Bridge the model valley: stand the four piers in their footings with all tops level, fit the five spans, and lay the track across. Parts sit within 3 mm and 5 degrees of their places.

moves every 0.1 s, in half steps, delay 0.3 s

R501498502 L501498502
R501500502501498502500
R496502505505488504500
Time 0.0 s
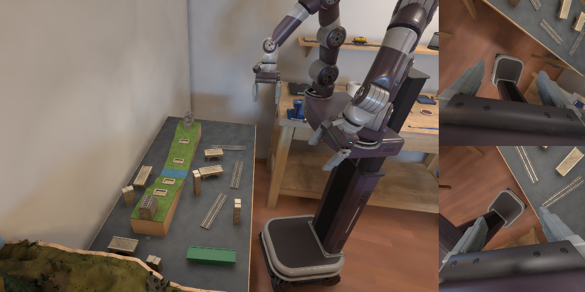C536 R556631510500595469415517550094e606529537 L585629412472595518480476595094e633527442

R490508511510472508500
R480514517515454512500
R470520521521436518500 L500500500
R459522525526416524500
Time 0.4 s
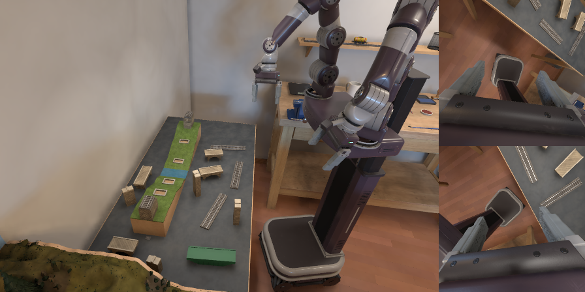C536 R556631511500596471412514545094e606529536 L585629413472595518480476595094e633527442

R447524528532398525500
R431524526537382526500
R414522520544366525500
R399518508550352523500e457536468 Le500498500
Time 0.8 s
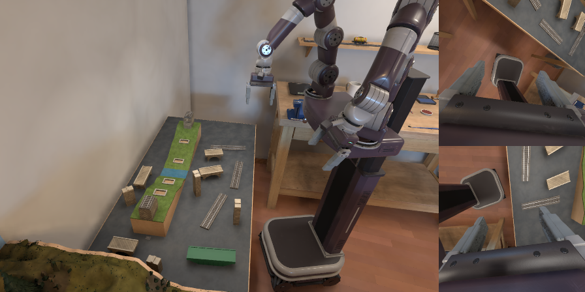C536 R549635515498599487400497496094e600531534 L585629412472595518480476595094e632527442

R387514492554342523500
R380510473562334520500
R380506450568330519500
R384506426574328517500e466550453 Le499498498
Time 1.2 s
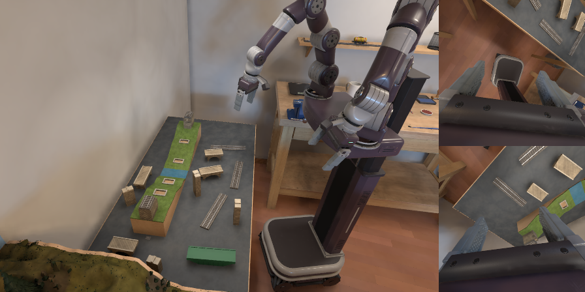C536 R530640518482598510451500413094e590536529 L585629412472595517480477595094e632527442

R393506407582330518500e470556452 Le499496498
R408504390585336520500e477556451 Le499496498
R427506376588342521500e479554452
R447508368587352523500e486554455 Le501502502
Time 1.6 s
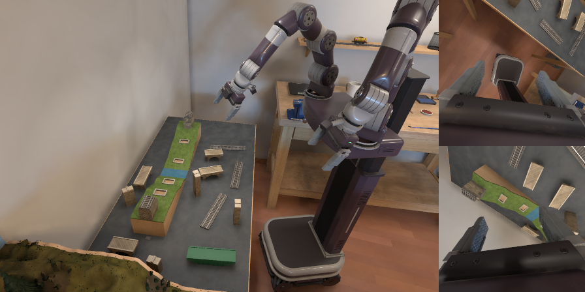C536 R505642507452586517559546433094e581545520 L585629412473595517480477595094e632527442

R467512370586362524500e491554459 Le500500500
R482514377581374528500e496550463 Le499496498
R498518386573388527500e498548466 Le499496498
R506518400564404527500e500540469
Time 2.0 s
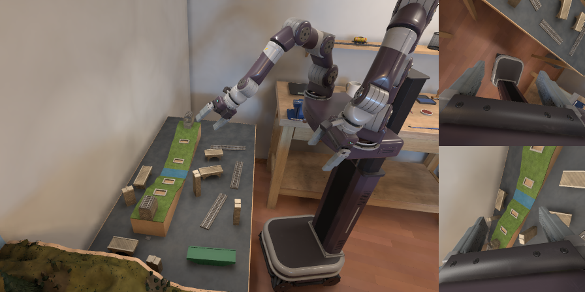C536 R490644481430571500562560551094e576557510 L585629412473595517480476595094e632527442

R511516415555420525500e502536477 Le499498498
R513514433544436522500
R514508454531454516500
R511506472518470510500
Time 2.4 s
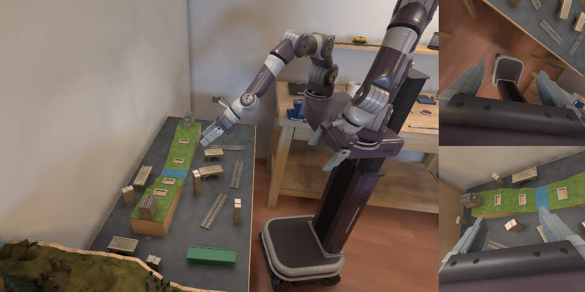C536 R489649458426564480493523597094e575566502 L585629412472595518480476595094e632526442

R506500487508486505500
R503498498501496502500
hold
hold
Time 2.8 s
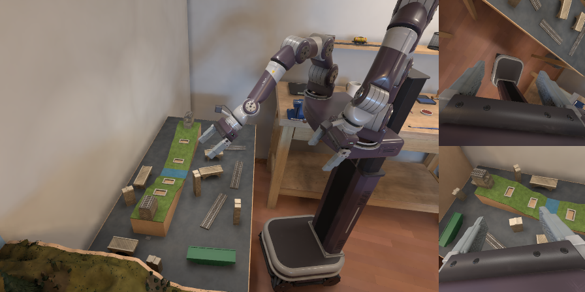C536 R491651449427562471463500593094e575571499 L585629412472595518480476595094e632526441

hold
hold
R503496505
hold
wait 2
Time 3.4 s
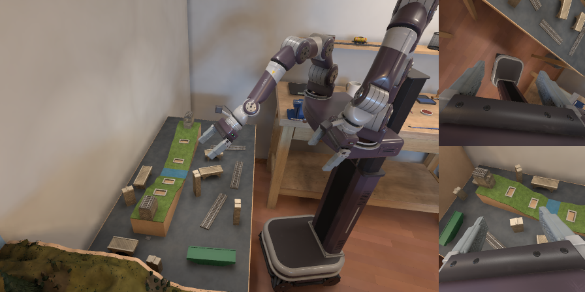C536 R491651449427561471463500593094e575571499 L585629412473595518480476595094e632526441

hold
R504508502e501510502 L502508503e500510500
R504524502e501528502 L502526503e500528500
R502542503e500544500 L504542502e499542498
R501550502e497550499 L503550501e497546495
R501550502e497550499 L501550502e496544493
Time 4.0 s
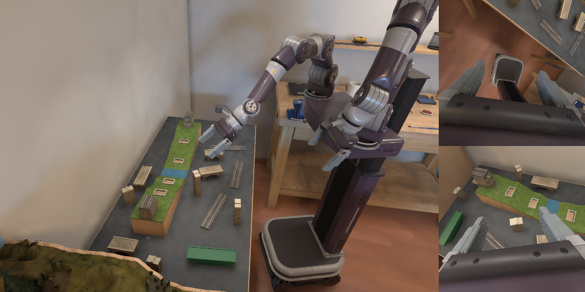C536 R492651449427561471463500593094e575571500 L585629412472595518480476595094e632527441

R502546503e500546500 L502546503e498544497
R502540503e501542502 L502540503e501542502
R502528503e501534502 L502528503e507542507
R504514502 L502514503e508528509
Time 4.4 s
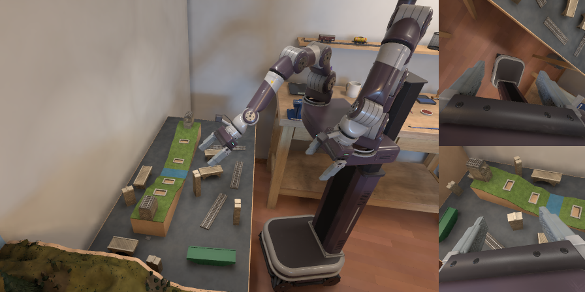C536 R491662449427561471463500593094e575581499 L585640412473595518480476595094e631536440

hold
R501496502
hold
hold
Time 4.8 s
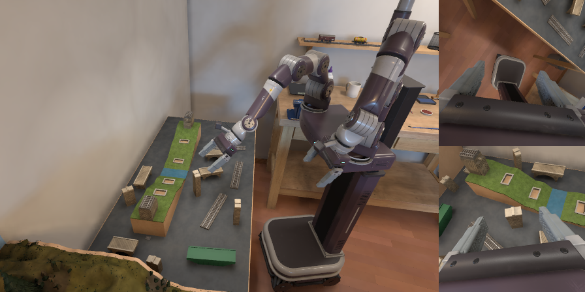C536 R492669450427561471463500593094e575588500 L585646412472595518480476595094e632544442

R493504500500500500470
R483510496
R473522491
R467532488
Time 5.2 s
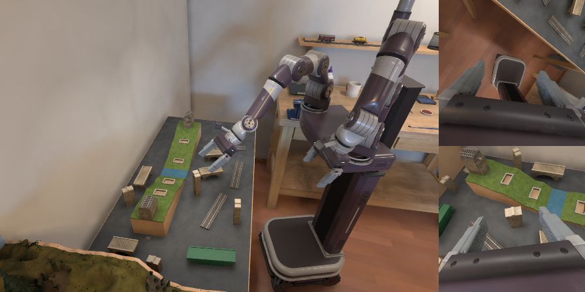C536 R492668449427561471463500593094e575588500 L585646412473595518480476595094e632544441

R467542488
R473544491
R482536494
R490526499
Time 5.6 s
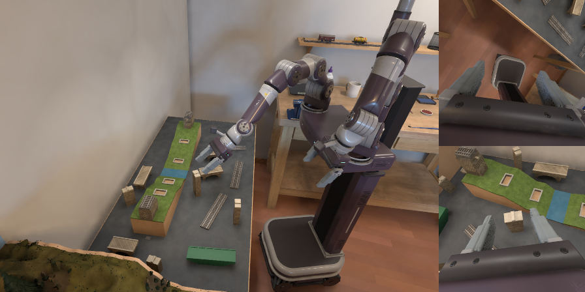C536 R486673447427562471463500593064e571594497 L585646412472595518480476595094e632544441

R498514501
R501504502
hold
hold
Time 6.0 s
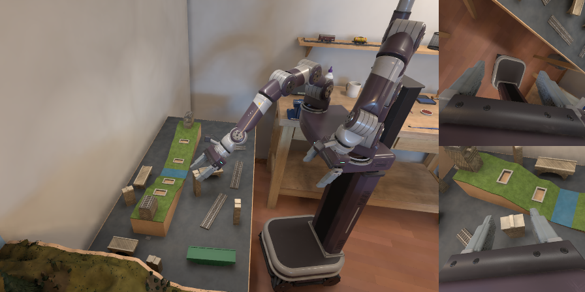C536 R481681446427562471463500593064e567603496 L585646412472595518480476595094e632544442

R501498502498500501464
hold
R502498503500500500500
hold
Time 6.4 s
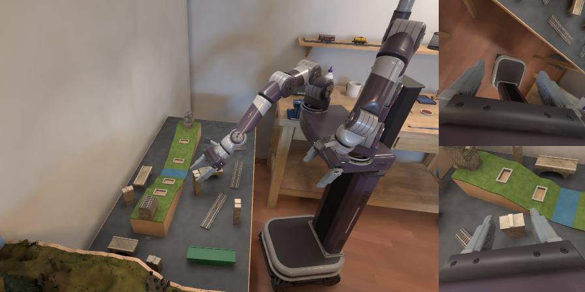C536 R481682446427561471463500593064e567604495 L585646412473595518480476595094e632544441

R502496503
R501490502
R501482502500498500500
R501468509500494500500
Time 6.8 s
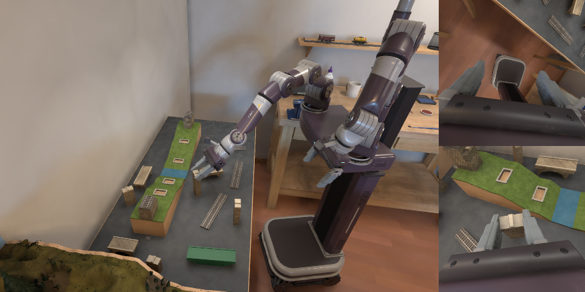C536 R481682446427561471463500593039e567604496 L585647412473595518480476595094e632544441

R501456516500488500500
R505448527498480501500
R509448537498472501500
R519454545500468500500
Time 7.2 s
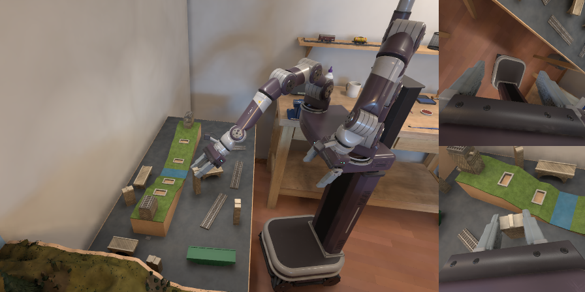C536 R481677446427561469460500592039e568601497 L585647412473595518480476595094e632544441

R528458549502468499500e548532574 Le498500501
R538462550501466497500e544520567 Le498500501
R547464549499462498500e537504559
R552468550498462501500e531490554
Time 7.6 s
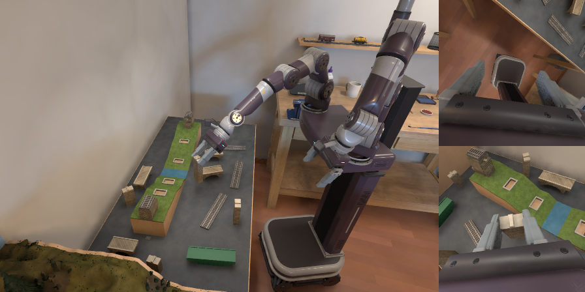C536 R484668454435561455443499582039e574601509 L585646412473595518480476595094e632544441

R556472552498462501500e527480547
R559476553499460498500e520476544
R562482551499460498500e514472538
R564488550499460498500e509468534 Le499500498
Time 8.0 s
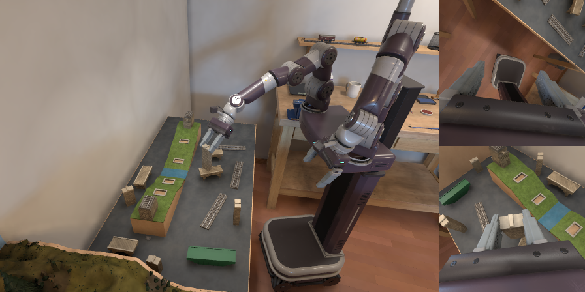C536 R493661464448561440424499565039e583602522 L585646412473595518480476595094e632544441

R567492550499462498500e505466530 Le501504502
R567494550499462498500e501468528 Le502504503
R566498549499462498500e496470524 Le501504502
R558500540500466500500e493474519 Le502502503
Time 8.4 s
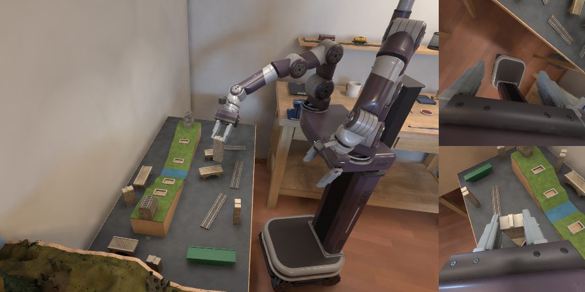C536 R506658475466561428409499542039e587596530 L585647412473595518480476595094e632543441

R549502533500472500500e494482513
R532502520501482497500e494488509
R514500510501492497500e493494504 Le501502502
hold
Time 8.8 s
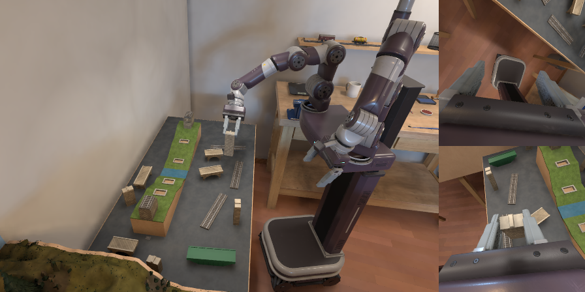C536 R518658484484561422402499519039e588590535 L585646413473595518480476595094e632544441

hold
hold
hold
hold
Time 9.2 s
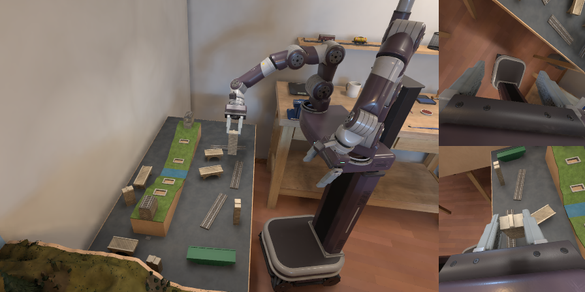C536 R521658486489561422401500514039e587589537 L585647412473595518480476595094e632544441

R502500499
hold
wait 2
B504499500
B514497500
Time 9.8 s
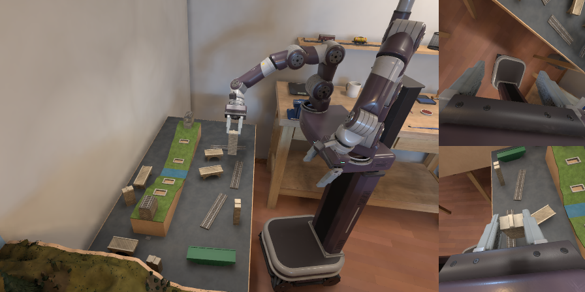C536 R521658486489561422401500514039e587589537 L585646412473595518480476595094e632544441

B527494500
B539491501
B549489501
B558488500
B562487500
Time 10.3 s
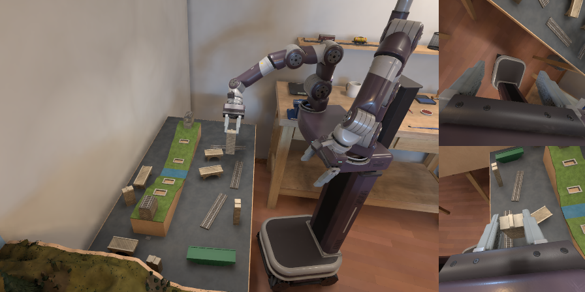C536 R517657486489561422401499514039e581589537 L581646413472594518480476595094e626544442

B565486501
R500500500 B563486501
B559487501
B552489500
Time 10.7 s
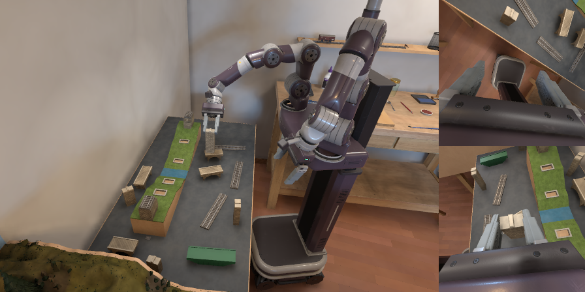C536 R492658488489561422401500513039e558589539 L556646415472594518480476595094e603544444

B544491500
B533493500
B520496501
hold
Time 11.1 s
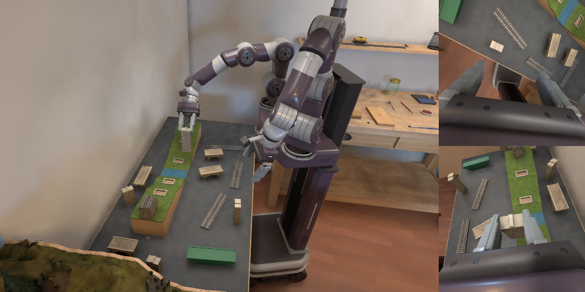C536 R466659490490561421401500513039e532589541 L530647417473595517479477595094e578544447

hold
hold
hold
hold
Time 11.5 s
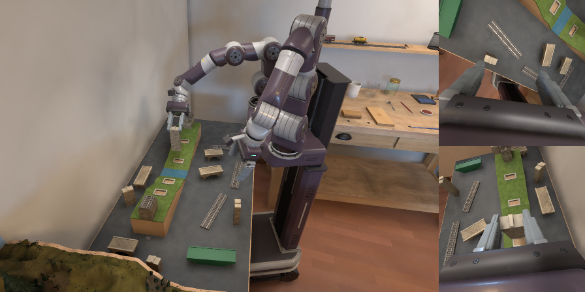C536 R456658491490561421401500513039e523588542 L521647418473595517479477595094e569544448

hold
hold
hold
R504508502
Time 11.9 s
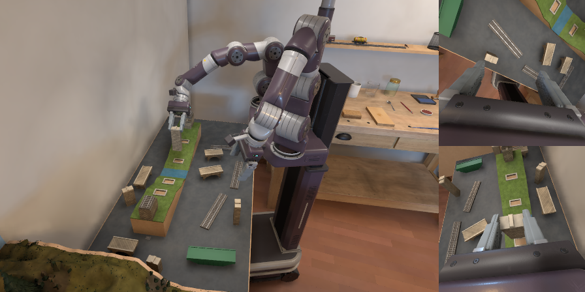C536 R457658491490561422401500513039e522589542 L522646418472595517479476595094e568544447

R504520502e492506498
R502538503e481504500 Le499500498
R503552505e476508499
R504556507500502500500e478518499
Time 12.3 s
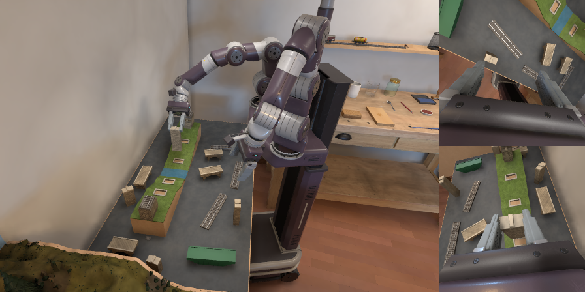C536 R457659491490561422401500513039e522589542 L522646418472595517479476595094e568544447

R504548507e486522500
R505528504e491514501
R504508502
hold
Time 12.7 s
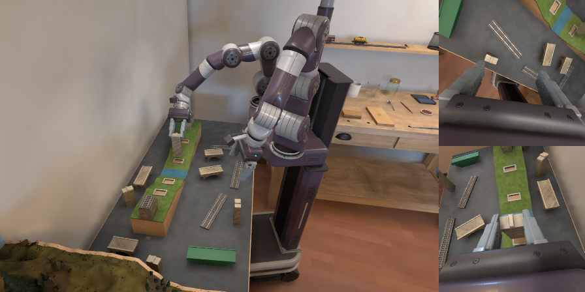C536 R457669492490561421401500513039e518592542 L522646418472595517479476595094e568544447

hold
R503500501
R502504503
R499506506
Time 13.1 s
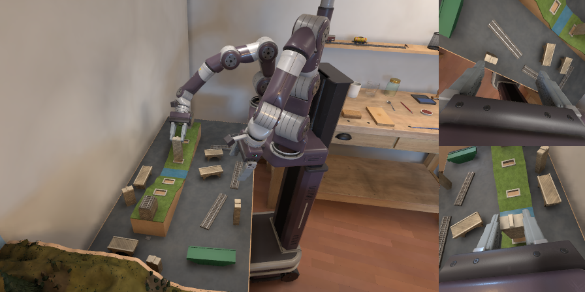C536 R458673492489561422401500514039e517593542 L522646418472595517479476595094e568544447

R499508506
R500508507
R500508507501502502500
R499508506
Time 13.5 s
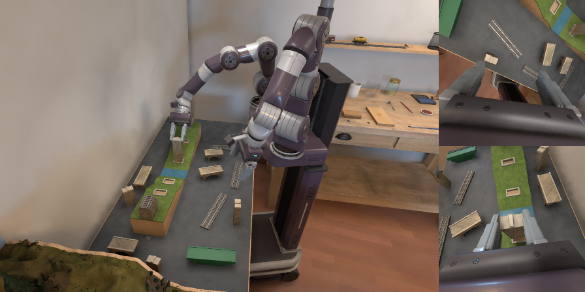C536 R457674493489561422401500514039e516594542 L522646418472595517479476595094e568544447

R501510502
R501510502
R503510501
R503510501
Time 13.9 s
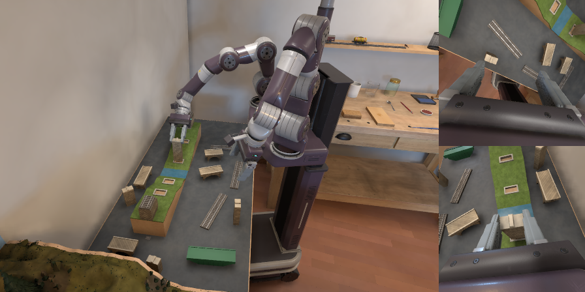C536 R457676494488561422401499514039e516595542 L522646418472595517479476595094e568544447

R503510501
R501510502
R501508502
hold
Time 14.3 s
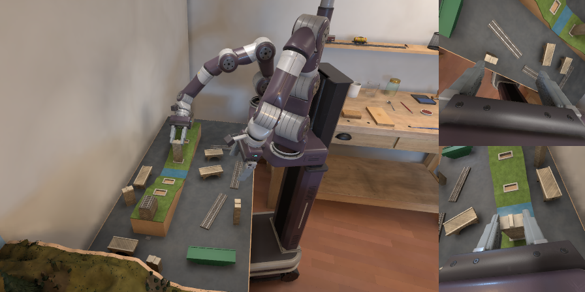C536 R457679494488561422401500514039e515597542 L522646418472595517479476595094e568544447

R500498500500500500500
hold
hold
R503500501
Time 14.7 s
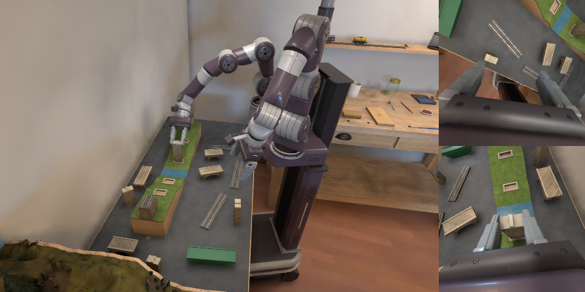C536 R457679494488561422401499514039e514598543 L522646418472594517479476595094e568544447

hold
hold
R500500500502500499515 L498500501500500500460
L489502502499498503460
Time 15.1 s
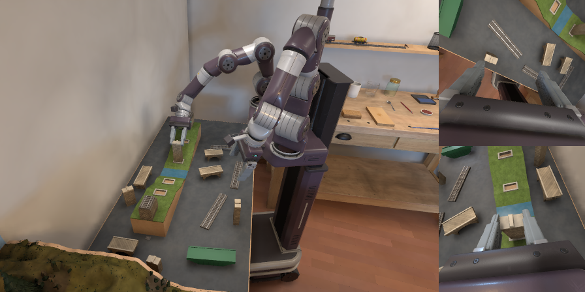C536 R457679494488561422401499514039e514597542 L522646418472595517479476595094e568544447

R503498501 L475506506496496505460
R502490503 L452514511494492509480
R503480508 L431522517492490514500
R502470518500504500500 L408528519490488518500
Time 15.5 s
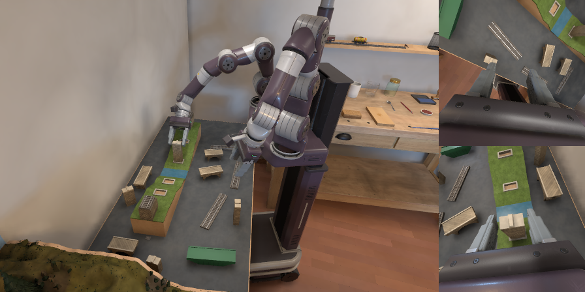C536 R457680494489562422401500514054e514597542 L520647418471594517479477595048e568544447

R504460528500510500506 L398532521487486520500
R506456543502518499500 L392532523488484522500
R507454557502524499500 L394532523488484522500
R507458569502532499500 L396530522485484521500
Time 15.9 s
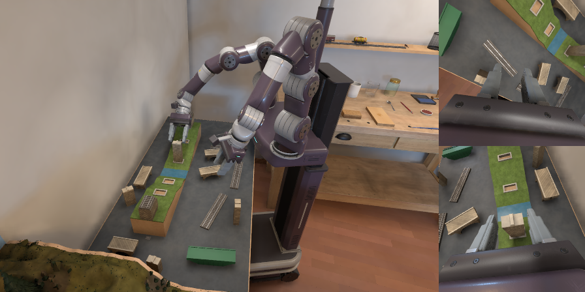C536 R457675496487562423401499517054e516595543 L504653421462592508474481595038e562545443

R509462575503536498500 L396528522485484521500
R510464576503538498500e520422521 L394528523485486521500
R508466577503538498500 L396530522485486521500
R508468577503538498500e522434517 L393530521484486519500e471596525
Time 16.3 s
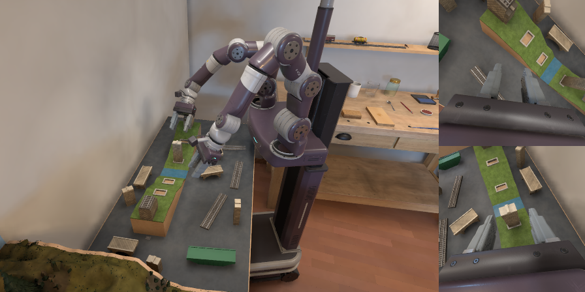C536 R458666508472563427407500536060e525586547 L481661425450587494465487593038e549553442

R505466577503538498500 L396528522484486519500
R508466577503540498500e533452508 L396526522483488522500e445586522
R509466579503540498500e535454507 L397530524482488521500
R509464579503538498500e529454505 L399526523482488521500
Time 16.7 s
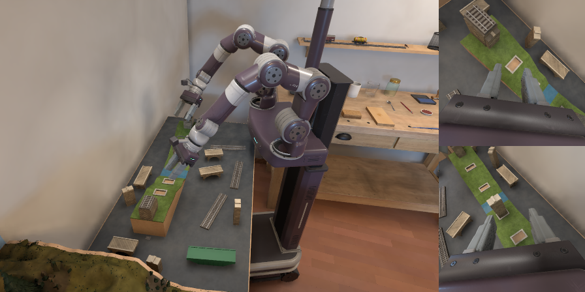C536 R460659525454564439420500560060e532573551 L459668429442578479457492590038e543572447

R509466579502538496500 L404526520484490519500
R510468576502538496500 L419522517486492516500
R510468574502536496500 L436518514489494512500
R510472562502532496500 L466506509494496509500
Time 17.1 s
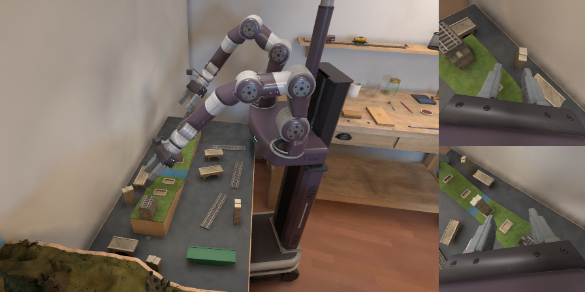C536 R462652541439566455440499580060e539563552 L437675433435567464450498586038e529589453

R509478549502526499500
R506486529 L500496500
hold
R500498500502502499500
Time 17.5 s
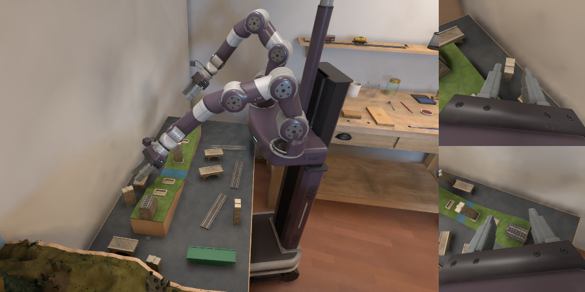C536 R463646555432567471461500592060e545557552 L426678436433561457446500584038e519600456

hold
hold
R504498500
hold
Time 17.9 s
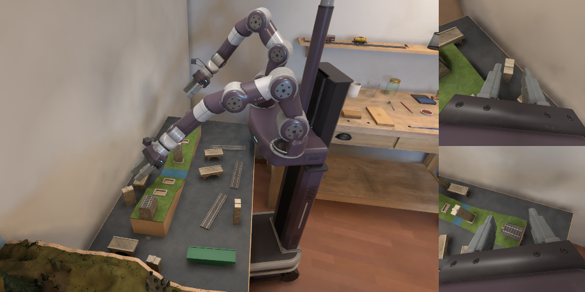C536 R464645558431567475465499594060e546556552 L425678436433560457446500584038e519601456

L504496500
hold
hold
hold
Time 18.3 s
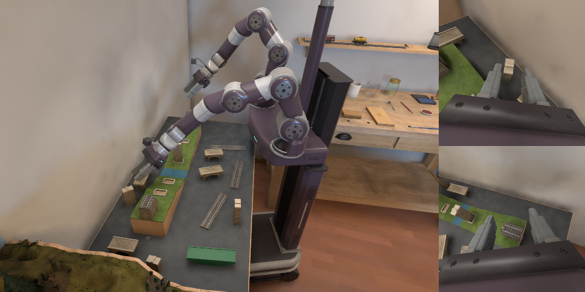C536 R464645558431568475465499594060e547556552 L426678436432560457446500584038e519601456

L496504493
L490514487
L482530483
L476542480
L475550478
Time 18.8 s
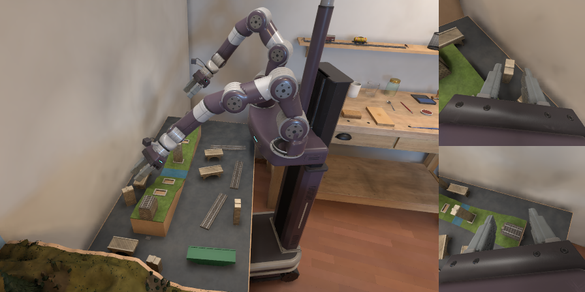C536 R464645558431568475465499594060e547556552 L425679435433560457446500584038e519601456

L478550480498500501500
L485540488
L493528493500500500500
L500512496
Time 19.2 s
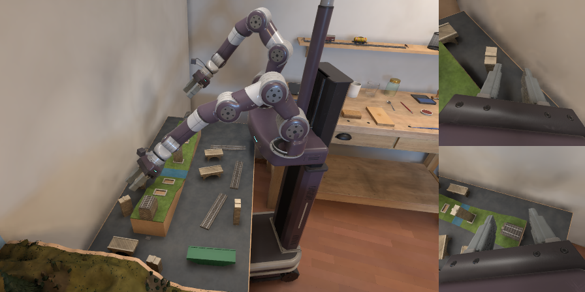C536 R464645558431568475465499594060e547556552 L420688431433560457446500584038e513609454

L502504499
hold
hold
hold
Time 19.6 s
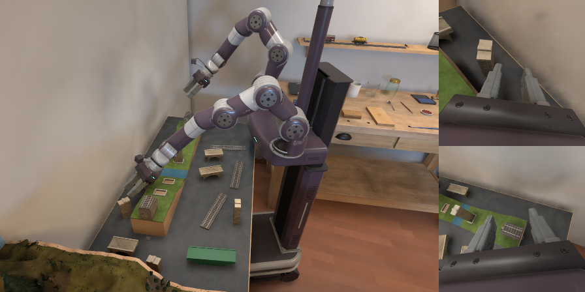C536 R464645558431568475465499594060e547556552 L418694430433560457446501584038e511615454

hold
L503490498502498499508
R502496499e493492504 L504482495504498495500e497492499
R503492501 L503474489507496489500
R503492501 L503466482511494484500
L504460472515492479500
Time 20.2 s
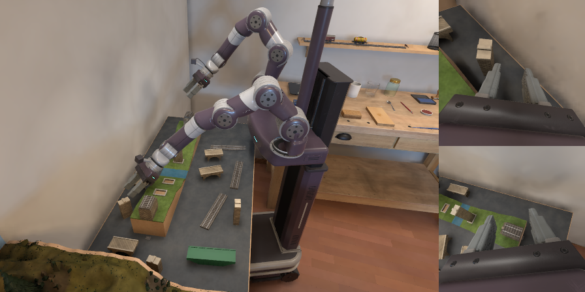C536 R464645558431568475465499594060e547556552 L418694430433561457446500584046e511615454

L506460464516490476500
L507466458517490475500
L507472454516492476500
L505478459516494481500
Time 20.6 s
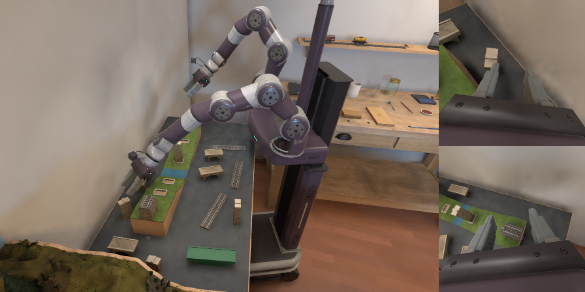C536 R464644558431568475465499594060e546554552 L418687426442570459442500582046e507605451

L506484468512494485500
L506488482506496491500
L503494493
hold
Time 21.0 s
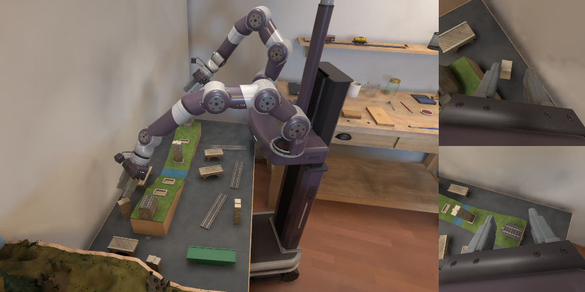C536 R464644558431568475465499594060e546554552 L419682417457583465438501578046e501595444

hold
R502498499 L499506498
L497516495
L492530491501500502500
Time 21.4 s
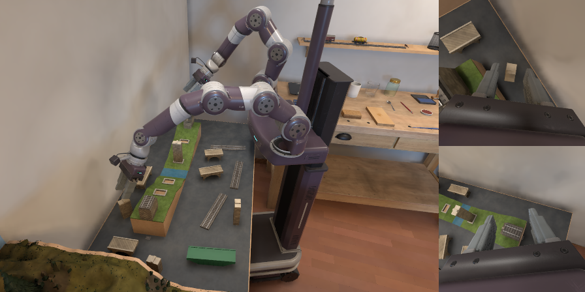C536 R464644558431568475465499594060e546554552 L419680415461586467436501577046e501595443

L489540490
L492544491
L493542493
L495534496
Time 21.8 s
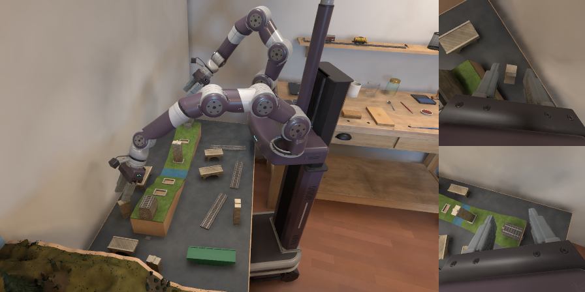C536 R464644558431568475465499594060e546554552 L418684414461586467436501577046e499598442

L499526498
hold
L502502499
hold
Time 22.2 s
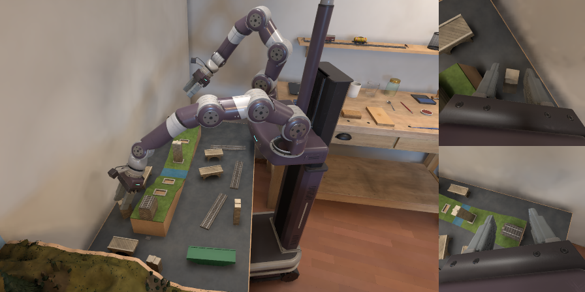C536 R464644558431568475465499594060e546554552 L416693413461586467436501577046e497607441

hold
L503498501500500500464
hold
hold
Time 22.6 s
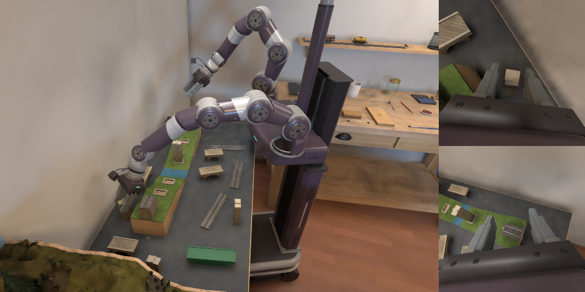C536 R464644558431568475465499594060e546554552 L416695412460586467436500577046e497608441

hold
L502494499
L502486499
L500472507500502500500
L495456519500504500500
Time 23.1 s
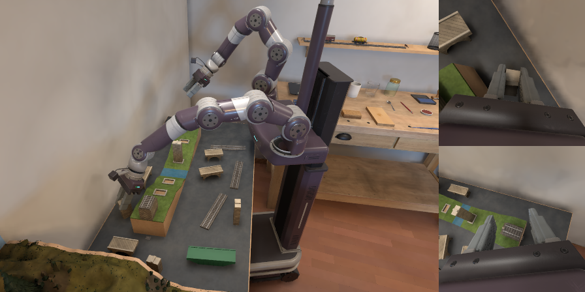C536 R464644558431568475465499594060e546554552 L416695412461586467436500577025e497608441

L489444540500510500500
L486436561500514500500
L490438579500518500500
L496446596502520499500
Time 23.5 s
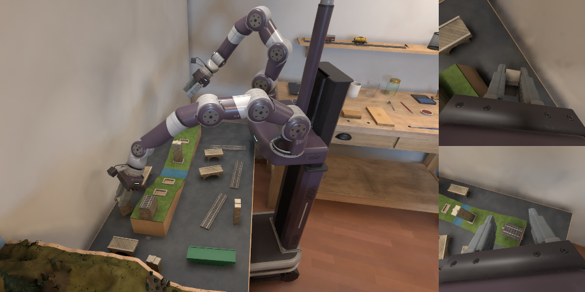C536 R464644558431568475465499594060e546554552 L415690414460586467437501578025e497604442

L507460606502520499500
L516474613502522499500
L525484612502522499500
L533492614502522499500
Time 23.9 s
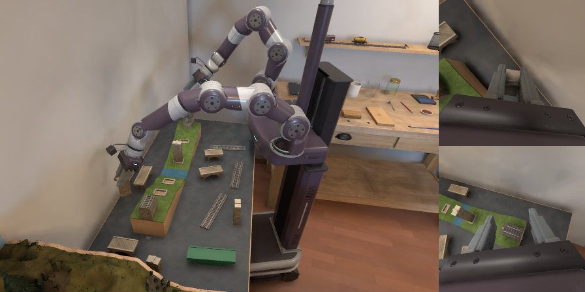C536 R464644558431568475465499594060e546554552 L413678429456585472447500585025e499595449

L539498612500522500500
L544502609500522500500
L549504609502520499500
L552508607502520499500
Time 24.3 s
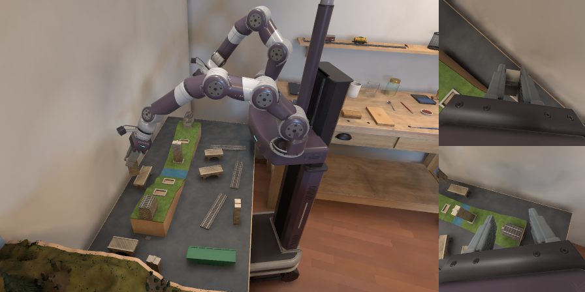C536 R464644558431568475465499594060e546554552 L417674453452586480461500592025e503588459

L555510607502522499500
L559508602502522499500
L563508602502522499500
L566508598502522499500
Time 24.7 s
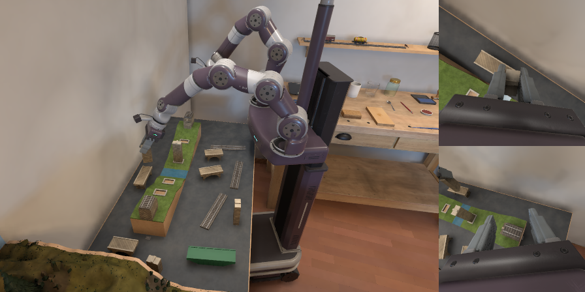C536 R464644558431568475465499594060e546554552 L426675476450585487475500597025e509584469

L569508596502522499500
L571506595502522499500
L574504593502522499500
L574502586502520499500
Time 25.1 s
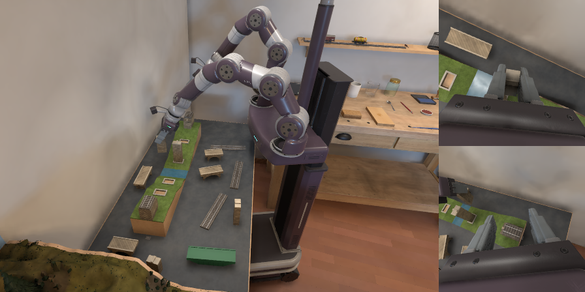C536 R464644558431568475465499594060e546554552 L438676497448585495491500600025e516582478

L570500574502518499500
L560498562500516500500
L542498542500510500500
hold
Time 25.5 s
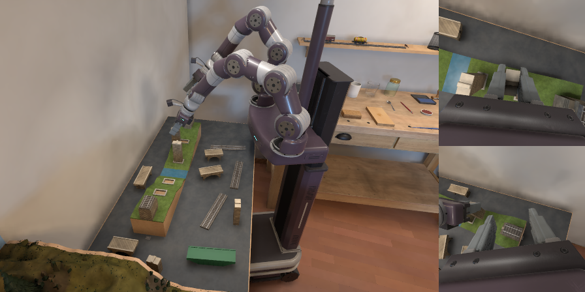C536 R464644558431568475465499594060e546554552 L453677516448585503505500600025e524580485

L507500503501502497500
hold
hold
hold
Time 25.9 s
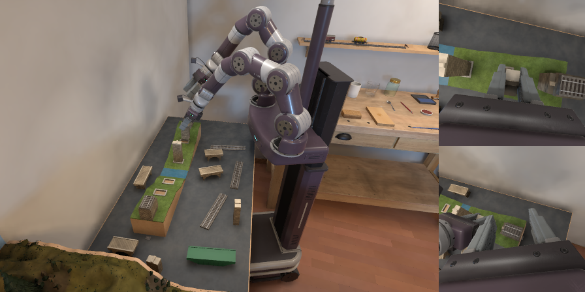C536 R464644558431568475465499594060e546554552 L461677526448585507513500599025e529580489

L501500497
L498502497
L495506496
L492506495
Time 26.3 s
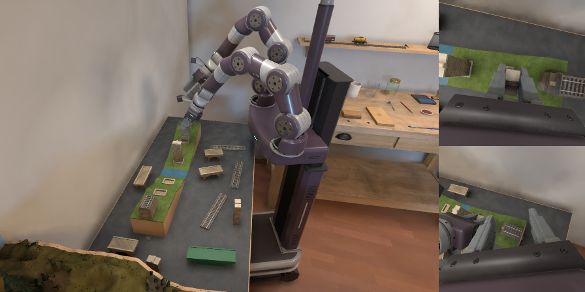C536 R464644558431568475465499594060e546554552 L461677526449586507513500599025e529579489

L494506494499502503500
L495506496
L498508497
L501510497
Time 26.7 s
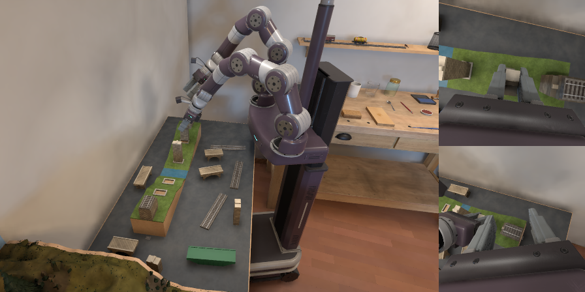C536 R464644558431568475465499594060e546554552 L460679525449586507514500599025e527581489

L501508497
L502508499
L503510498
L503512498
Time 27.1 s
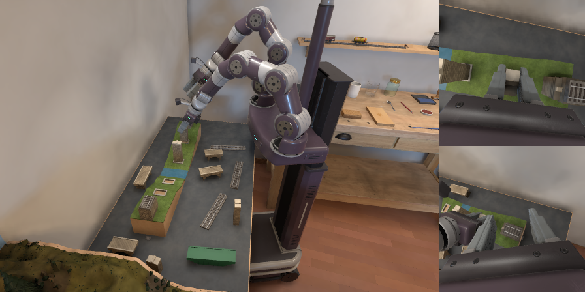C536 R464644558431568475465499594060e546554552 L459681525449585507514500599025e527583489

L501510497
L501506497
hold
hold
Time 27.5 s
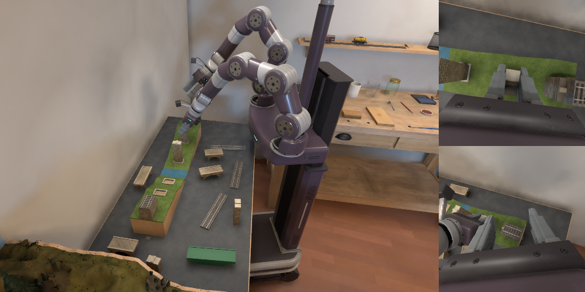C536 R464644558431568475465499594060e546554552 L459683525449585507514500599025e526584490

L501498497
hold
hold
L502498499
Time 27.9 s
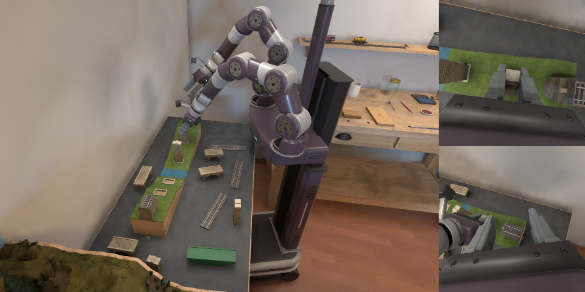C536 R464644558431567475465499594060e546554552 L459683525449585507514500599025e526585490

hold
L502498499500500500511
hold
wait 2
L503496498
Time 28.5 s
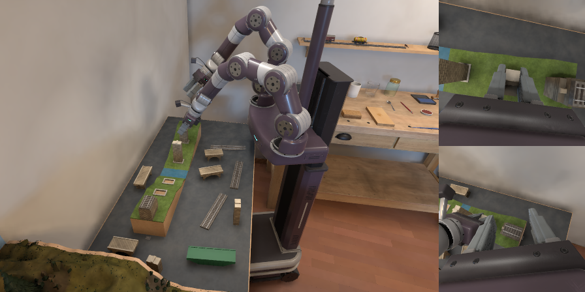C536 R464644558431568475465499594060e546554552 L459683525449586507514500599025e526585490

L507490496
L507476496500498500500
L503456493500494500500
L493436488500488500524
L481418481499482503500
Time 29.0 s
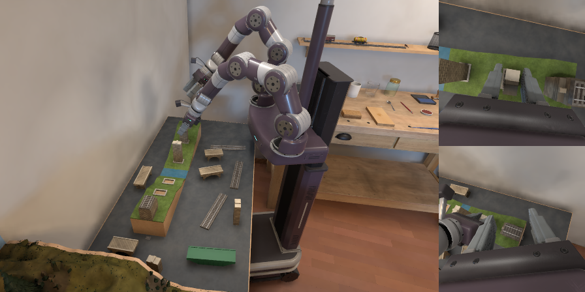C536 R464644558431568475465499594060e546554552 L459683525449586507514500599036e527584490

L469408470499478503500
L461404460499472503500
L463408448499470503500
L471412434499470506500
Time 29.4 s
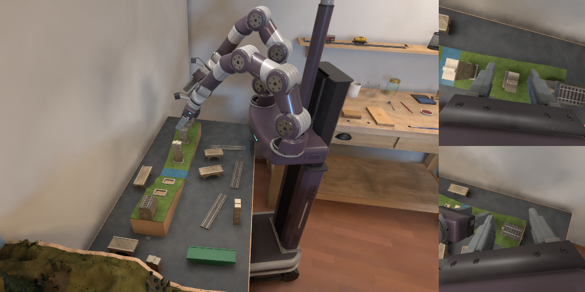C536 R464644558431568475465499594060e546554552 L457671523448585503507500600060e529576488

R504498491500498500486 L484420421499468506500
R505500478500496500500e494496499 L495430409499468506500
R507504458500490500500e489492497 L508444399498468504500e511478479
R509510435500486500500e487492494 L518456392498468504500
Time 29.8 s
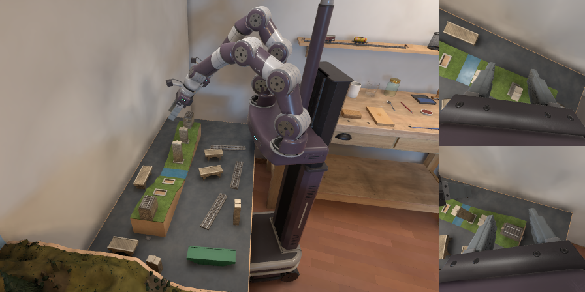C536 R464644558431568475465499594060e546554552 L450652513446584492487500599060e530568482

R513514412500480500500 L529468388498468504500
R517514395500476500500 L538478387498470504500
R521518386499474498500 L546486389497470502500
R524518384499474498500 L550490391497468502500
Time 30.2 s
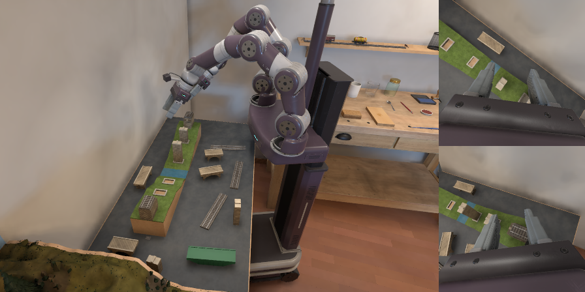C536 R464646550433568471459499591046e544553551 L450640493446582479465500594060e535561474

R525518385500474500500 L554496394495468503500
R527520384500474500500 L558500393495468503500
R531520387499472498500 L561502397497468502500
R534520387497472499500e492508486 L563504397497468502500e528478473
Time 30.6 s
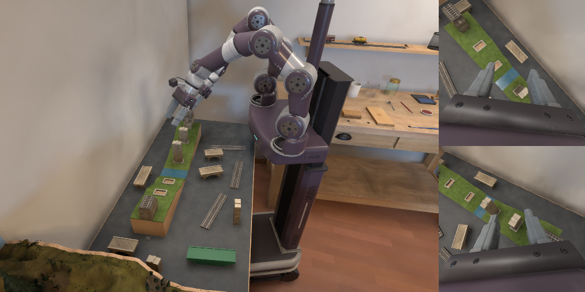C536 R468650527439568460444499583046e544555547 L459637470450580468446500584060e542556465

R536520388498472501500e494512487 L567506400495468503500e521472477
R540520390500474500500 L568508401494468501500e518476479
R545520390499474498500 L571510402496468500500
R547520393497472499500 L572510404496468500500
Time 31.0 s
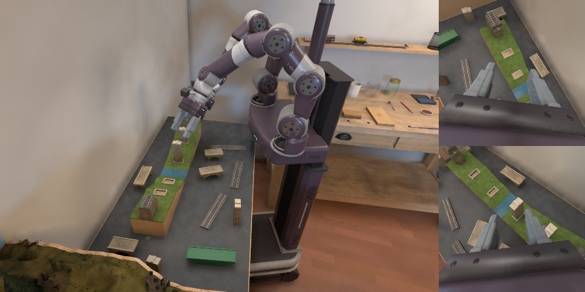C536 R473654503448569449430500571046e542558541 L471637449457578456429500570060e550552458

R551522393497472499500 L576510406494468501500
R555522395500472500500 L577510408494468501500
R557522399500474500500 L578510409494468501500
R561522401499474498500 L579510411494468501500
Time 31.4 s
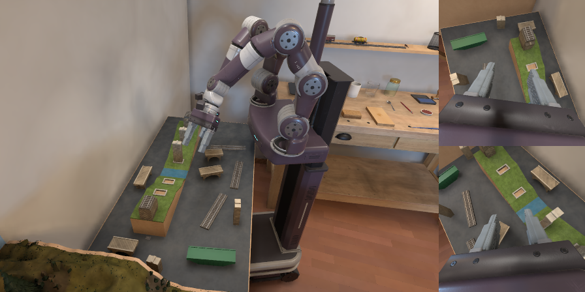C536 R481659480459569441418500557046e540562534 L485639428466577445415500553060e556549454

R565522403499472498500 L583508413496468500500
R566520405497472499500 L586508414496468500500
R571520409497472499500 L585506417494468501500
R575522411499472498500 L586506418493468500500
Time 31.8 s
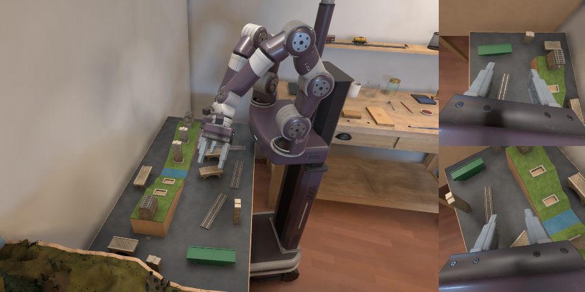C536 R493664458471570435409500541046e539567524 L501642410478574437406500533060e561549451

R575520416499474498500 L587504420494468499500
R577520419499474498500 L591504420494468499500
R572518430498478501500 L592502424493468500500
R560516444498482501500 L594500428492468498500
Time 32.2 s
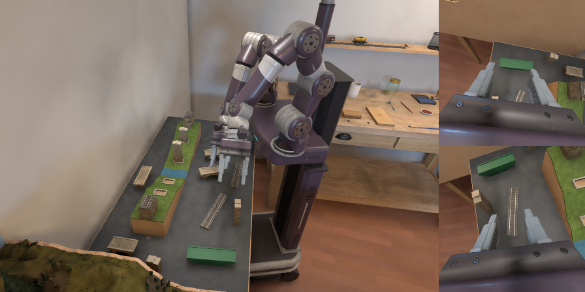C536 R507668439484570430402500522046e539572513 L518644392492572432401500511060e564549448

R542508465499486498500 L595498429493468497500
R519502486 L596496431494468499500
L595492437494470499500
L595490441493470497500
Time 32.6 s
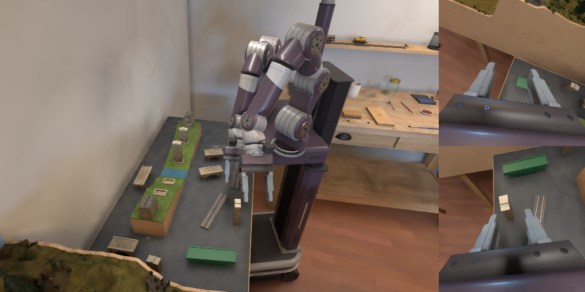C536 R521673423495570429400500507046e542578503 L537645376508570429401500489060e564550445

L587490446493472497500
L573492455496476498500
R500498500 L550494471496484498500
hold
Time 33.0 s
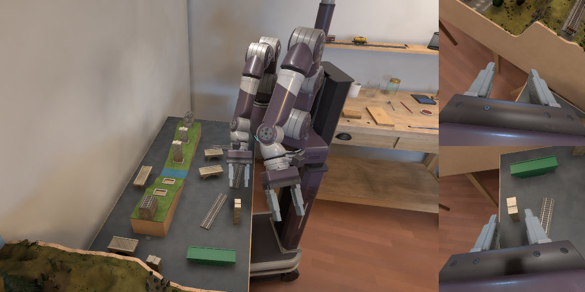C536 R524673421498570429400501504046e542578502 L557644362523568431405500468060e565551440

L504496500
L499496503
hold
hold
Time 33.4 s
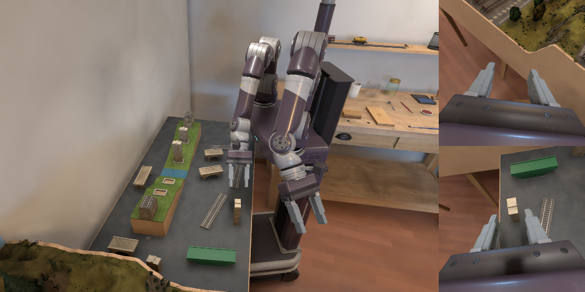C536 R524673421498570429400501504046e542578501 L567643355532567433410500457060e565552435

hold
L498498504
hold
hold
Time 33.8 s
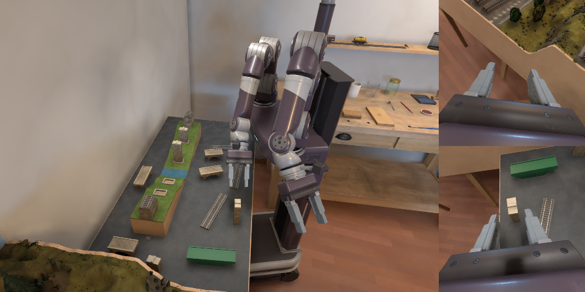C536 R524673421498570429400501504046e542578501 L567643355532566432410501457060e565552435

hold
R500504493498500501500
R499512484
R498526473498500501500
R498536466498500501500
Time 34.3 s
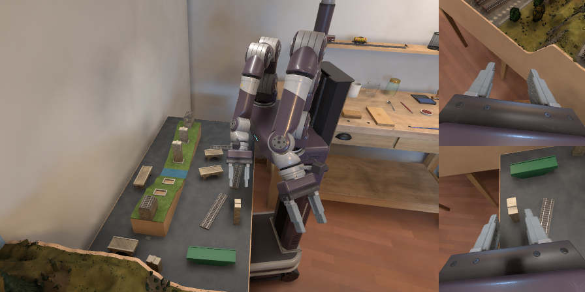C536 R524673421498570428400501504046e542578501 L567643355532566432410501457060e565552435

R499544468
R499544472498500501500
R500538481
R499528491
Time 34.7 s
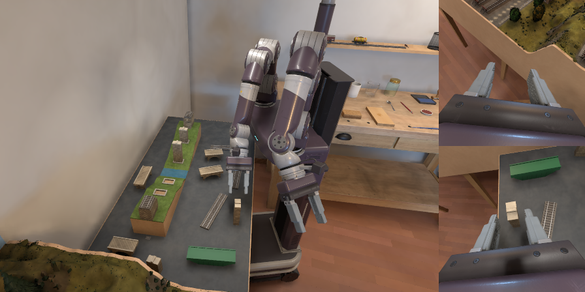C536 R523679415498569428400500503046e541584497 L567643355532566432410501457060e565552435

R499514498498500501500
hold
hold
hold
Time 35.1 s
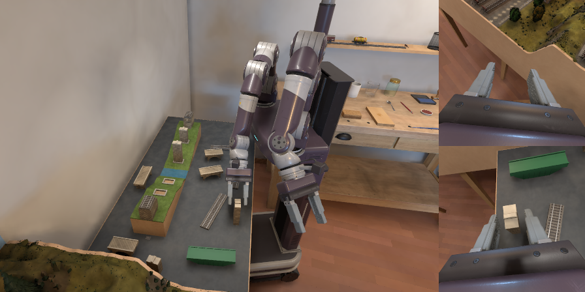C536 R523687411497569428400500503046e540592492 L567643355532566432410501457060e565552436

R501498502
hold
hold
R501498502
R503500501500500500464
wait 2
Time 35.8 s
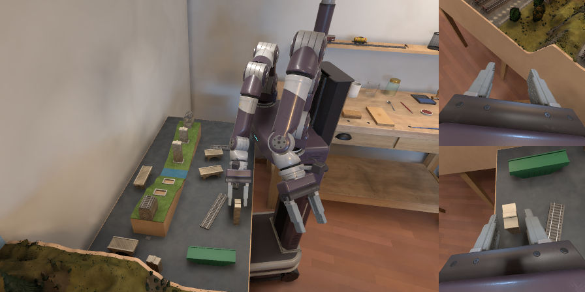C536 R523688411497569427400499503046e540593492 L567643355532566432410501457060e565552436

hold
R498494501
R498486501
R493474497500504500500
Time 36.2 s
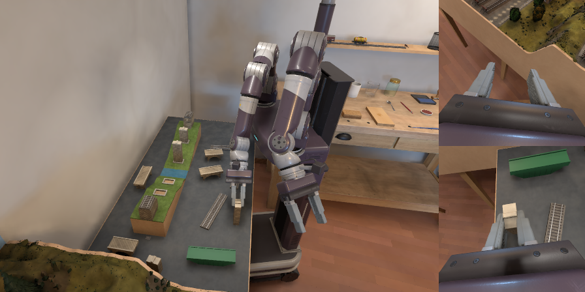C536 R524688410497569428400499503021e540593492 L567643355532566432410501457060e565552436

R482462490500510500500
R464452480500518500500
R445442468500526500500
R428436464500534500500
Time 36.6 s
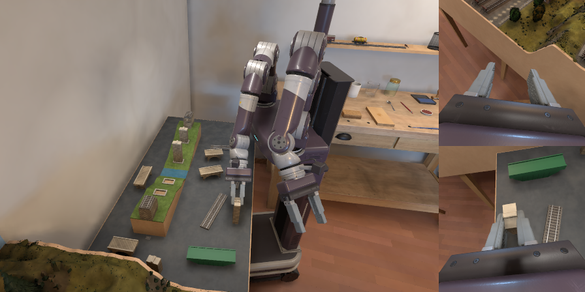C536 R522684410496569428400500505021e540591493 L567643355532566432410501457060e565552436

R418436466499538503500
R411436475499540503500
R408434484500540500500
R401434493500540500500
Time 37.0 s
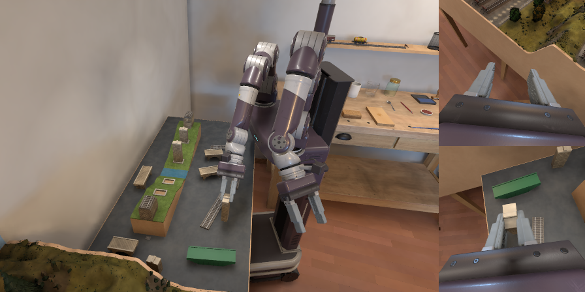C536 R510672403482569430403500525021e539587492 L567643355532566432410501457060e565552436

R402438502500540500500
R400440513499540503500
R400442522499540503500
R401448533501540502500
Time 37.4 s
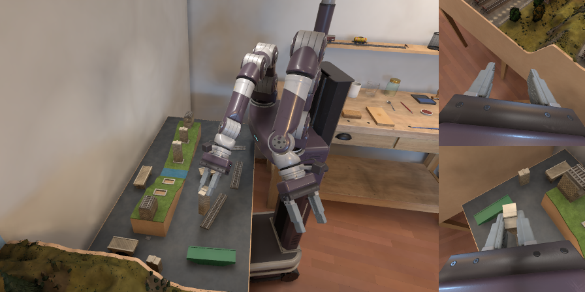C536 R491660400463569438414500551021e537585491 L567643355532566432410501457060e565552436

R403454544500540500500
R405466556500540500500
R411478569499542503500
R420494580501542502500
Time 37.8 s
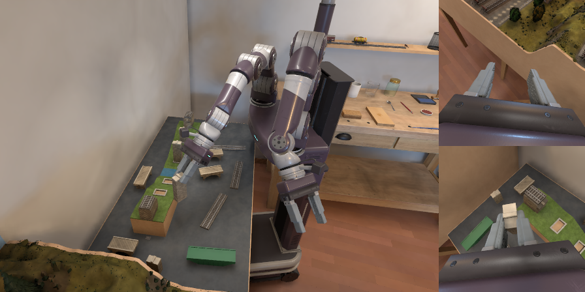C536 R470648405447569451432500573021e532585491 L567643355532566432410501457060e565552436

R433510589501540502500e483520518 Le499498498
R449528593501540502500
R465546595501540502500
R483558593501540502500
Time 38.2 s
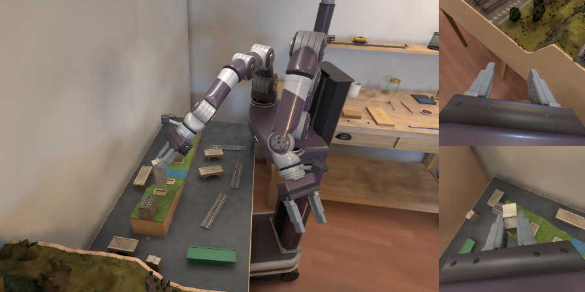C536 R452645420436569467455500589021e527586494 L567643355532566432410501457060e565552436

R497568589500540500500
R508576585500540500500
R517580577502538499500
R521574565503534501500
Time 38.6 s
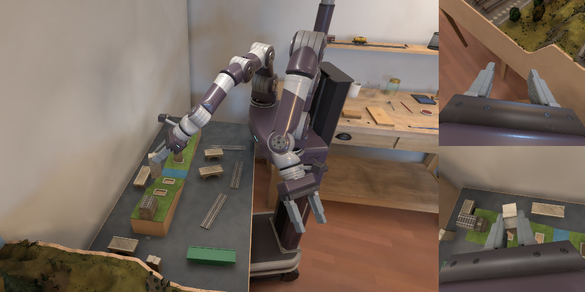C536 R446656438429569486482501598021e526591498 L567643355532566433410501457060e565552435

R521562553503530501500
R516542537500520500500
R509520518
R504504507500502500500 L502498503
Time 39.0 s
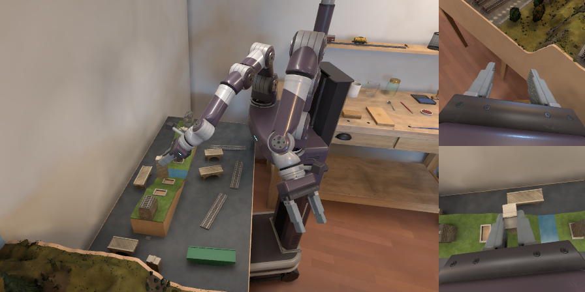C536 R449671453428569505508500600021e527598499 L567643355532566432410501457060e565552435

R502498503
hold
hold
hold
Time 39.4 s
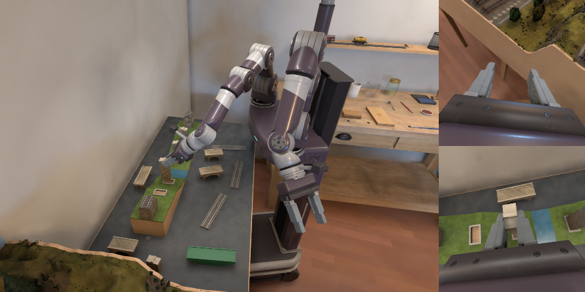C536 R450675456428569510514500599021e527601498 L567643355532566432410501457060e565552435

R504502502
R507506500
R510508501
R510508501499500498500
R508508502
R506508501
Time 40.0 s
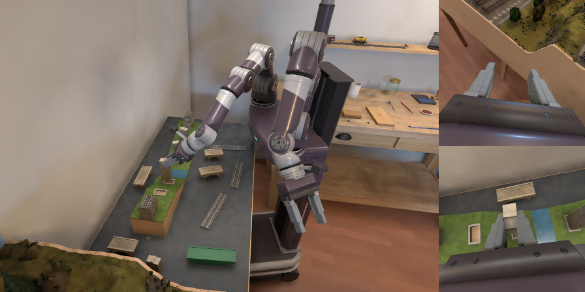C536 R451676456428569510514500599021e527601498 L567643355532566432410501457060e565552435

R503510501
R501510502
R501510502498500501500
R502508503
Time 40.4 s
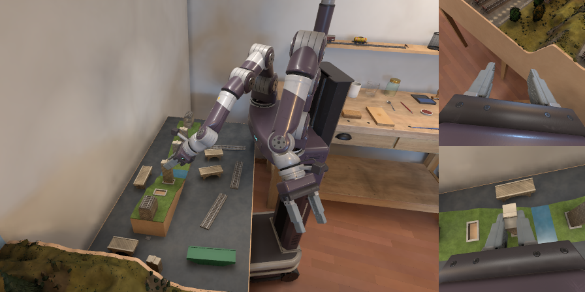C536 R452678456429570510514500599021e527602498 L567643355532566432410501457060e565552435

R502510503
R501510502
hold
hold
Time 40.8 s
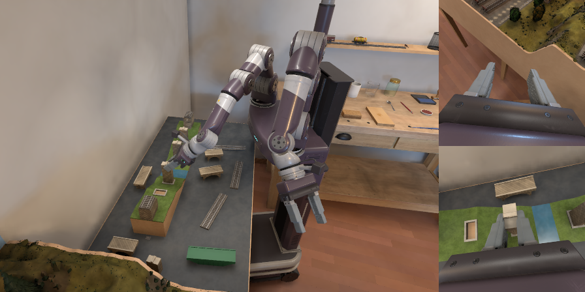C536 R452681456429569510514501599021e527603498 L567643355532566432410501457060e565552435

hold
R499500503500500500500
hold
hold
hold
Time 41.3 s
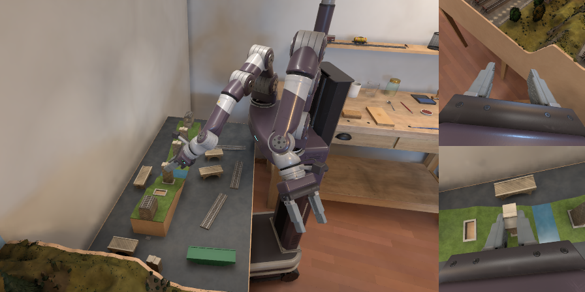C536 R452681455428569510514501599021e527604497 L567643355532566432410501457060e565552435

R501498502
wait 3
R501498502500500500515 L499500503500500500504
L490502504500502500500
L475508506500504500500
R504494502 L453516508500510500500
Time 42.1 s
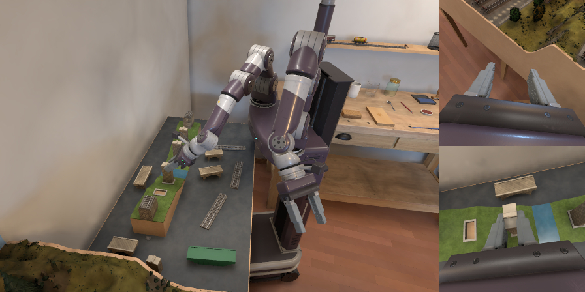C536 R452681455428569510514501599021e527604497 L567643355532566432410501457062e565552435

R507486503499500498500 L430524508500514500500
R506466501 L410532511498518501500
R501446502501500497524 L400536513498520501500
R494428509499500494500 L396540515498522501500
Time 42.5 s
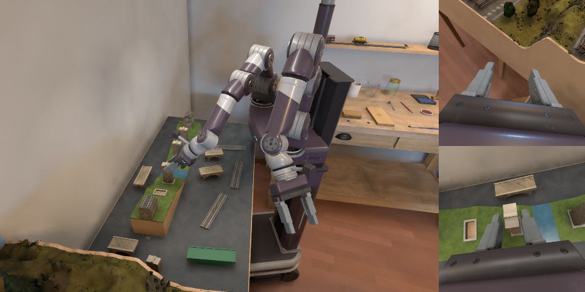C536 R452681455428569510514501599036e527604497 L559646356529566431408501462064e563553434

R486414518499500491500 L392540515498524501500
R480410532499500491500 L393538517498524501500
R477410547498500489500 L393538517500524500500
R482420565500500488500 L394538514501522502500
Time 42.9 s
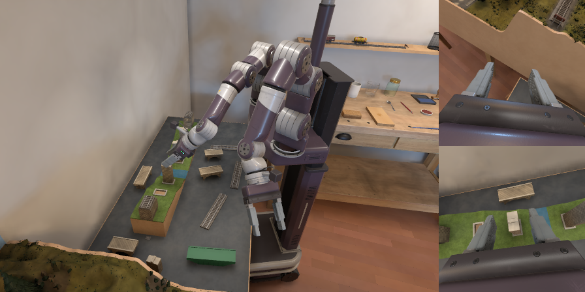C536 R452669456430571509514501599060e528596500 L539654358520565427403501474064e553558430

R487430578500500488500 L394538514499524503500
R493442591499500491500 L393540517498524501500
R499452602499500491500e521454567 L393538517498524501500
R504464608499500491500 L393538517499524503500
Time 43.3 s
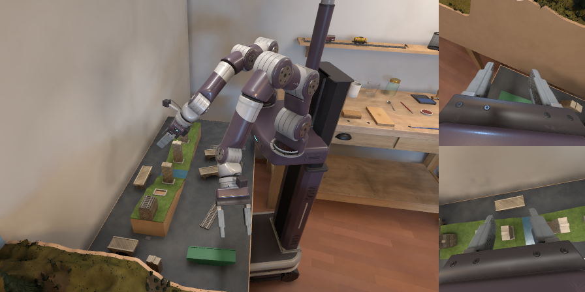C536 R448652467436576508513501599060e528582508 L516662360509565425401501490064e541565427

R507474611502500492500e524452561 L393538517499524503500
R513478612500500493500 L392538515498524501500
R516484613501500494500 L392538515498524501500
R517492612 L397538517499522503500
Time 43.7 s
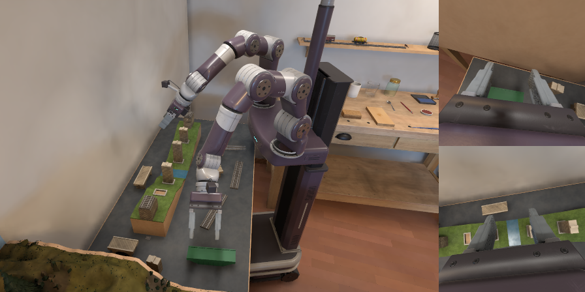C536 R448643487440580506512501599060e532572522 L494671363496564423400501506064e529574427

R520492612501500497500e519486526 L402532516499522503500e444538497
R523496613 L417528514499520503500
R523498613 L434524511499516503500
R525498612501500502500 L461510505
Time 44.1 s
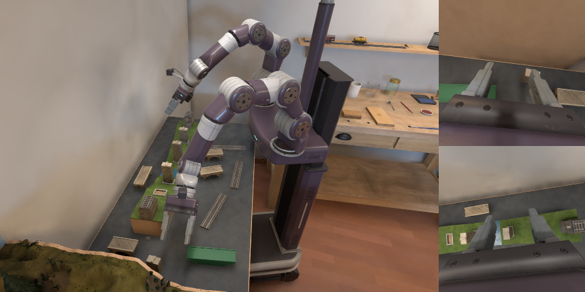C536 R450640510442581506511501599060e539564533 L472679366485564424402501520064e517584427

R527500612502500503500
R529502611502500503500 L501496502500502500500
R531504610503500505500 L503496501
R531506610501500506500
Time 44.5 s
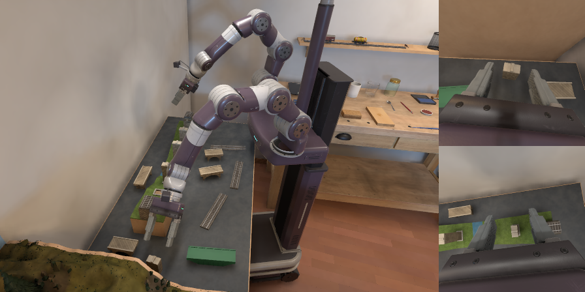C536 R455640532442581505510501599060e544556541 L460684367478563426404501528064e510590426

R531506610503500508500e489466523
R532506612503500508500
R539504612501500509500
R545504611502500511500
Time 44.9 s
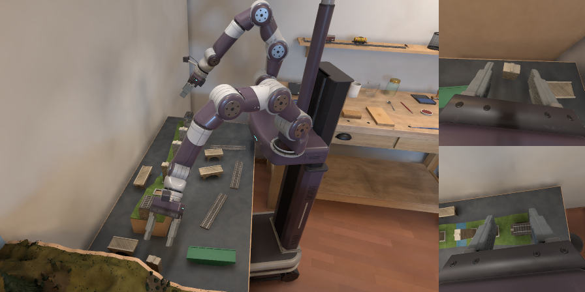C536 R461642554438579505509501600060e546548546 L460683367478563426404501529064e510590426

R542502606503500512500
R543502600503502512500
R542502594502502511500
R538502580501502509500
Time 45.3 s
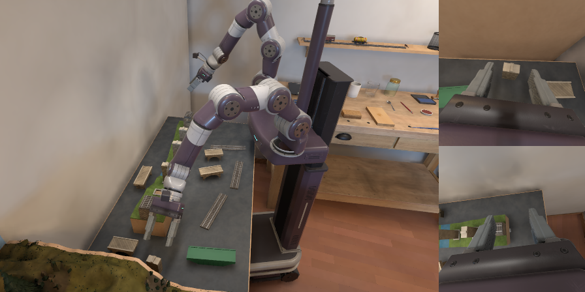C536 R469643576433574505508501600060e546546552 L460683368478563426404501529064e510590426

R533502564503500508500
R520500537
hold
hold
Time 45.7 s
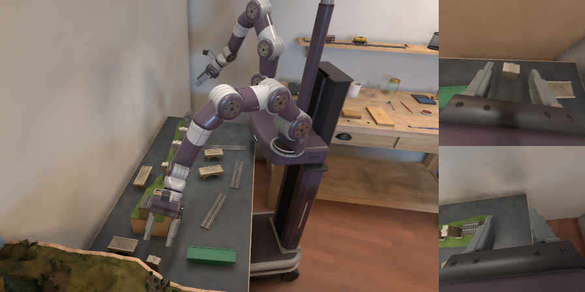C536 R477644594427569505508501600060e546548560 L460683368478563426404501529064e510590426

hold
hold
hold
hold
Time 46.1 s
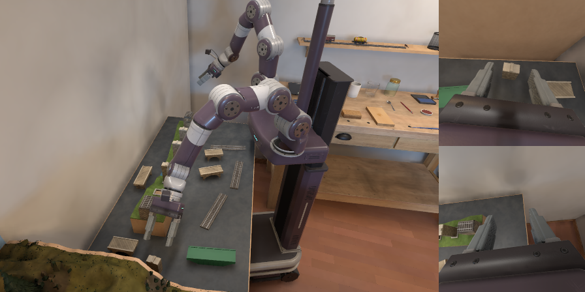C536 R478644597427568506508500600060e546548563 L460683368478563426404501529064e510590426

L504498500
hold
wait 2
L499504494
L495512484
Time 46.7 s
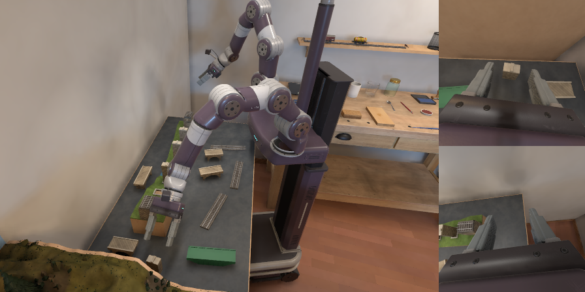C536 R478644597427568506508500600060e546548563 L460683367478563426404501529064e510590426

L491524475
L490536469501502502500
L490544469
L493544474
L497538483498500501500
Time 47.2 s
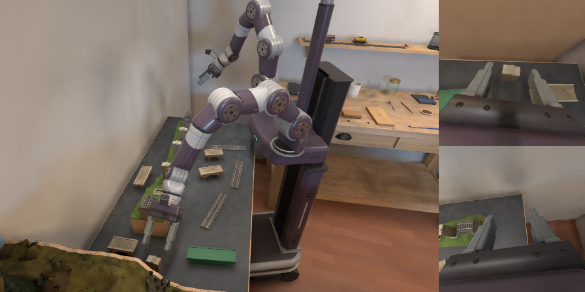C536 R478644597427568506508500600060e546548563 L459686365478563426404501529064e509594424

L499528491
L501514497
hold
hold
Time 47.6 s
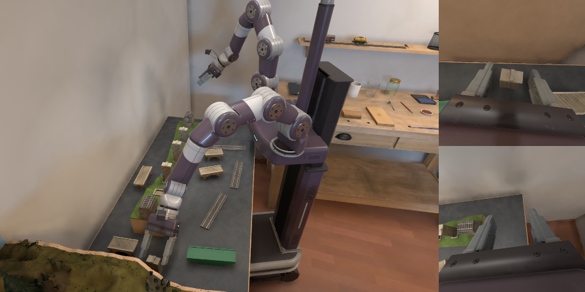C536 R478644597427568506508500600060e546548563 L457695359478563426404500529064e507603420

hold
L501498502500500500464
hold
hold
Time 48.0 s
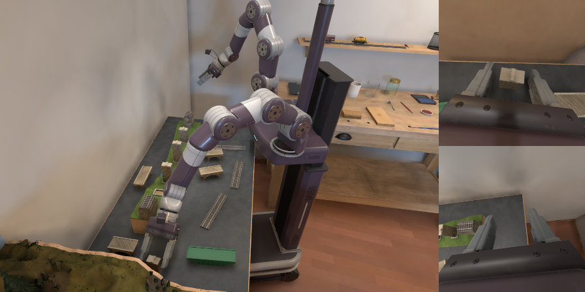C536 R478644597427568506508500600060e546548563 L457697358477563426404500530064e507605420

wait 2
L503490501
L504482502
L510464508
L516448518500498500500
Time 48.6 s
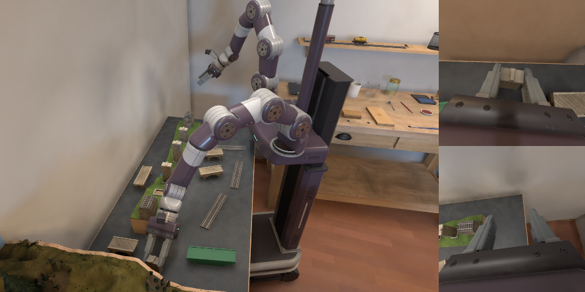C536 R478644597427568506508500600060e546548563 L457697359477563426404500530039e506605420

L525434536500496500500
L530428552500494500500
L532426567500494500500
L531430577502494499500
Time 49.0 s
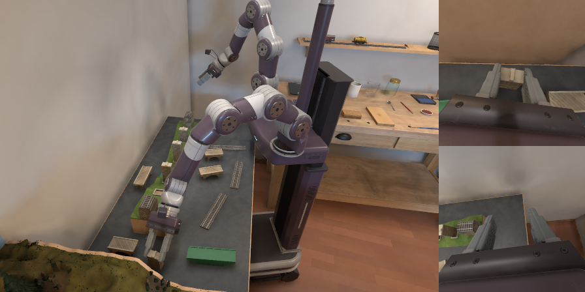C536 R478644597427568506508499600060e546548563 L458691360477563426404500530039e508598422

L525438586502492499500
L519444592502492499500
L511454597501492497500
L502464602501494497500
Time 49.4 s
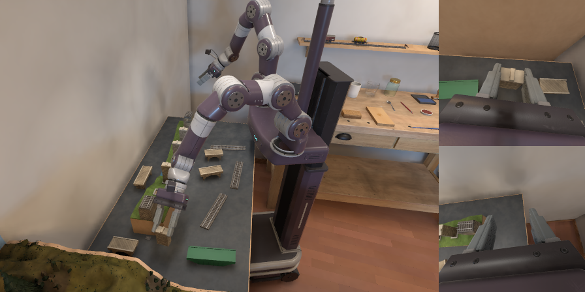C536 R478644597427568506508500600060e546548563 L464676374479563425404499527039e513583431

L492474604500494500500
L484484604500494500500
L473500601502492499500
L462514594502494499500
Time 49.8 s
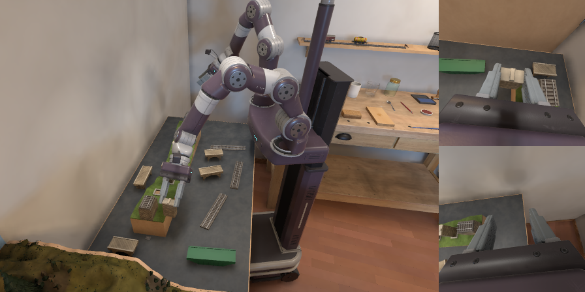C536 R478644597427568506508500600060e546548563 L466666394483563424403500522039e516574444

L449528581503494501500
L446538564501496502500
L449542546501496502500
L459538528
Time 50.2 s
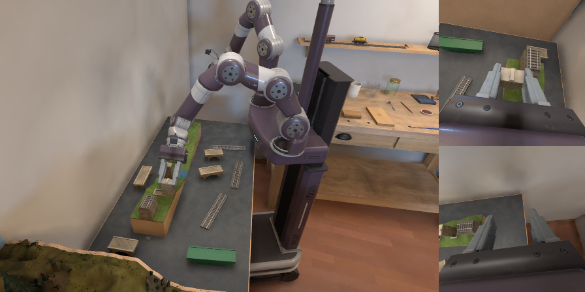C536 R478644597427568506508500600060e546548563 L461665415487563424402500518039e512576456

L475522513501500502500
L492508503
hold
hold
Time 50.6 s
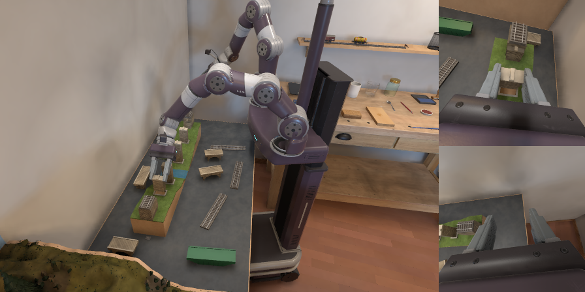C536 R478644597427568506508500600060e546548563 L450673425489563423401500514039e504588463

hold
hold
hold
L502500496
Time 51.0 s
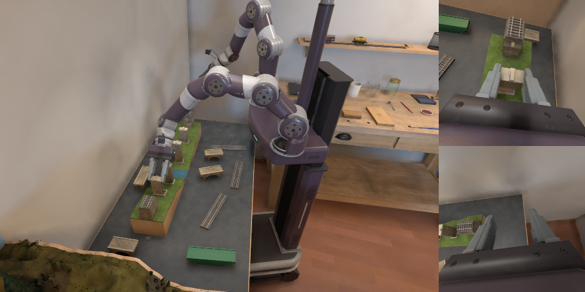C536 R478644597427568506508500600060e546548563 L449674426488563424401499514039e504589463

hold
hold
L502498499
hold
L503500501
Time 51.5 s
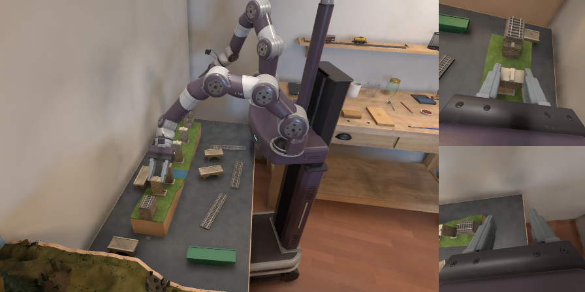C536 R478644597427568506508500600060e546548563 L449675425489563424401500514039e504590463

L505502504499500498500
L506506506
L506506506499498498500
L508506505
L508508505
L504510502
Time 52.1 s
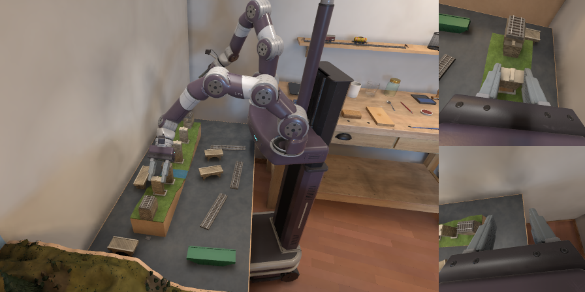C536 R478644597427568506508500600060e546548563 L449676426489563423401501514039e503590463

L502510499
L502510499
L502510499
L502510499
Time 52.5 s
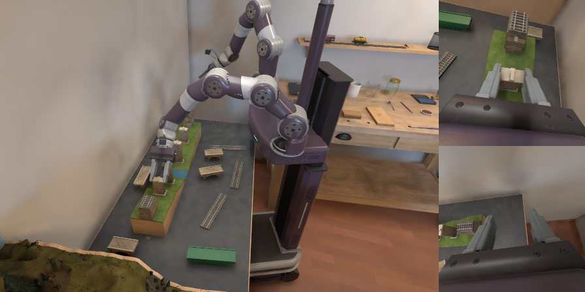C536 R478644597427568506508500600060e546548563 L450677427490563423401501514039e503592464

L503510498
L503508498
hold
hold
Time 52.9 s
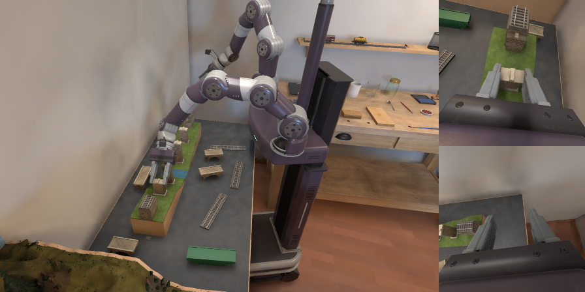C536 R478644597427568506508500600060e546548563 L450680427490563423401501513039e502594464

hold
L501500497500500500500
hold
hold
hold
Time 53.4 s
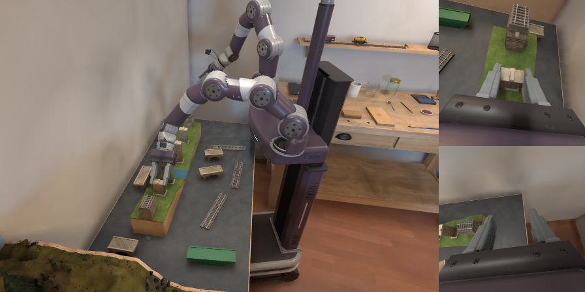C536 R478644597427568506508500600060e546548563 L450680427490562422401501514039e502594464

L502498499
hold
hold
hold
L502498499500500500515
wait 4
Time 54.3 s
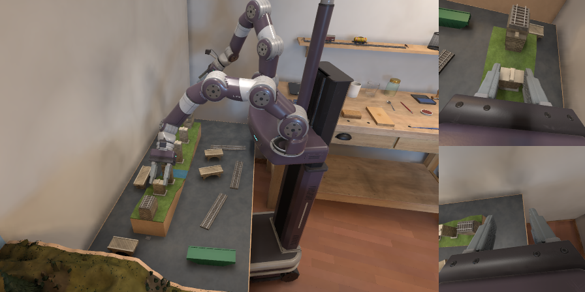C536 R478644597427568506508500600060e546548563 L449680427490562422401501514054e502594465

L503494501
L505486504
L501472506503506501500
L496460505503510501514
L489452502502518499500
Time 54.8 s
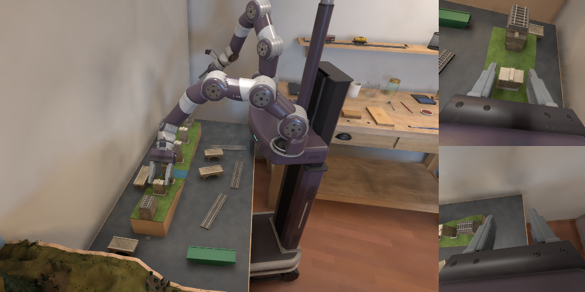C536 R478644597427568506508500600060e546548563 L449680428490562422401501514054e502594465

L485452498502526499500
L478454490503534501500
L474456485503538501500
L472456482502540499500
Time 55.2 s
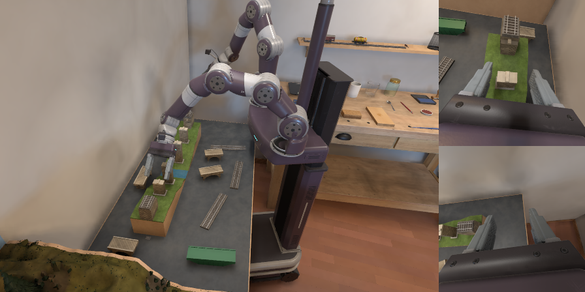C536 R478644597427568506508500600060e546548563 L448672429483563425403501524068e505587464

L473458479503540498500
L473460475503540498500
L472460470503540501500
L472462466503540501500
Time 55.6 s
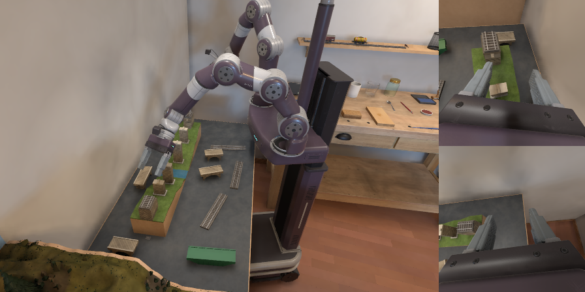C536 R478644597427568506508500600060e546548563 L442663426463565434413501549068e511577460

L474464462503540498500
L475468456503540498500
L474470450502540499500
L475476445502540499500
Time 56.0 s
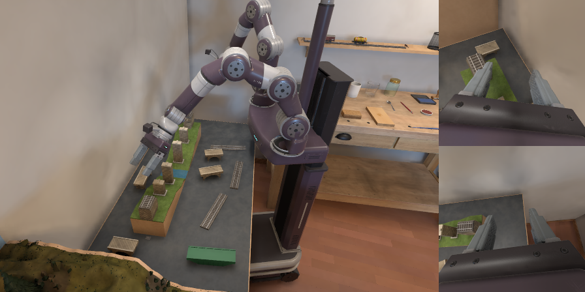C536 R478644597427568506508500600060e546548563 L436655420447567448431501572068e517570452

L478480438502540499500
L481490432501540497500
L484498425501540497500
L487512419501540497500
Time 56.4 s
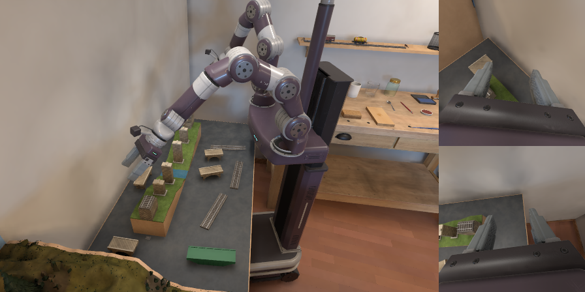C536 R478644597427568506508500600060e546548563 L430650410435569467455500589068e520567442

L493526417502538499500
L502544416502536499500
L510560421502534499500
L520578433500530500500
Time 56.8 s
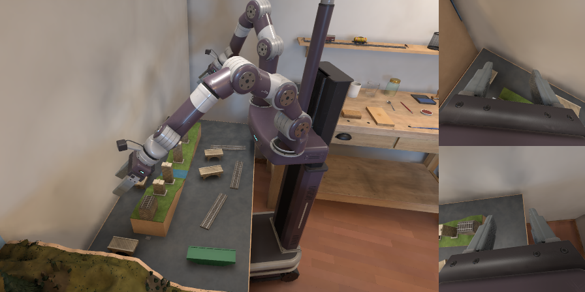C536 R478644597427568506508500600060e546548563 L427652394431571487482501598068e519570428

L527592448500524500500
L531596467500518500500
L535596481500514500500
L532584492500508500500
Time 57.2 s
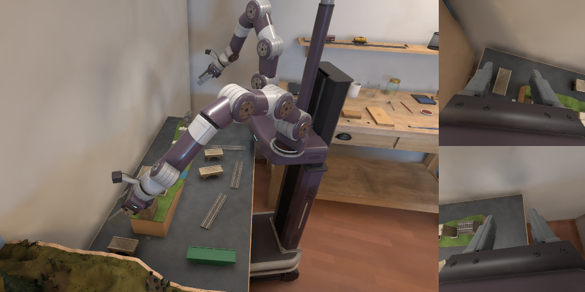C536 R478644597427568506508500600060e546548563 L429666380431572505506499600068e516584412

L527566498500504500500
L515536502
hold
L503498501
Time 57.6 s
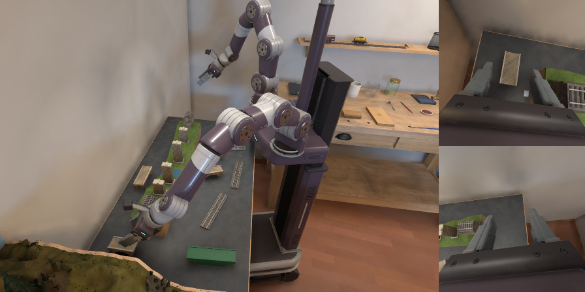C536 R478644597427568506508500600060e546548563 L436684376432572511515499599068e516598404

hold
hold
hold
L501496502
L502496503
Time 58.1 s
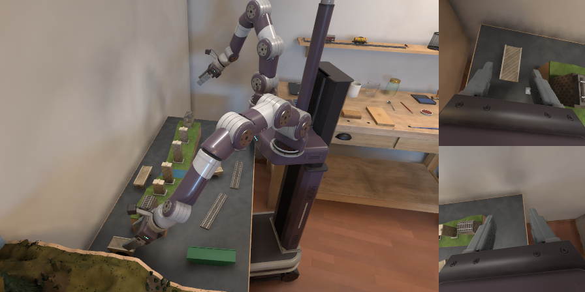C536 R478644597427568506508500600060e546548563 L437688376432572512516499599068e516601403

hold
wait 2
L492504503
L482510504498500501500
L468522506
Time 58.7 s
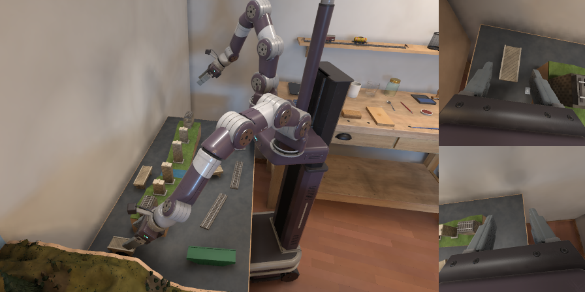C536 R478644597427568506508500600060e546548563 L437687376432572512516499599068e516600404

L461532505
L462544507
L466546507498500501500
L477540505
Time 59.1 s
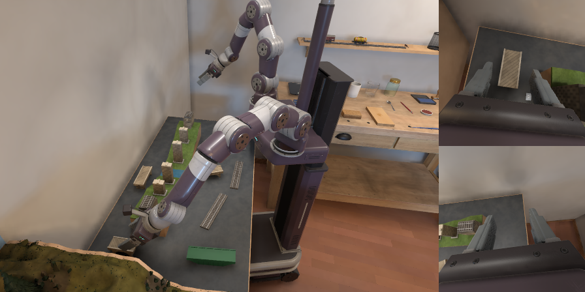C536 R478644597427568506508500600060e546548563 L432691377432572511516500599068e514604404

L489528502
L497514502
hold
hold
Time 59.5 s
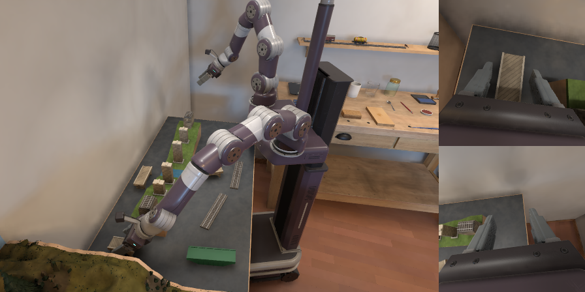C536 R478644597427568506508500600060e546548563 L425700378432572511516500599068e510616405

hold
L503498501500500500464
hold
hold
hold
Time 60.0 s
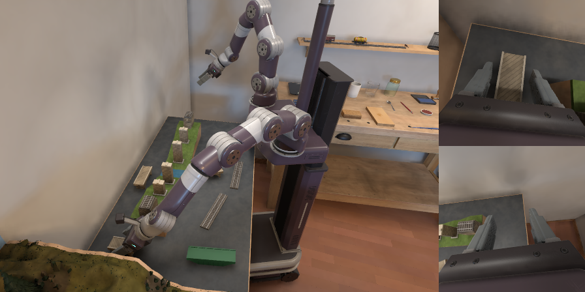C536 R478644597427568506508500600060e546548563 L425702378432572511516500599068e509619405

L503492501
L503486501
L507474496500496500500
L517462489500490500500
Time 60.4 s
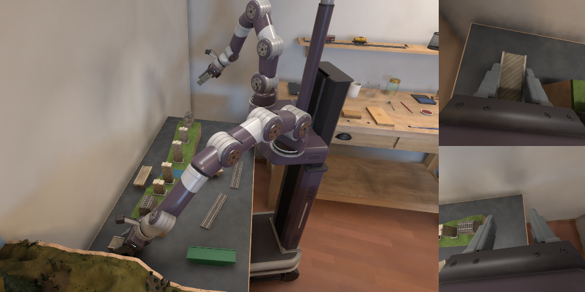C536 R478644597427568506508500600060e546548563 L425702378432572511516500599043e509619405

L532450483500482500500
L546444476500476500500
L560442468500468500500
L568442465502464499500
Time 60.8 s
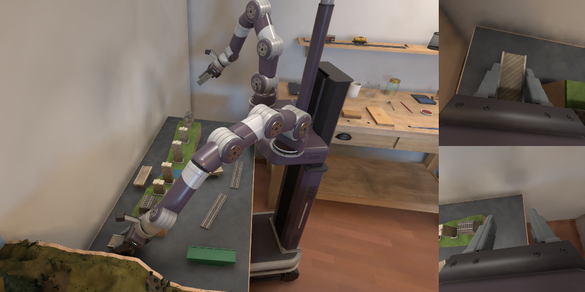C536 R478644597427568506508499600060e546548563 L426697377431572508512500599043e510613405

L574442464502462499500
L578440466501462497500
L580436469499462498500
L584432472500462500500
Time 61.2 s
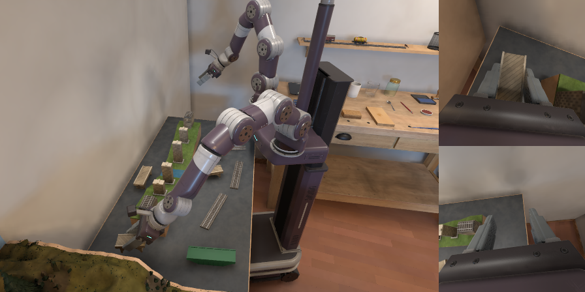C536 R478644597427568506508499600060e546548563 L438686370430571493491500600043e517597407

L587432474502460499500
L590432477502460499500
L592430481501462497500
L592430485499464498500
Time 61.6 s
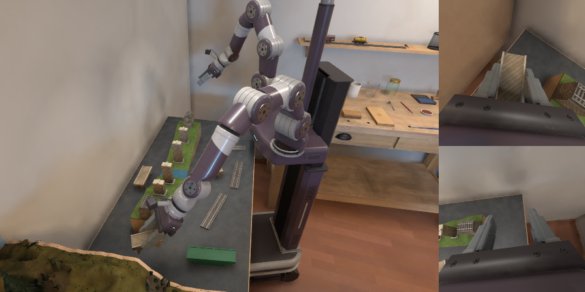C536 R478644597427568506508499600060e546548563 L454672364435571475464500593043e529583412

L592432492500466500500
L588436502502472499500
L577446518502482499500
L558460540502496499500
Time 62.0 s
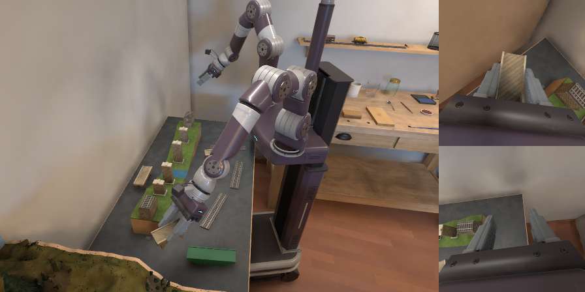C536 R478644597427568506508499600060e546548563 L472658359444571458440500580043e542571421

L534476566501510497500
L511490590499526498500
L496500604500534500500
L491504607502538499500
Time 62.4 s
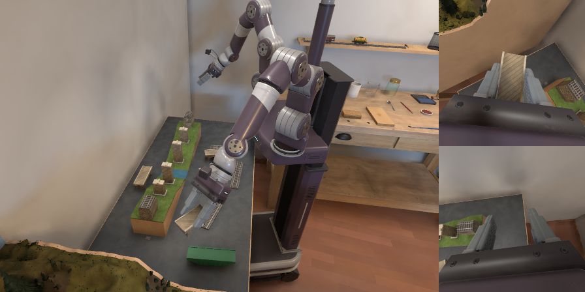C536 R478644597427568506508499600060e546548563 L488647363449571452431500572043e553561431

L486506607502540499500
Re502500499 L484504607501542502500e499468510
Re503500498 L485506606501542502500e494470506
L488510606503542501500
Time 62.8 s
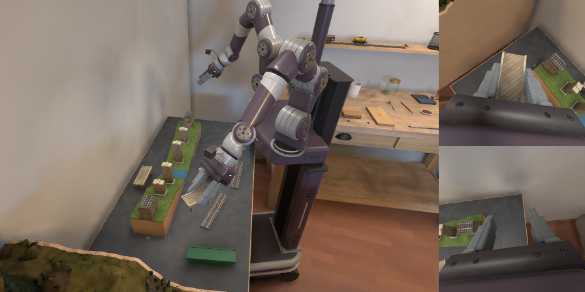C536 R478644597427568506508500600060e546548563 L489646383442572463447501585043e559557440

L487510604502542499500
L487510604502540499500
L489510603503540501500
L489510601503542501500
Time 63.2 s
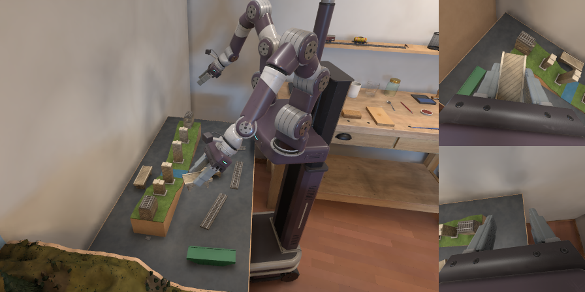C536 R478644597427568506508500600060e546549563 L486647405433572481473501596043e560552443

L489510601500542500500
L489510601500542500500
L491510600503542501500
L493510599503540501500
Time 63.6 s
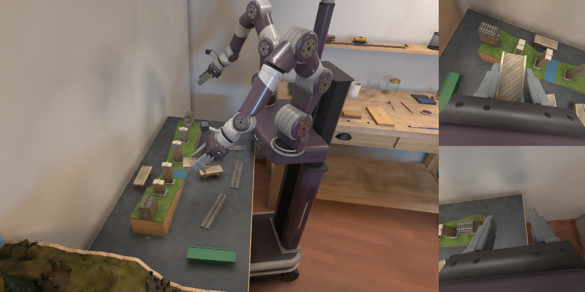C536 R478644597427568506508500600060e546549562 L484649426431572500500501600043e560552445

L492510597503540501500
L494510596503542501500
L492510594500542500500
L494510596500540500500
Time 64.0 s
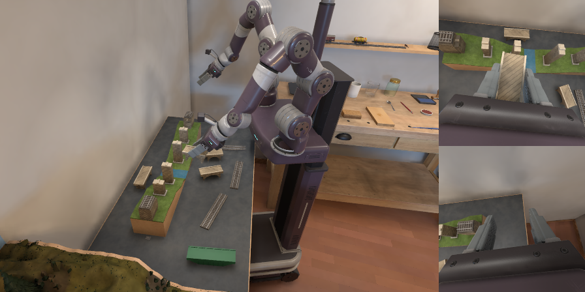C536 R478644597427568506508500600060e546549562 L482652447434572519528501596043e557553447

L495512595503540501500
L496512592503540501500
L495510590501542502500
L497510589500542500500
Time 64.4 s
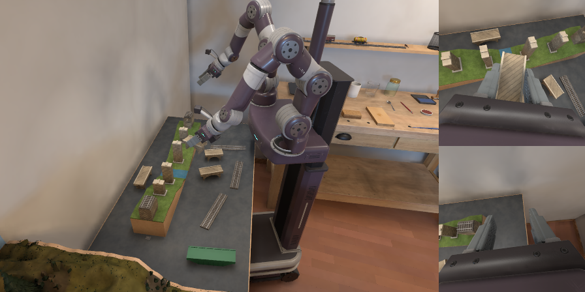C536 R478644597427568506508500600060e546549562 L480654466442573537554501584043e551554449

L498512588502540499500
L498512588503540501500
L497512586503540501500
L499512585503540501500
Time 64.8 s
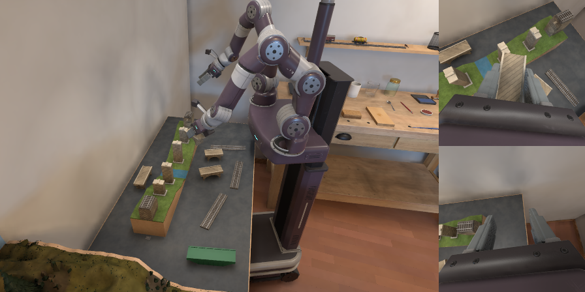C536 R478644597427568506508500600060e546549562 L479657485455573552576501565043e543557453

L498512584501540502500
L500512583501540502500
L500512580500538500500
L500512580502538499500
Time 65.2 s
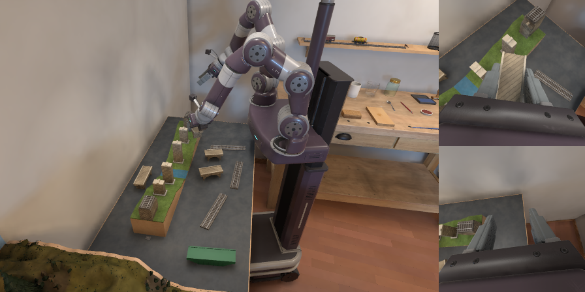C536 R478644597427568506508500600060e546549562 L479660503471572563591500542043e533561459

L499512578502540499500
L500514575501538502500
L499512567501534502500
L502508556503528501500
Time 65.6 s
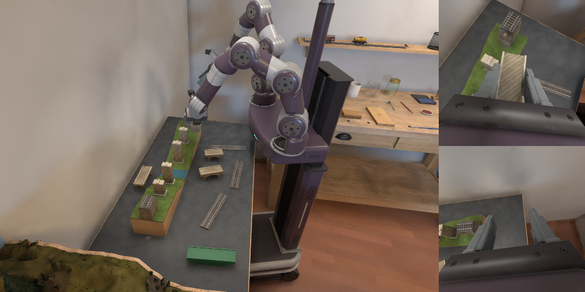C536 R478644597427568506508500600060e546549562 L478663520490573568599500515043e524566467

R503498498 L502504537503518501500
L503502517501508502500
L501498502
L503498498500500500500
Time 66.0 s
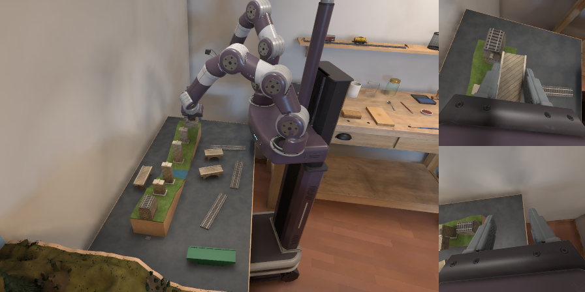C536 R478644597427568506508500600060e546549562 L477666534507572569600500490043e517574475

hold
L497500499
L490498499
L479500501
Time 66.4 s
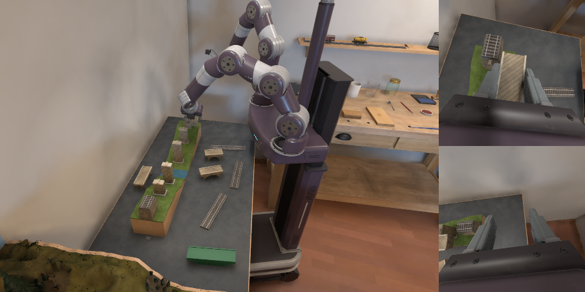C536 R478644597427568506508500600060e546549562 L477666537509572569599500487043e516575477

L468502501
L461506501500502500500
L459508502
L466512502
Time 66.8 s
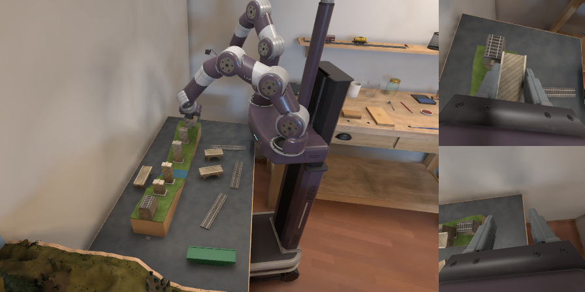C536 R478644597427568506508500600060e546549562 L475666537509572569599500486043e515577477

L477512500
L490510499
hold
hold
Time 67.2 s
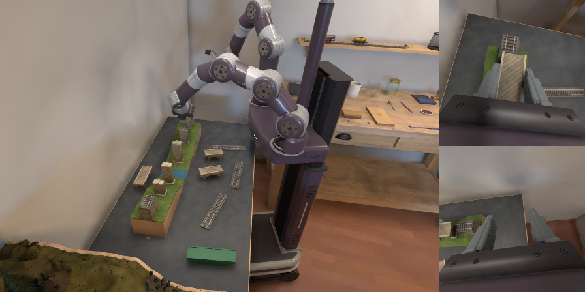C536 R478644597427568506508500600060e546549562 L467669538511572568599499485043e510583477

hold
L501498497
L501498497502500499500
L501502497
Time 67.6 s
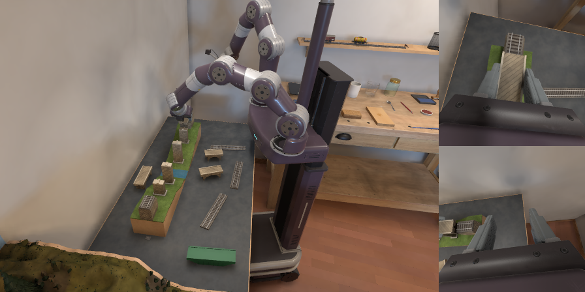C536 R478644597427568506508500600060e546548562 L465670538510572568599500486043e509585478

L503506498
L503508498
L502508499
L502510499
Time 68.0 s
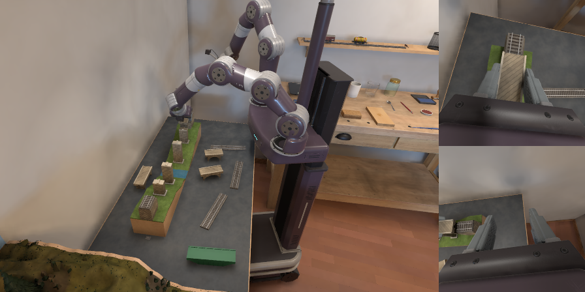C536 R478644597427568506508500600060e546549562 L465670538510572569599499486043e508585477

L502510499500500500500
L503510498
L503510498
L502510499
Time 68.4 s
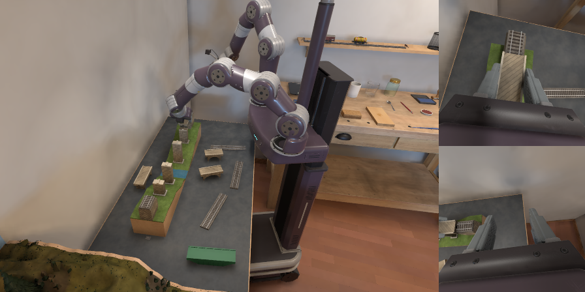C536 R478644597427568506508500600060e546549562 L465673538510572569599499486043e508587478

L503508501
L502508499
L503510498
hold
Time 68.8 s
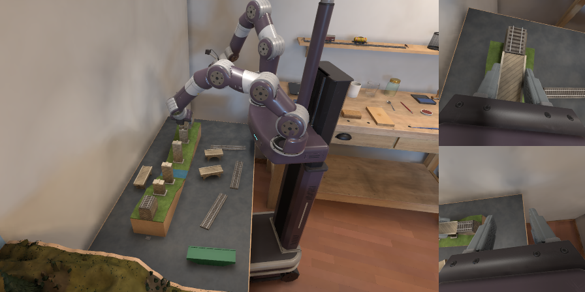C536 R478644597427568506508500600060e546549562 L465675538511572569599499486043e507589478

L502498499
L502498499
hold
hold
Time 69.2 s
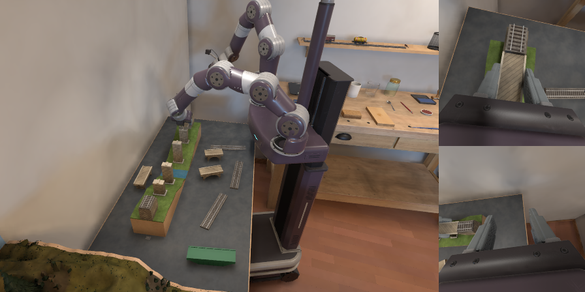C536 R478644597427568506508500600060e546548562 L465677538510572569599500486043e507589478

hold
hold
L503498498500500500515
hold
hold
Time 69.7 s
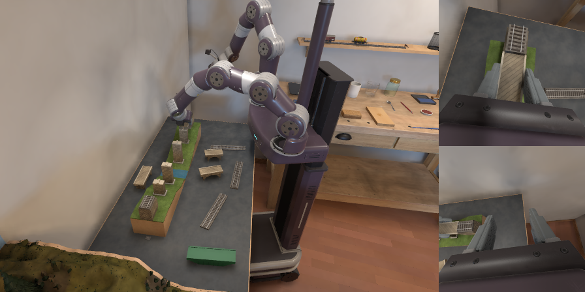C536 R478644597427568506508500600060e546549562 L465676538510572569599499486043e507589478

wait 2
L502492496
R503498498500500500508 L500484493
R498498489500498500500 L498470489500496500500
R492500476500494500500 L494456487500492500500
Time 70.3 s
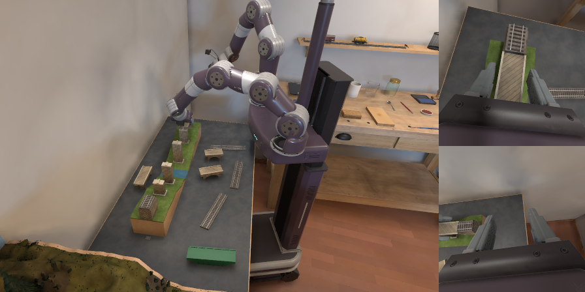C536 R478644597427568506508500600060e546549562 L465677538511572569599499486058e507589478

R484504456501486502500 L488446484502484499500
R475510433501478502500 L481440481502476499500
R464516412498470501500 L479440478500470500500
R457520397498464501500 L475442475500464500500
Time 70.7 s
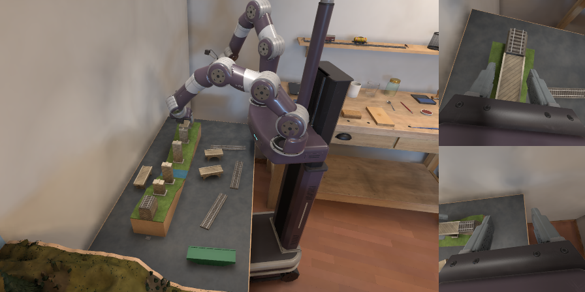C536 R477644595427568505506500600068e546549562 L464671536509572569599499489058e508585477

R456524391499462503500 L477444470502462499500
R457528393499462503500 L478446464503460501500
R458530390497462502500 L483450457501460502500
R459530392497462502500 L488454454500462500500
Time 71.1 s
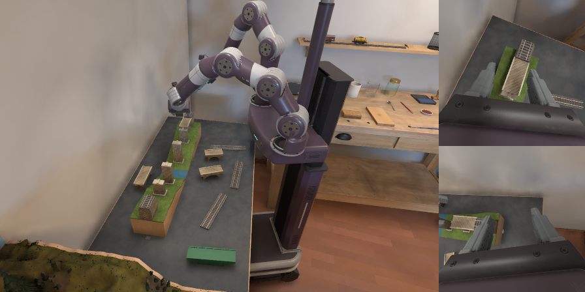C536 R469648579427568490486500599068e541550561 L459659532494572570600499510058e514575473

R459534392498462504500 L489456448500460500500
R460534393498462504500 L490460445501460502500
R460536393497462502500 L495466442501460502500
R461536395498462501500 L498470440500462500500
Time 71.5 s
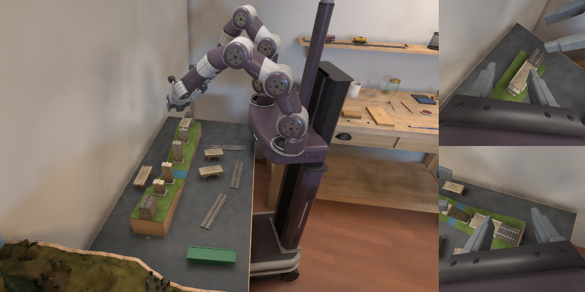C536 R459654557432567470461500592068e530556559 L455649524474571566593499538058e522565468

R461538395499462503500 L501472438500462500500
R461536395498464504500 L505474436500460500500
R461536395497464502500 L506478433500460500500
R462538397497462502500 L508480434498460501500
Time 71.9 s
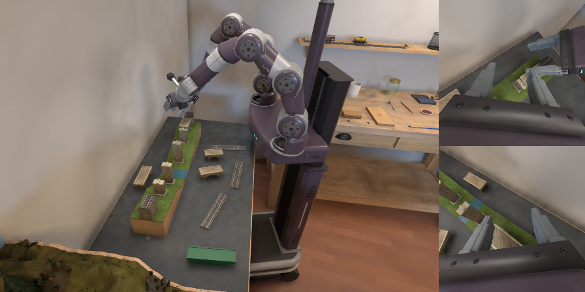C536 R450662535442566452437501578068e516564555 L453642512456570556578499563058e531558464

R461538399497462502500 L511484434498460501500
R461538399497464502500 L514488432500462500500
R461536399497464502500 L516490431500462500500
R462536397497464502500 L519492432498460501500
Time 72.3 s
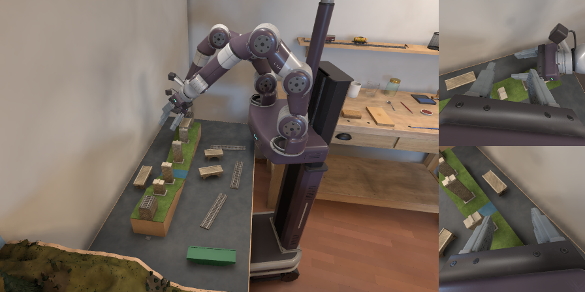C536 R441671513456565438419501558068e503574548 L454637499441569541557499582058e540553460

R464534404498466501500 L519496436498462501500
R466530415498470501500 L520500441500464500500
R471526426497472502500 L521502442500464500500
R473524434497476502500 L522502441498464501500
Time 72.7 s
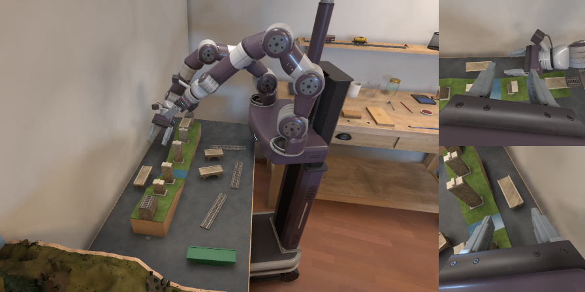C536 R432679492474563427406502535068e491589538 L457635484431569523532499595058e550553457

R481518451498482501500 L526504439498462501500
R490508473 L528506438499460503500
L532510438498460501500
R501498502 L536514440498460501500
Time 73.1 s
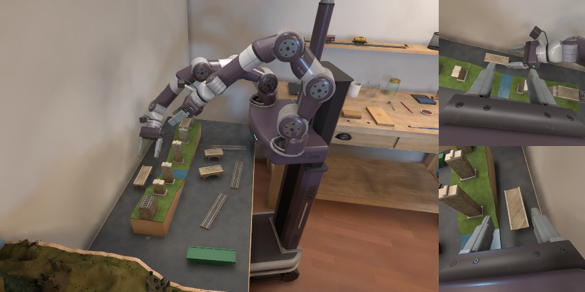C536 R426685475490562422401502514068e485606531 L461635472428569505506499600058e557554455

L538518444498460501500
L537520449498460501500
L535520455498464501500
L532520464497470499500
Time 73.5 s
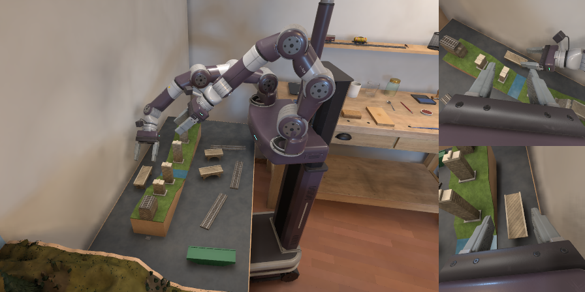C536 R424686472493562422401502510068e484610529 L467637459428568484478499598058e559552455

L524514474497478499500
hold
L505502497500496500500
hold
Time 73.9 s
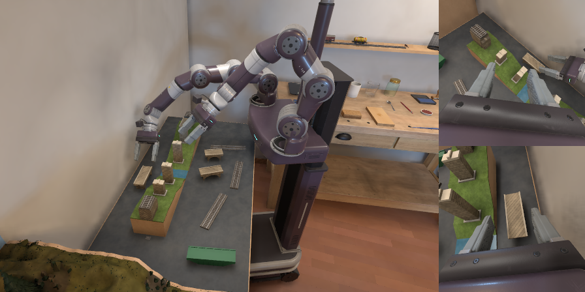C536 R424686472493562422401502511068e484611529 L474641449434567466454500589058e559553456

hold
R500502493499500503500
R498510482
R497524469 L503498501
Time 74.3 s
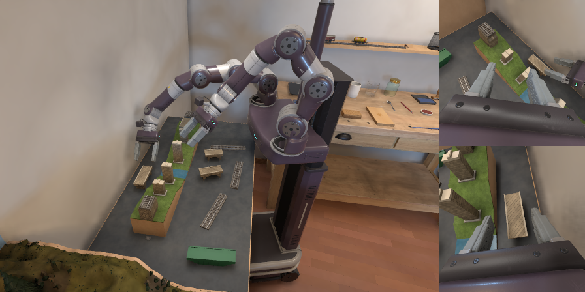C536 R424686472493562422401502511068e484611529 L475642447436567462449500586058e558553456

R496532463499500503500
R497542464
R498544471
R500538481
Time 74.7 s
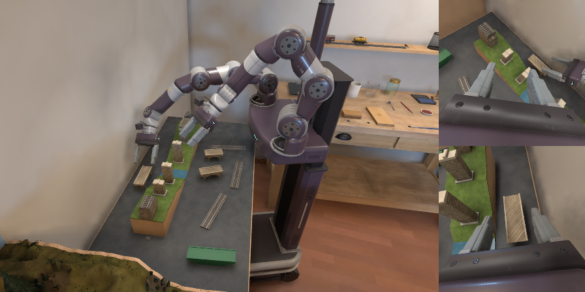C536 R423689468492562422401501510068e484614527 L476642447436567462449500586058e558553456

R498528489
R500514496
hold
R503498501
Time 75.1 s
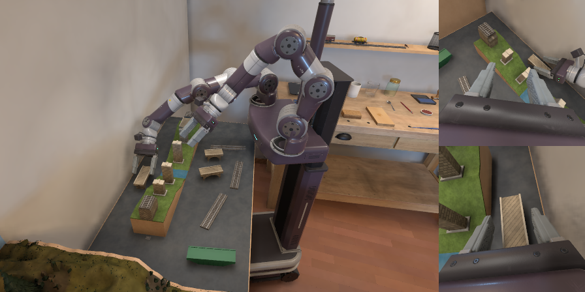C536 R423698462492562422401500510068e484626523 L475642447436567462449500586058e558553456

hold
hold
R504498502
R504500502500500500464
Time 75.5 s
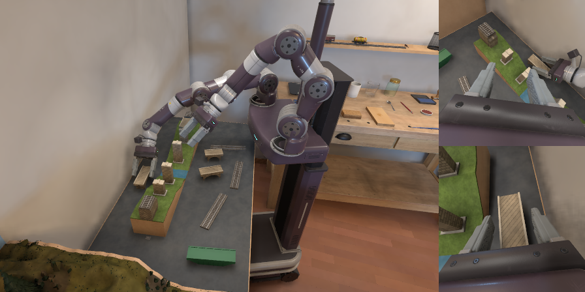C536 R422700461492562422401500511068e484628523 L475642447436567462449500586058e558553456

hold
hold
hold
R503496501
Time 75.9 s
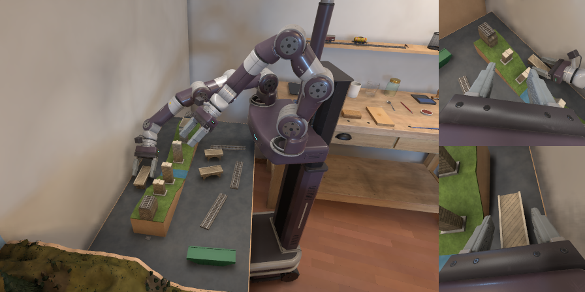C536 R423700461491562422401500511066e484628523 L475642447436567462449500586058e558553456

R503490501
R503480501
R504460502
R505440504
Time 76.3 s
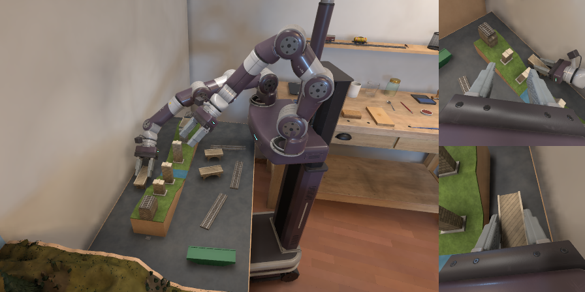C536 R423700461492562422401500511043e484628523 L475642447436567462449500586058e558553456

R509416506500500500500
R516404511500500500500
R524398520
R535402530500500500500
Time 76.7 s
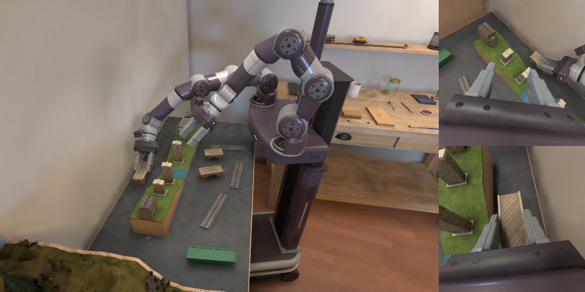C536 R423691462491561422401499511043e484620523 L475642447436567462449500586058e558553456

R547412542
R558424551
R567444559501500497500
R574460567
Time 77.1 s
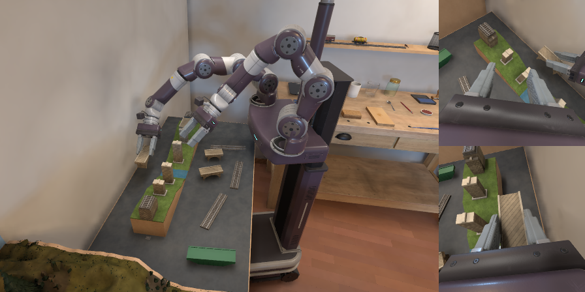C536 R428671467489561422401499513043e488598526 L475642447436567462449500586058e558553456

R580478573
R583492573
R584504575
R584510575501500497500
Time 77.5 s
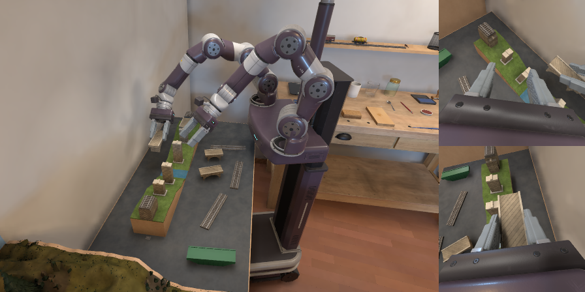C536 R442660479488561422401499514043e497579533 L475642447436567462449500586058e558553456

R582514572
R576516566
R566516558500500500500
R553512544
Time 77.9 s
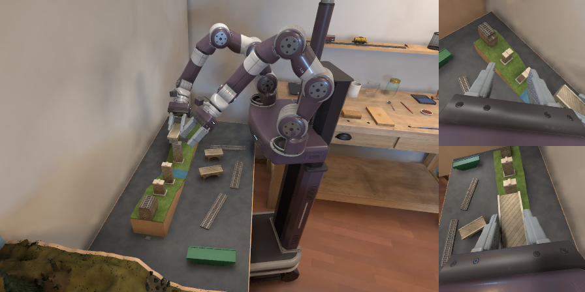C536 R459661495488561422401499514043e505570541 L475642447436567462449500586058e558553456

R532506525
R514502508
hold
hold
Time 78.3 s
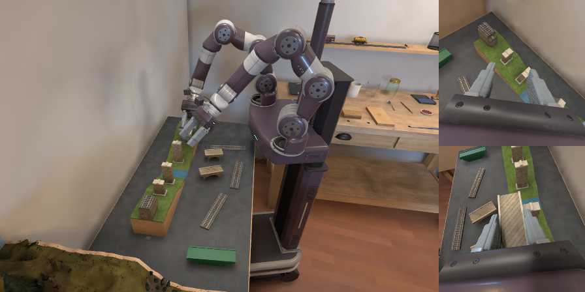C536 R471664506488561422401499515043e510568548 L475642447436567462449500586058e558553456

R495498503
R488500503
R477502505
R466504507503500501500
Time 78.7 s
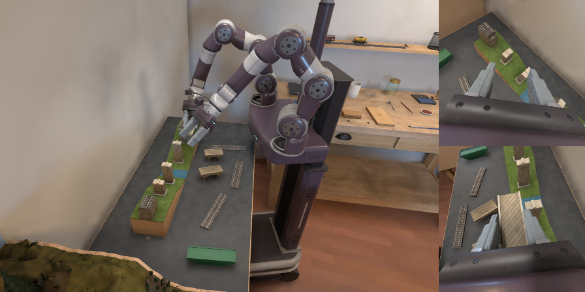C536 R472665506488561422401500514043e510568549 L475642447436567462449500586058e558553456

R460506508
R462510507
R471514506
R479518504
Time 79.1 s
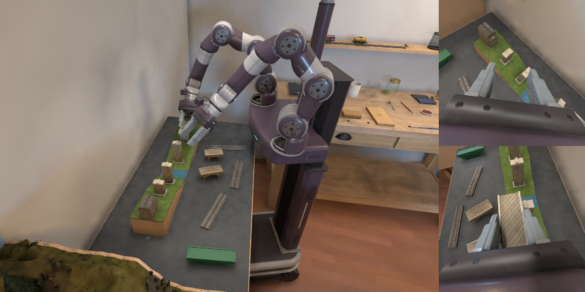C536 R466665507489562422401499514043e508570550 L475642447436567462449500586058e558553456

R489518502
R496514500
R498508501
hold
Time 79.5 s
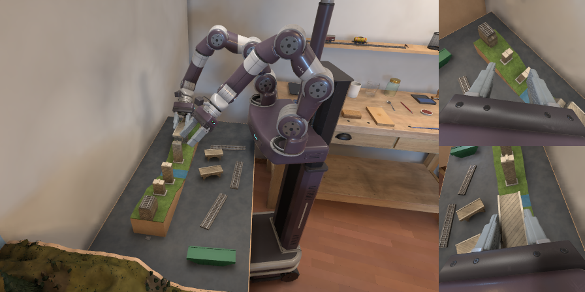C536 R460669508489562422401499514043e503574550 L475642447436567462449500586058e558553456

hold
hold
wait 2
R503496498
hold
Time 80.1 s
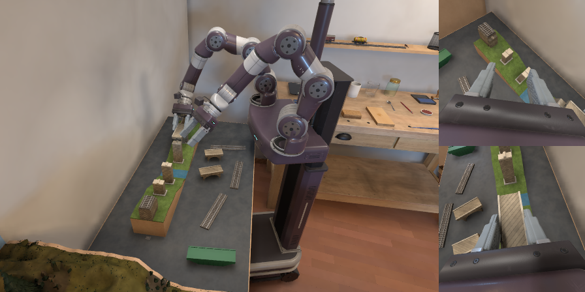C536 R459671509488562423401499514043e502576550 L475642447436567462449500586058e558553456

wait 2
R502500499
R503504501
R503508501
R503510501
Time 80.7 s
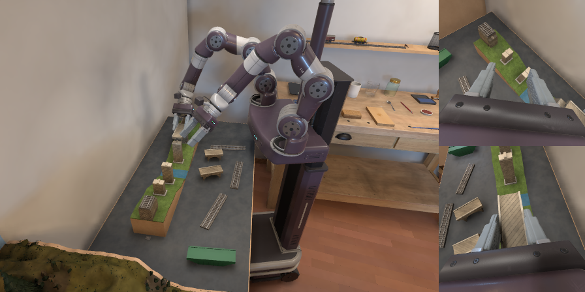C536 R459671508488562423401499514043e502576550 L475642447436567462449500586058e558553456

R502510499
R503510501
R501510502
R501510502
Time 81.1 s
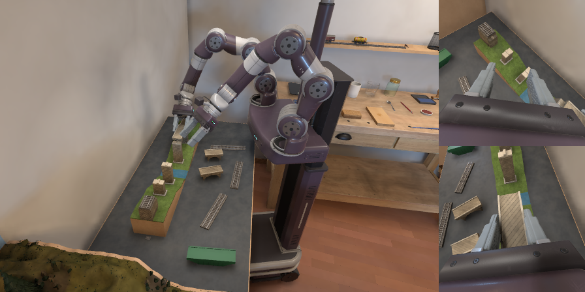C536 R459673508489562423401499514043e501577550 L475642447436567462449500586058e558553456

R502510499
R502506499
R503502501502498499500
R502498499500500500500
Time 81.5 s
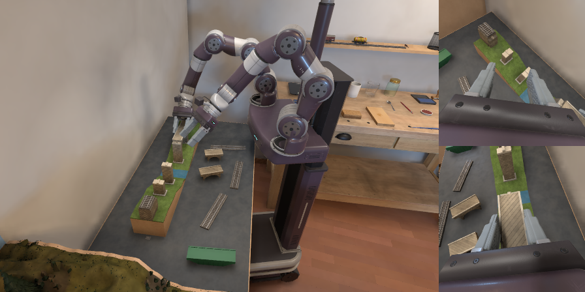C536 R459675509488562423401499514043e500579551 L475642447436567462449500586058e558553456

hold
hold
R504498500
hold
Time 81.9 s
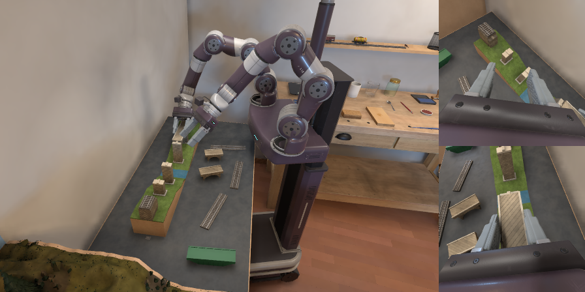C536 R459675509488562422401499514043e499580551 L475642447436567462449500586058e558553456

hold
R503498501502498499515 L500496488502500499510
L496494474502500496500
R501490502 L493494450503502493500
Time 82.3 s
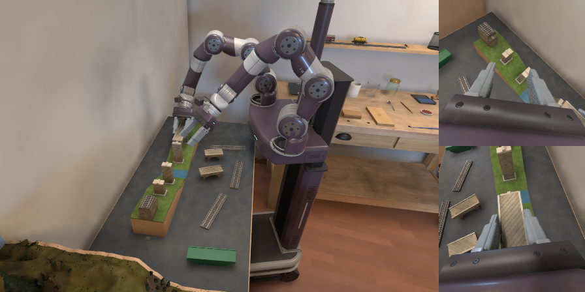C536 R459675509488562422401499514043e500580551 L476642447436567462449500586058e558553456

R503482505500502500500 L492496430505502490500
R504470514500506500500 L499502411507504489500
R503460524501510502500 L506510400507504489500
R505456535501516502500 L517518395504506488500
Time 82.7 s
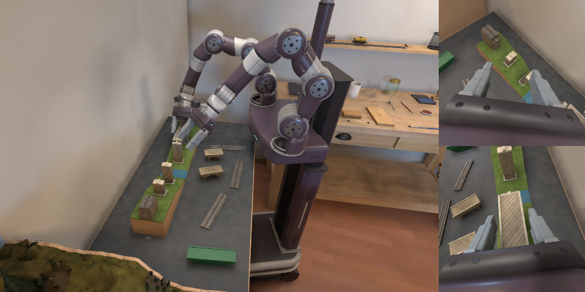C536 R459674509489563423401500514058e500579551 L474642440438570464450500587068e558552454

R505456542502524499500 L526528397504508488500e481502465
R503460547502532499500e521474511 L531534403504510491500e491518466
R504468549502534499500e513476513 L538540410502510492500e505536471
R507474545502530499500e512476511 L537536427500510496500e508536474
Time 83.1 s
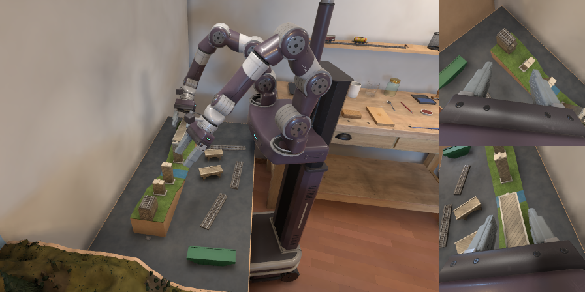C536 R460667515481563425403499523058e505573553 L475645420444577471454500589068e556551449

R504476537502524499500 L533530444499508498500e502526477
R503478531502522499500 L527526453498508501500
R504480533502522499500 L529530452499508498500
R505474542502528499500e517488501 L539538441498512501500e496526463
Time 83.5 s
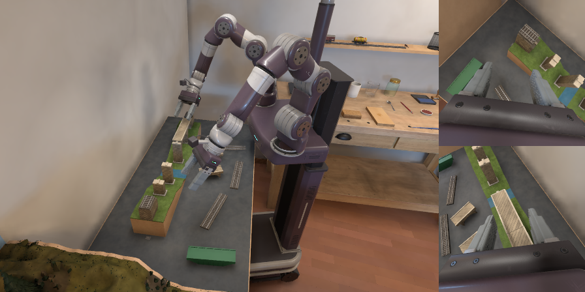C536 R461660525466564431410499544058e511564557 L482653403445581477461500592068e555556442

R506470551503534498500 L549550432498518504500e494532445
R507468557503538498500 L556556427497522507500e497538431
R508466559503538498500 L562560429496524509500e503544421
R508466559502538499500 L565562434496524512500
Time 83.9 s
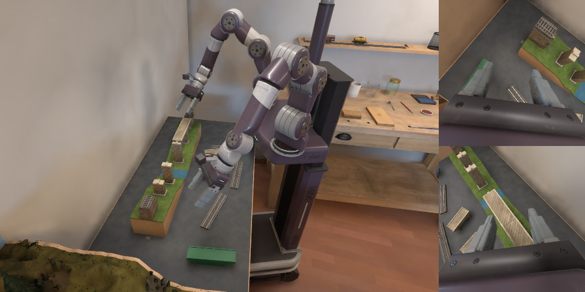C536 R461656533454564439420500560058e518559558 L489660392443580482469500595068e554561436

R506466560502538499500 L566564443497526514500
R506468560503538498500 L567566452497528514500
R507468557502536496500 L565562460498526513500
R506474548501532497500 L555554471498524513500
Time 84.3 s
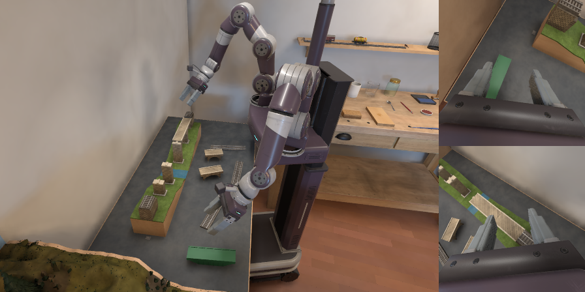C536 R463649545440566455440500580058e529552558 L501673378435575492487499599068e555570419

R505480539502526499500 L544542480499520510500
R503488524 L527524490499510506500
R500496512500504500500
R499500506
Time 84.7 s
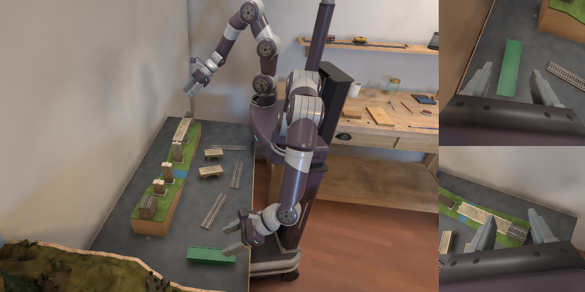C536 R464643556432567471461500592058e538548556 L513685370427568505506500600068e561585403

L499498503500500500500
hold
hold
L492502503
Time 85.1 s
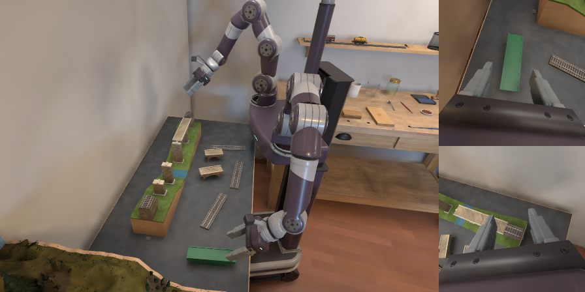C536 R464642558431567474464500593058e540547555 L515687369426567506509500600068e564589399

L482506504
L466514507500498500500
L454520510
L450530510500498500500
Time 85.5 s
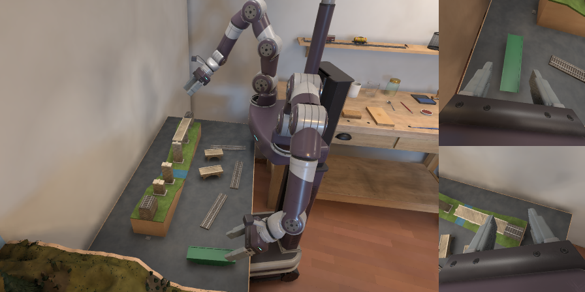C536 R464642558431567474464499593058e540547555 L514688369426567507509500600068e563589399

L451536509500498500500
L464540506
L474538504
L487530501
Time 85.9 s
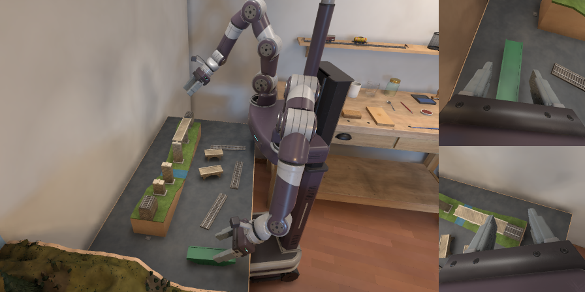C536 R464642558431567474464500593058e540547555 L504693371426567506508499600068e558593399

L494522501
L498512501
hold
hold
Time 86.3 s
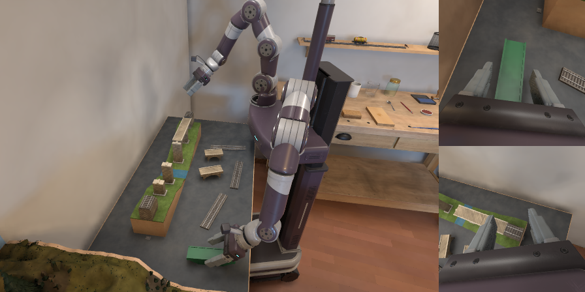C536 R464642558431567474464500593058e540547555 L499701371426567506507499600068e553600397

hold
L501498502500500500464
hold
hold
hold
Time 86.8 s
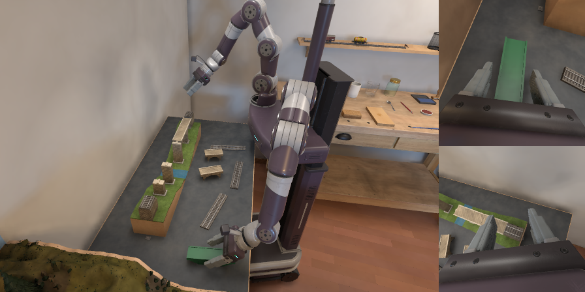C536 R464642558431567474464500593058e540547555 L499702371426567506507500600068e553602397

L501494502
L501486502
L498470501499496498500
L491452501501492497500
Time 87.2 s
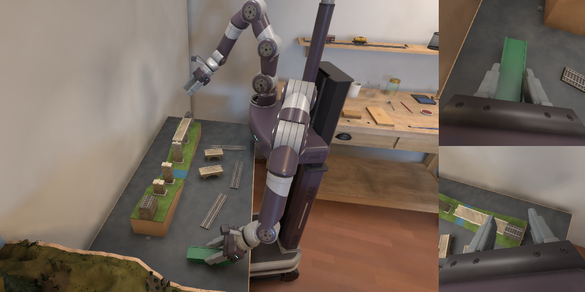C536 R464642558431567474464500593058e540547555 L499702371426567506507500600043e553602397

L483432503500486496500
L474418507500480493500
L464410518501474490500
L459408528503472489500
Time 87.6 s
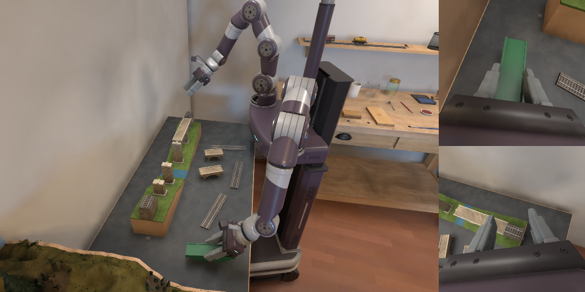C536 R464642557431567474464499593058e540547555 L498695371427568502503500600043e552596399

L456410539503468489500
L455418549503468489500
L456426562504468491500
L454432571505470492500
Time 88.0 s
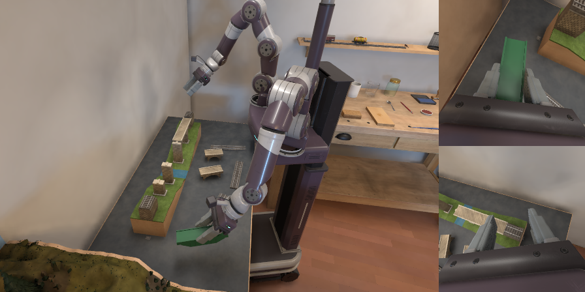C536 R464642558431567474464499593058e540547555 L490677375433574489483500599043e550579412

L457440579505468492500
L457448583504468495500
L459456589503470498500
L462460594503470498500e495482553
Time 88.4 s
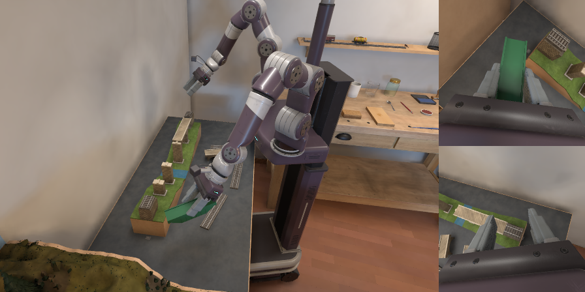C536 R464642558431567474464499593058e540547555 L481662388443578475460500592043e549566430

Re498498501 L464466598503468498500e481480542
Re502500499 L464474598502468499500e468480539
Re505502497 L466480601501468502500e460488541
L467484603499468503500e459500544
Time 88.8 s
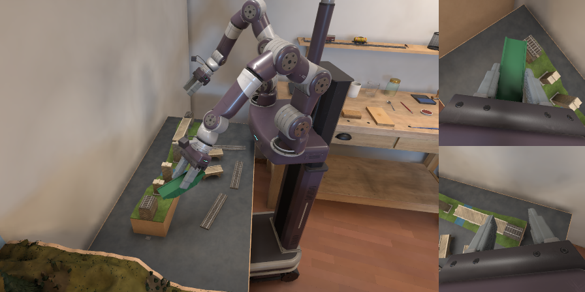C536 R464642558431567474464500593058e540547555 L473653406452580464440500580043e549560443

L472490602498468504500e458512547
L475496605496468505500e454522552
L480504604494468506500e450530559
L485512606493468504500e448538565
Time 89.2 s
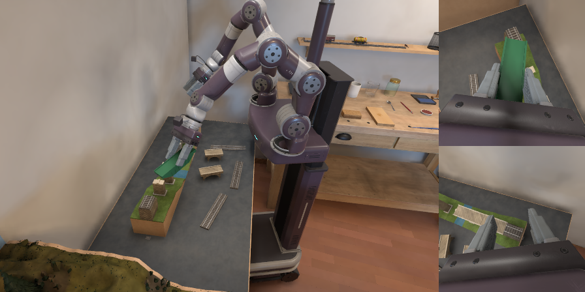C536 R464642558431567474464500593058e540547555 L466649427462580453423500564043e542558451

L491522602492470505500e446546569
L498532600490468504500e447556573
L508542589490468504500e451564573
L518554578489470505500e456568570
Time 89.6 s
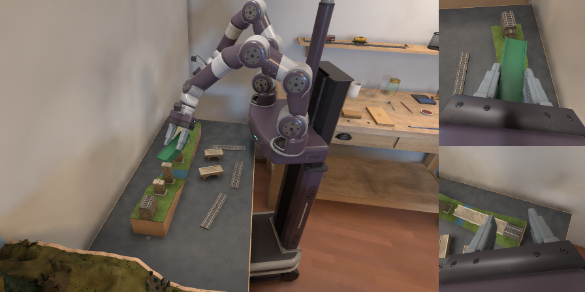C536 R464642558431567474464499593058e541547555 L463650448472576441410500544043e533563464

R503498498500500500500 L525558560489474505500
L528554541492478503500
L522540524496484500500
hold
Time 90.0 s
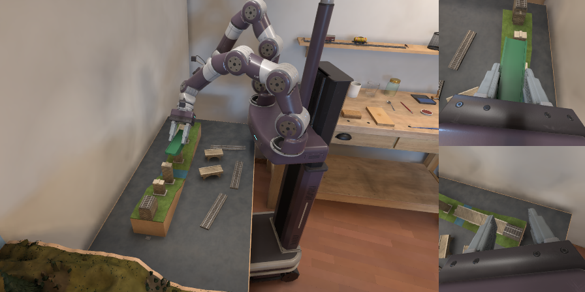C536 R464642558431567474464500593058e541548555 L464659466484569430403500523043e523576479

L504504500
hold
hold
hold
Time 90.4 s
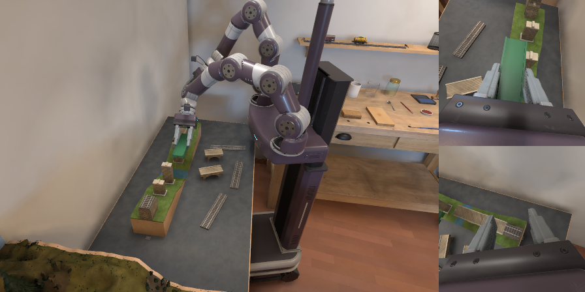C536 R464642558431567474464500593058e541548555 L468666471490567426401500513043e519585486

hold
L502500496
hold
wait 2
L494498499
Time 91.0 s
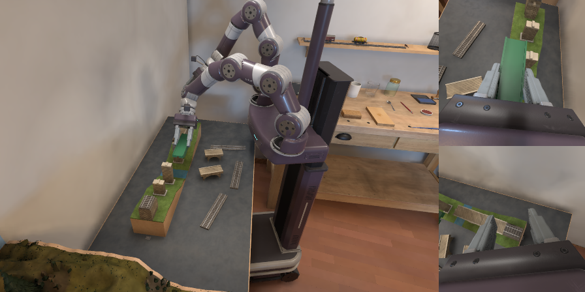C536 R464642558431567474464500593058e541548555 L468666471490567426401500513043e519584485

L484500501
L471502502
L460506504
L459512502500502500500
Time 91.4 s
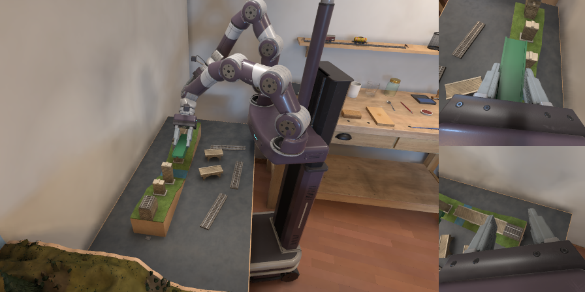C536 R464642558431567474464500593058e541548555 L467666471490567426401501513043e519585485

L465518501
L477520500
L488518500
L497510499
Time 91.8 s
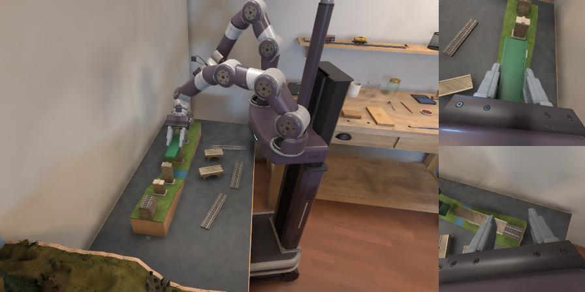C536 R464642558431567474464500593058e541548555 L459668472491567426401501513043e514590486

hold
hold
L502500499
L502504499
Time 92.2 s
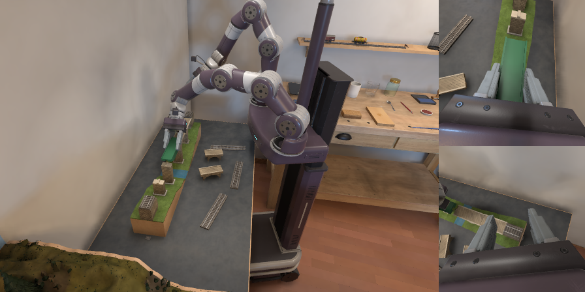C536 R464642558431567474464500593058e541548555 L456671472490567426401501514043e512595487

L501506497
L501508497
L503510498
L504510500
L503510501
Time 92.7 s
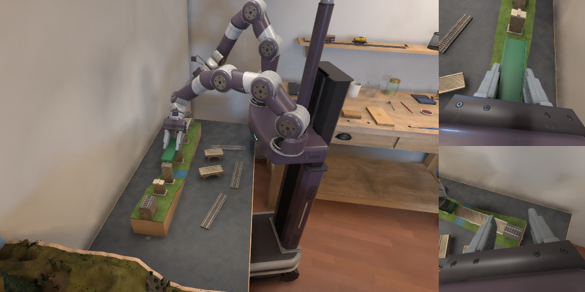C536 R464642558431567474464500593058e541548555 L455673472490567426401501514043e511596487

L503510501
L502510499
L503510498
hold
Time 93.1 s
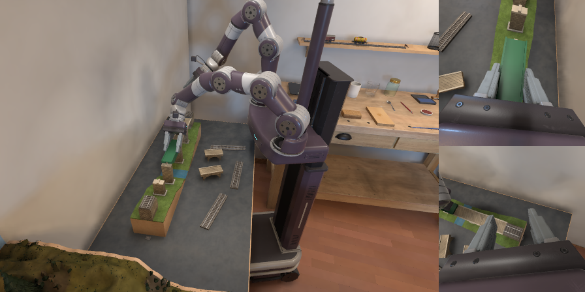C536 R464642558431567474464500593058e541548555 L456675472490567426401501514043e511598487

L503498498
hold
L501498497
hold
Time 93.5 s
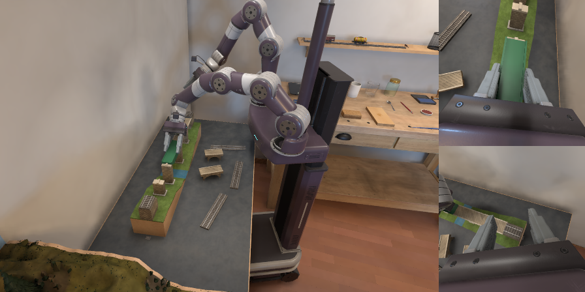C536 R464642558431567474464500593058e541548555 L456676472490567426401501514043e511599487

hold
hold
R504506507500502500510 L503498498500500500515
R506516517
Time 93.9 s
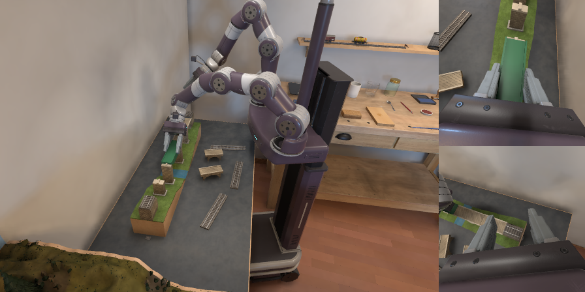C536 R464642558431567474464500593058e541548555 L456676472490567426401501514043e511598487

R507532534500504500500 L503492501
R508546547500506500500 L502482503
R511558559500508500500 L507468503501504502500
R514566569502510499500 L511460498501510502500
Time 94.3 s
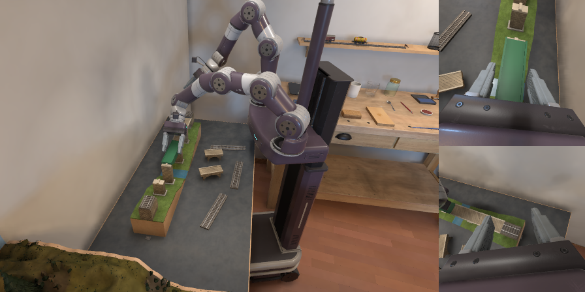C536 R464645561430567474465500594068e540548556 L456676472490567426401501514058e511598487

R517570572502512499500 L516454488500518500500
R515570573502512499500 L521452477500524500500
R515570573502512499500 L526454465500530500500
R515570573502512499500 L529458459500534500500
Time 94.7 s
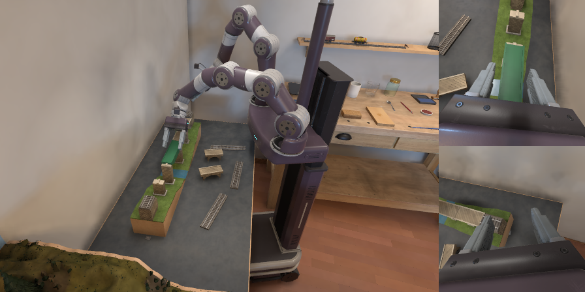C536 R466658574430568478471500596068e532555566 L457670473486567427402500519058e513593487

R515570573502512499500 L529458456500536500500
R514566569503510501500 L530460458500536500500
R513556558503508501500 L530460458500538500500
R510542546502508499500 L530460458500538500500
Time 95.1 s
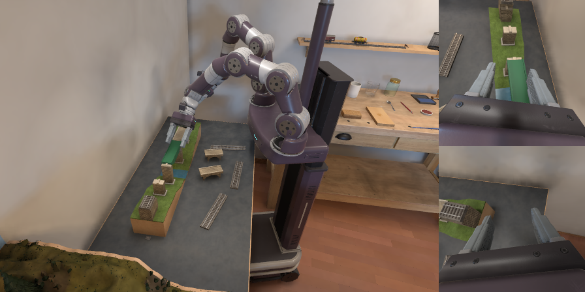C536 R469673590429568483478501598068e527567581 L462661466469567433409500541058e523578480

R506524525 L532460457498536501500
L532460457498536501500
L530462460499534498500
L528464462499532498500
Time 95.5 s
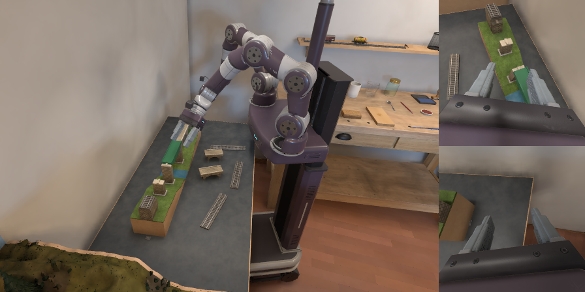C536 R471684601428568487483500599068e525578591 L468653457451567444424499565058e537565470

L525468468500528500500
L520476476500522500500
L512486485500512500500
Re502500499 Le494482499
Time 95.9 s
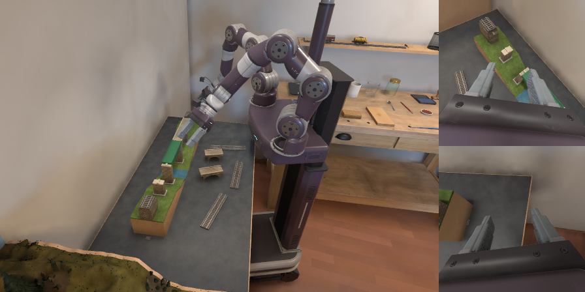C536 R471685601428568488483500599068e525579592 L474645449439567458443500582058e553557459

hold
L501500497
hold
hold
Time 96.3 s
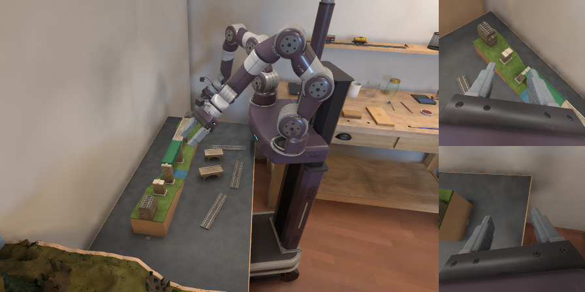C536 R471685602428568488483500599068e525579592 L476643447436567463450499586058e558553456

hold
hold
hold
hold
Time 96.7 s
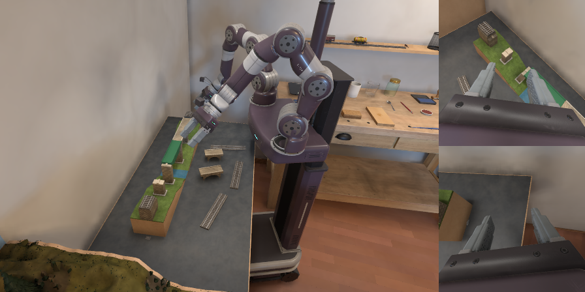C536 R471685602428568488484500599068e525579592 L476643447436567463449499586058e557552456

B499502500
B498509500
B495519500
B493529500
B490538500
B488546500
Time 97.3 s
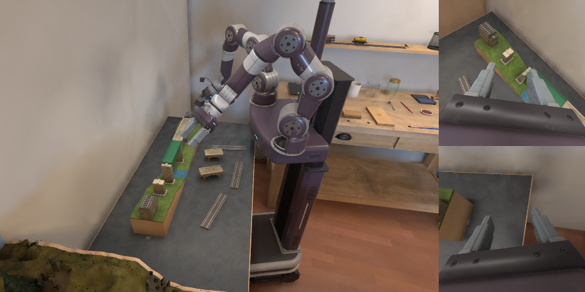C536 R472685600428568488484500599068e526579590 L476643446436567462449500586058e557552455

B486553499
B485559499
B484563500
B482568500
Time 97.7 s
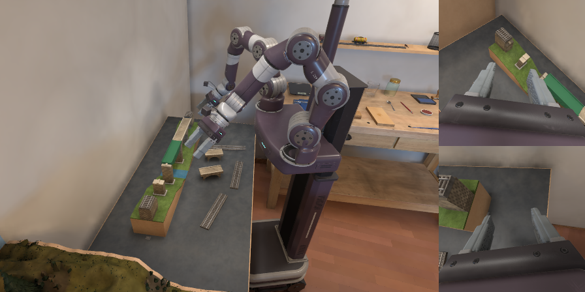C536 R478685583428568488483500599068e532579576 L483643429436567463449499586058e563552440

R502496496 B482570499
B482568499
B483567500
B484563500
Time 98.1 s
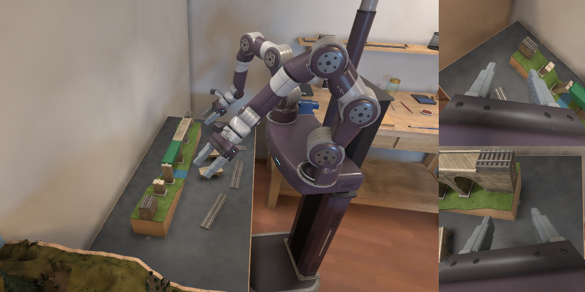C536 R489685557428568488484500599068e542579551 L493643403436567463449499586058e573552415

B485559500
B486553500
B488546500
B490538499
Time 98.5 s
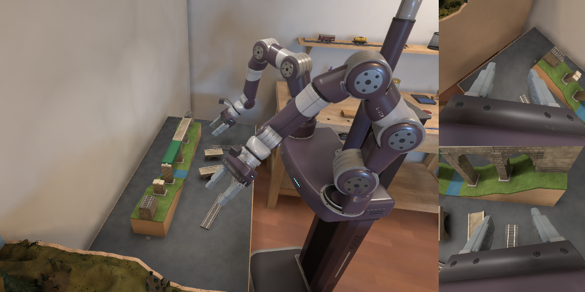C536 R499684531428568488484500599068e552579524 L504643376436567463450499586058e583552388

B492530499
B495519500
B498509500
hold
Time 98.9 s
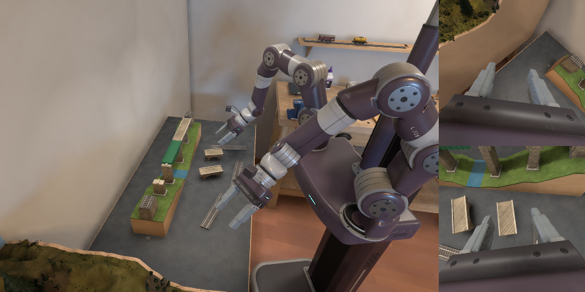C536 R507684513428568489484500599068e560579505 L511643358436567463450499586058e591552369

hold
hold
hold
hold
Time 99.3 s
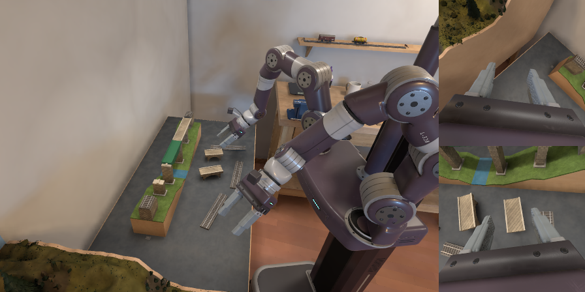C536 R508684510428568489484500599068e562579500 L512643356436567463450499586058e593552364

R496504493
R487516494
R477530493
R469540491
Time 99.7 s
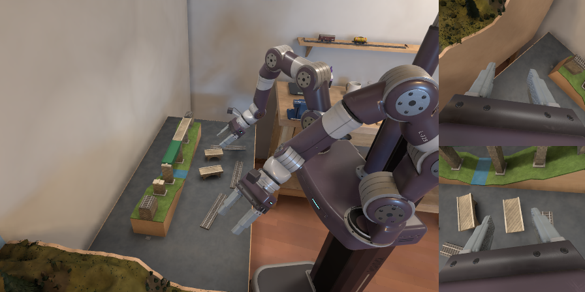C536 R508685510428568489484500599068e562579500 L512643356436567463450499586058e593552364

R469548491
R475548490501502502500
R484540493
R491528496
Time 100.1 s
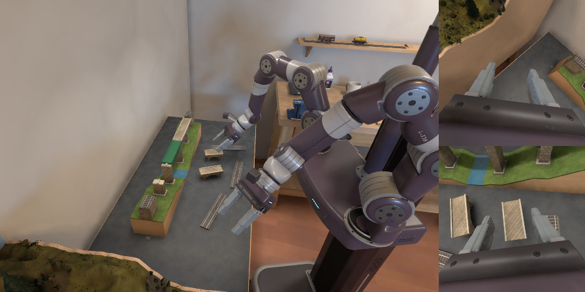C536 R502692509428568488484500599068e558585501 L512643356436567463450499586058e593552364

R498514497
hold
hold
R502496499
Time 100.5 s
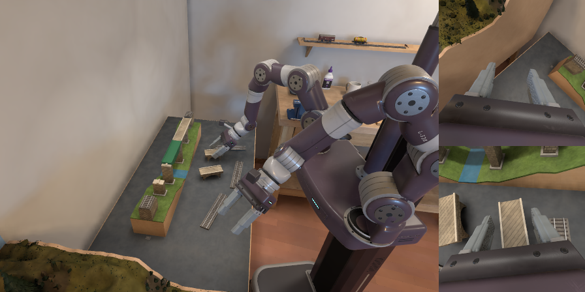C536 R498700508428568489484500599068e553594501 L512643356436567463450499586058e593552364

hold
R500498500
R500498500500500500464
hold
R502498499
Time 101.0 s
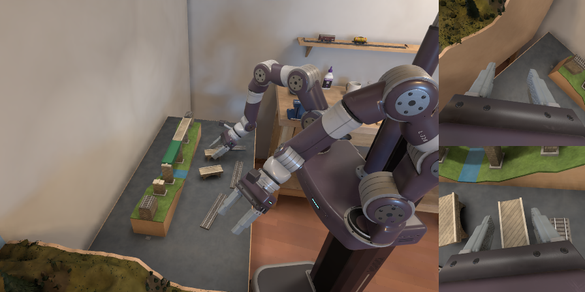C536 R498700508427568489485500599068e553594501 L512643356436567463450499586058e593552364

hold
hold
hold
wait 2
R502496499
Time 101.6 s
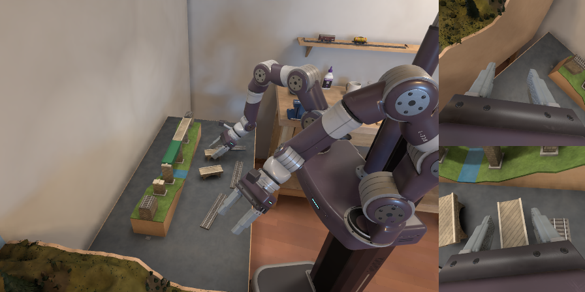C536 R498700508428568489485500599060e553594501 L512643356436567463450499586058e593552364

R501490497
R501480494500498500500
R496466482500492500500
R487452468500486500500
R478444445500478500500
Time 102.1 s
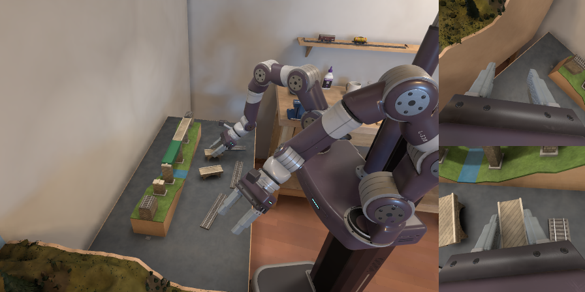C536 R498700508428568489485500599043e553594501 L512643356436567463450499586058e593552364

R469440427498470501500
R464444412498462501500
R462450404498460501500
R458456399498458501500
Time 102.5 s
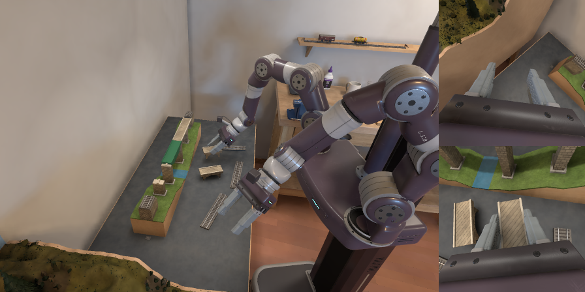C536 R495691502429568483476499597043e552586497 L512643356436567463450499586058e593552364

R456460395498458501500
R458466394500460500500
R460470393500460500500
R460472393498458501500
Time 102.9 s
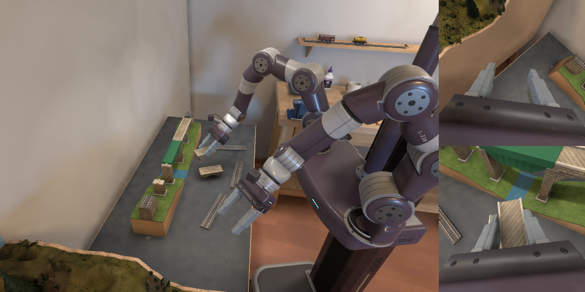C536 R487681483436568464450500587043e547579487 L512643356436567463450499586058e593552364

R457474393498458501500
R458476394498460501500
R458476394498460501500
R460476393498458501500
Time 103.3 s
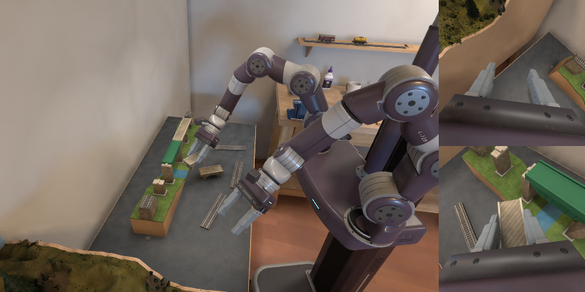C536 R478675461450569447428500569043e541577477 L512643356436567463450499586058e593552364

R459476396498460501500
R461474399498462501500
R464474407498464501500
R469478420498468501500
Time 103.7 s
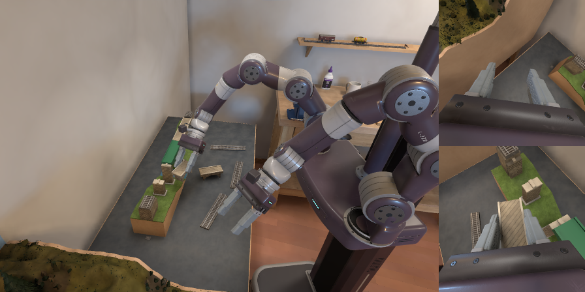C536 R468670439468569435411500545043e533580467 L512643356436567463450499586058e593552364

R477482437498476501500
R487488463498486501500
hold
hold
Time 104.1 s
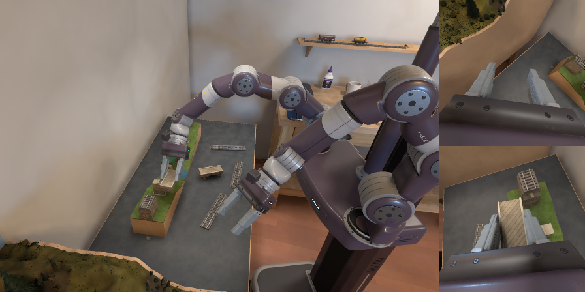C536 R460666420486568429402501520043e525587458 L512643356436567463450499586058e593552364

hold
hold
hold
hold
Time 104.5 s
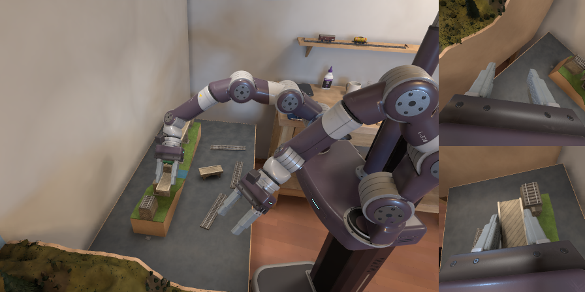C536 R458664415490568427401500514043e524590456 L512643356436567463450499586058e593552364

hold
R503498501
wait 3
R494498501
R487500501
R474502504501500502500
R465504505
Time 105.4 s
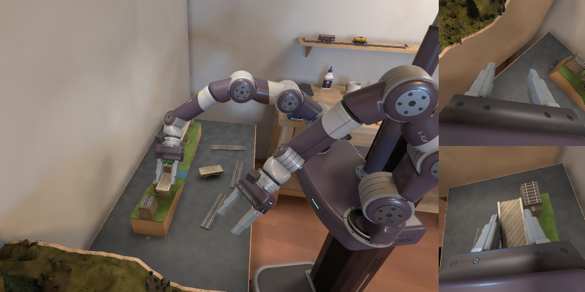C536 R458665415490568427401500514043e524590456 L512643356436567463450499586058e593552364

R459506506
R463510504
R474512504
R485512502
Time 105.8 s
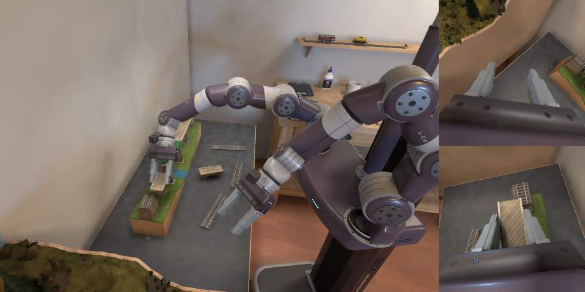C536 R452665416490568428401500514043e521596456 L512643356436567463450499586058e593552364

R496508500501500502500
hold
hold
hold
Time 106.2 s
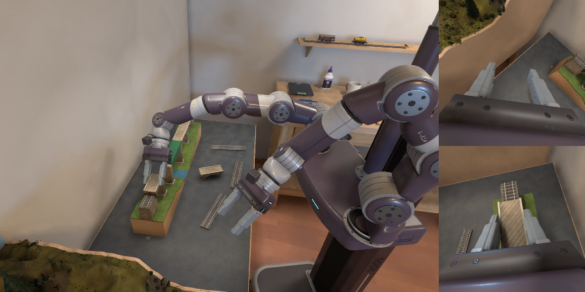C536 R447668417490568428401500514043e518606457 L512643356436567463450499586058e593552364

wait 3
R503502501500502500500
R503506501
R502508499
R502510499
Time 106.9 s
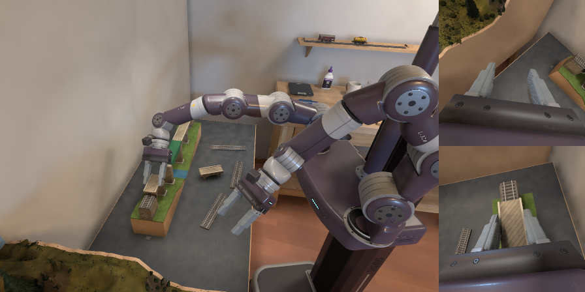C536 R447669417490569428401499514043e518607456 L512643356436567463450499586058e593552364

R502510499
R502510499
R503508498
R503510498
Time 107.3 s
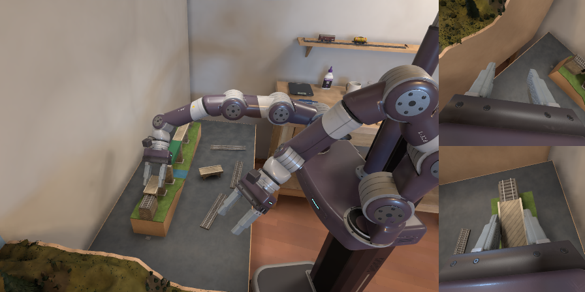C536 R446671417489569428401499514043e518608456 L512643356436567463450499586058e593552364

R503510498
R502510499
R503510501
R503510501
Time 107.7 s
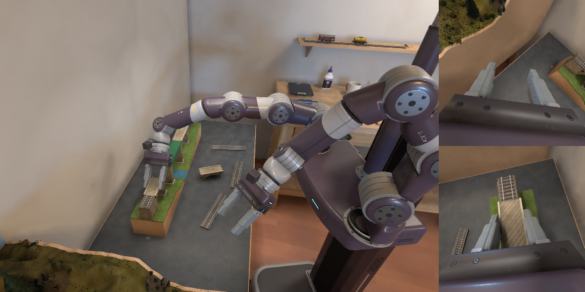C536 R446673417489569428401499514043e518610456 L512643356436567463450499586058e593552364

hold
hold
R502498499500500500500
hold
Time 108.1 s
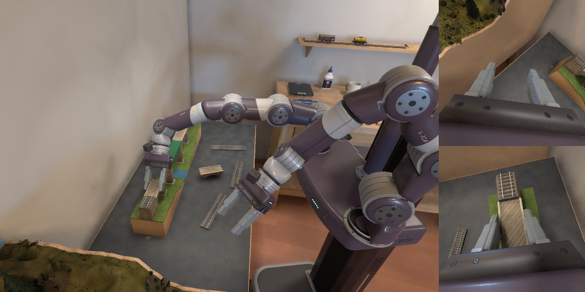C536 R447675417489568428401499514043e517612456 L512643356436567463450499586058e593552364

hold
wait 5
R503498501500500500515
hold
hold
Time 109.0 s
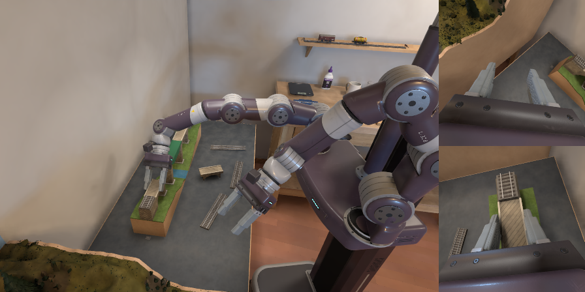C536 R446675417489568428401499514043e517612456 L512643356436567463450499586058e593552364

hold
hold
R503492501
R502486503
R507472512500504500500
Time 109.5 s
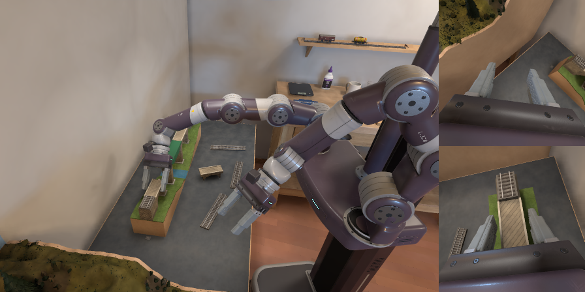C536 R446675417489568428401500514058e517612456 L512643356436567463450499586058e593552364

R515458521500508500500
R529448531501516502500
R544452544500522500510
R557466554500530500500
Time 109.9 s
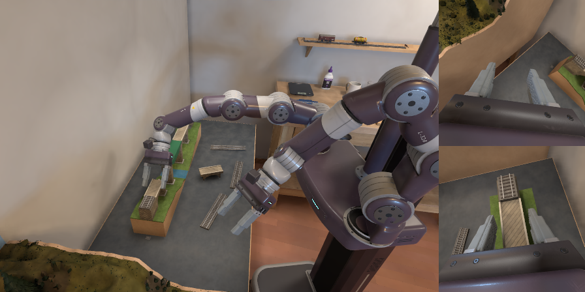C536 R447671419488568428401500516058e518608457 L512643356436567463450499586058e593552364

R566484560502534499500
R571502564501536497500
R572516566501536497500
R572526566501536497500
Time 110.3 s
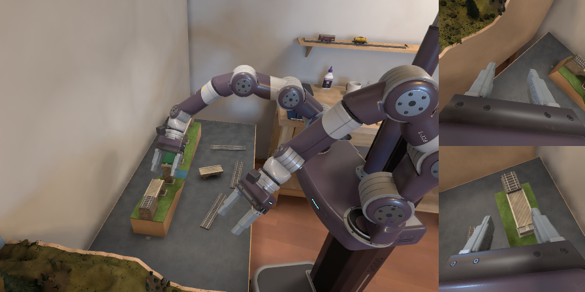C536 R456663428474568431406498534068e526587461 L512643356436567463450499586058e593552364

R572532566502536499500
R570536567500538500500
R569538566500538500500
R569538566501536497500
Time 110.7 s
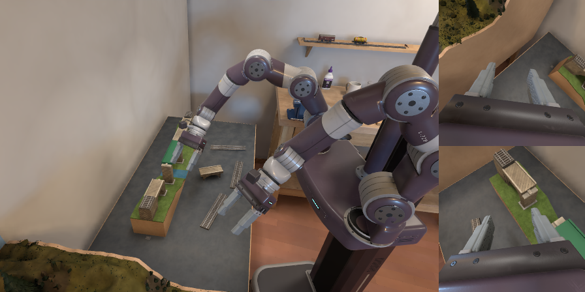C536 R470667442457568440418499557068e537575466 L512643356436567463450499586058e593552364

R569538566501536497500
R569538566500538500500
R569538566500538500500
R568536564502536499500
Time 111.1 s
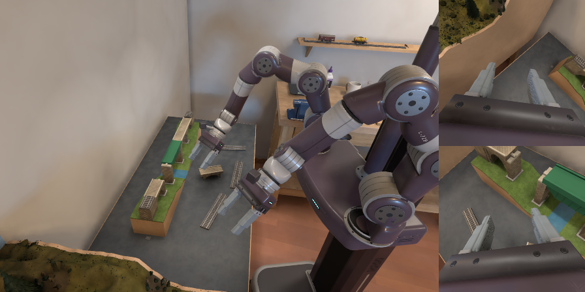C536 R485675456443568453436500577068e545574472 L512643356436567463450499586058e593552364

R566532560502534499500e543520520 Le500498500
R557526554502530499500
R546518544500526500500
R527508525500516500500e533510496 Le500498500
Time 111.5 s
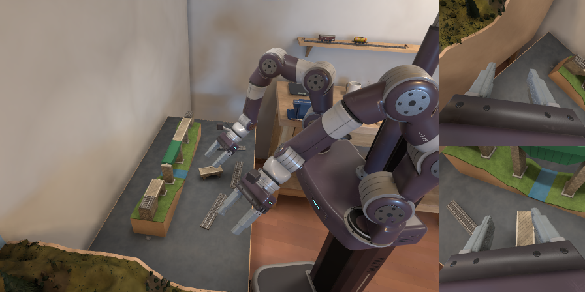C536 R499682470433567469459500591068e552577478 L512643356436567463450499586058e593552364

hold
hold
hold
R492506498
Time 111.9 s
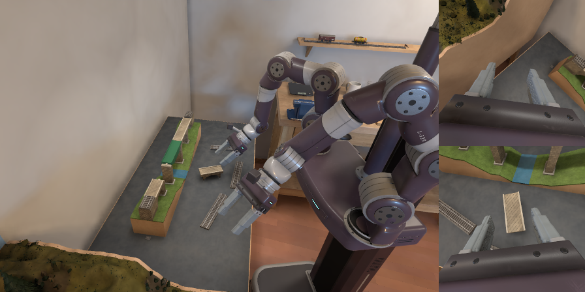C536 R507686477429567480473500596068e561580480 L512643356436567463450499586058e593552364

R482514494
R472526489
R464536487502500499500
R462544488
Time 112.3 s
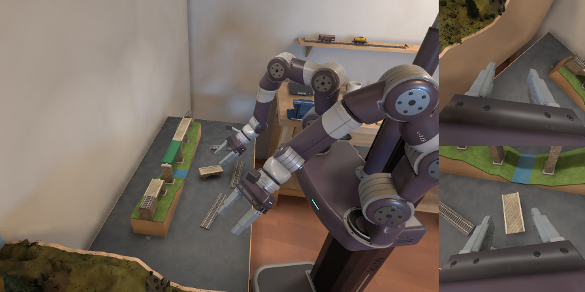C536 R505687477429567480473500596068e561581479 L512643356436567463450499586058e593552364

R469546491
R480540494500500500500
R491528496
R498514497
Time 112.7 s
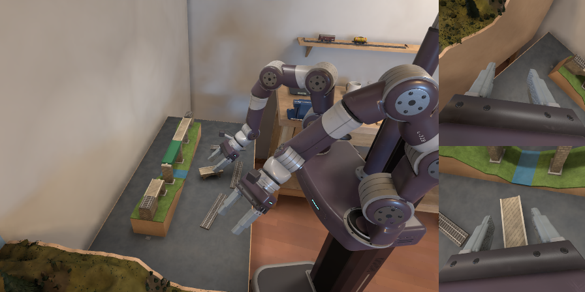C536 R498695475429568480473500596068e555588478 L512643356436567463450499586058e593552364

hold
R502498499
hold
R501498502500500500464e507502496
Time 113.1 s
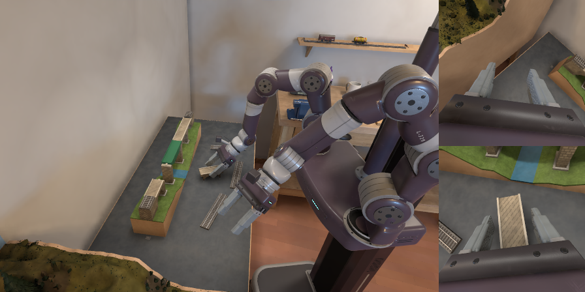C536 R495701474430568480472500596068e551594478 L512643356436567463450499586058e593552364

hold
R502498499
hold
R502498499
R502490499
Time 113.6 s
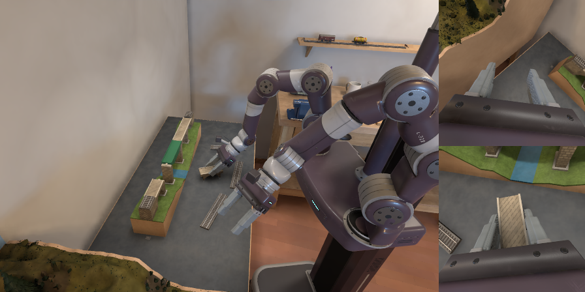C536 R495701474430568480472500596043e552595478 L512643356436567463450499586058e593552364

R501482497e510488494
R499470494500494500500e515480491
R495460489500488500500e513470494
R488452484500480500500e507466496
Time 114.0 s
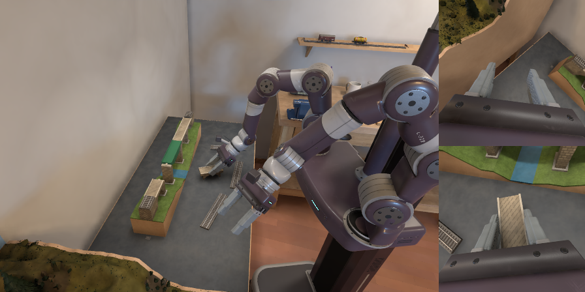C536 R495700474429568480473500596043e552594477 L512643356436567463450499586058e593552364

R481448477500474500500e496464500 Le498500501
R475448471498468501500
R472452466498464501500
R467456462498462501500
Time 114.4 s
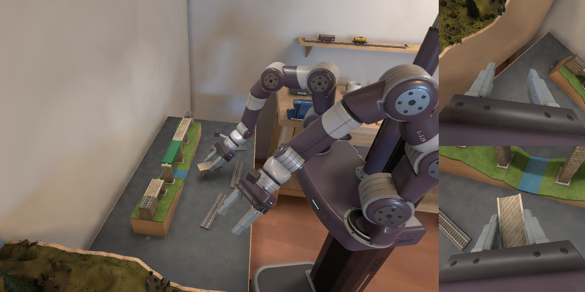C536 R493691472432568473463499593043e555589476 L512643356436567463450499586058e593552364

R466460460500462500500
R466464460500464500500
R463466459498464501500
R462470458498464501500
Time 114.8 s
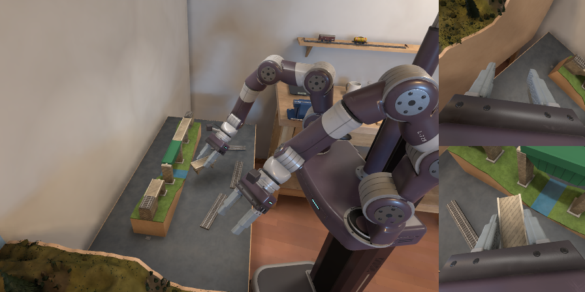C536 R487682465441568457441500581043e551582476 L512643356436567463450499586058e593552364

R462472458498462501500
R462472458498462501500
R463474459498464501500
R463474459500466500500
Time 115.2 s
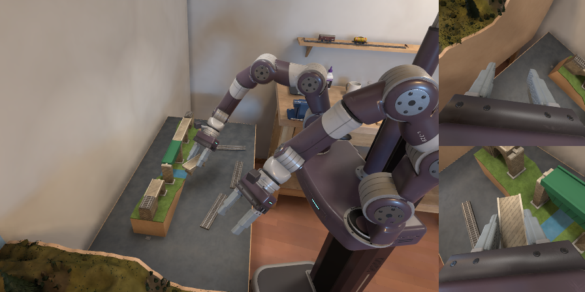C536 R478675456454568443422500562043e545581474 L512643356436567463450499586058e593552364

R463474459498466501500
R463472459499466503500
R467472462499466503500
R474476469498472501500
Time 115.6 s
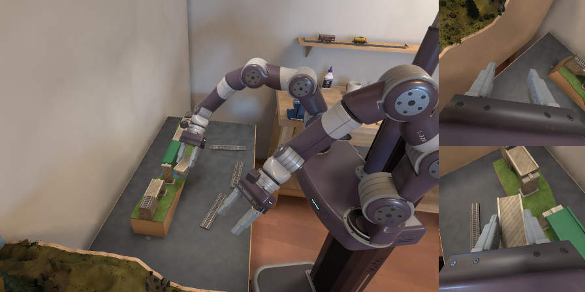C536 R470670448472568433408500539043e537584472 L512643356436567463450499586058e593552364

R481482477498478501500
R489488486
hold
R503496498500500500500
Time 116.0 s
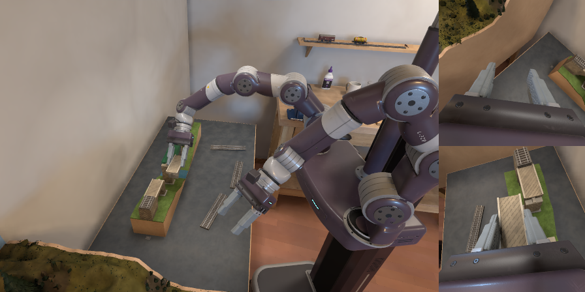C536 R463666441487568428402500517043e529591469 L512643356436567463450499586058e593552364

hold
hold
R494500501
R483500503
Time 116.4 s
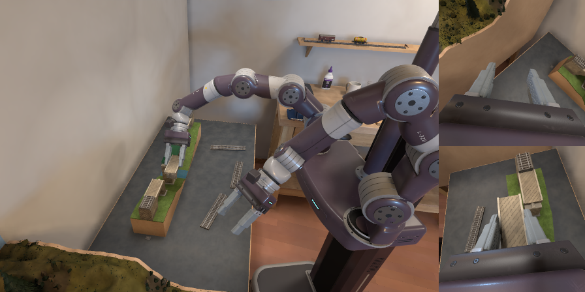C536 R462665439489568427401500514043e527593469 L512643356436567463450499586058e593552364

R469502503
R460508504
R457512503498500501500
R463516504497500502500
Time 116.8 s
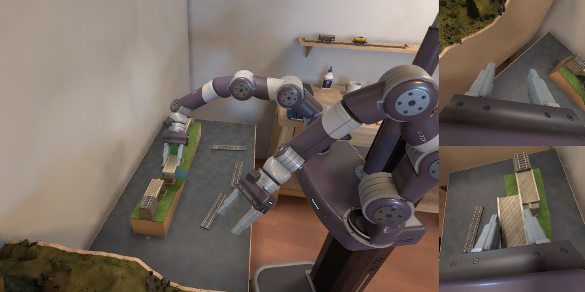C536 R460665440490568427401500514043e526595469 L512643356436567463450499586058e593552364

R475518501495500503500
R487518501493500504500
R496510500
R502502499498502501500
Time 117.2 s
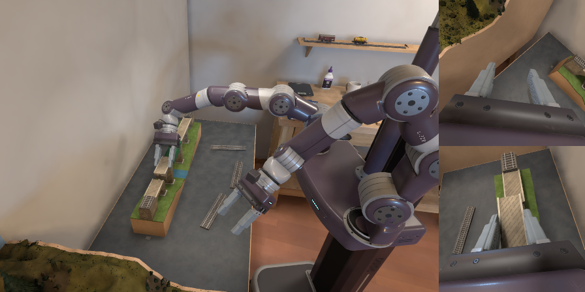C536 R451668441491567426401500513043e521607470 L512643356436567463450499586058e593552364

hold
hold
hold
hold
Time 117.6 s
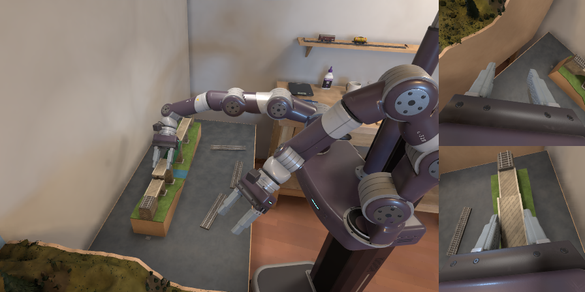C536 R450670441489565425401499514043e520612471 L512643356436567463450499586058e593552364

R501500497
R502504496
R502508496
R503508498
R504506500
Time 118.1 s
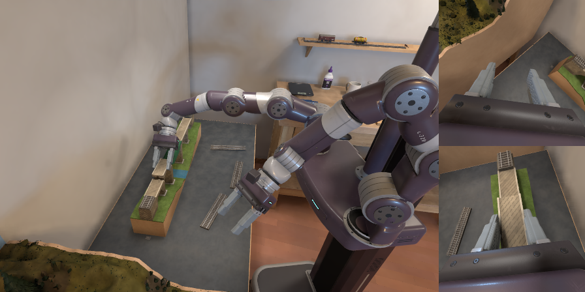C536 R450670441489565425401499514043e520612470 L512643356436567463450499586058e593552364

R504506500502500499500
R502506499504500500500
R502508499506500499500
R503508498506500499500
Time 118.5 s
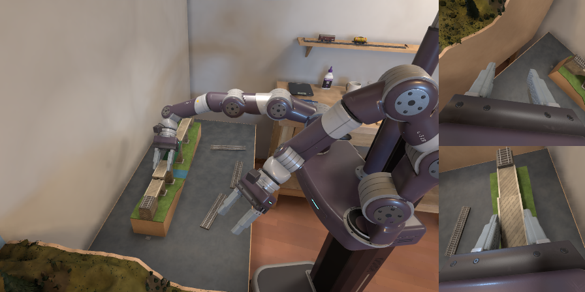C536 R450672441489565425401499514043e520613471 L512643356436567463450499586058e593552364

R503510498504500500500
R502510496503500501500
R502508499
R502504499
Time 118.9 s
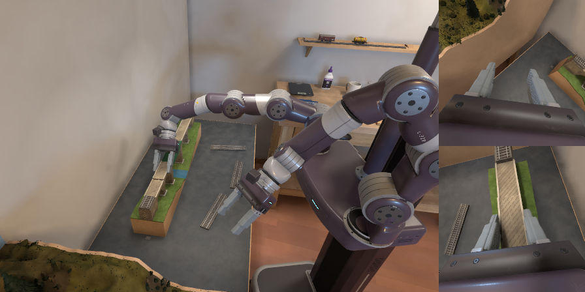C536 R450675441490568427401500514043e520614470 L512643356436567463450499586058e593552364

hold
hold
R502498499
hold
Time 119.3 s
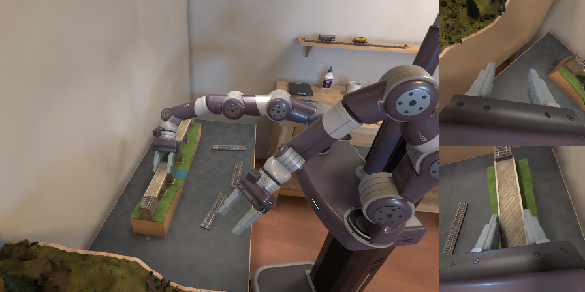C536 R450675441490568428401500514043e520615470 L512643356436567463450499586058e593552364

hold
hold
hold
hold
hold
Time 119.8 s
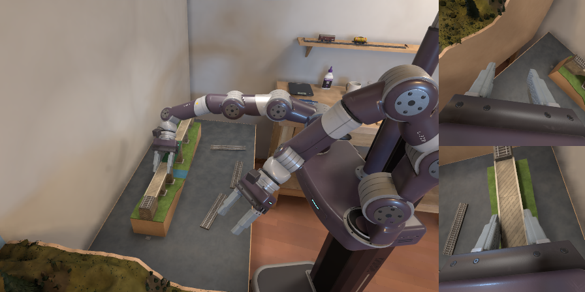C536 R450675441490568428401500514043e520615469 L512643356436567463450499586058e593552364

hold
hold
R502498499500500500515
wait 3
R504494500
R504490502
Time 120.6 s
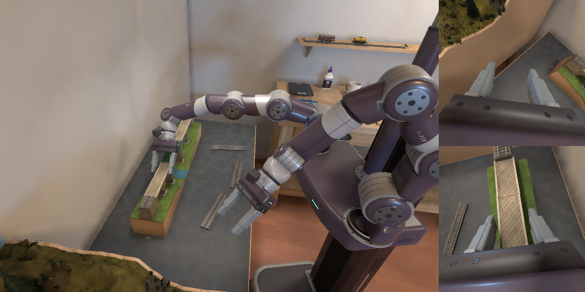C536 R450676441490568428401500514058e520615469 L512643356436567463450499586058e593552364

R508478505
R516462507
R530450507500504500500
R550448504500508500500
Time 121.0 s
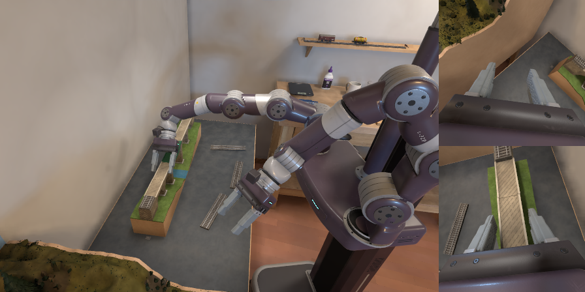C536 R450675441490568428401500514058e520614470 L512643356436567463450499586058e593552364

R572458498500508500500
R590478494500508500500
R600502490502510499500
R601520492501510497500
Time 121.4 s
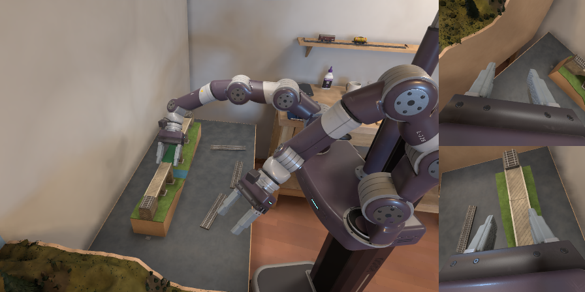C536 R457665443487568428402499518058e524599470 L512643356436567463450499586058e593552364

R600534490499510498500
R598544491499510498500
R594552491501510497500
R589556492501510497500
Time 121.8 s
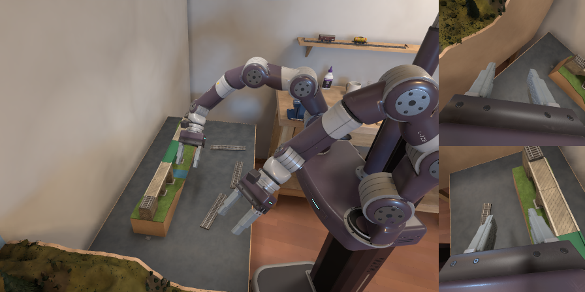C536 R477667441481568429403499526058e536583469 L512643356436567463450499586058e593552364

R585562492500512500500
R580564493500512500500
R570560495500510500500
R554550497500508500500
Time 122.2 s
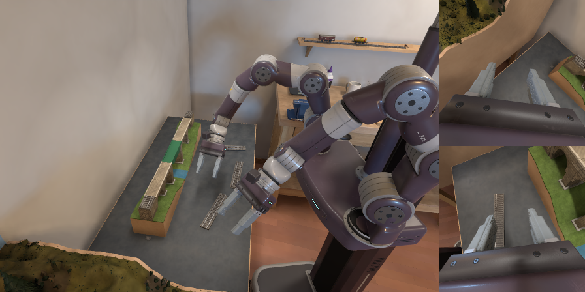C536 R495678439475568431406499534058e544580469 L512643356436567463450499586058e593552364

R536534497
R517514497
R506502499
hold
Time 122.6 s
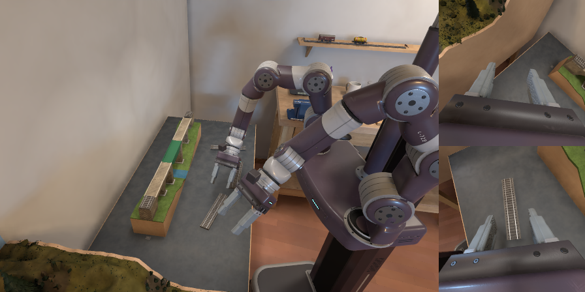C536 R508690438470567432408499540058e547586470 L512643356436567463450499586058e593552364

hold
R497502492
R493506481
R488512465501502497500
R480518453
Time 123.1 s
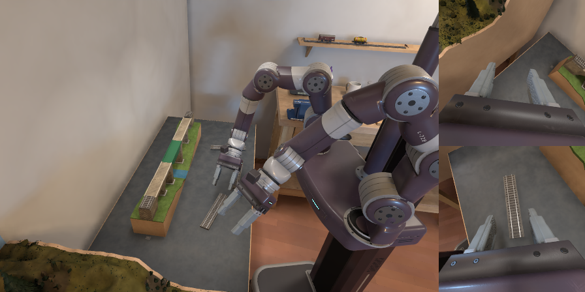C536 R509691438470567433408499540058e547587470 L512643356436567463450499586058e593552364

R478528445
R477536448
R484540458
R489540471
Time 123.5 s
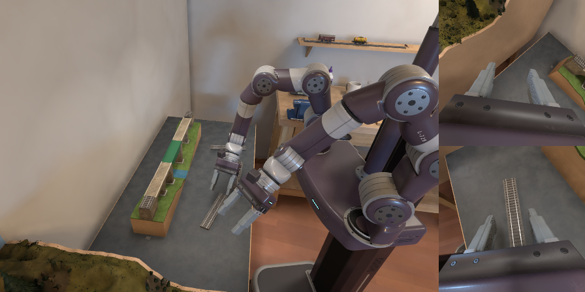C536 R506694432470568433409501541058e545590466 L512643356436567463450499586058e593552364

R494534483
R499524491
R502512496
hold
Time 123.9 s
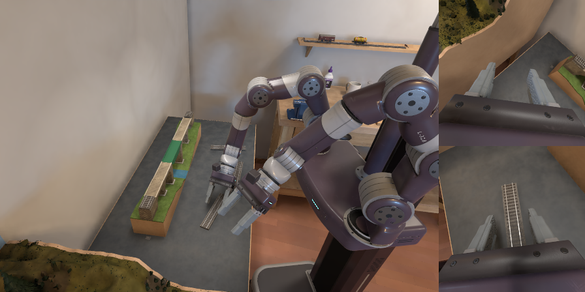C536 R502703423471568433409501541058e540598459 L512643356436567463450499586058e593552364

R500498500
hold
hold
hold
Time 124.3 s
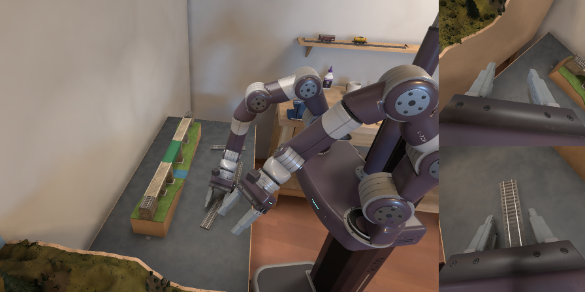C536 R502706421470568433409501541058e539601459 L512643356436567463450499586058e593552364

R503498501500500500466
hold
hold
R502498499
R502494499
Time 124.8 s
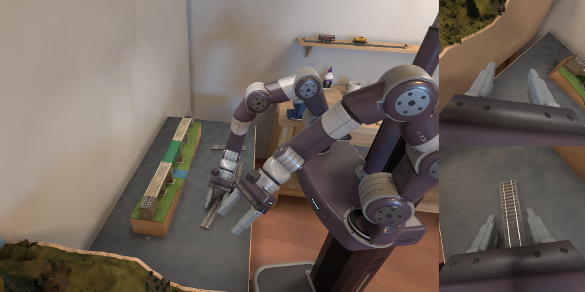C536 R501706421470568433409501541037e539601459 L512643356436567463450499586058e593552364

R500486500
R494474501
R482460502500496500500
R464446503500492500500
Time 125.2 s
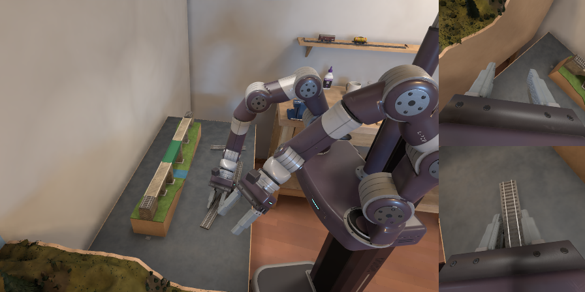C536 R502706421470568433409501541035e539601459 L512643356436567463450499586058e593552364

R446436508500488500500
R433430509500486500500
R425428511500484500500
R420426512498484501500
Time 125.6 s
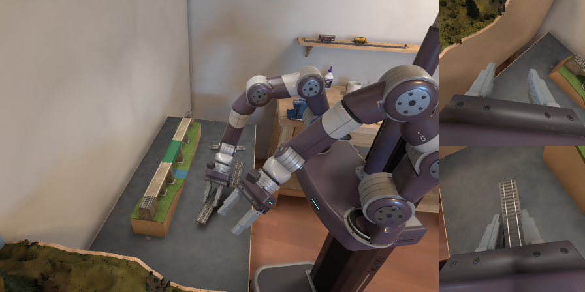C536 R496697422473568432407500538035e539595459 L512643356436567463450499586058e593552364

R420426512498484501500
R422428511499484503500
R422430511499486503500
R429436511500486500500
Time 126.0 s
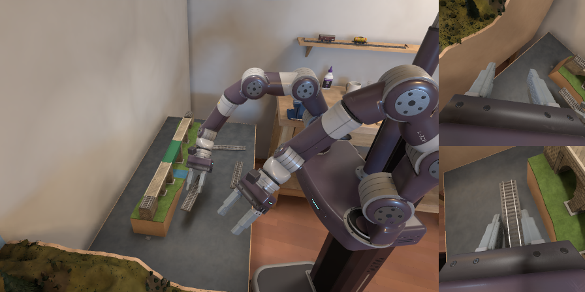C536 R480682425481568429404501527035e535589461 L512643356436567463450499586058e593552364

R443448507500488500500
R463464504
R484482501
R497492499499500503500
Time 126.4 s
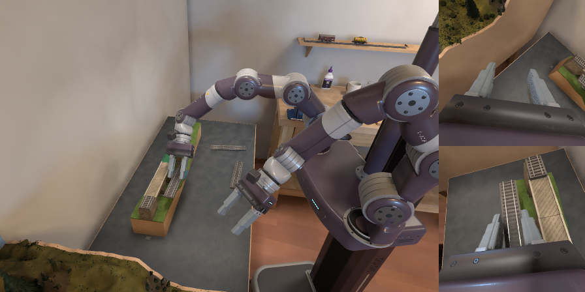C536 R464668427489568428401501516035e529590462 L512643356436567463450499586058e593552364

R503498498
hold
R500498500
R494498501499500498500
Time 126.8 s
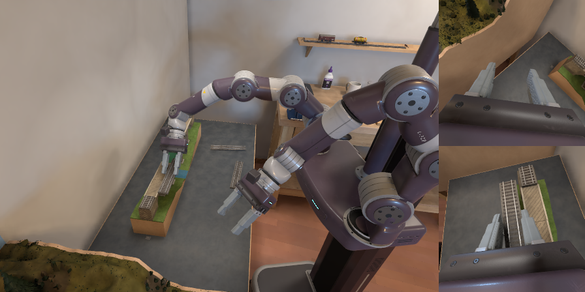C536 R460665428489568427401500514035e527592462 L512643356436567463450499586058e593552364

R483500503
R472502504501500497500
R463502504500500496500
R458504505
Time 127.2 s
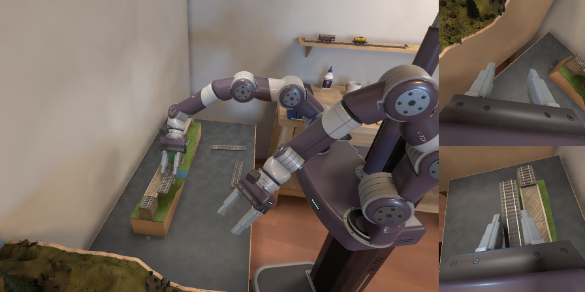C536 R460665428490568427401501514035e526593462 L512643356436567463450499586058e593552364

R464506506499502498500
R474506504
R485504502
hold
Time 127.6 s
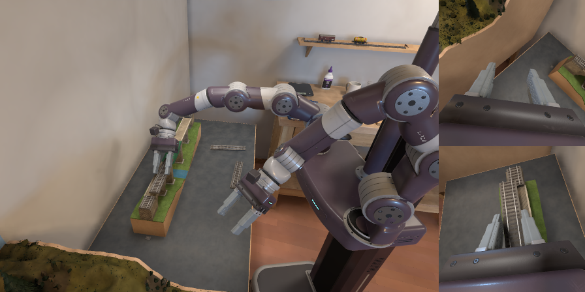C536 R451666429493568427401504514035e521603463 L512643356436567463450499586058e593552364

R502498499
hold
hold
hold
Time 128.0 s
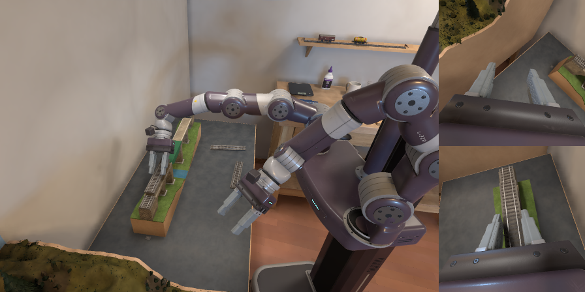C536 R448667430492568427401504514035e519610463 L512643356436567463450499586058e593552364

hold
R502502499
R504508500502498499500
R504510500
R502510499
R501508497
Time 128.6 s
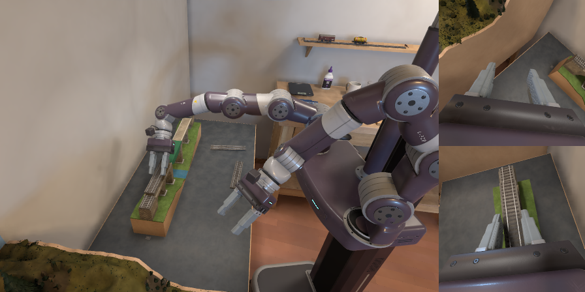C536 R448668430492568427401504514035e519610463 L512643356436567463450499586058e593552364

R501504497
R502502499
R502502499
hold
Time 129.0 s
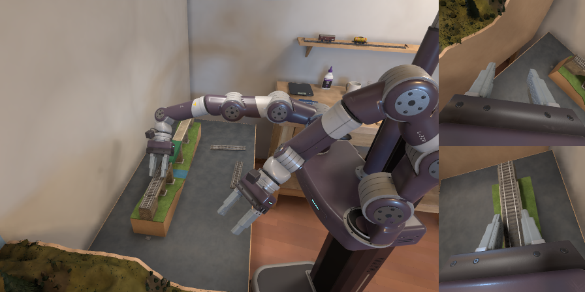C536 R448670430493568427401504514035e519613463 L512643356436567463450499586058e593552364

R503502498
R506504499500500504500
R506506499
hold
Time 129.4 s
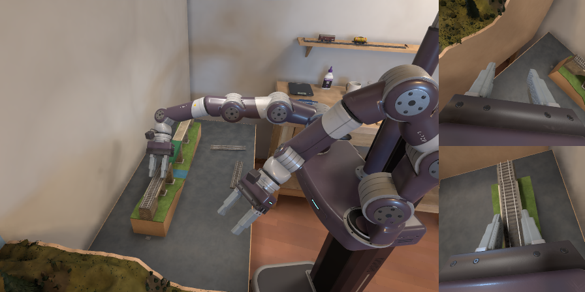C536 R448671429493568427401504514035e518614463 L512643356436567463450499586058e593552364

R502498499501500497500
R502498499500500496500
hold
hold
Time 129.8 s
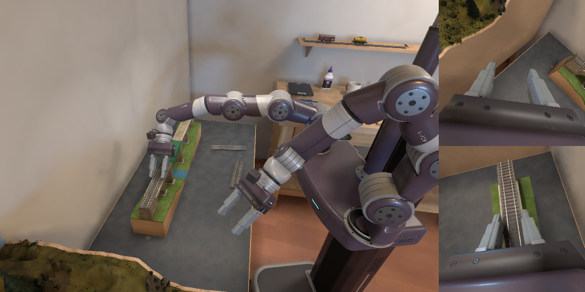C536 R448671429491568427401502514035e519612463 L512643356436567463450499586058e593552364

hold
hold
R504498500501500497515
hold
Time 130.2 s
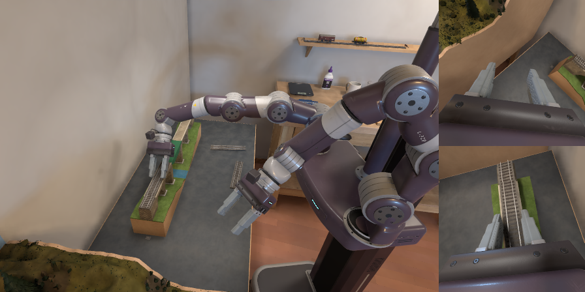C536 R448671429492568427401503514035e519614463 L512643356436567463450499586058e593552364

hold
hold
R503494501
R504486502
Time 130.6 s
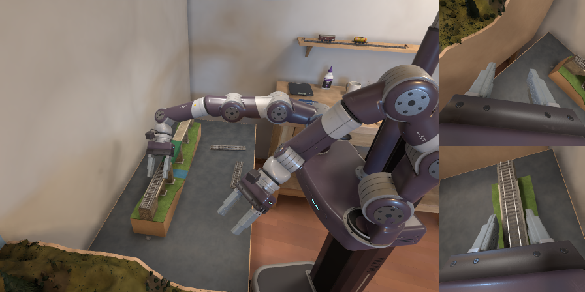C536 R448671429493568427401505514050e518614463 L512643356436567463450499586058e593552364

R505476508500502500500
R513462520500506500500
R526454534501512502510
R541456547501518502500
R555466562501524502500
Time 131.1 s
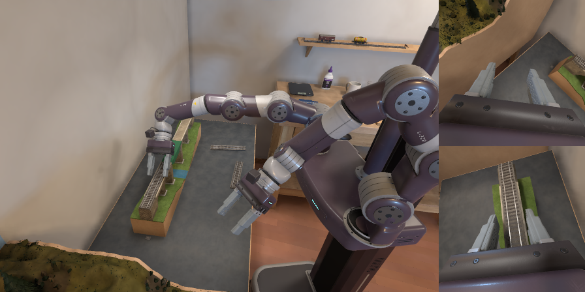C536 R448669430493568427401505514050e519612464 L512643356436567463450499586058e593552364

R566480572502528499500
R572496578502532499500
R574508581502534499500
R574516581502534499500
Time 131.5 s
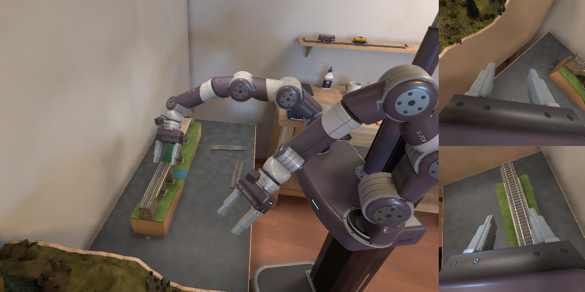C536 R456661440482568429404503527060e527592468 L512643356436567463450499586058e593552364

R573522580502532499500
R573526580502532499500
R572528578503534498500
R572530578503534498500
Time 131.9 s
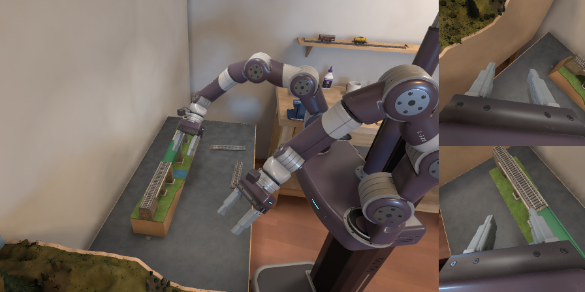C536 R470662457465568436413503550060e541579475 L512643356436567463450499586058e593552364

R573532580502534499500
R573534580502534499500
R571534581502534499500
R571534581502534499500
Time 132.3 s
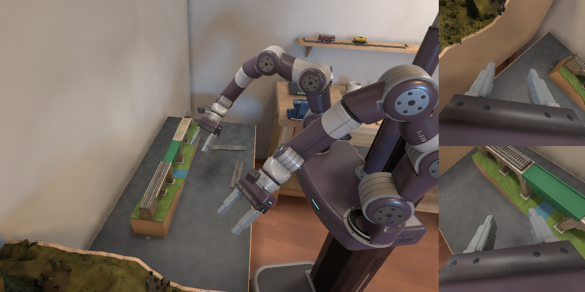C536 R485668474451569447428502570060e552575481 L512643356436567463450499586058e593552364

R571534581503534498500
R573534580503534498500
R571534581502534499500
R572534582502536499500
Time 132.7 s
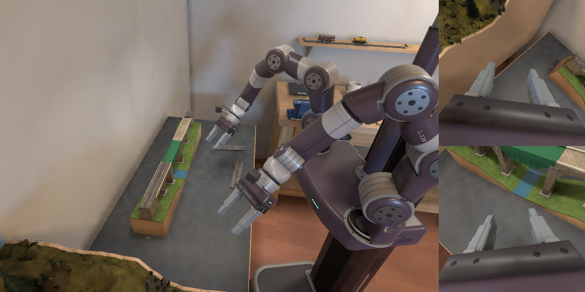C536 R500675490439569460447502585060e561576488 L512643356436567463450499586058e593552364

R572534582502536499500
R571530581504534500500
R570528579503532498500
R566524572502532499500
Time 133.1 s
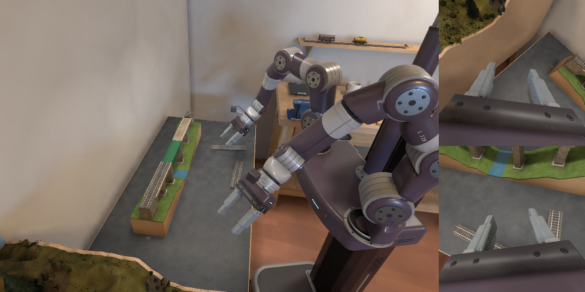C536 R515682508432569477470502595060e571580495 L512643356436567463450499586058e593552364

R555520562502526499500
R539512544502518499500
R520506521502510499500
hold
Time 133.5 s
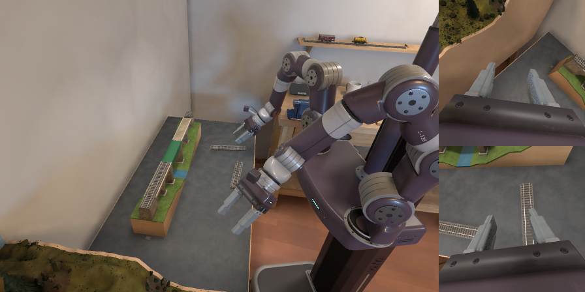C536 R530688524428570494493501600060e580585501 L512643356436567463450499586058e593552364

hold
R500498500
R496500500
R488504500
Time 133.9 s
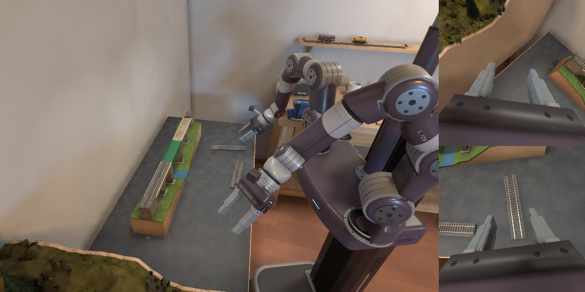C536 R535690529428570501501500600060e584586503 L512643356436567463450499586058e593552364

R477510500
R462518500
R451526500
R444534502503500501500
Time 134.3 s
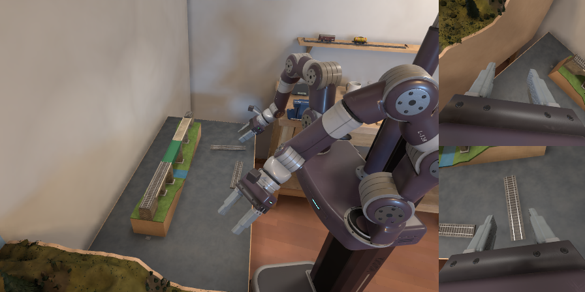C536 R534691530429570501501500600060e583587503 L512643356436567463450499586058e593552364

R452538502
R463542502
R477538500
R487528498
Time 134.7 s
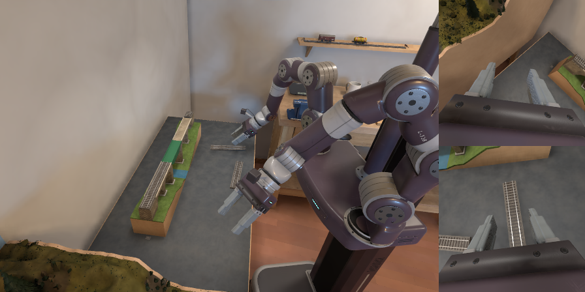C536 R524696530429570501501500600060e576593505 L512643356436567463450499586058e593552364

R494518499
hold
hold
hold
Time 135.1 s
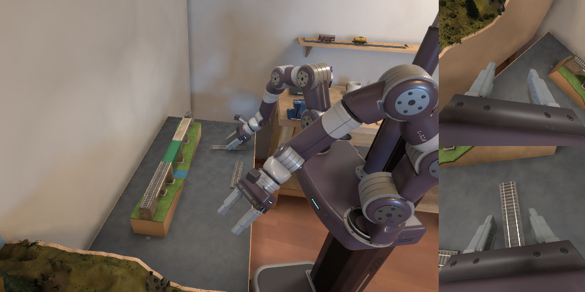C536 R518705531428570501501499600060e571601506 L512643356436567463450499586058e593552364

R500500496
R500502496500500500464
R500500496
hold
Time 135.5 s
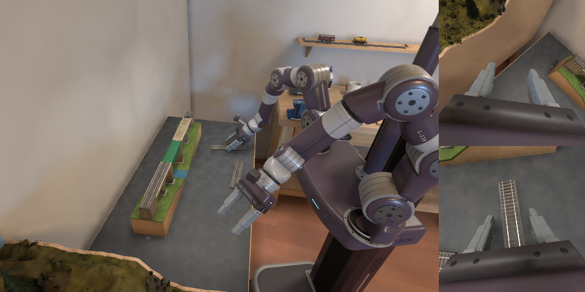C536 R518706531428570501501499600060e571602506 L512643356436567463450499586058e593552364

hold
hold
R501492497
R499482494
R495472480500496500500
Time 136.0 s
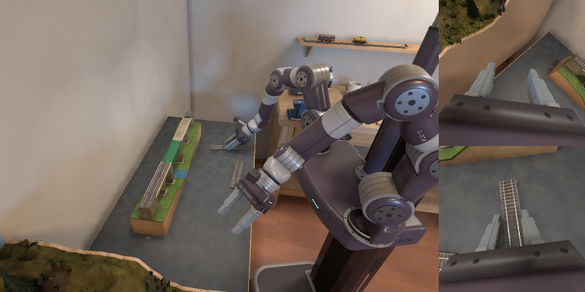C536 R518706530428570501501499600035e571602506 L512643356436567463450499586058e593552364

R487464463500490500500
R476460439500482500500
R469460420498476501500
R464462404498470501500
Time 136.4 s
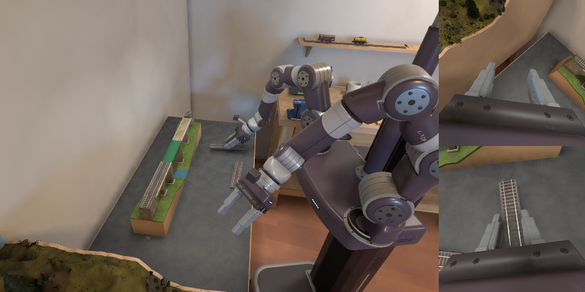C536 R517702528429570500499499600035e571599504 L512643356436567463450499586058e593552364

R462464397498468501500
R460466393498468501500
R461466392499468503500
R461464392499468503500
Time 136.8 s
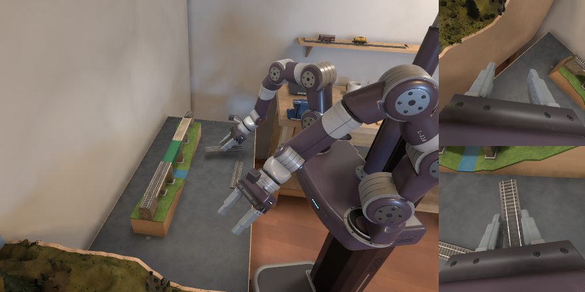C536 R510695511430570488482499598035e567591497 L512643356436567463450499586058e593552364

R461464392498468501500
R461464392497468499500
R462466394498466501500
R463466396498468501500
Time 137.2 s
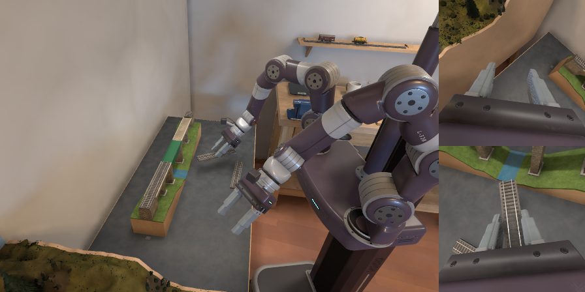C536 R501688489434570473461499592035e561585487 L512643356436567463450499586058e593552364

R461464395498468501500
R461464392498468501500
R463464396498468501500
R463464396498468501500
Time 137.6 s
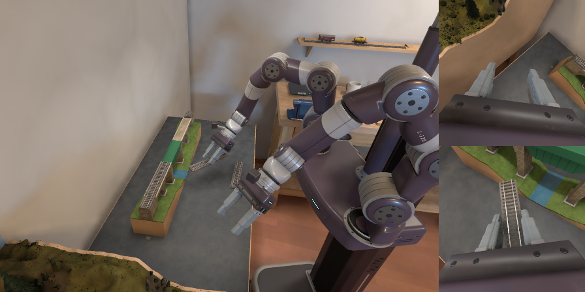C536 R493681467442570458441499581035e555580477 L512643356436567463450499586058e593552364

R463464396498468501500
R463466396498468501500
R463464398498468501500
R463464396498468501500
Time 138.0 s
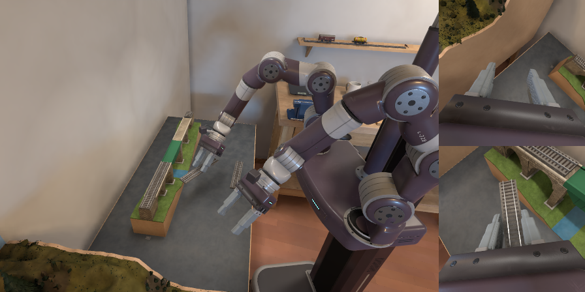C536 R484674445453570446424499565035e550577467 L512643356436567463450499586058e593552364

R463464396500468500500
R465464397500470500500
R464464400498470501500
R465466402498470501500
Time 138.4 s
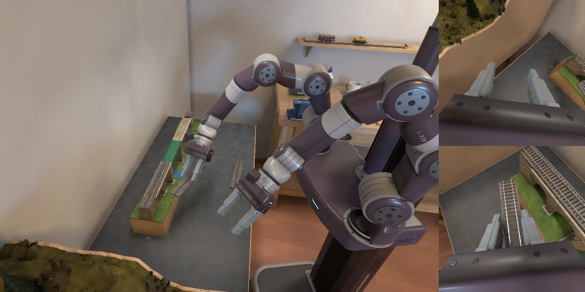C536 R476667423467570436411500546035e543576458 L512643356436567463450499586058e593552364

R465468406498472501500
R472472421498476501500
R478478438498482501500
R488486465498490501500
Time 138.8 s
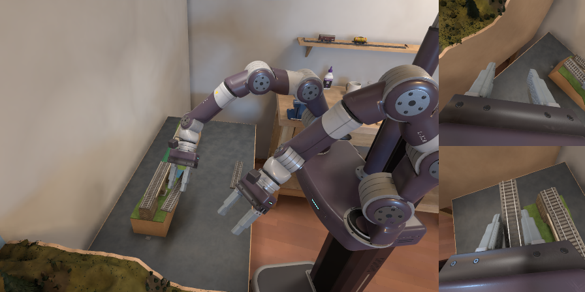C536 R469661402482570431403500525035e536579449 L512643356436567463450499586058e593552364

hold
hold
hold
hold
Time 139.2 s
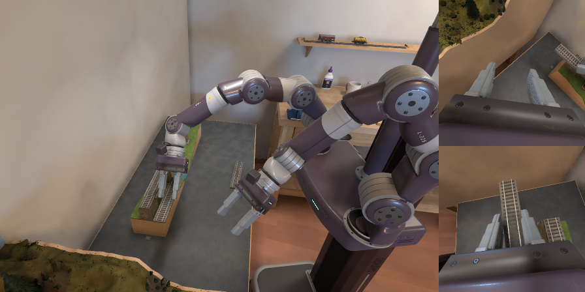C536 R464657391490570429401500514035e531584443 L512643355436567463450499586058e593552364

R502498499
B500497500
B499490500
B497479500
B495467500
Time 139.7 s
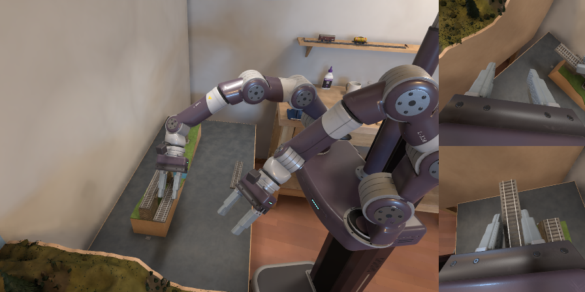C536 R465657392490570429401500514035e531585443 L512643356436567463450499586058e593552364

B493457500
B492448499
B491441499
B491436500
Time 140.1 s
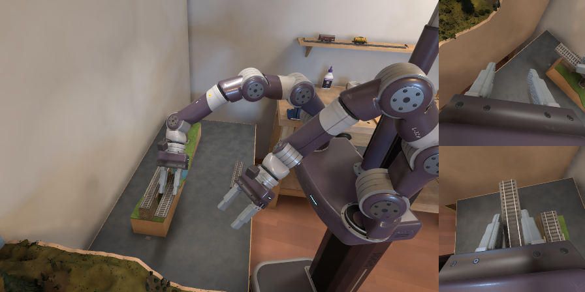C536 R465657398490570429401500514035e531584451 L512643362436567463450499586058e593552372

B490433500
B490432499
B490432499
B491437500
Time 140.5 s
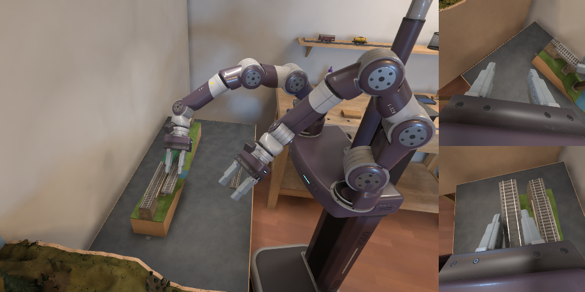C536 R465657424490570429401500515035e532585475 L513643388436567463450499587058e594552397

B491441500
B493450500
B494458499
B495468499
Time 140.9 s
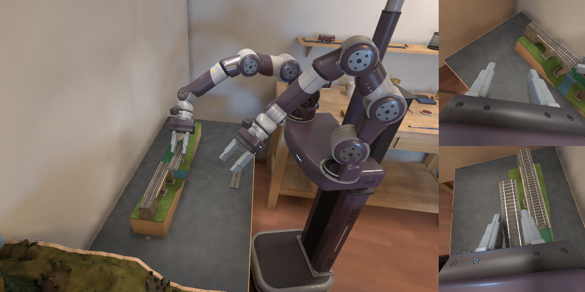C536 R466657453489569429401500515035e532585503 L513643417436567463450499587058e594552425

B497479500
B499490500
hold
hold
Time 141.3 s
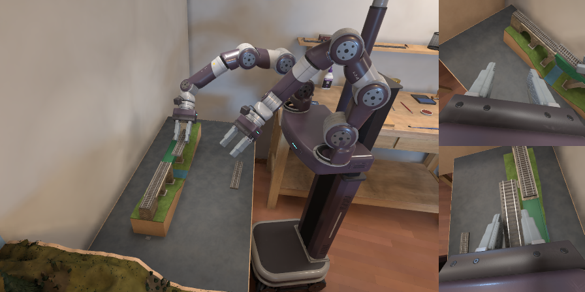C536 R466657472489569429401500515035e533585522 L514643436436567463450500587058e595552443

hold
hold
hold
hold
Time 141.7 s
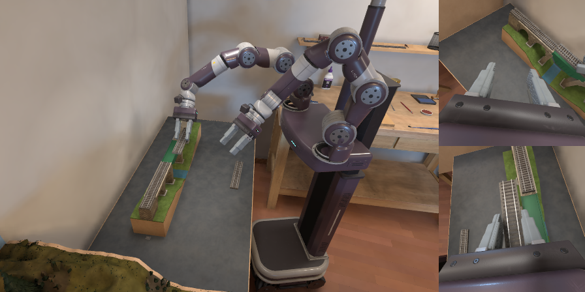C536 R466657473489570429401500515035e533585524 L514643437436567463450499587058e595552446

hold
hold
hold
hold
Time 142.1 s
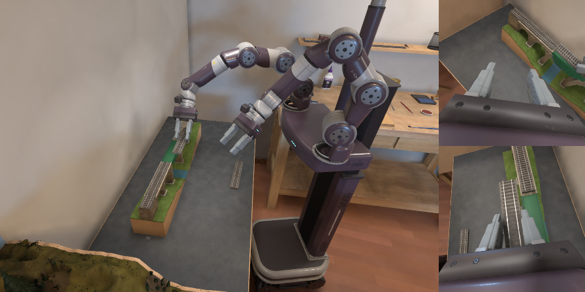C536 R467657474489570429401500515035e533585524 L514643438435567463450499587058e595552446

R497502502
R490508504
R479518504501500497500
R468526506
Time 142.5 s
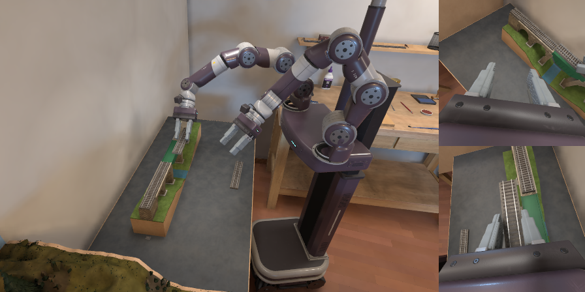C536 R467657474489570429401500515035e533585524 L514643437435567463450499587058e595552446

R462530507499500498500
R462530507499500498500
R468524506499500498500
R477518505
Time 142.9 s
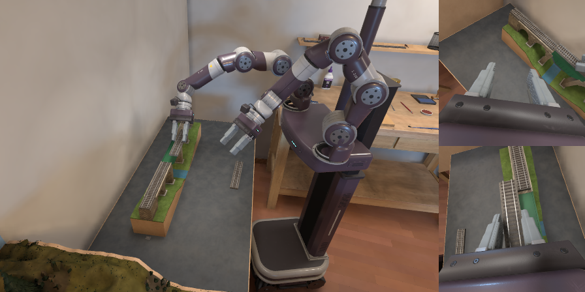C536 R462661474491570429401502514035e529591525 L514643437435567463450499587058e595552446

R489508502
hold
hold
hold
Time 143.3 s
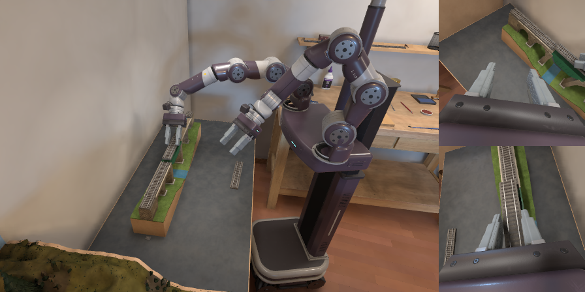C536 R455667476493570429401503514035e524602525 L514643437435567463450499587058e595552446

hold
R501500502
R503504501
R503508501501500497500
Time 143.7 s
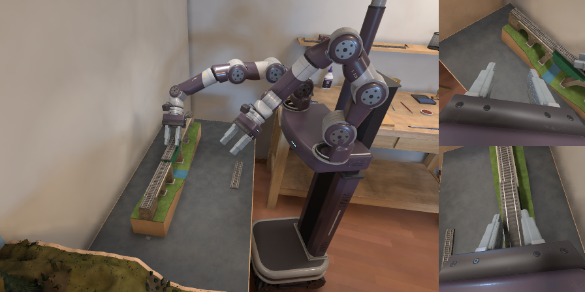C536 R455667476492570429401503514035e524603525 L514643437435567463450499587058e595552446

R504510500
R502510499
R502510499
R502506499
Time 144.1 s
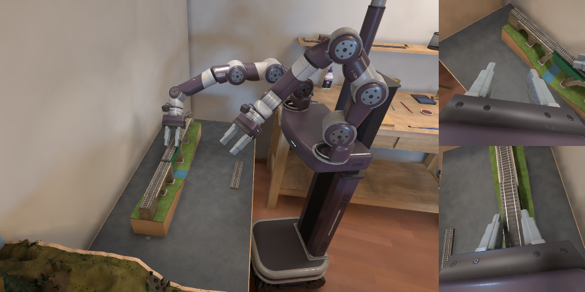C536 R455668476493570429401504514035e523604525 L514643437435567463450499587058e595552446

R502502499
hold
R502500499
R503504501500500504500
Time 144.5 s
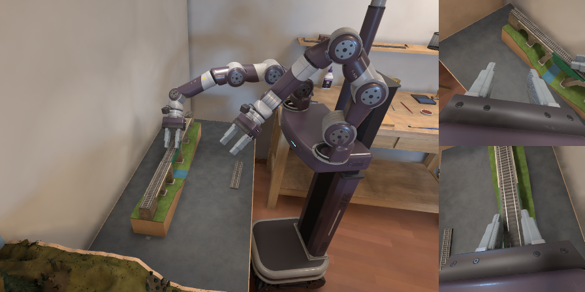C536 R454670476493570429401504514035e523606525 L514643437435567463450499587058e595552446

R503506501
hold
R503498501
hold
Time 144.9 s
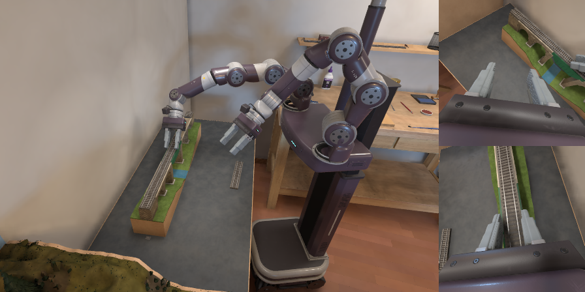C536 R454671476491570429401502514035e523606525 L514643437435567463450499587058e595552446

hold
hold
hold
hold
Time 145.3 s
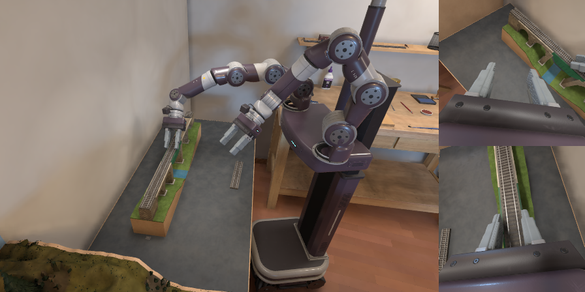C536 R454671476492570429401502514035e523605525 L514643437436567463450499587058e595552446

R502498499501500497515
hold
hold
R503498501
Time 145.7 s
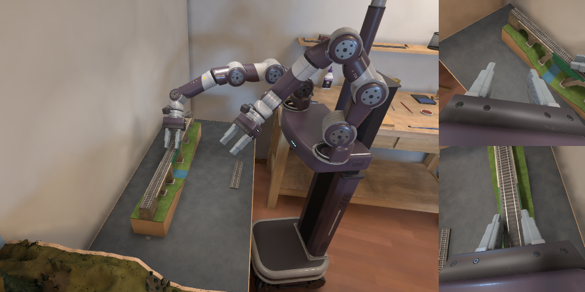C536 R454671476492570429401503514035e523605525 L514643437435567463450499587058e595552446

R503496501
R502490503
R506480506
R515466512
R528456515500500500510
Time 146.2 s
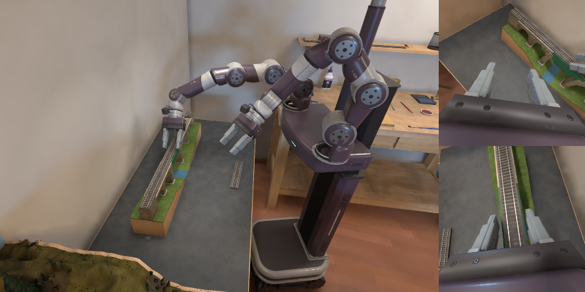C536 R454671475493570429401504514050e523606525 L514643437435567463450499587058e595552446

R549454519500502500500
R572464521
R591488521
R603508521502500499500
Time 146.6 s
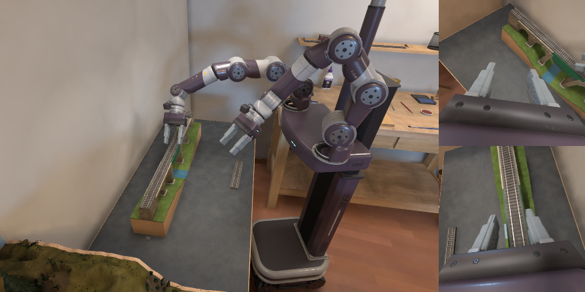C536 R457665478492570429401503514059e525598526 L513643437436567463450499587058e595552446

R607526521
R604536520503502501500
R604544520
R601546519502500499500
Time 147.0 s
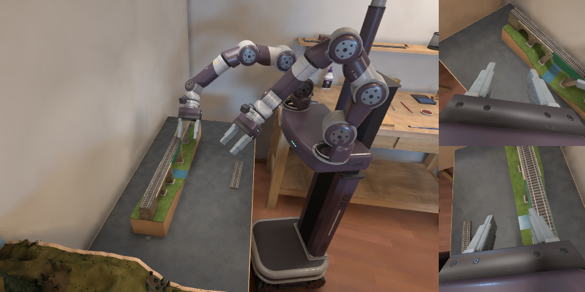C536 R474662482490570429401503516060e536582529 L514643437436567463450499587058e595552446

R603550521502500499500
R600550520
R601550519502502499500
R601550519
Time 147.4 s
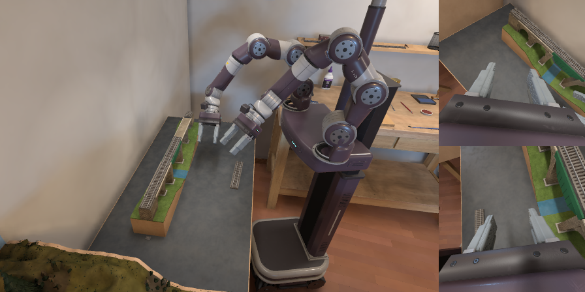C536 R495671486489571430402502518060e545577530 L514643437436567463450499587058e595552446

R597546520
R592542519502500499500
R579534514502502499500e536516506 Le500498500
R561524511e531514504
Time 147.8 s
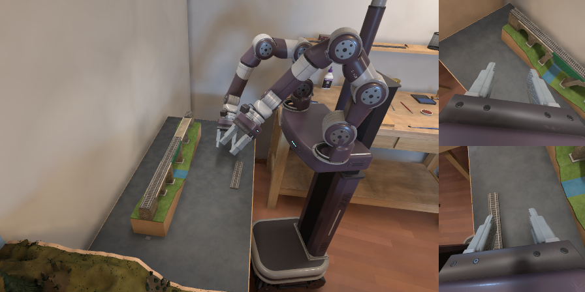C536 R515681490487571431402501519060e552578532 L514643437436567463450499587058e595552446

R534512505e515506502
R513502502e504502500
hold
hold
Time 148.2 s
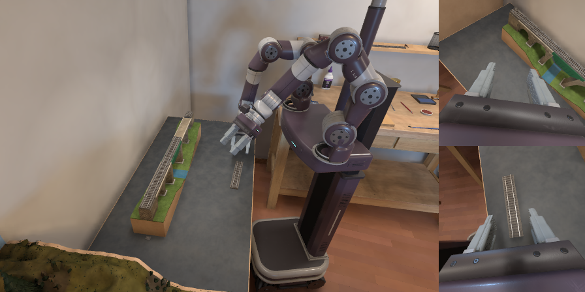C536 R531689493487572432402501520060e558581534 L514643438435567463450499587058e595552446

R499504491
R496510482501500502500
R490518464
R486524450501500502500
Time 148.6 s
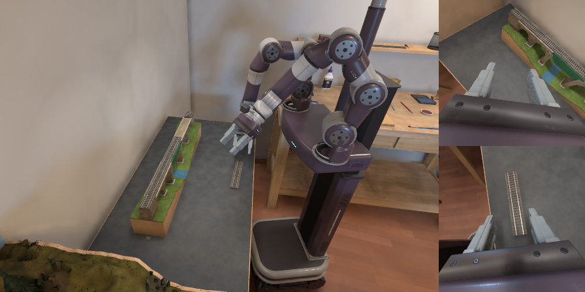C536 R533689493487572432402502520060e559582534 L514643437435567463450499587058e595552446

R483534442501500502500
R484540444501500502500
R488544454501500502500
R492542468
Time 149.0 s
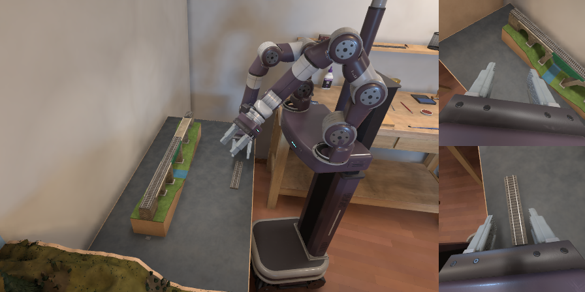C536 R531693486487572432402501520060e557585529 L514643438435567463450499587058e595552446

R496536482
R498526489
R500514496
hold
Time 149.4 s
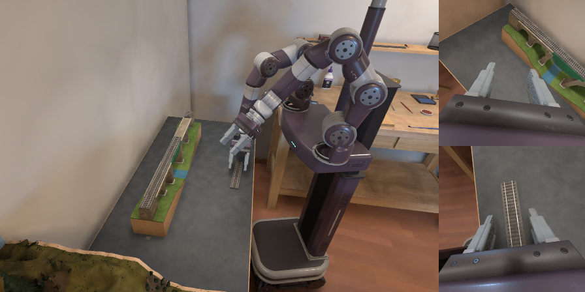C536 R528702476487573433402501520060e554594521 L514643437435567463450499587058e595552446

hold
hold
hold
hold
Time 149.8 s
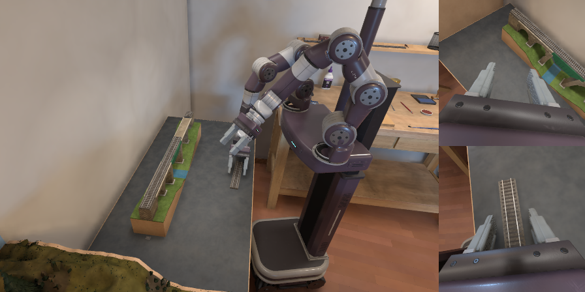C536 R527706475486572432402500520060e553598520 L514643437435567463450499587058e595552446

R503500498500500500464
hold
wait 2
R501496502
R501490502
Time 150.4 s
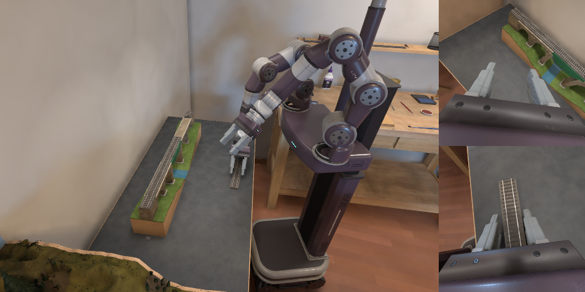C536 R527706475486573432402500520035e553598520 L514643437435567463450499587058e595552446

R499482503
R490472511
R475460520
R458452535500498500500
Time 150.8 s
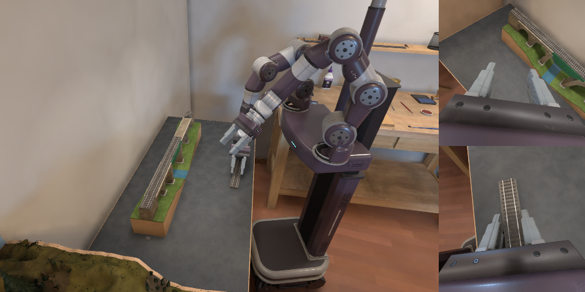C536 R527705475486573433402500520035e553598520 L514643437435567463450499587058e595552446

R444446546
R433448556500496500500
R426448560
R423448562500498500500
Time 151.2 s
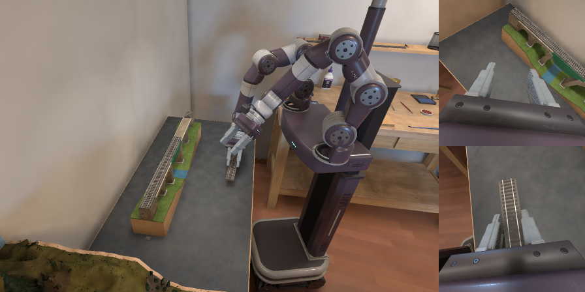C536 R521697480486572432402500519035e553591524 L514643437435567463450499587058e595552446

R424448564500498500500
R424448564
R424448564498498501500
R422448565498496501500
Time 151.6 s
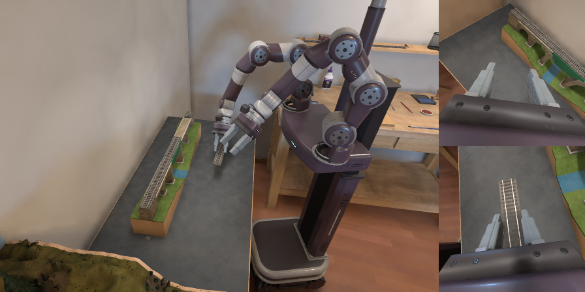C536 R506686493488572432402500518035e547585533 L514643437435567463450499587058e595552446

R424448564
R426450560
R430452558501498502500
R441458549
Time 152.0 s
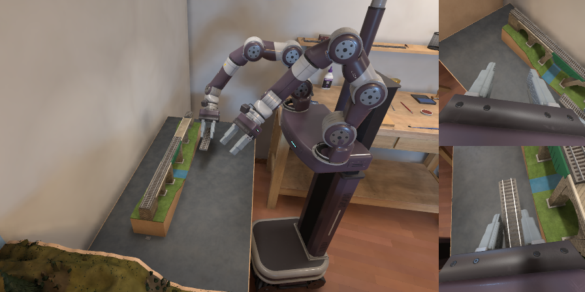C536 R489675507490572431401500515035e542583541 L514643438435567463450499587058e595552446

R455468537
R478480521
R494492506
hold
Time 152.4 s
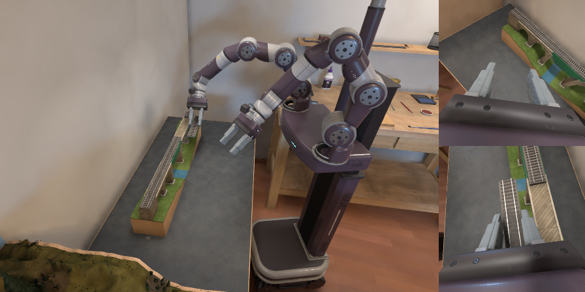C536 R476666519490572431401500514035e537585547 L514643438435567463450499587058e595552446

hold
hold
R502498499
R497498499
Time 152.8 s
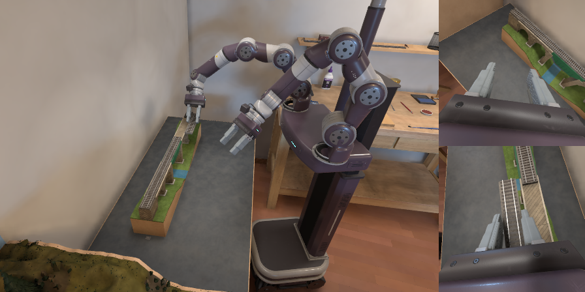C536 R474665520490572431401499514035e536586548 L514643438435567463450499587058e595552446

R493498500502500499500
R484500501502500496500
R473500502502500496500
R464502503502500496500
R459504506505500497500
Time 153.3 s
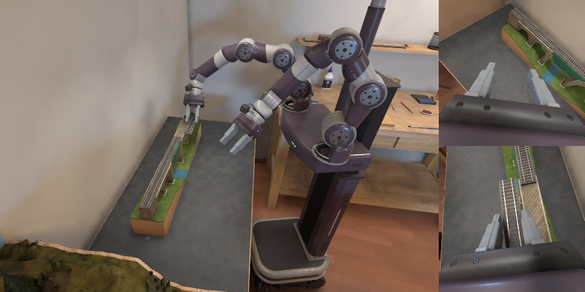C536 R472665521491573432401500514035e535586548 L514643438435567463450499587058e595552446

R463504504503500498500
R472502504502500499500
R482500502
hold
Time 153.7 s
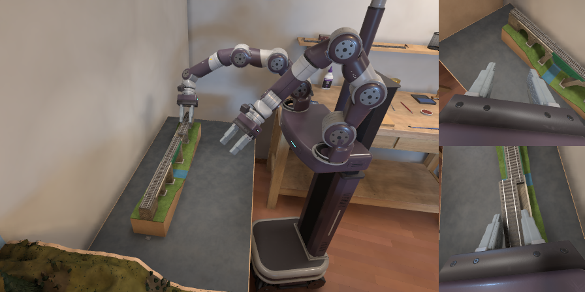C536 R464666522494575434401504513035e530593548 L514643438435567463450499587058e595552446

hold
hold
hold
R502502499502500499500
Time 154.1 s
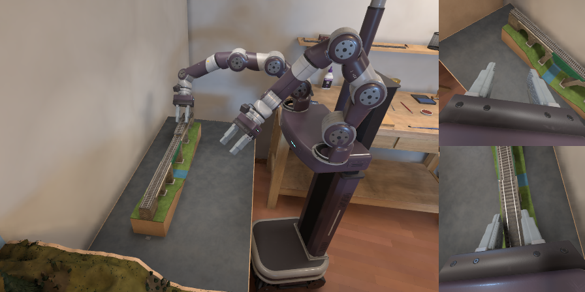C536 R461666522494575434401504514035e527597548 L514643438435567463450499587058e595552446

R504506500
R504508500
R504508500
R503506498
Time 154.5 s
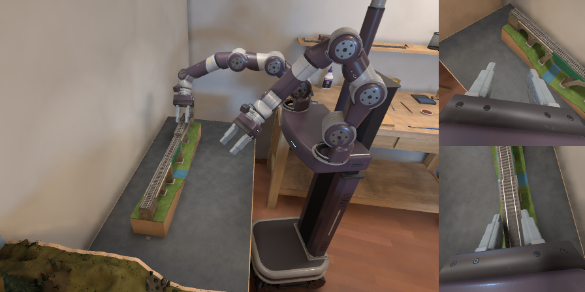C536 R461667522494575434401504514035e527597548 L514643438435567463450499587058e595552446

R502506496
R503506498496500500500
R502506499494500501500
R503504501
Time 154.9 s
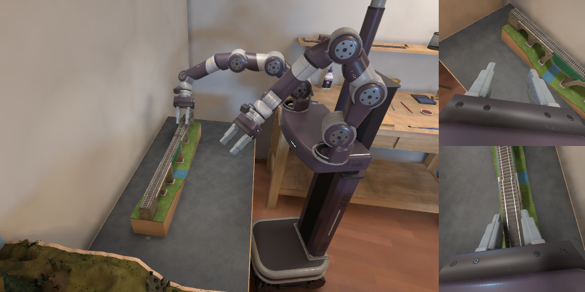C536 R461669522494575434401504514035e527598548 L514643438435567463450499587058e595552446

R503504501
R503502501
R500500500
R500500500
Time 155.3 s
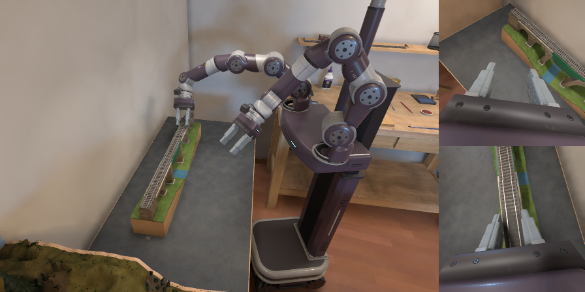C536 R461670522494573432401504513035e527600549 L514643438435567463450499587058e595552446

R502502499
R503504498501500502500
R503506498502500503500
hold
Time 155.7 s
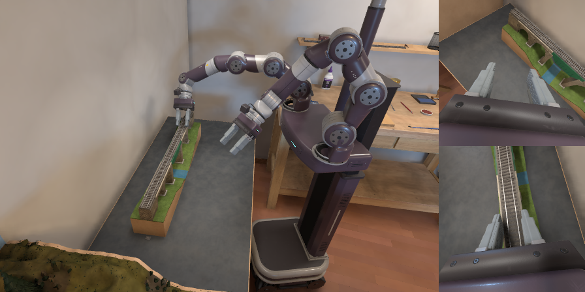C536 R461671522494573432401504513035e526601549 L514643438435567463450499587058e595552446

R502498499501500497500
hold
hold
hold
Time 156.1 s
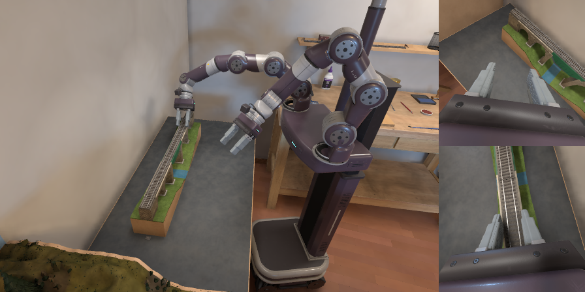C536 R461671522492573432401502513035e527600549 L514643438435567463450499587058e595552446

hold
hold
R503498498502500499515
hold
hold
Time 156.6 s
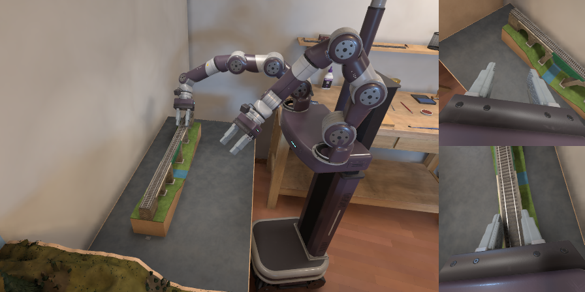C536 R461671522493573432401504514035e526601549 L514643438435567463450499587058e595552446

hold
R503494501
R502488503
R508478505
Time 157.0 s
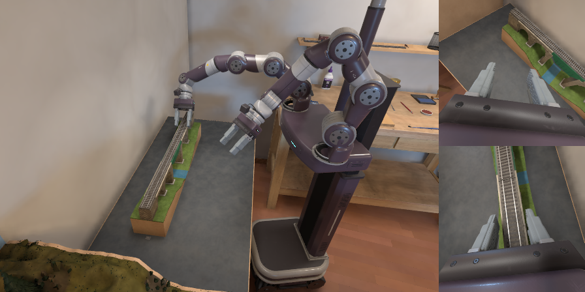C536 R461671522494574433401504514050e526601549 L514643438435567463450499587058e595552446

R519466505
R537458503500500500520
R561454495
R581456487
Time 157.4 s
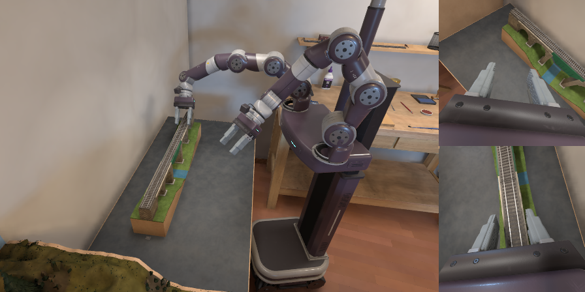C536 R462668523494574433401504514050e527599549 L514643438435567463450499587058e595552446

R597460482
R605468480499498498500
R607482479
R599496481
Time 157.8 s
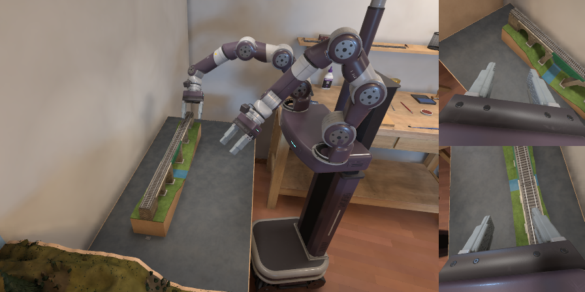C536 R475660522493574433401503514070e535585549 L514643438436567463450499587058e595552446

R582506484
R559510489
R532508494
hold
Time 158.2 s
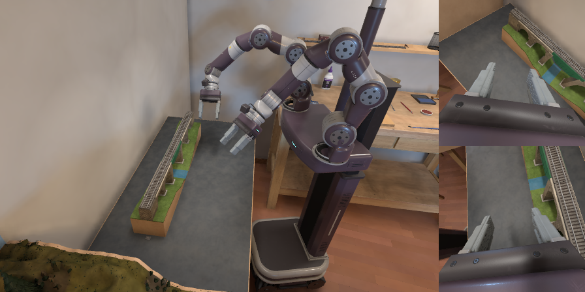C536 R495657518493573432401504514070e549571546 L514643438436567463450499587058e595552446

hold
hold
hold
hold
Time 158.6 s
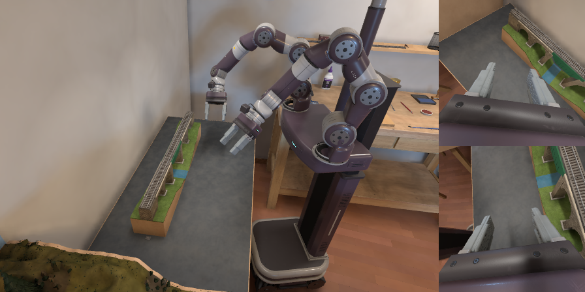C536 R501659517494573432401504514070e553569545 L514643438435567463450499587058e595552446

hold
hold
hold
hold
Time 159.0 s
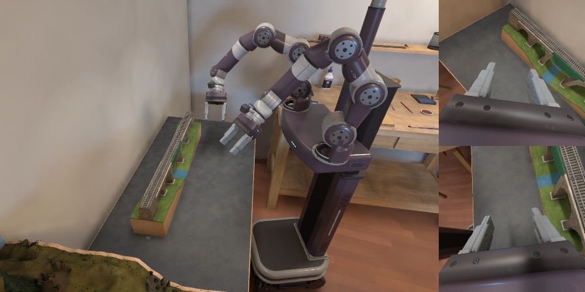C536 R501659517494573432401505513070e553569545 L514643438435567463450499587058e595552446

hold
hold
hold
hold
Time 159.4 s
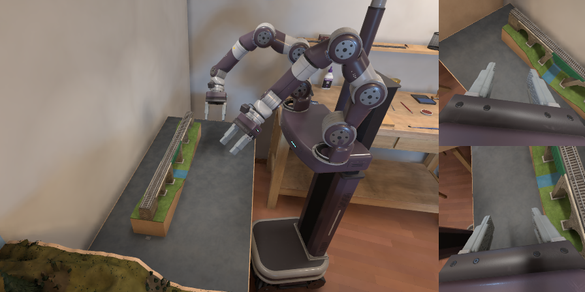C536 R501659517494573432401505513070e553569545 L514643438435567463450499587058e595552446

done
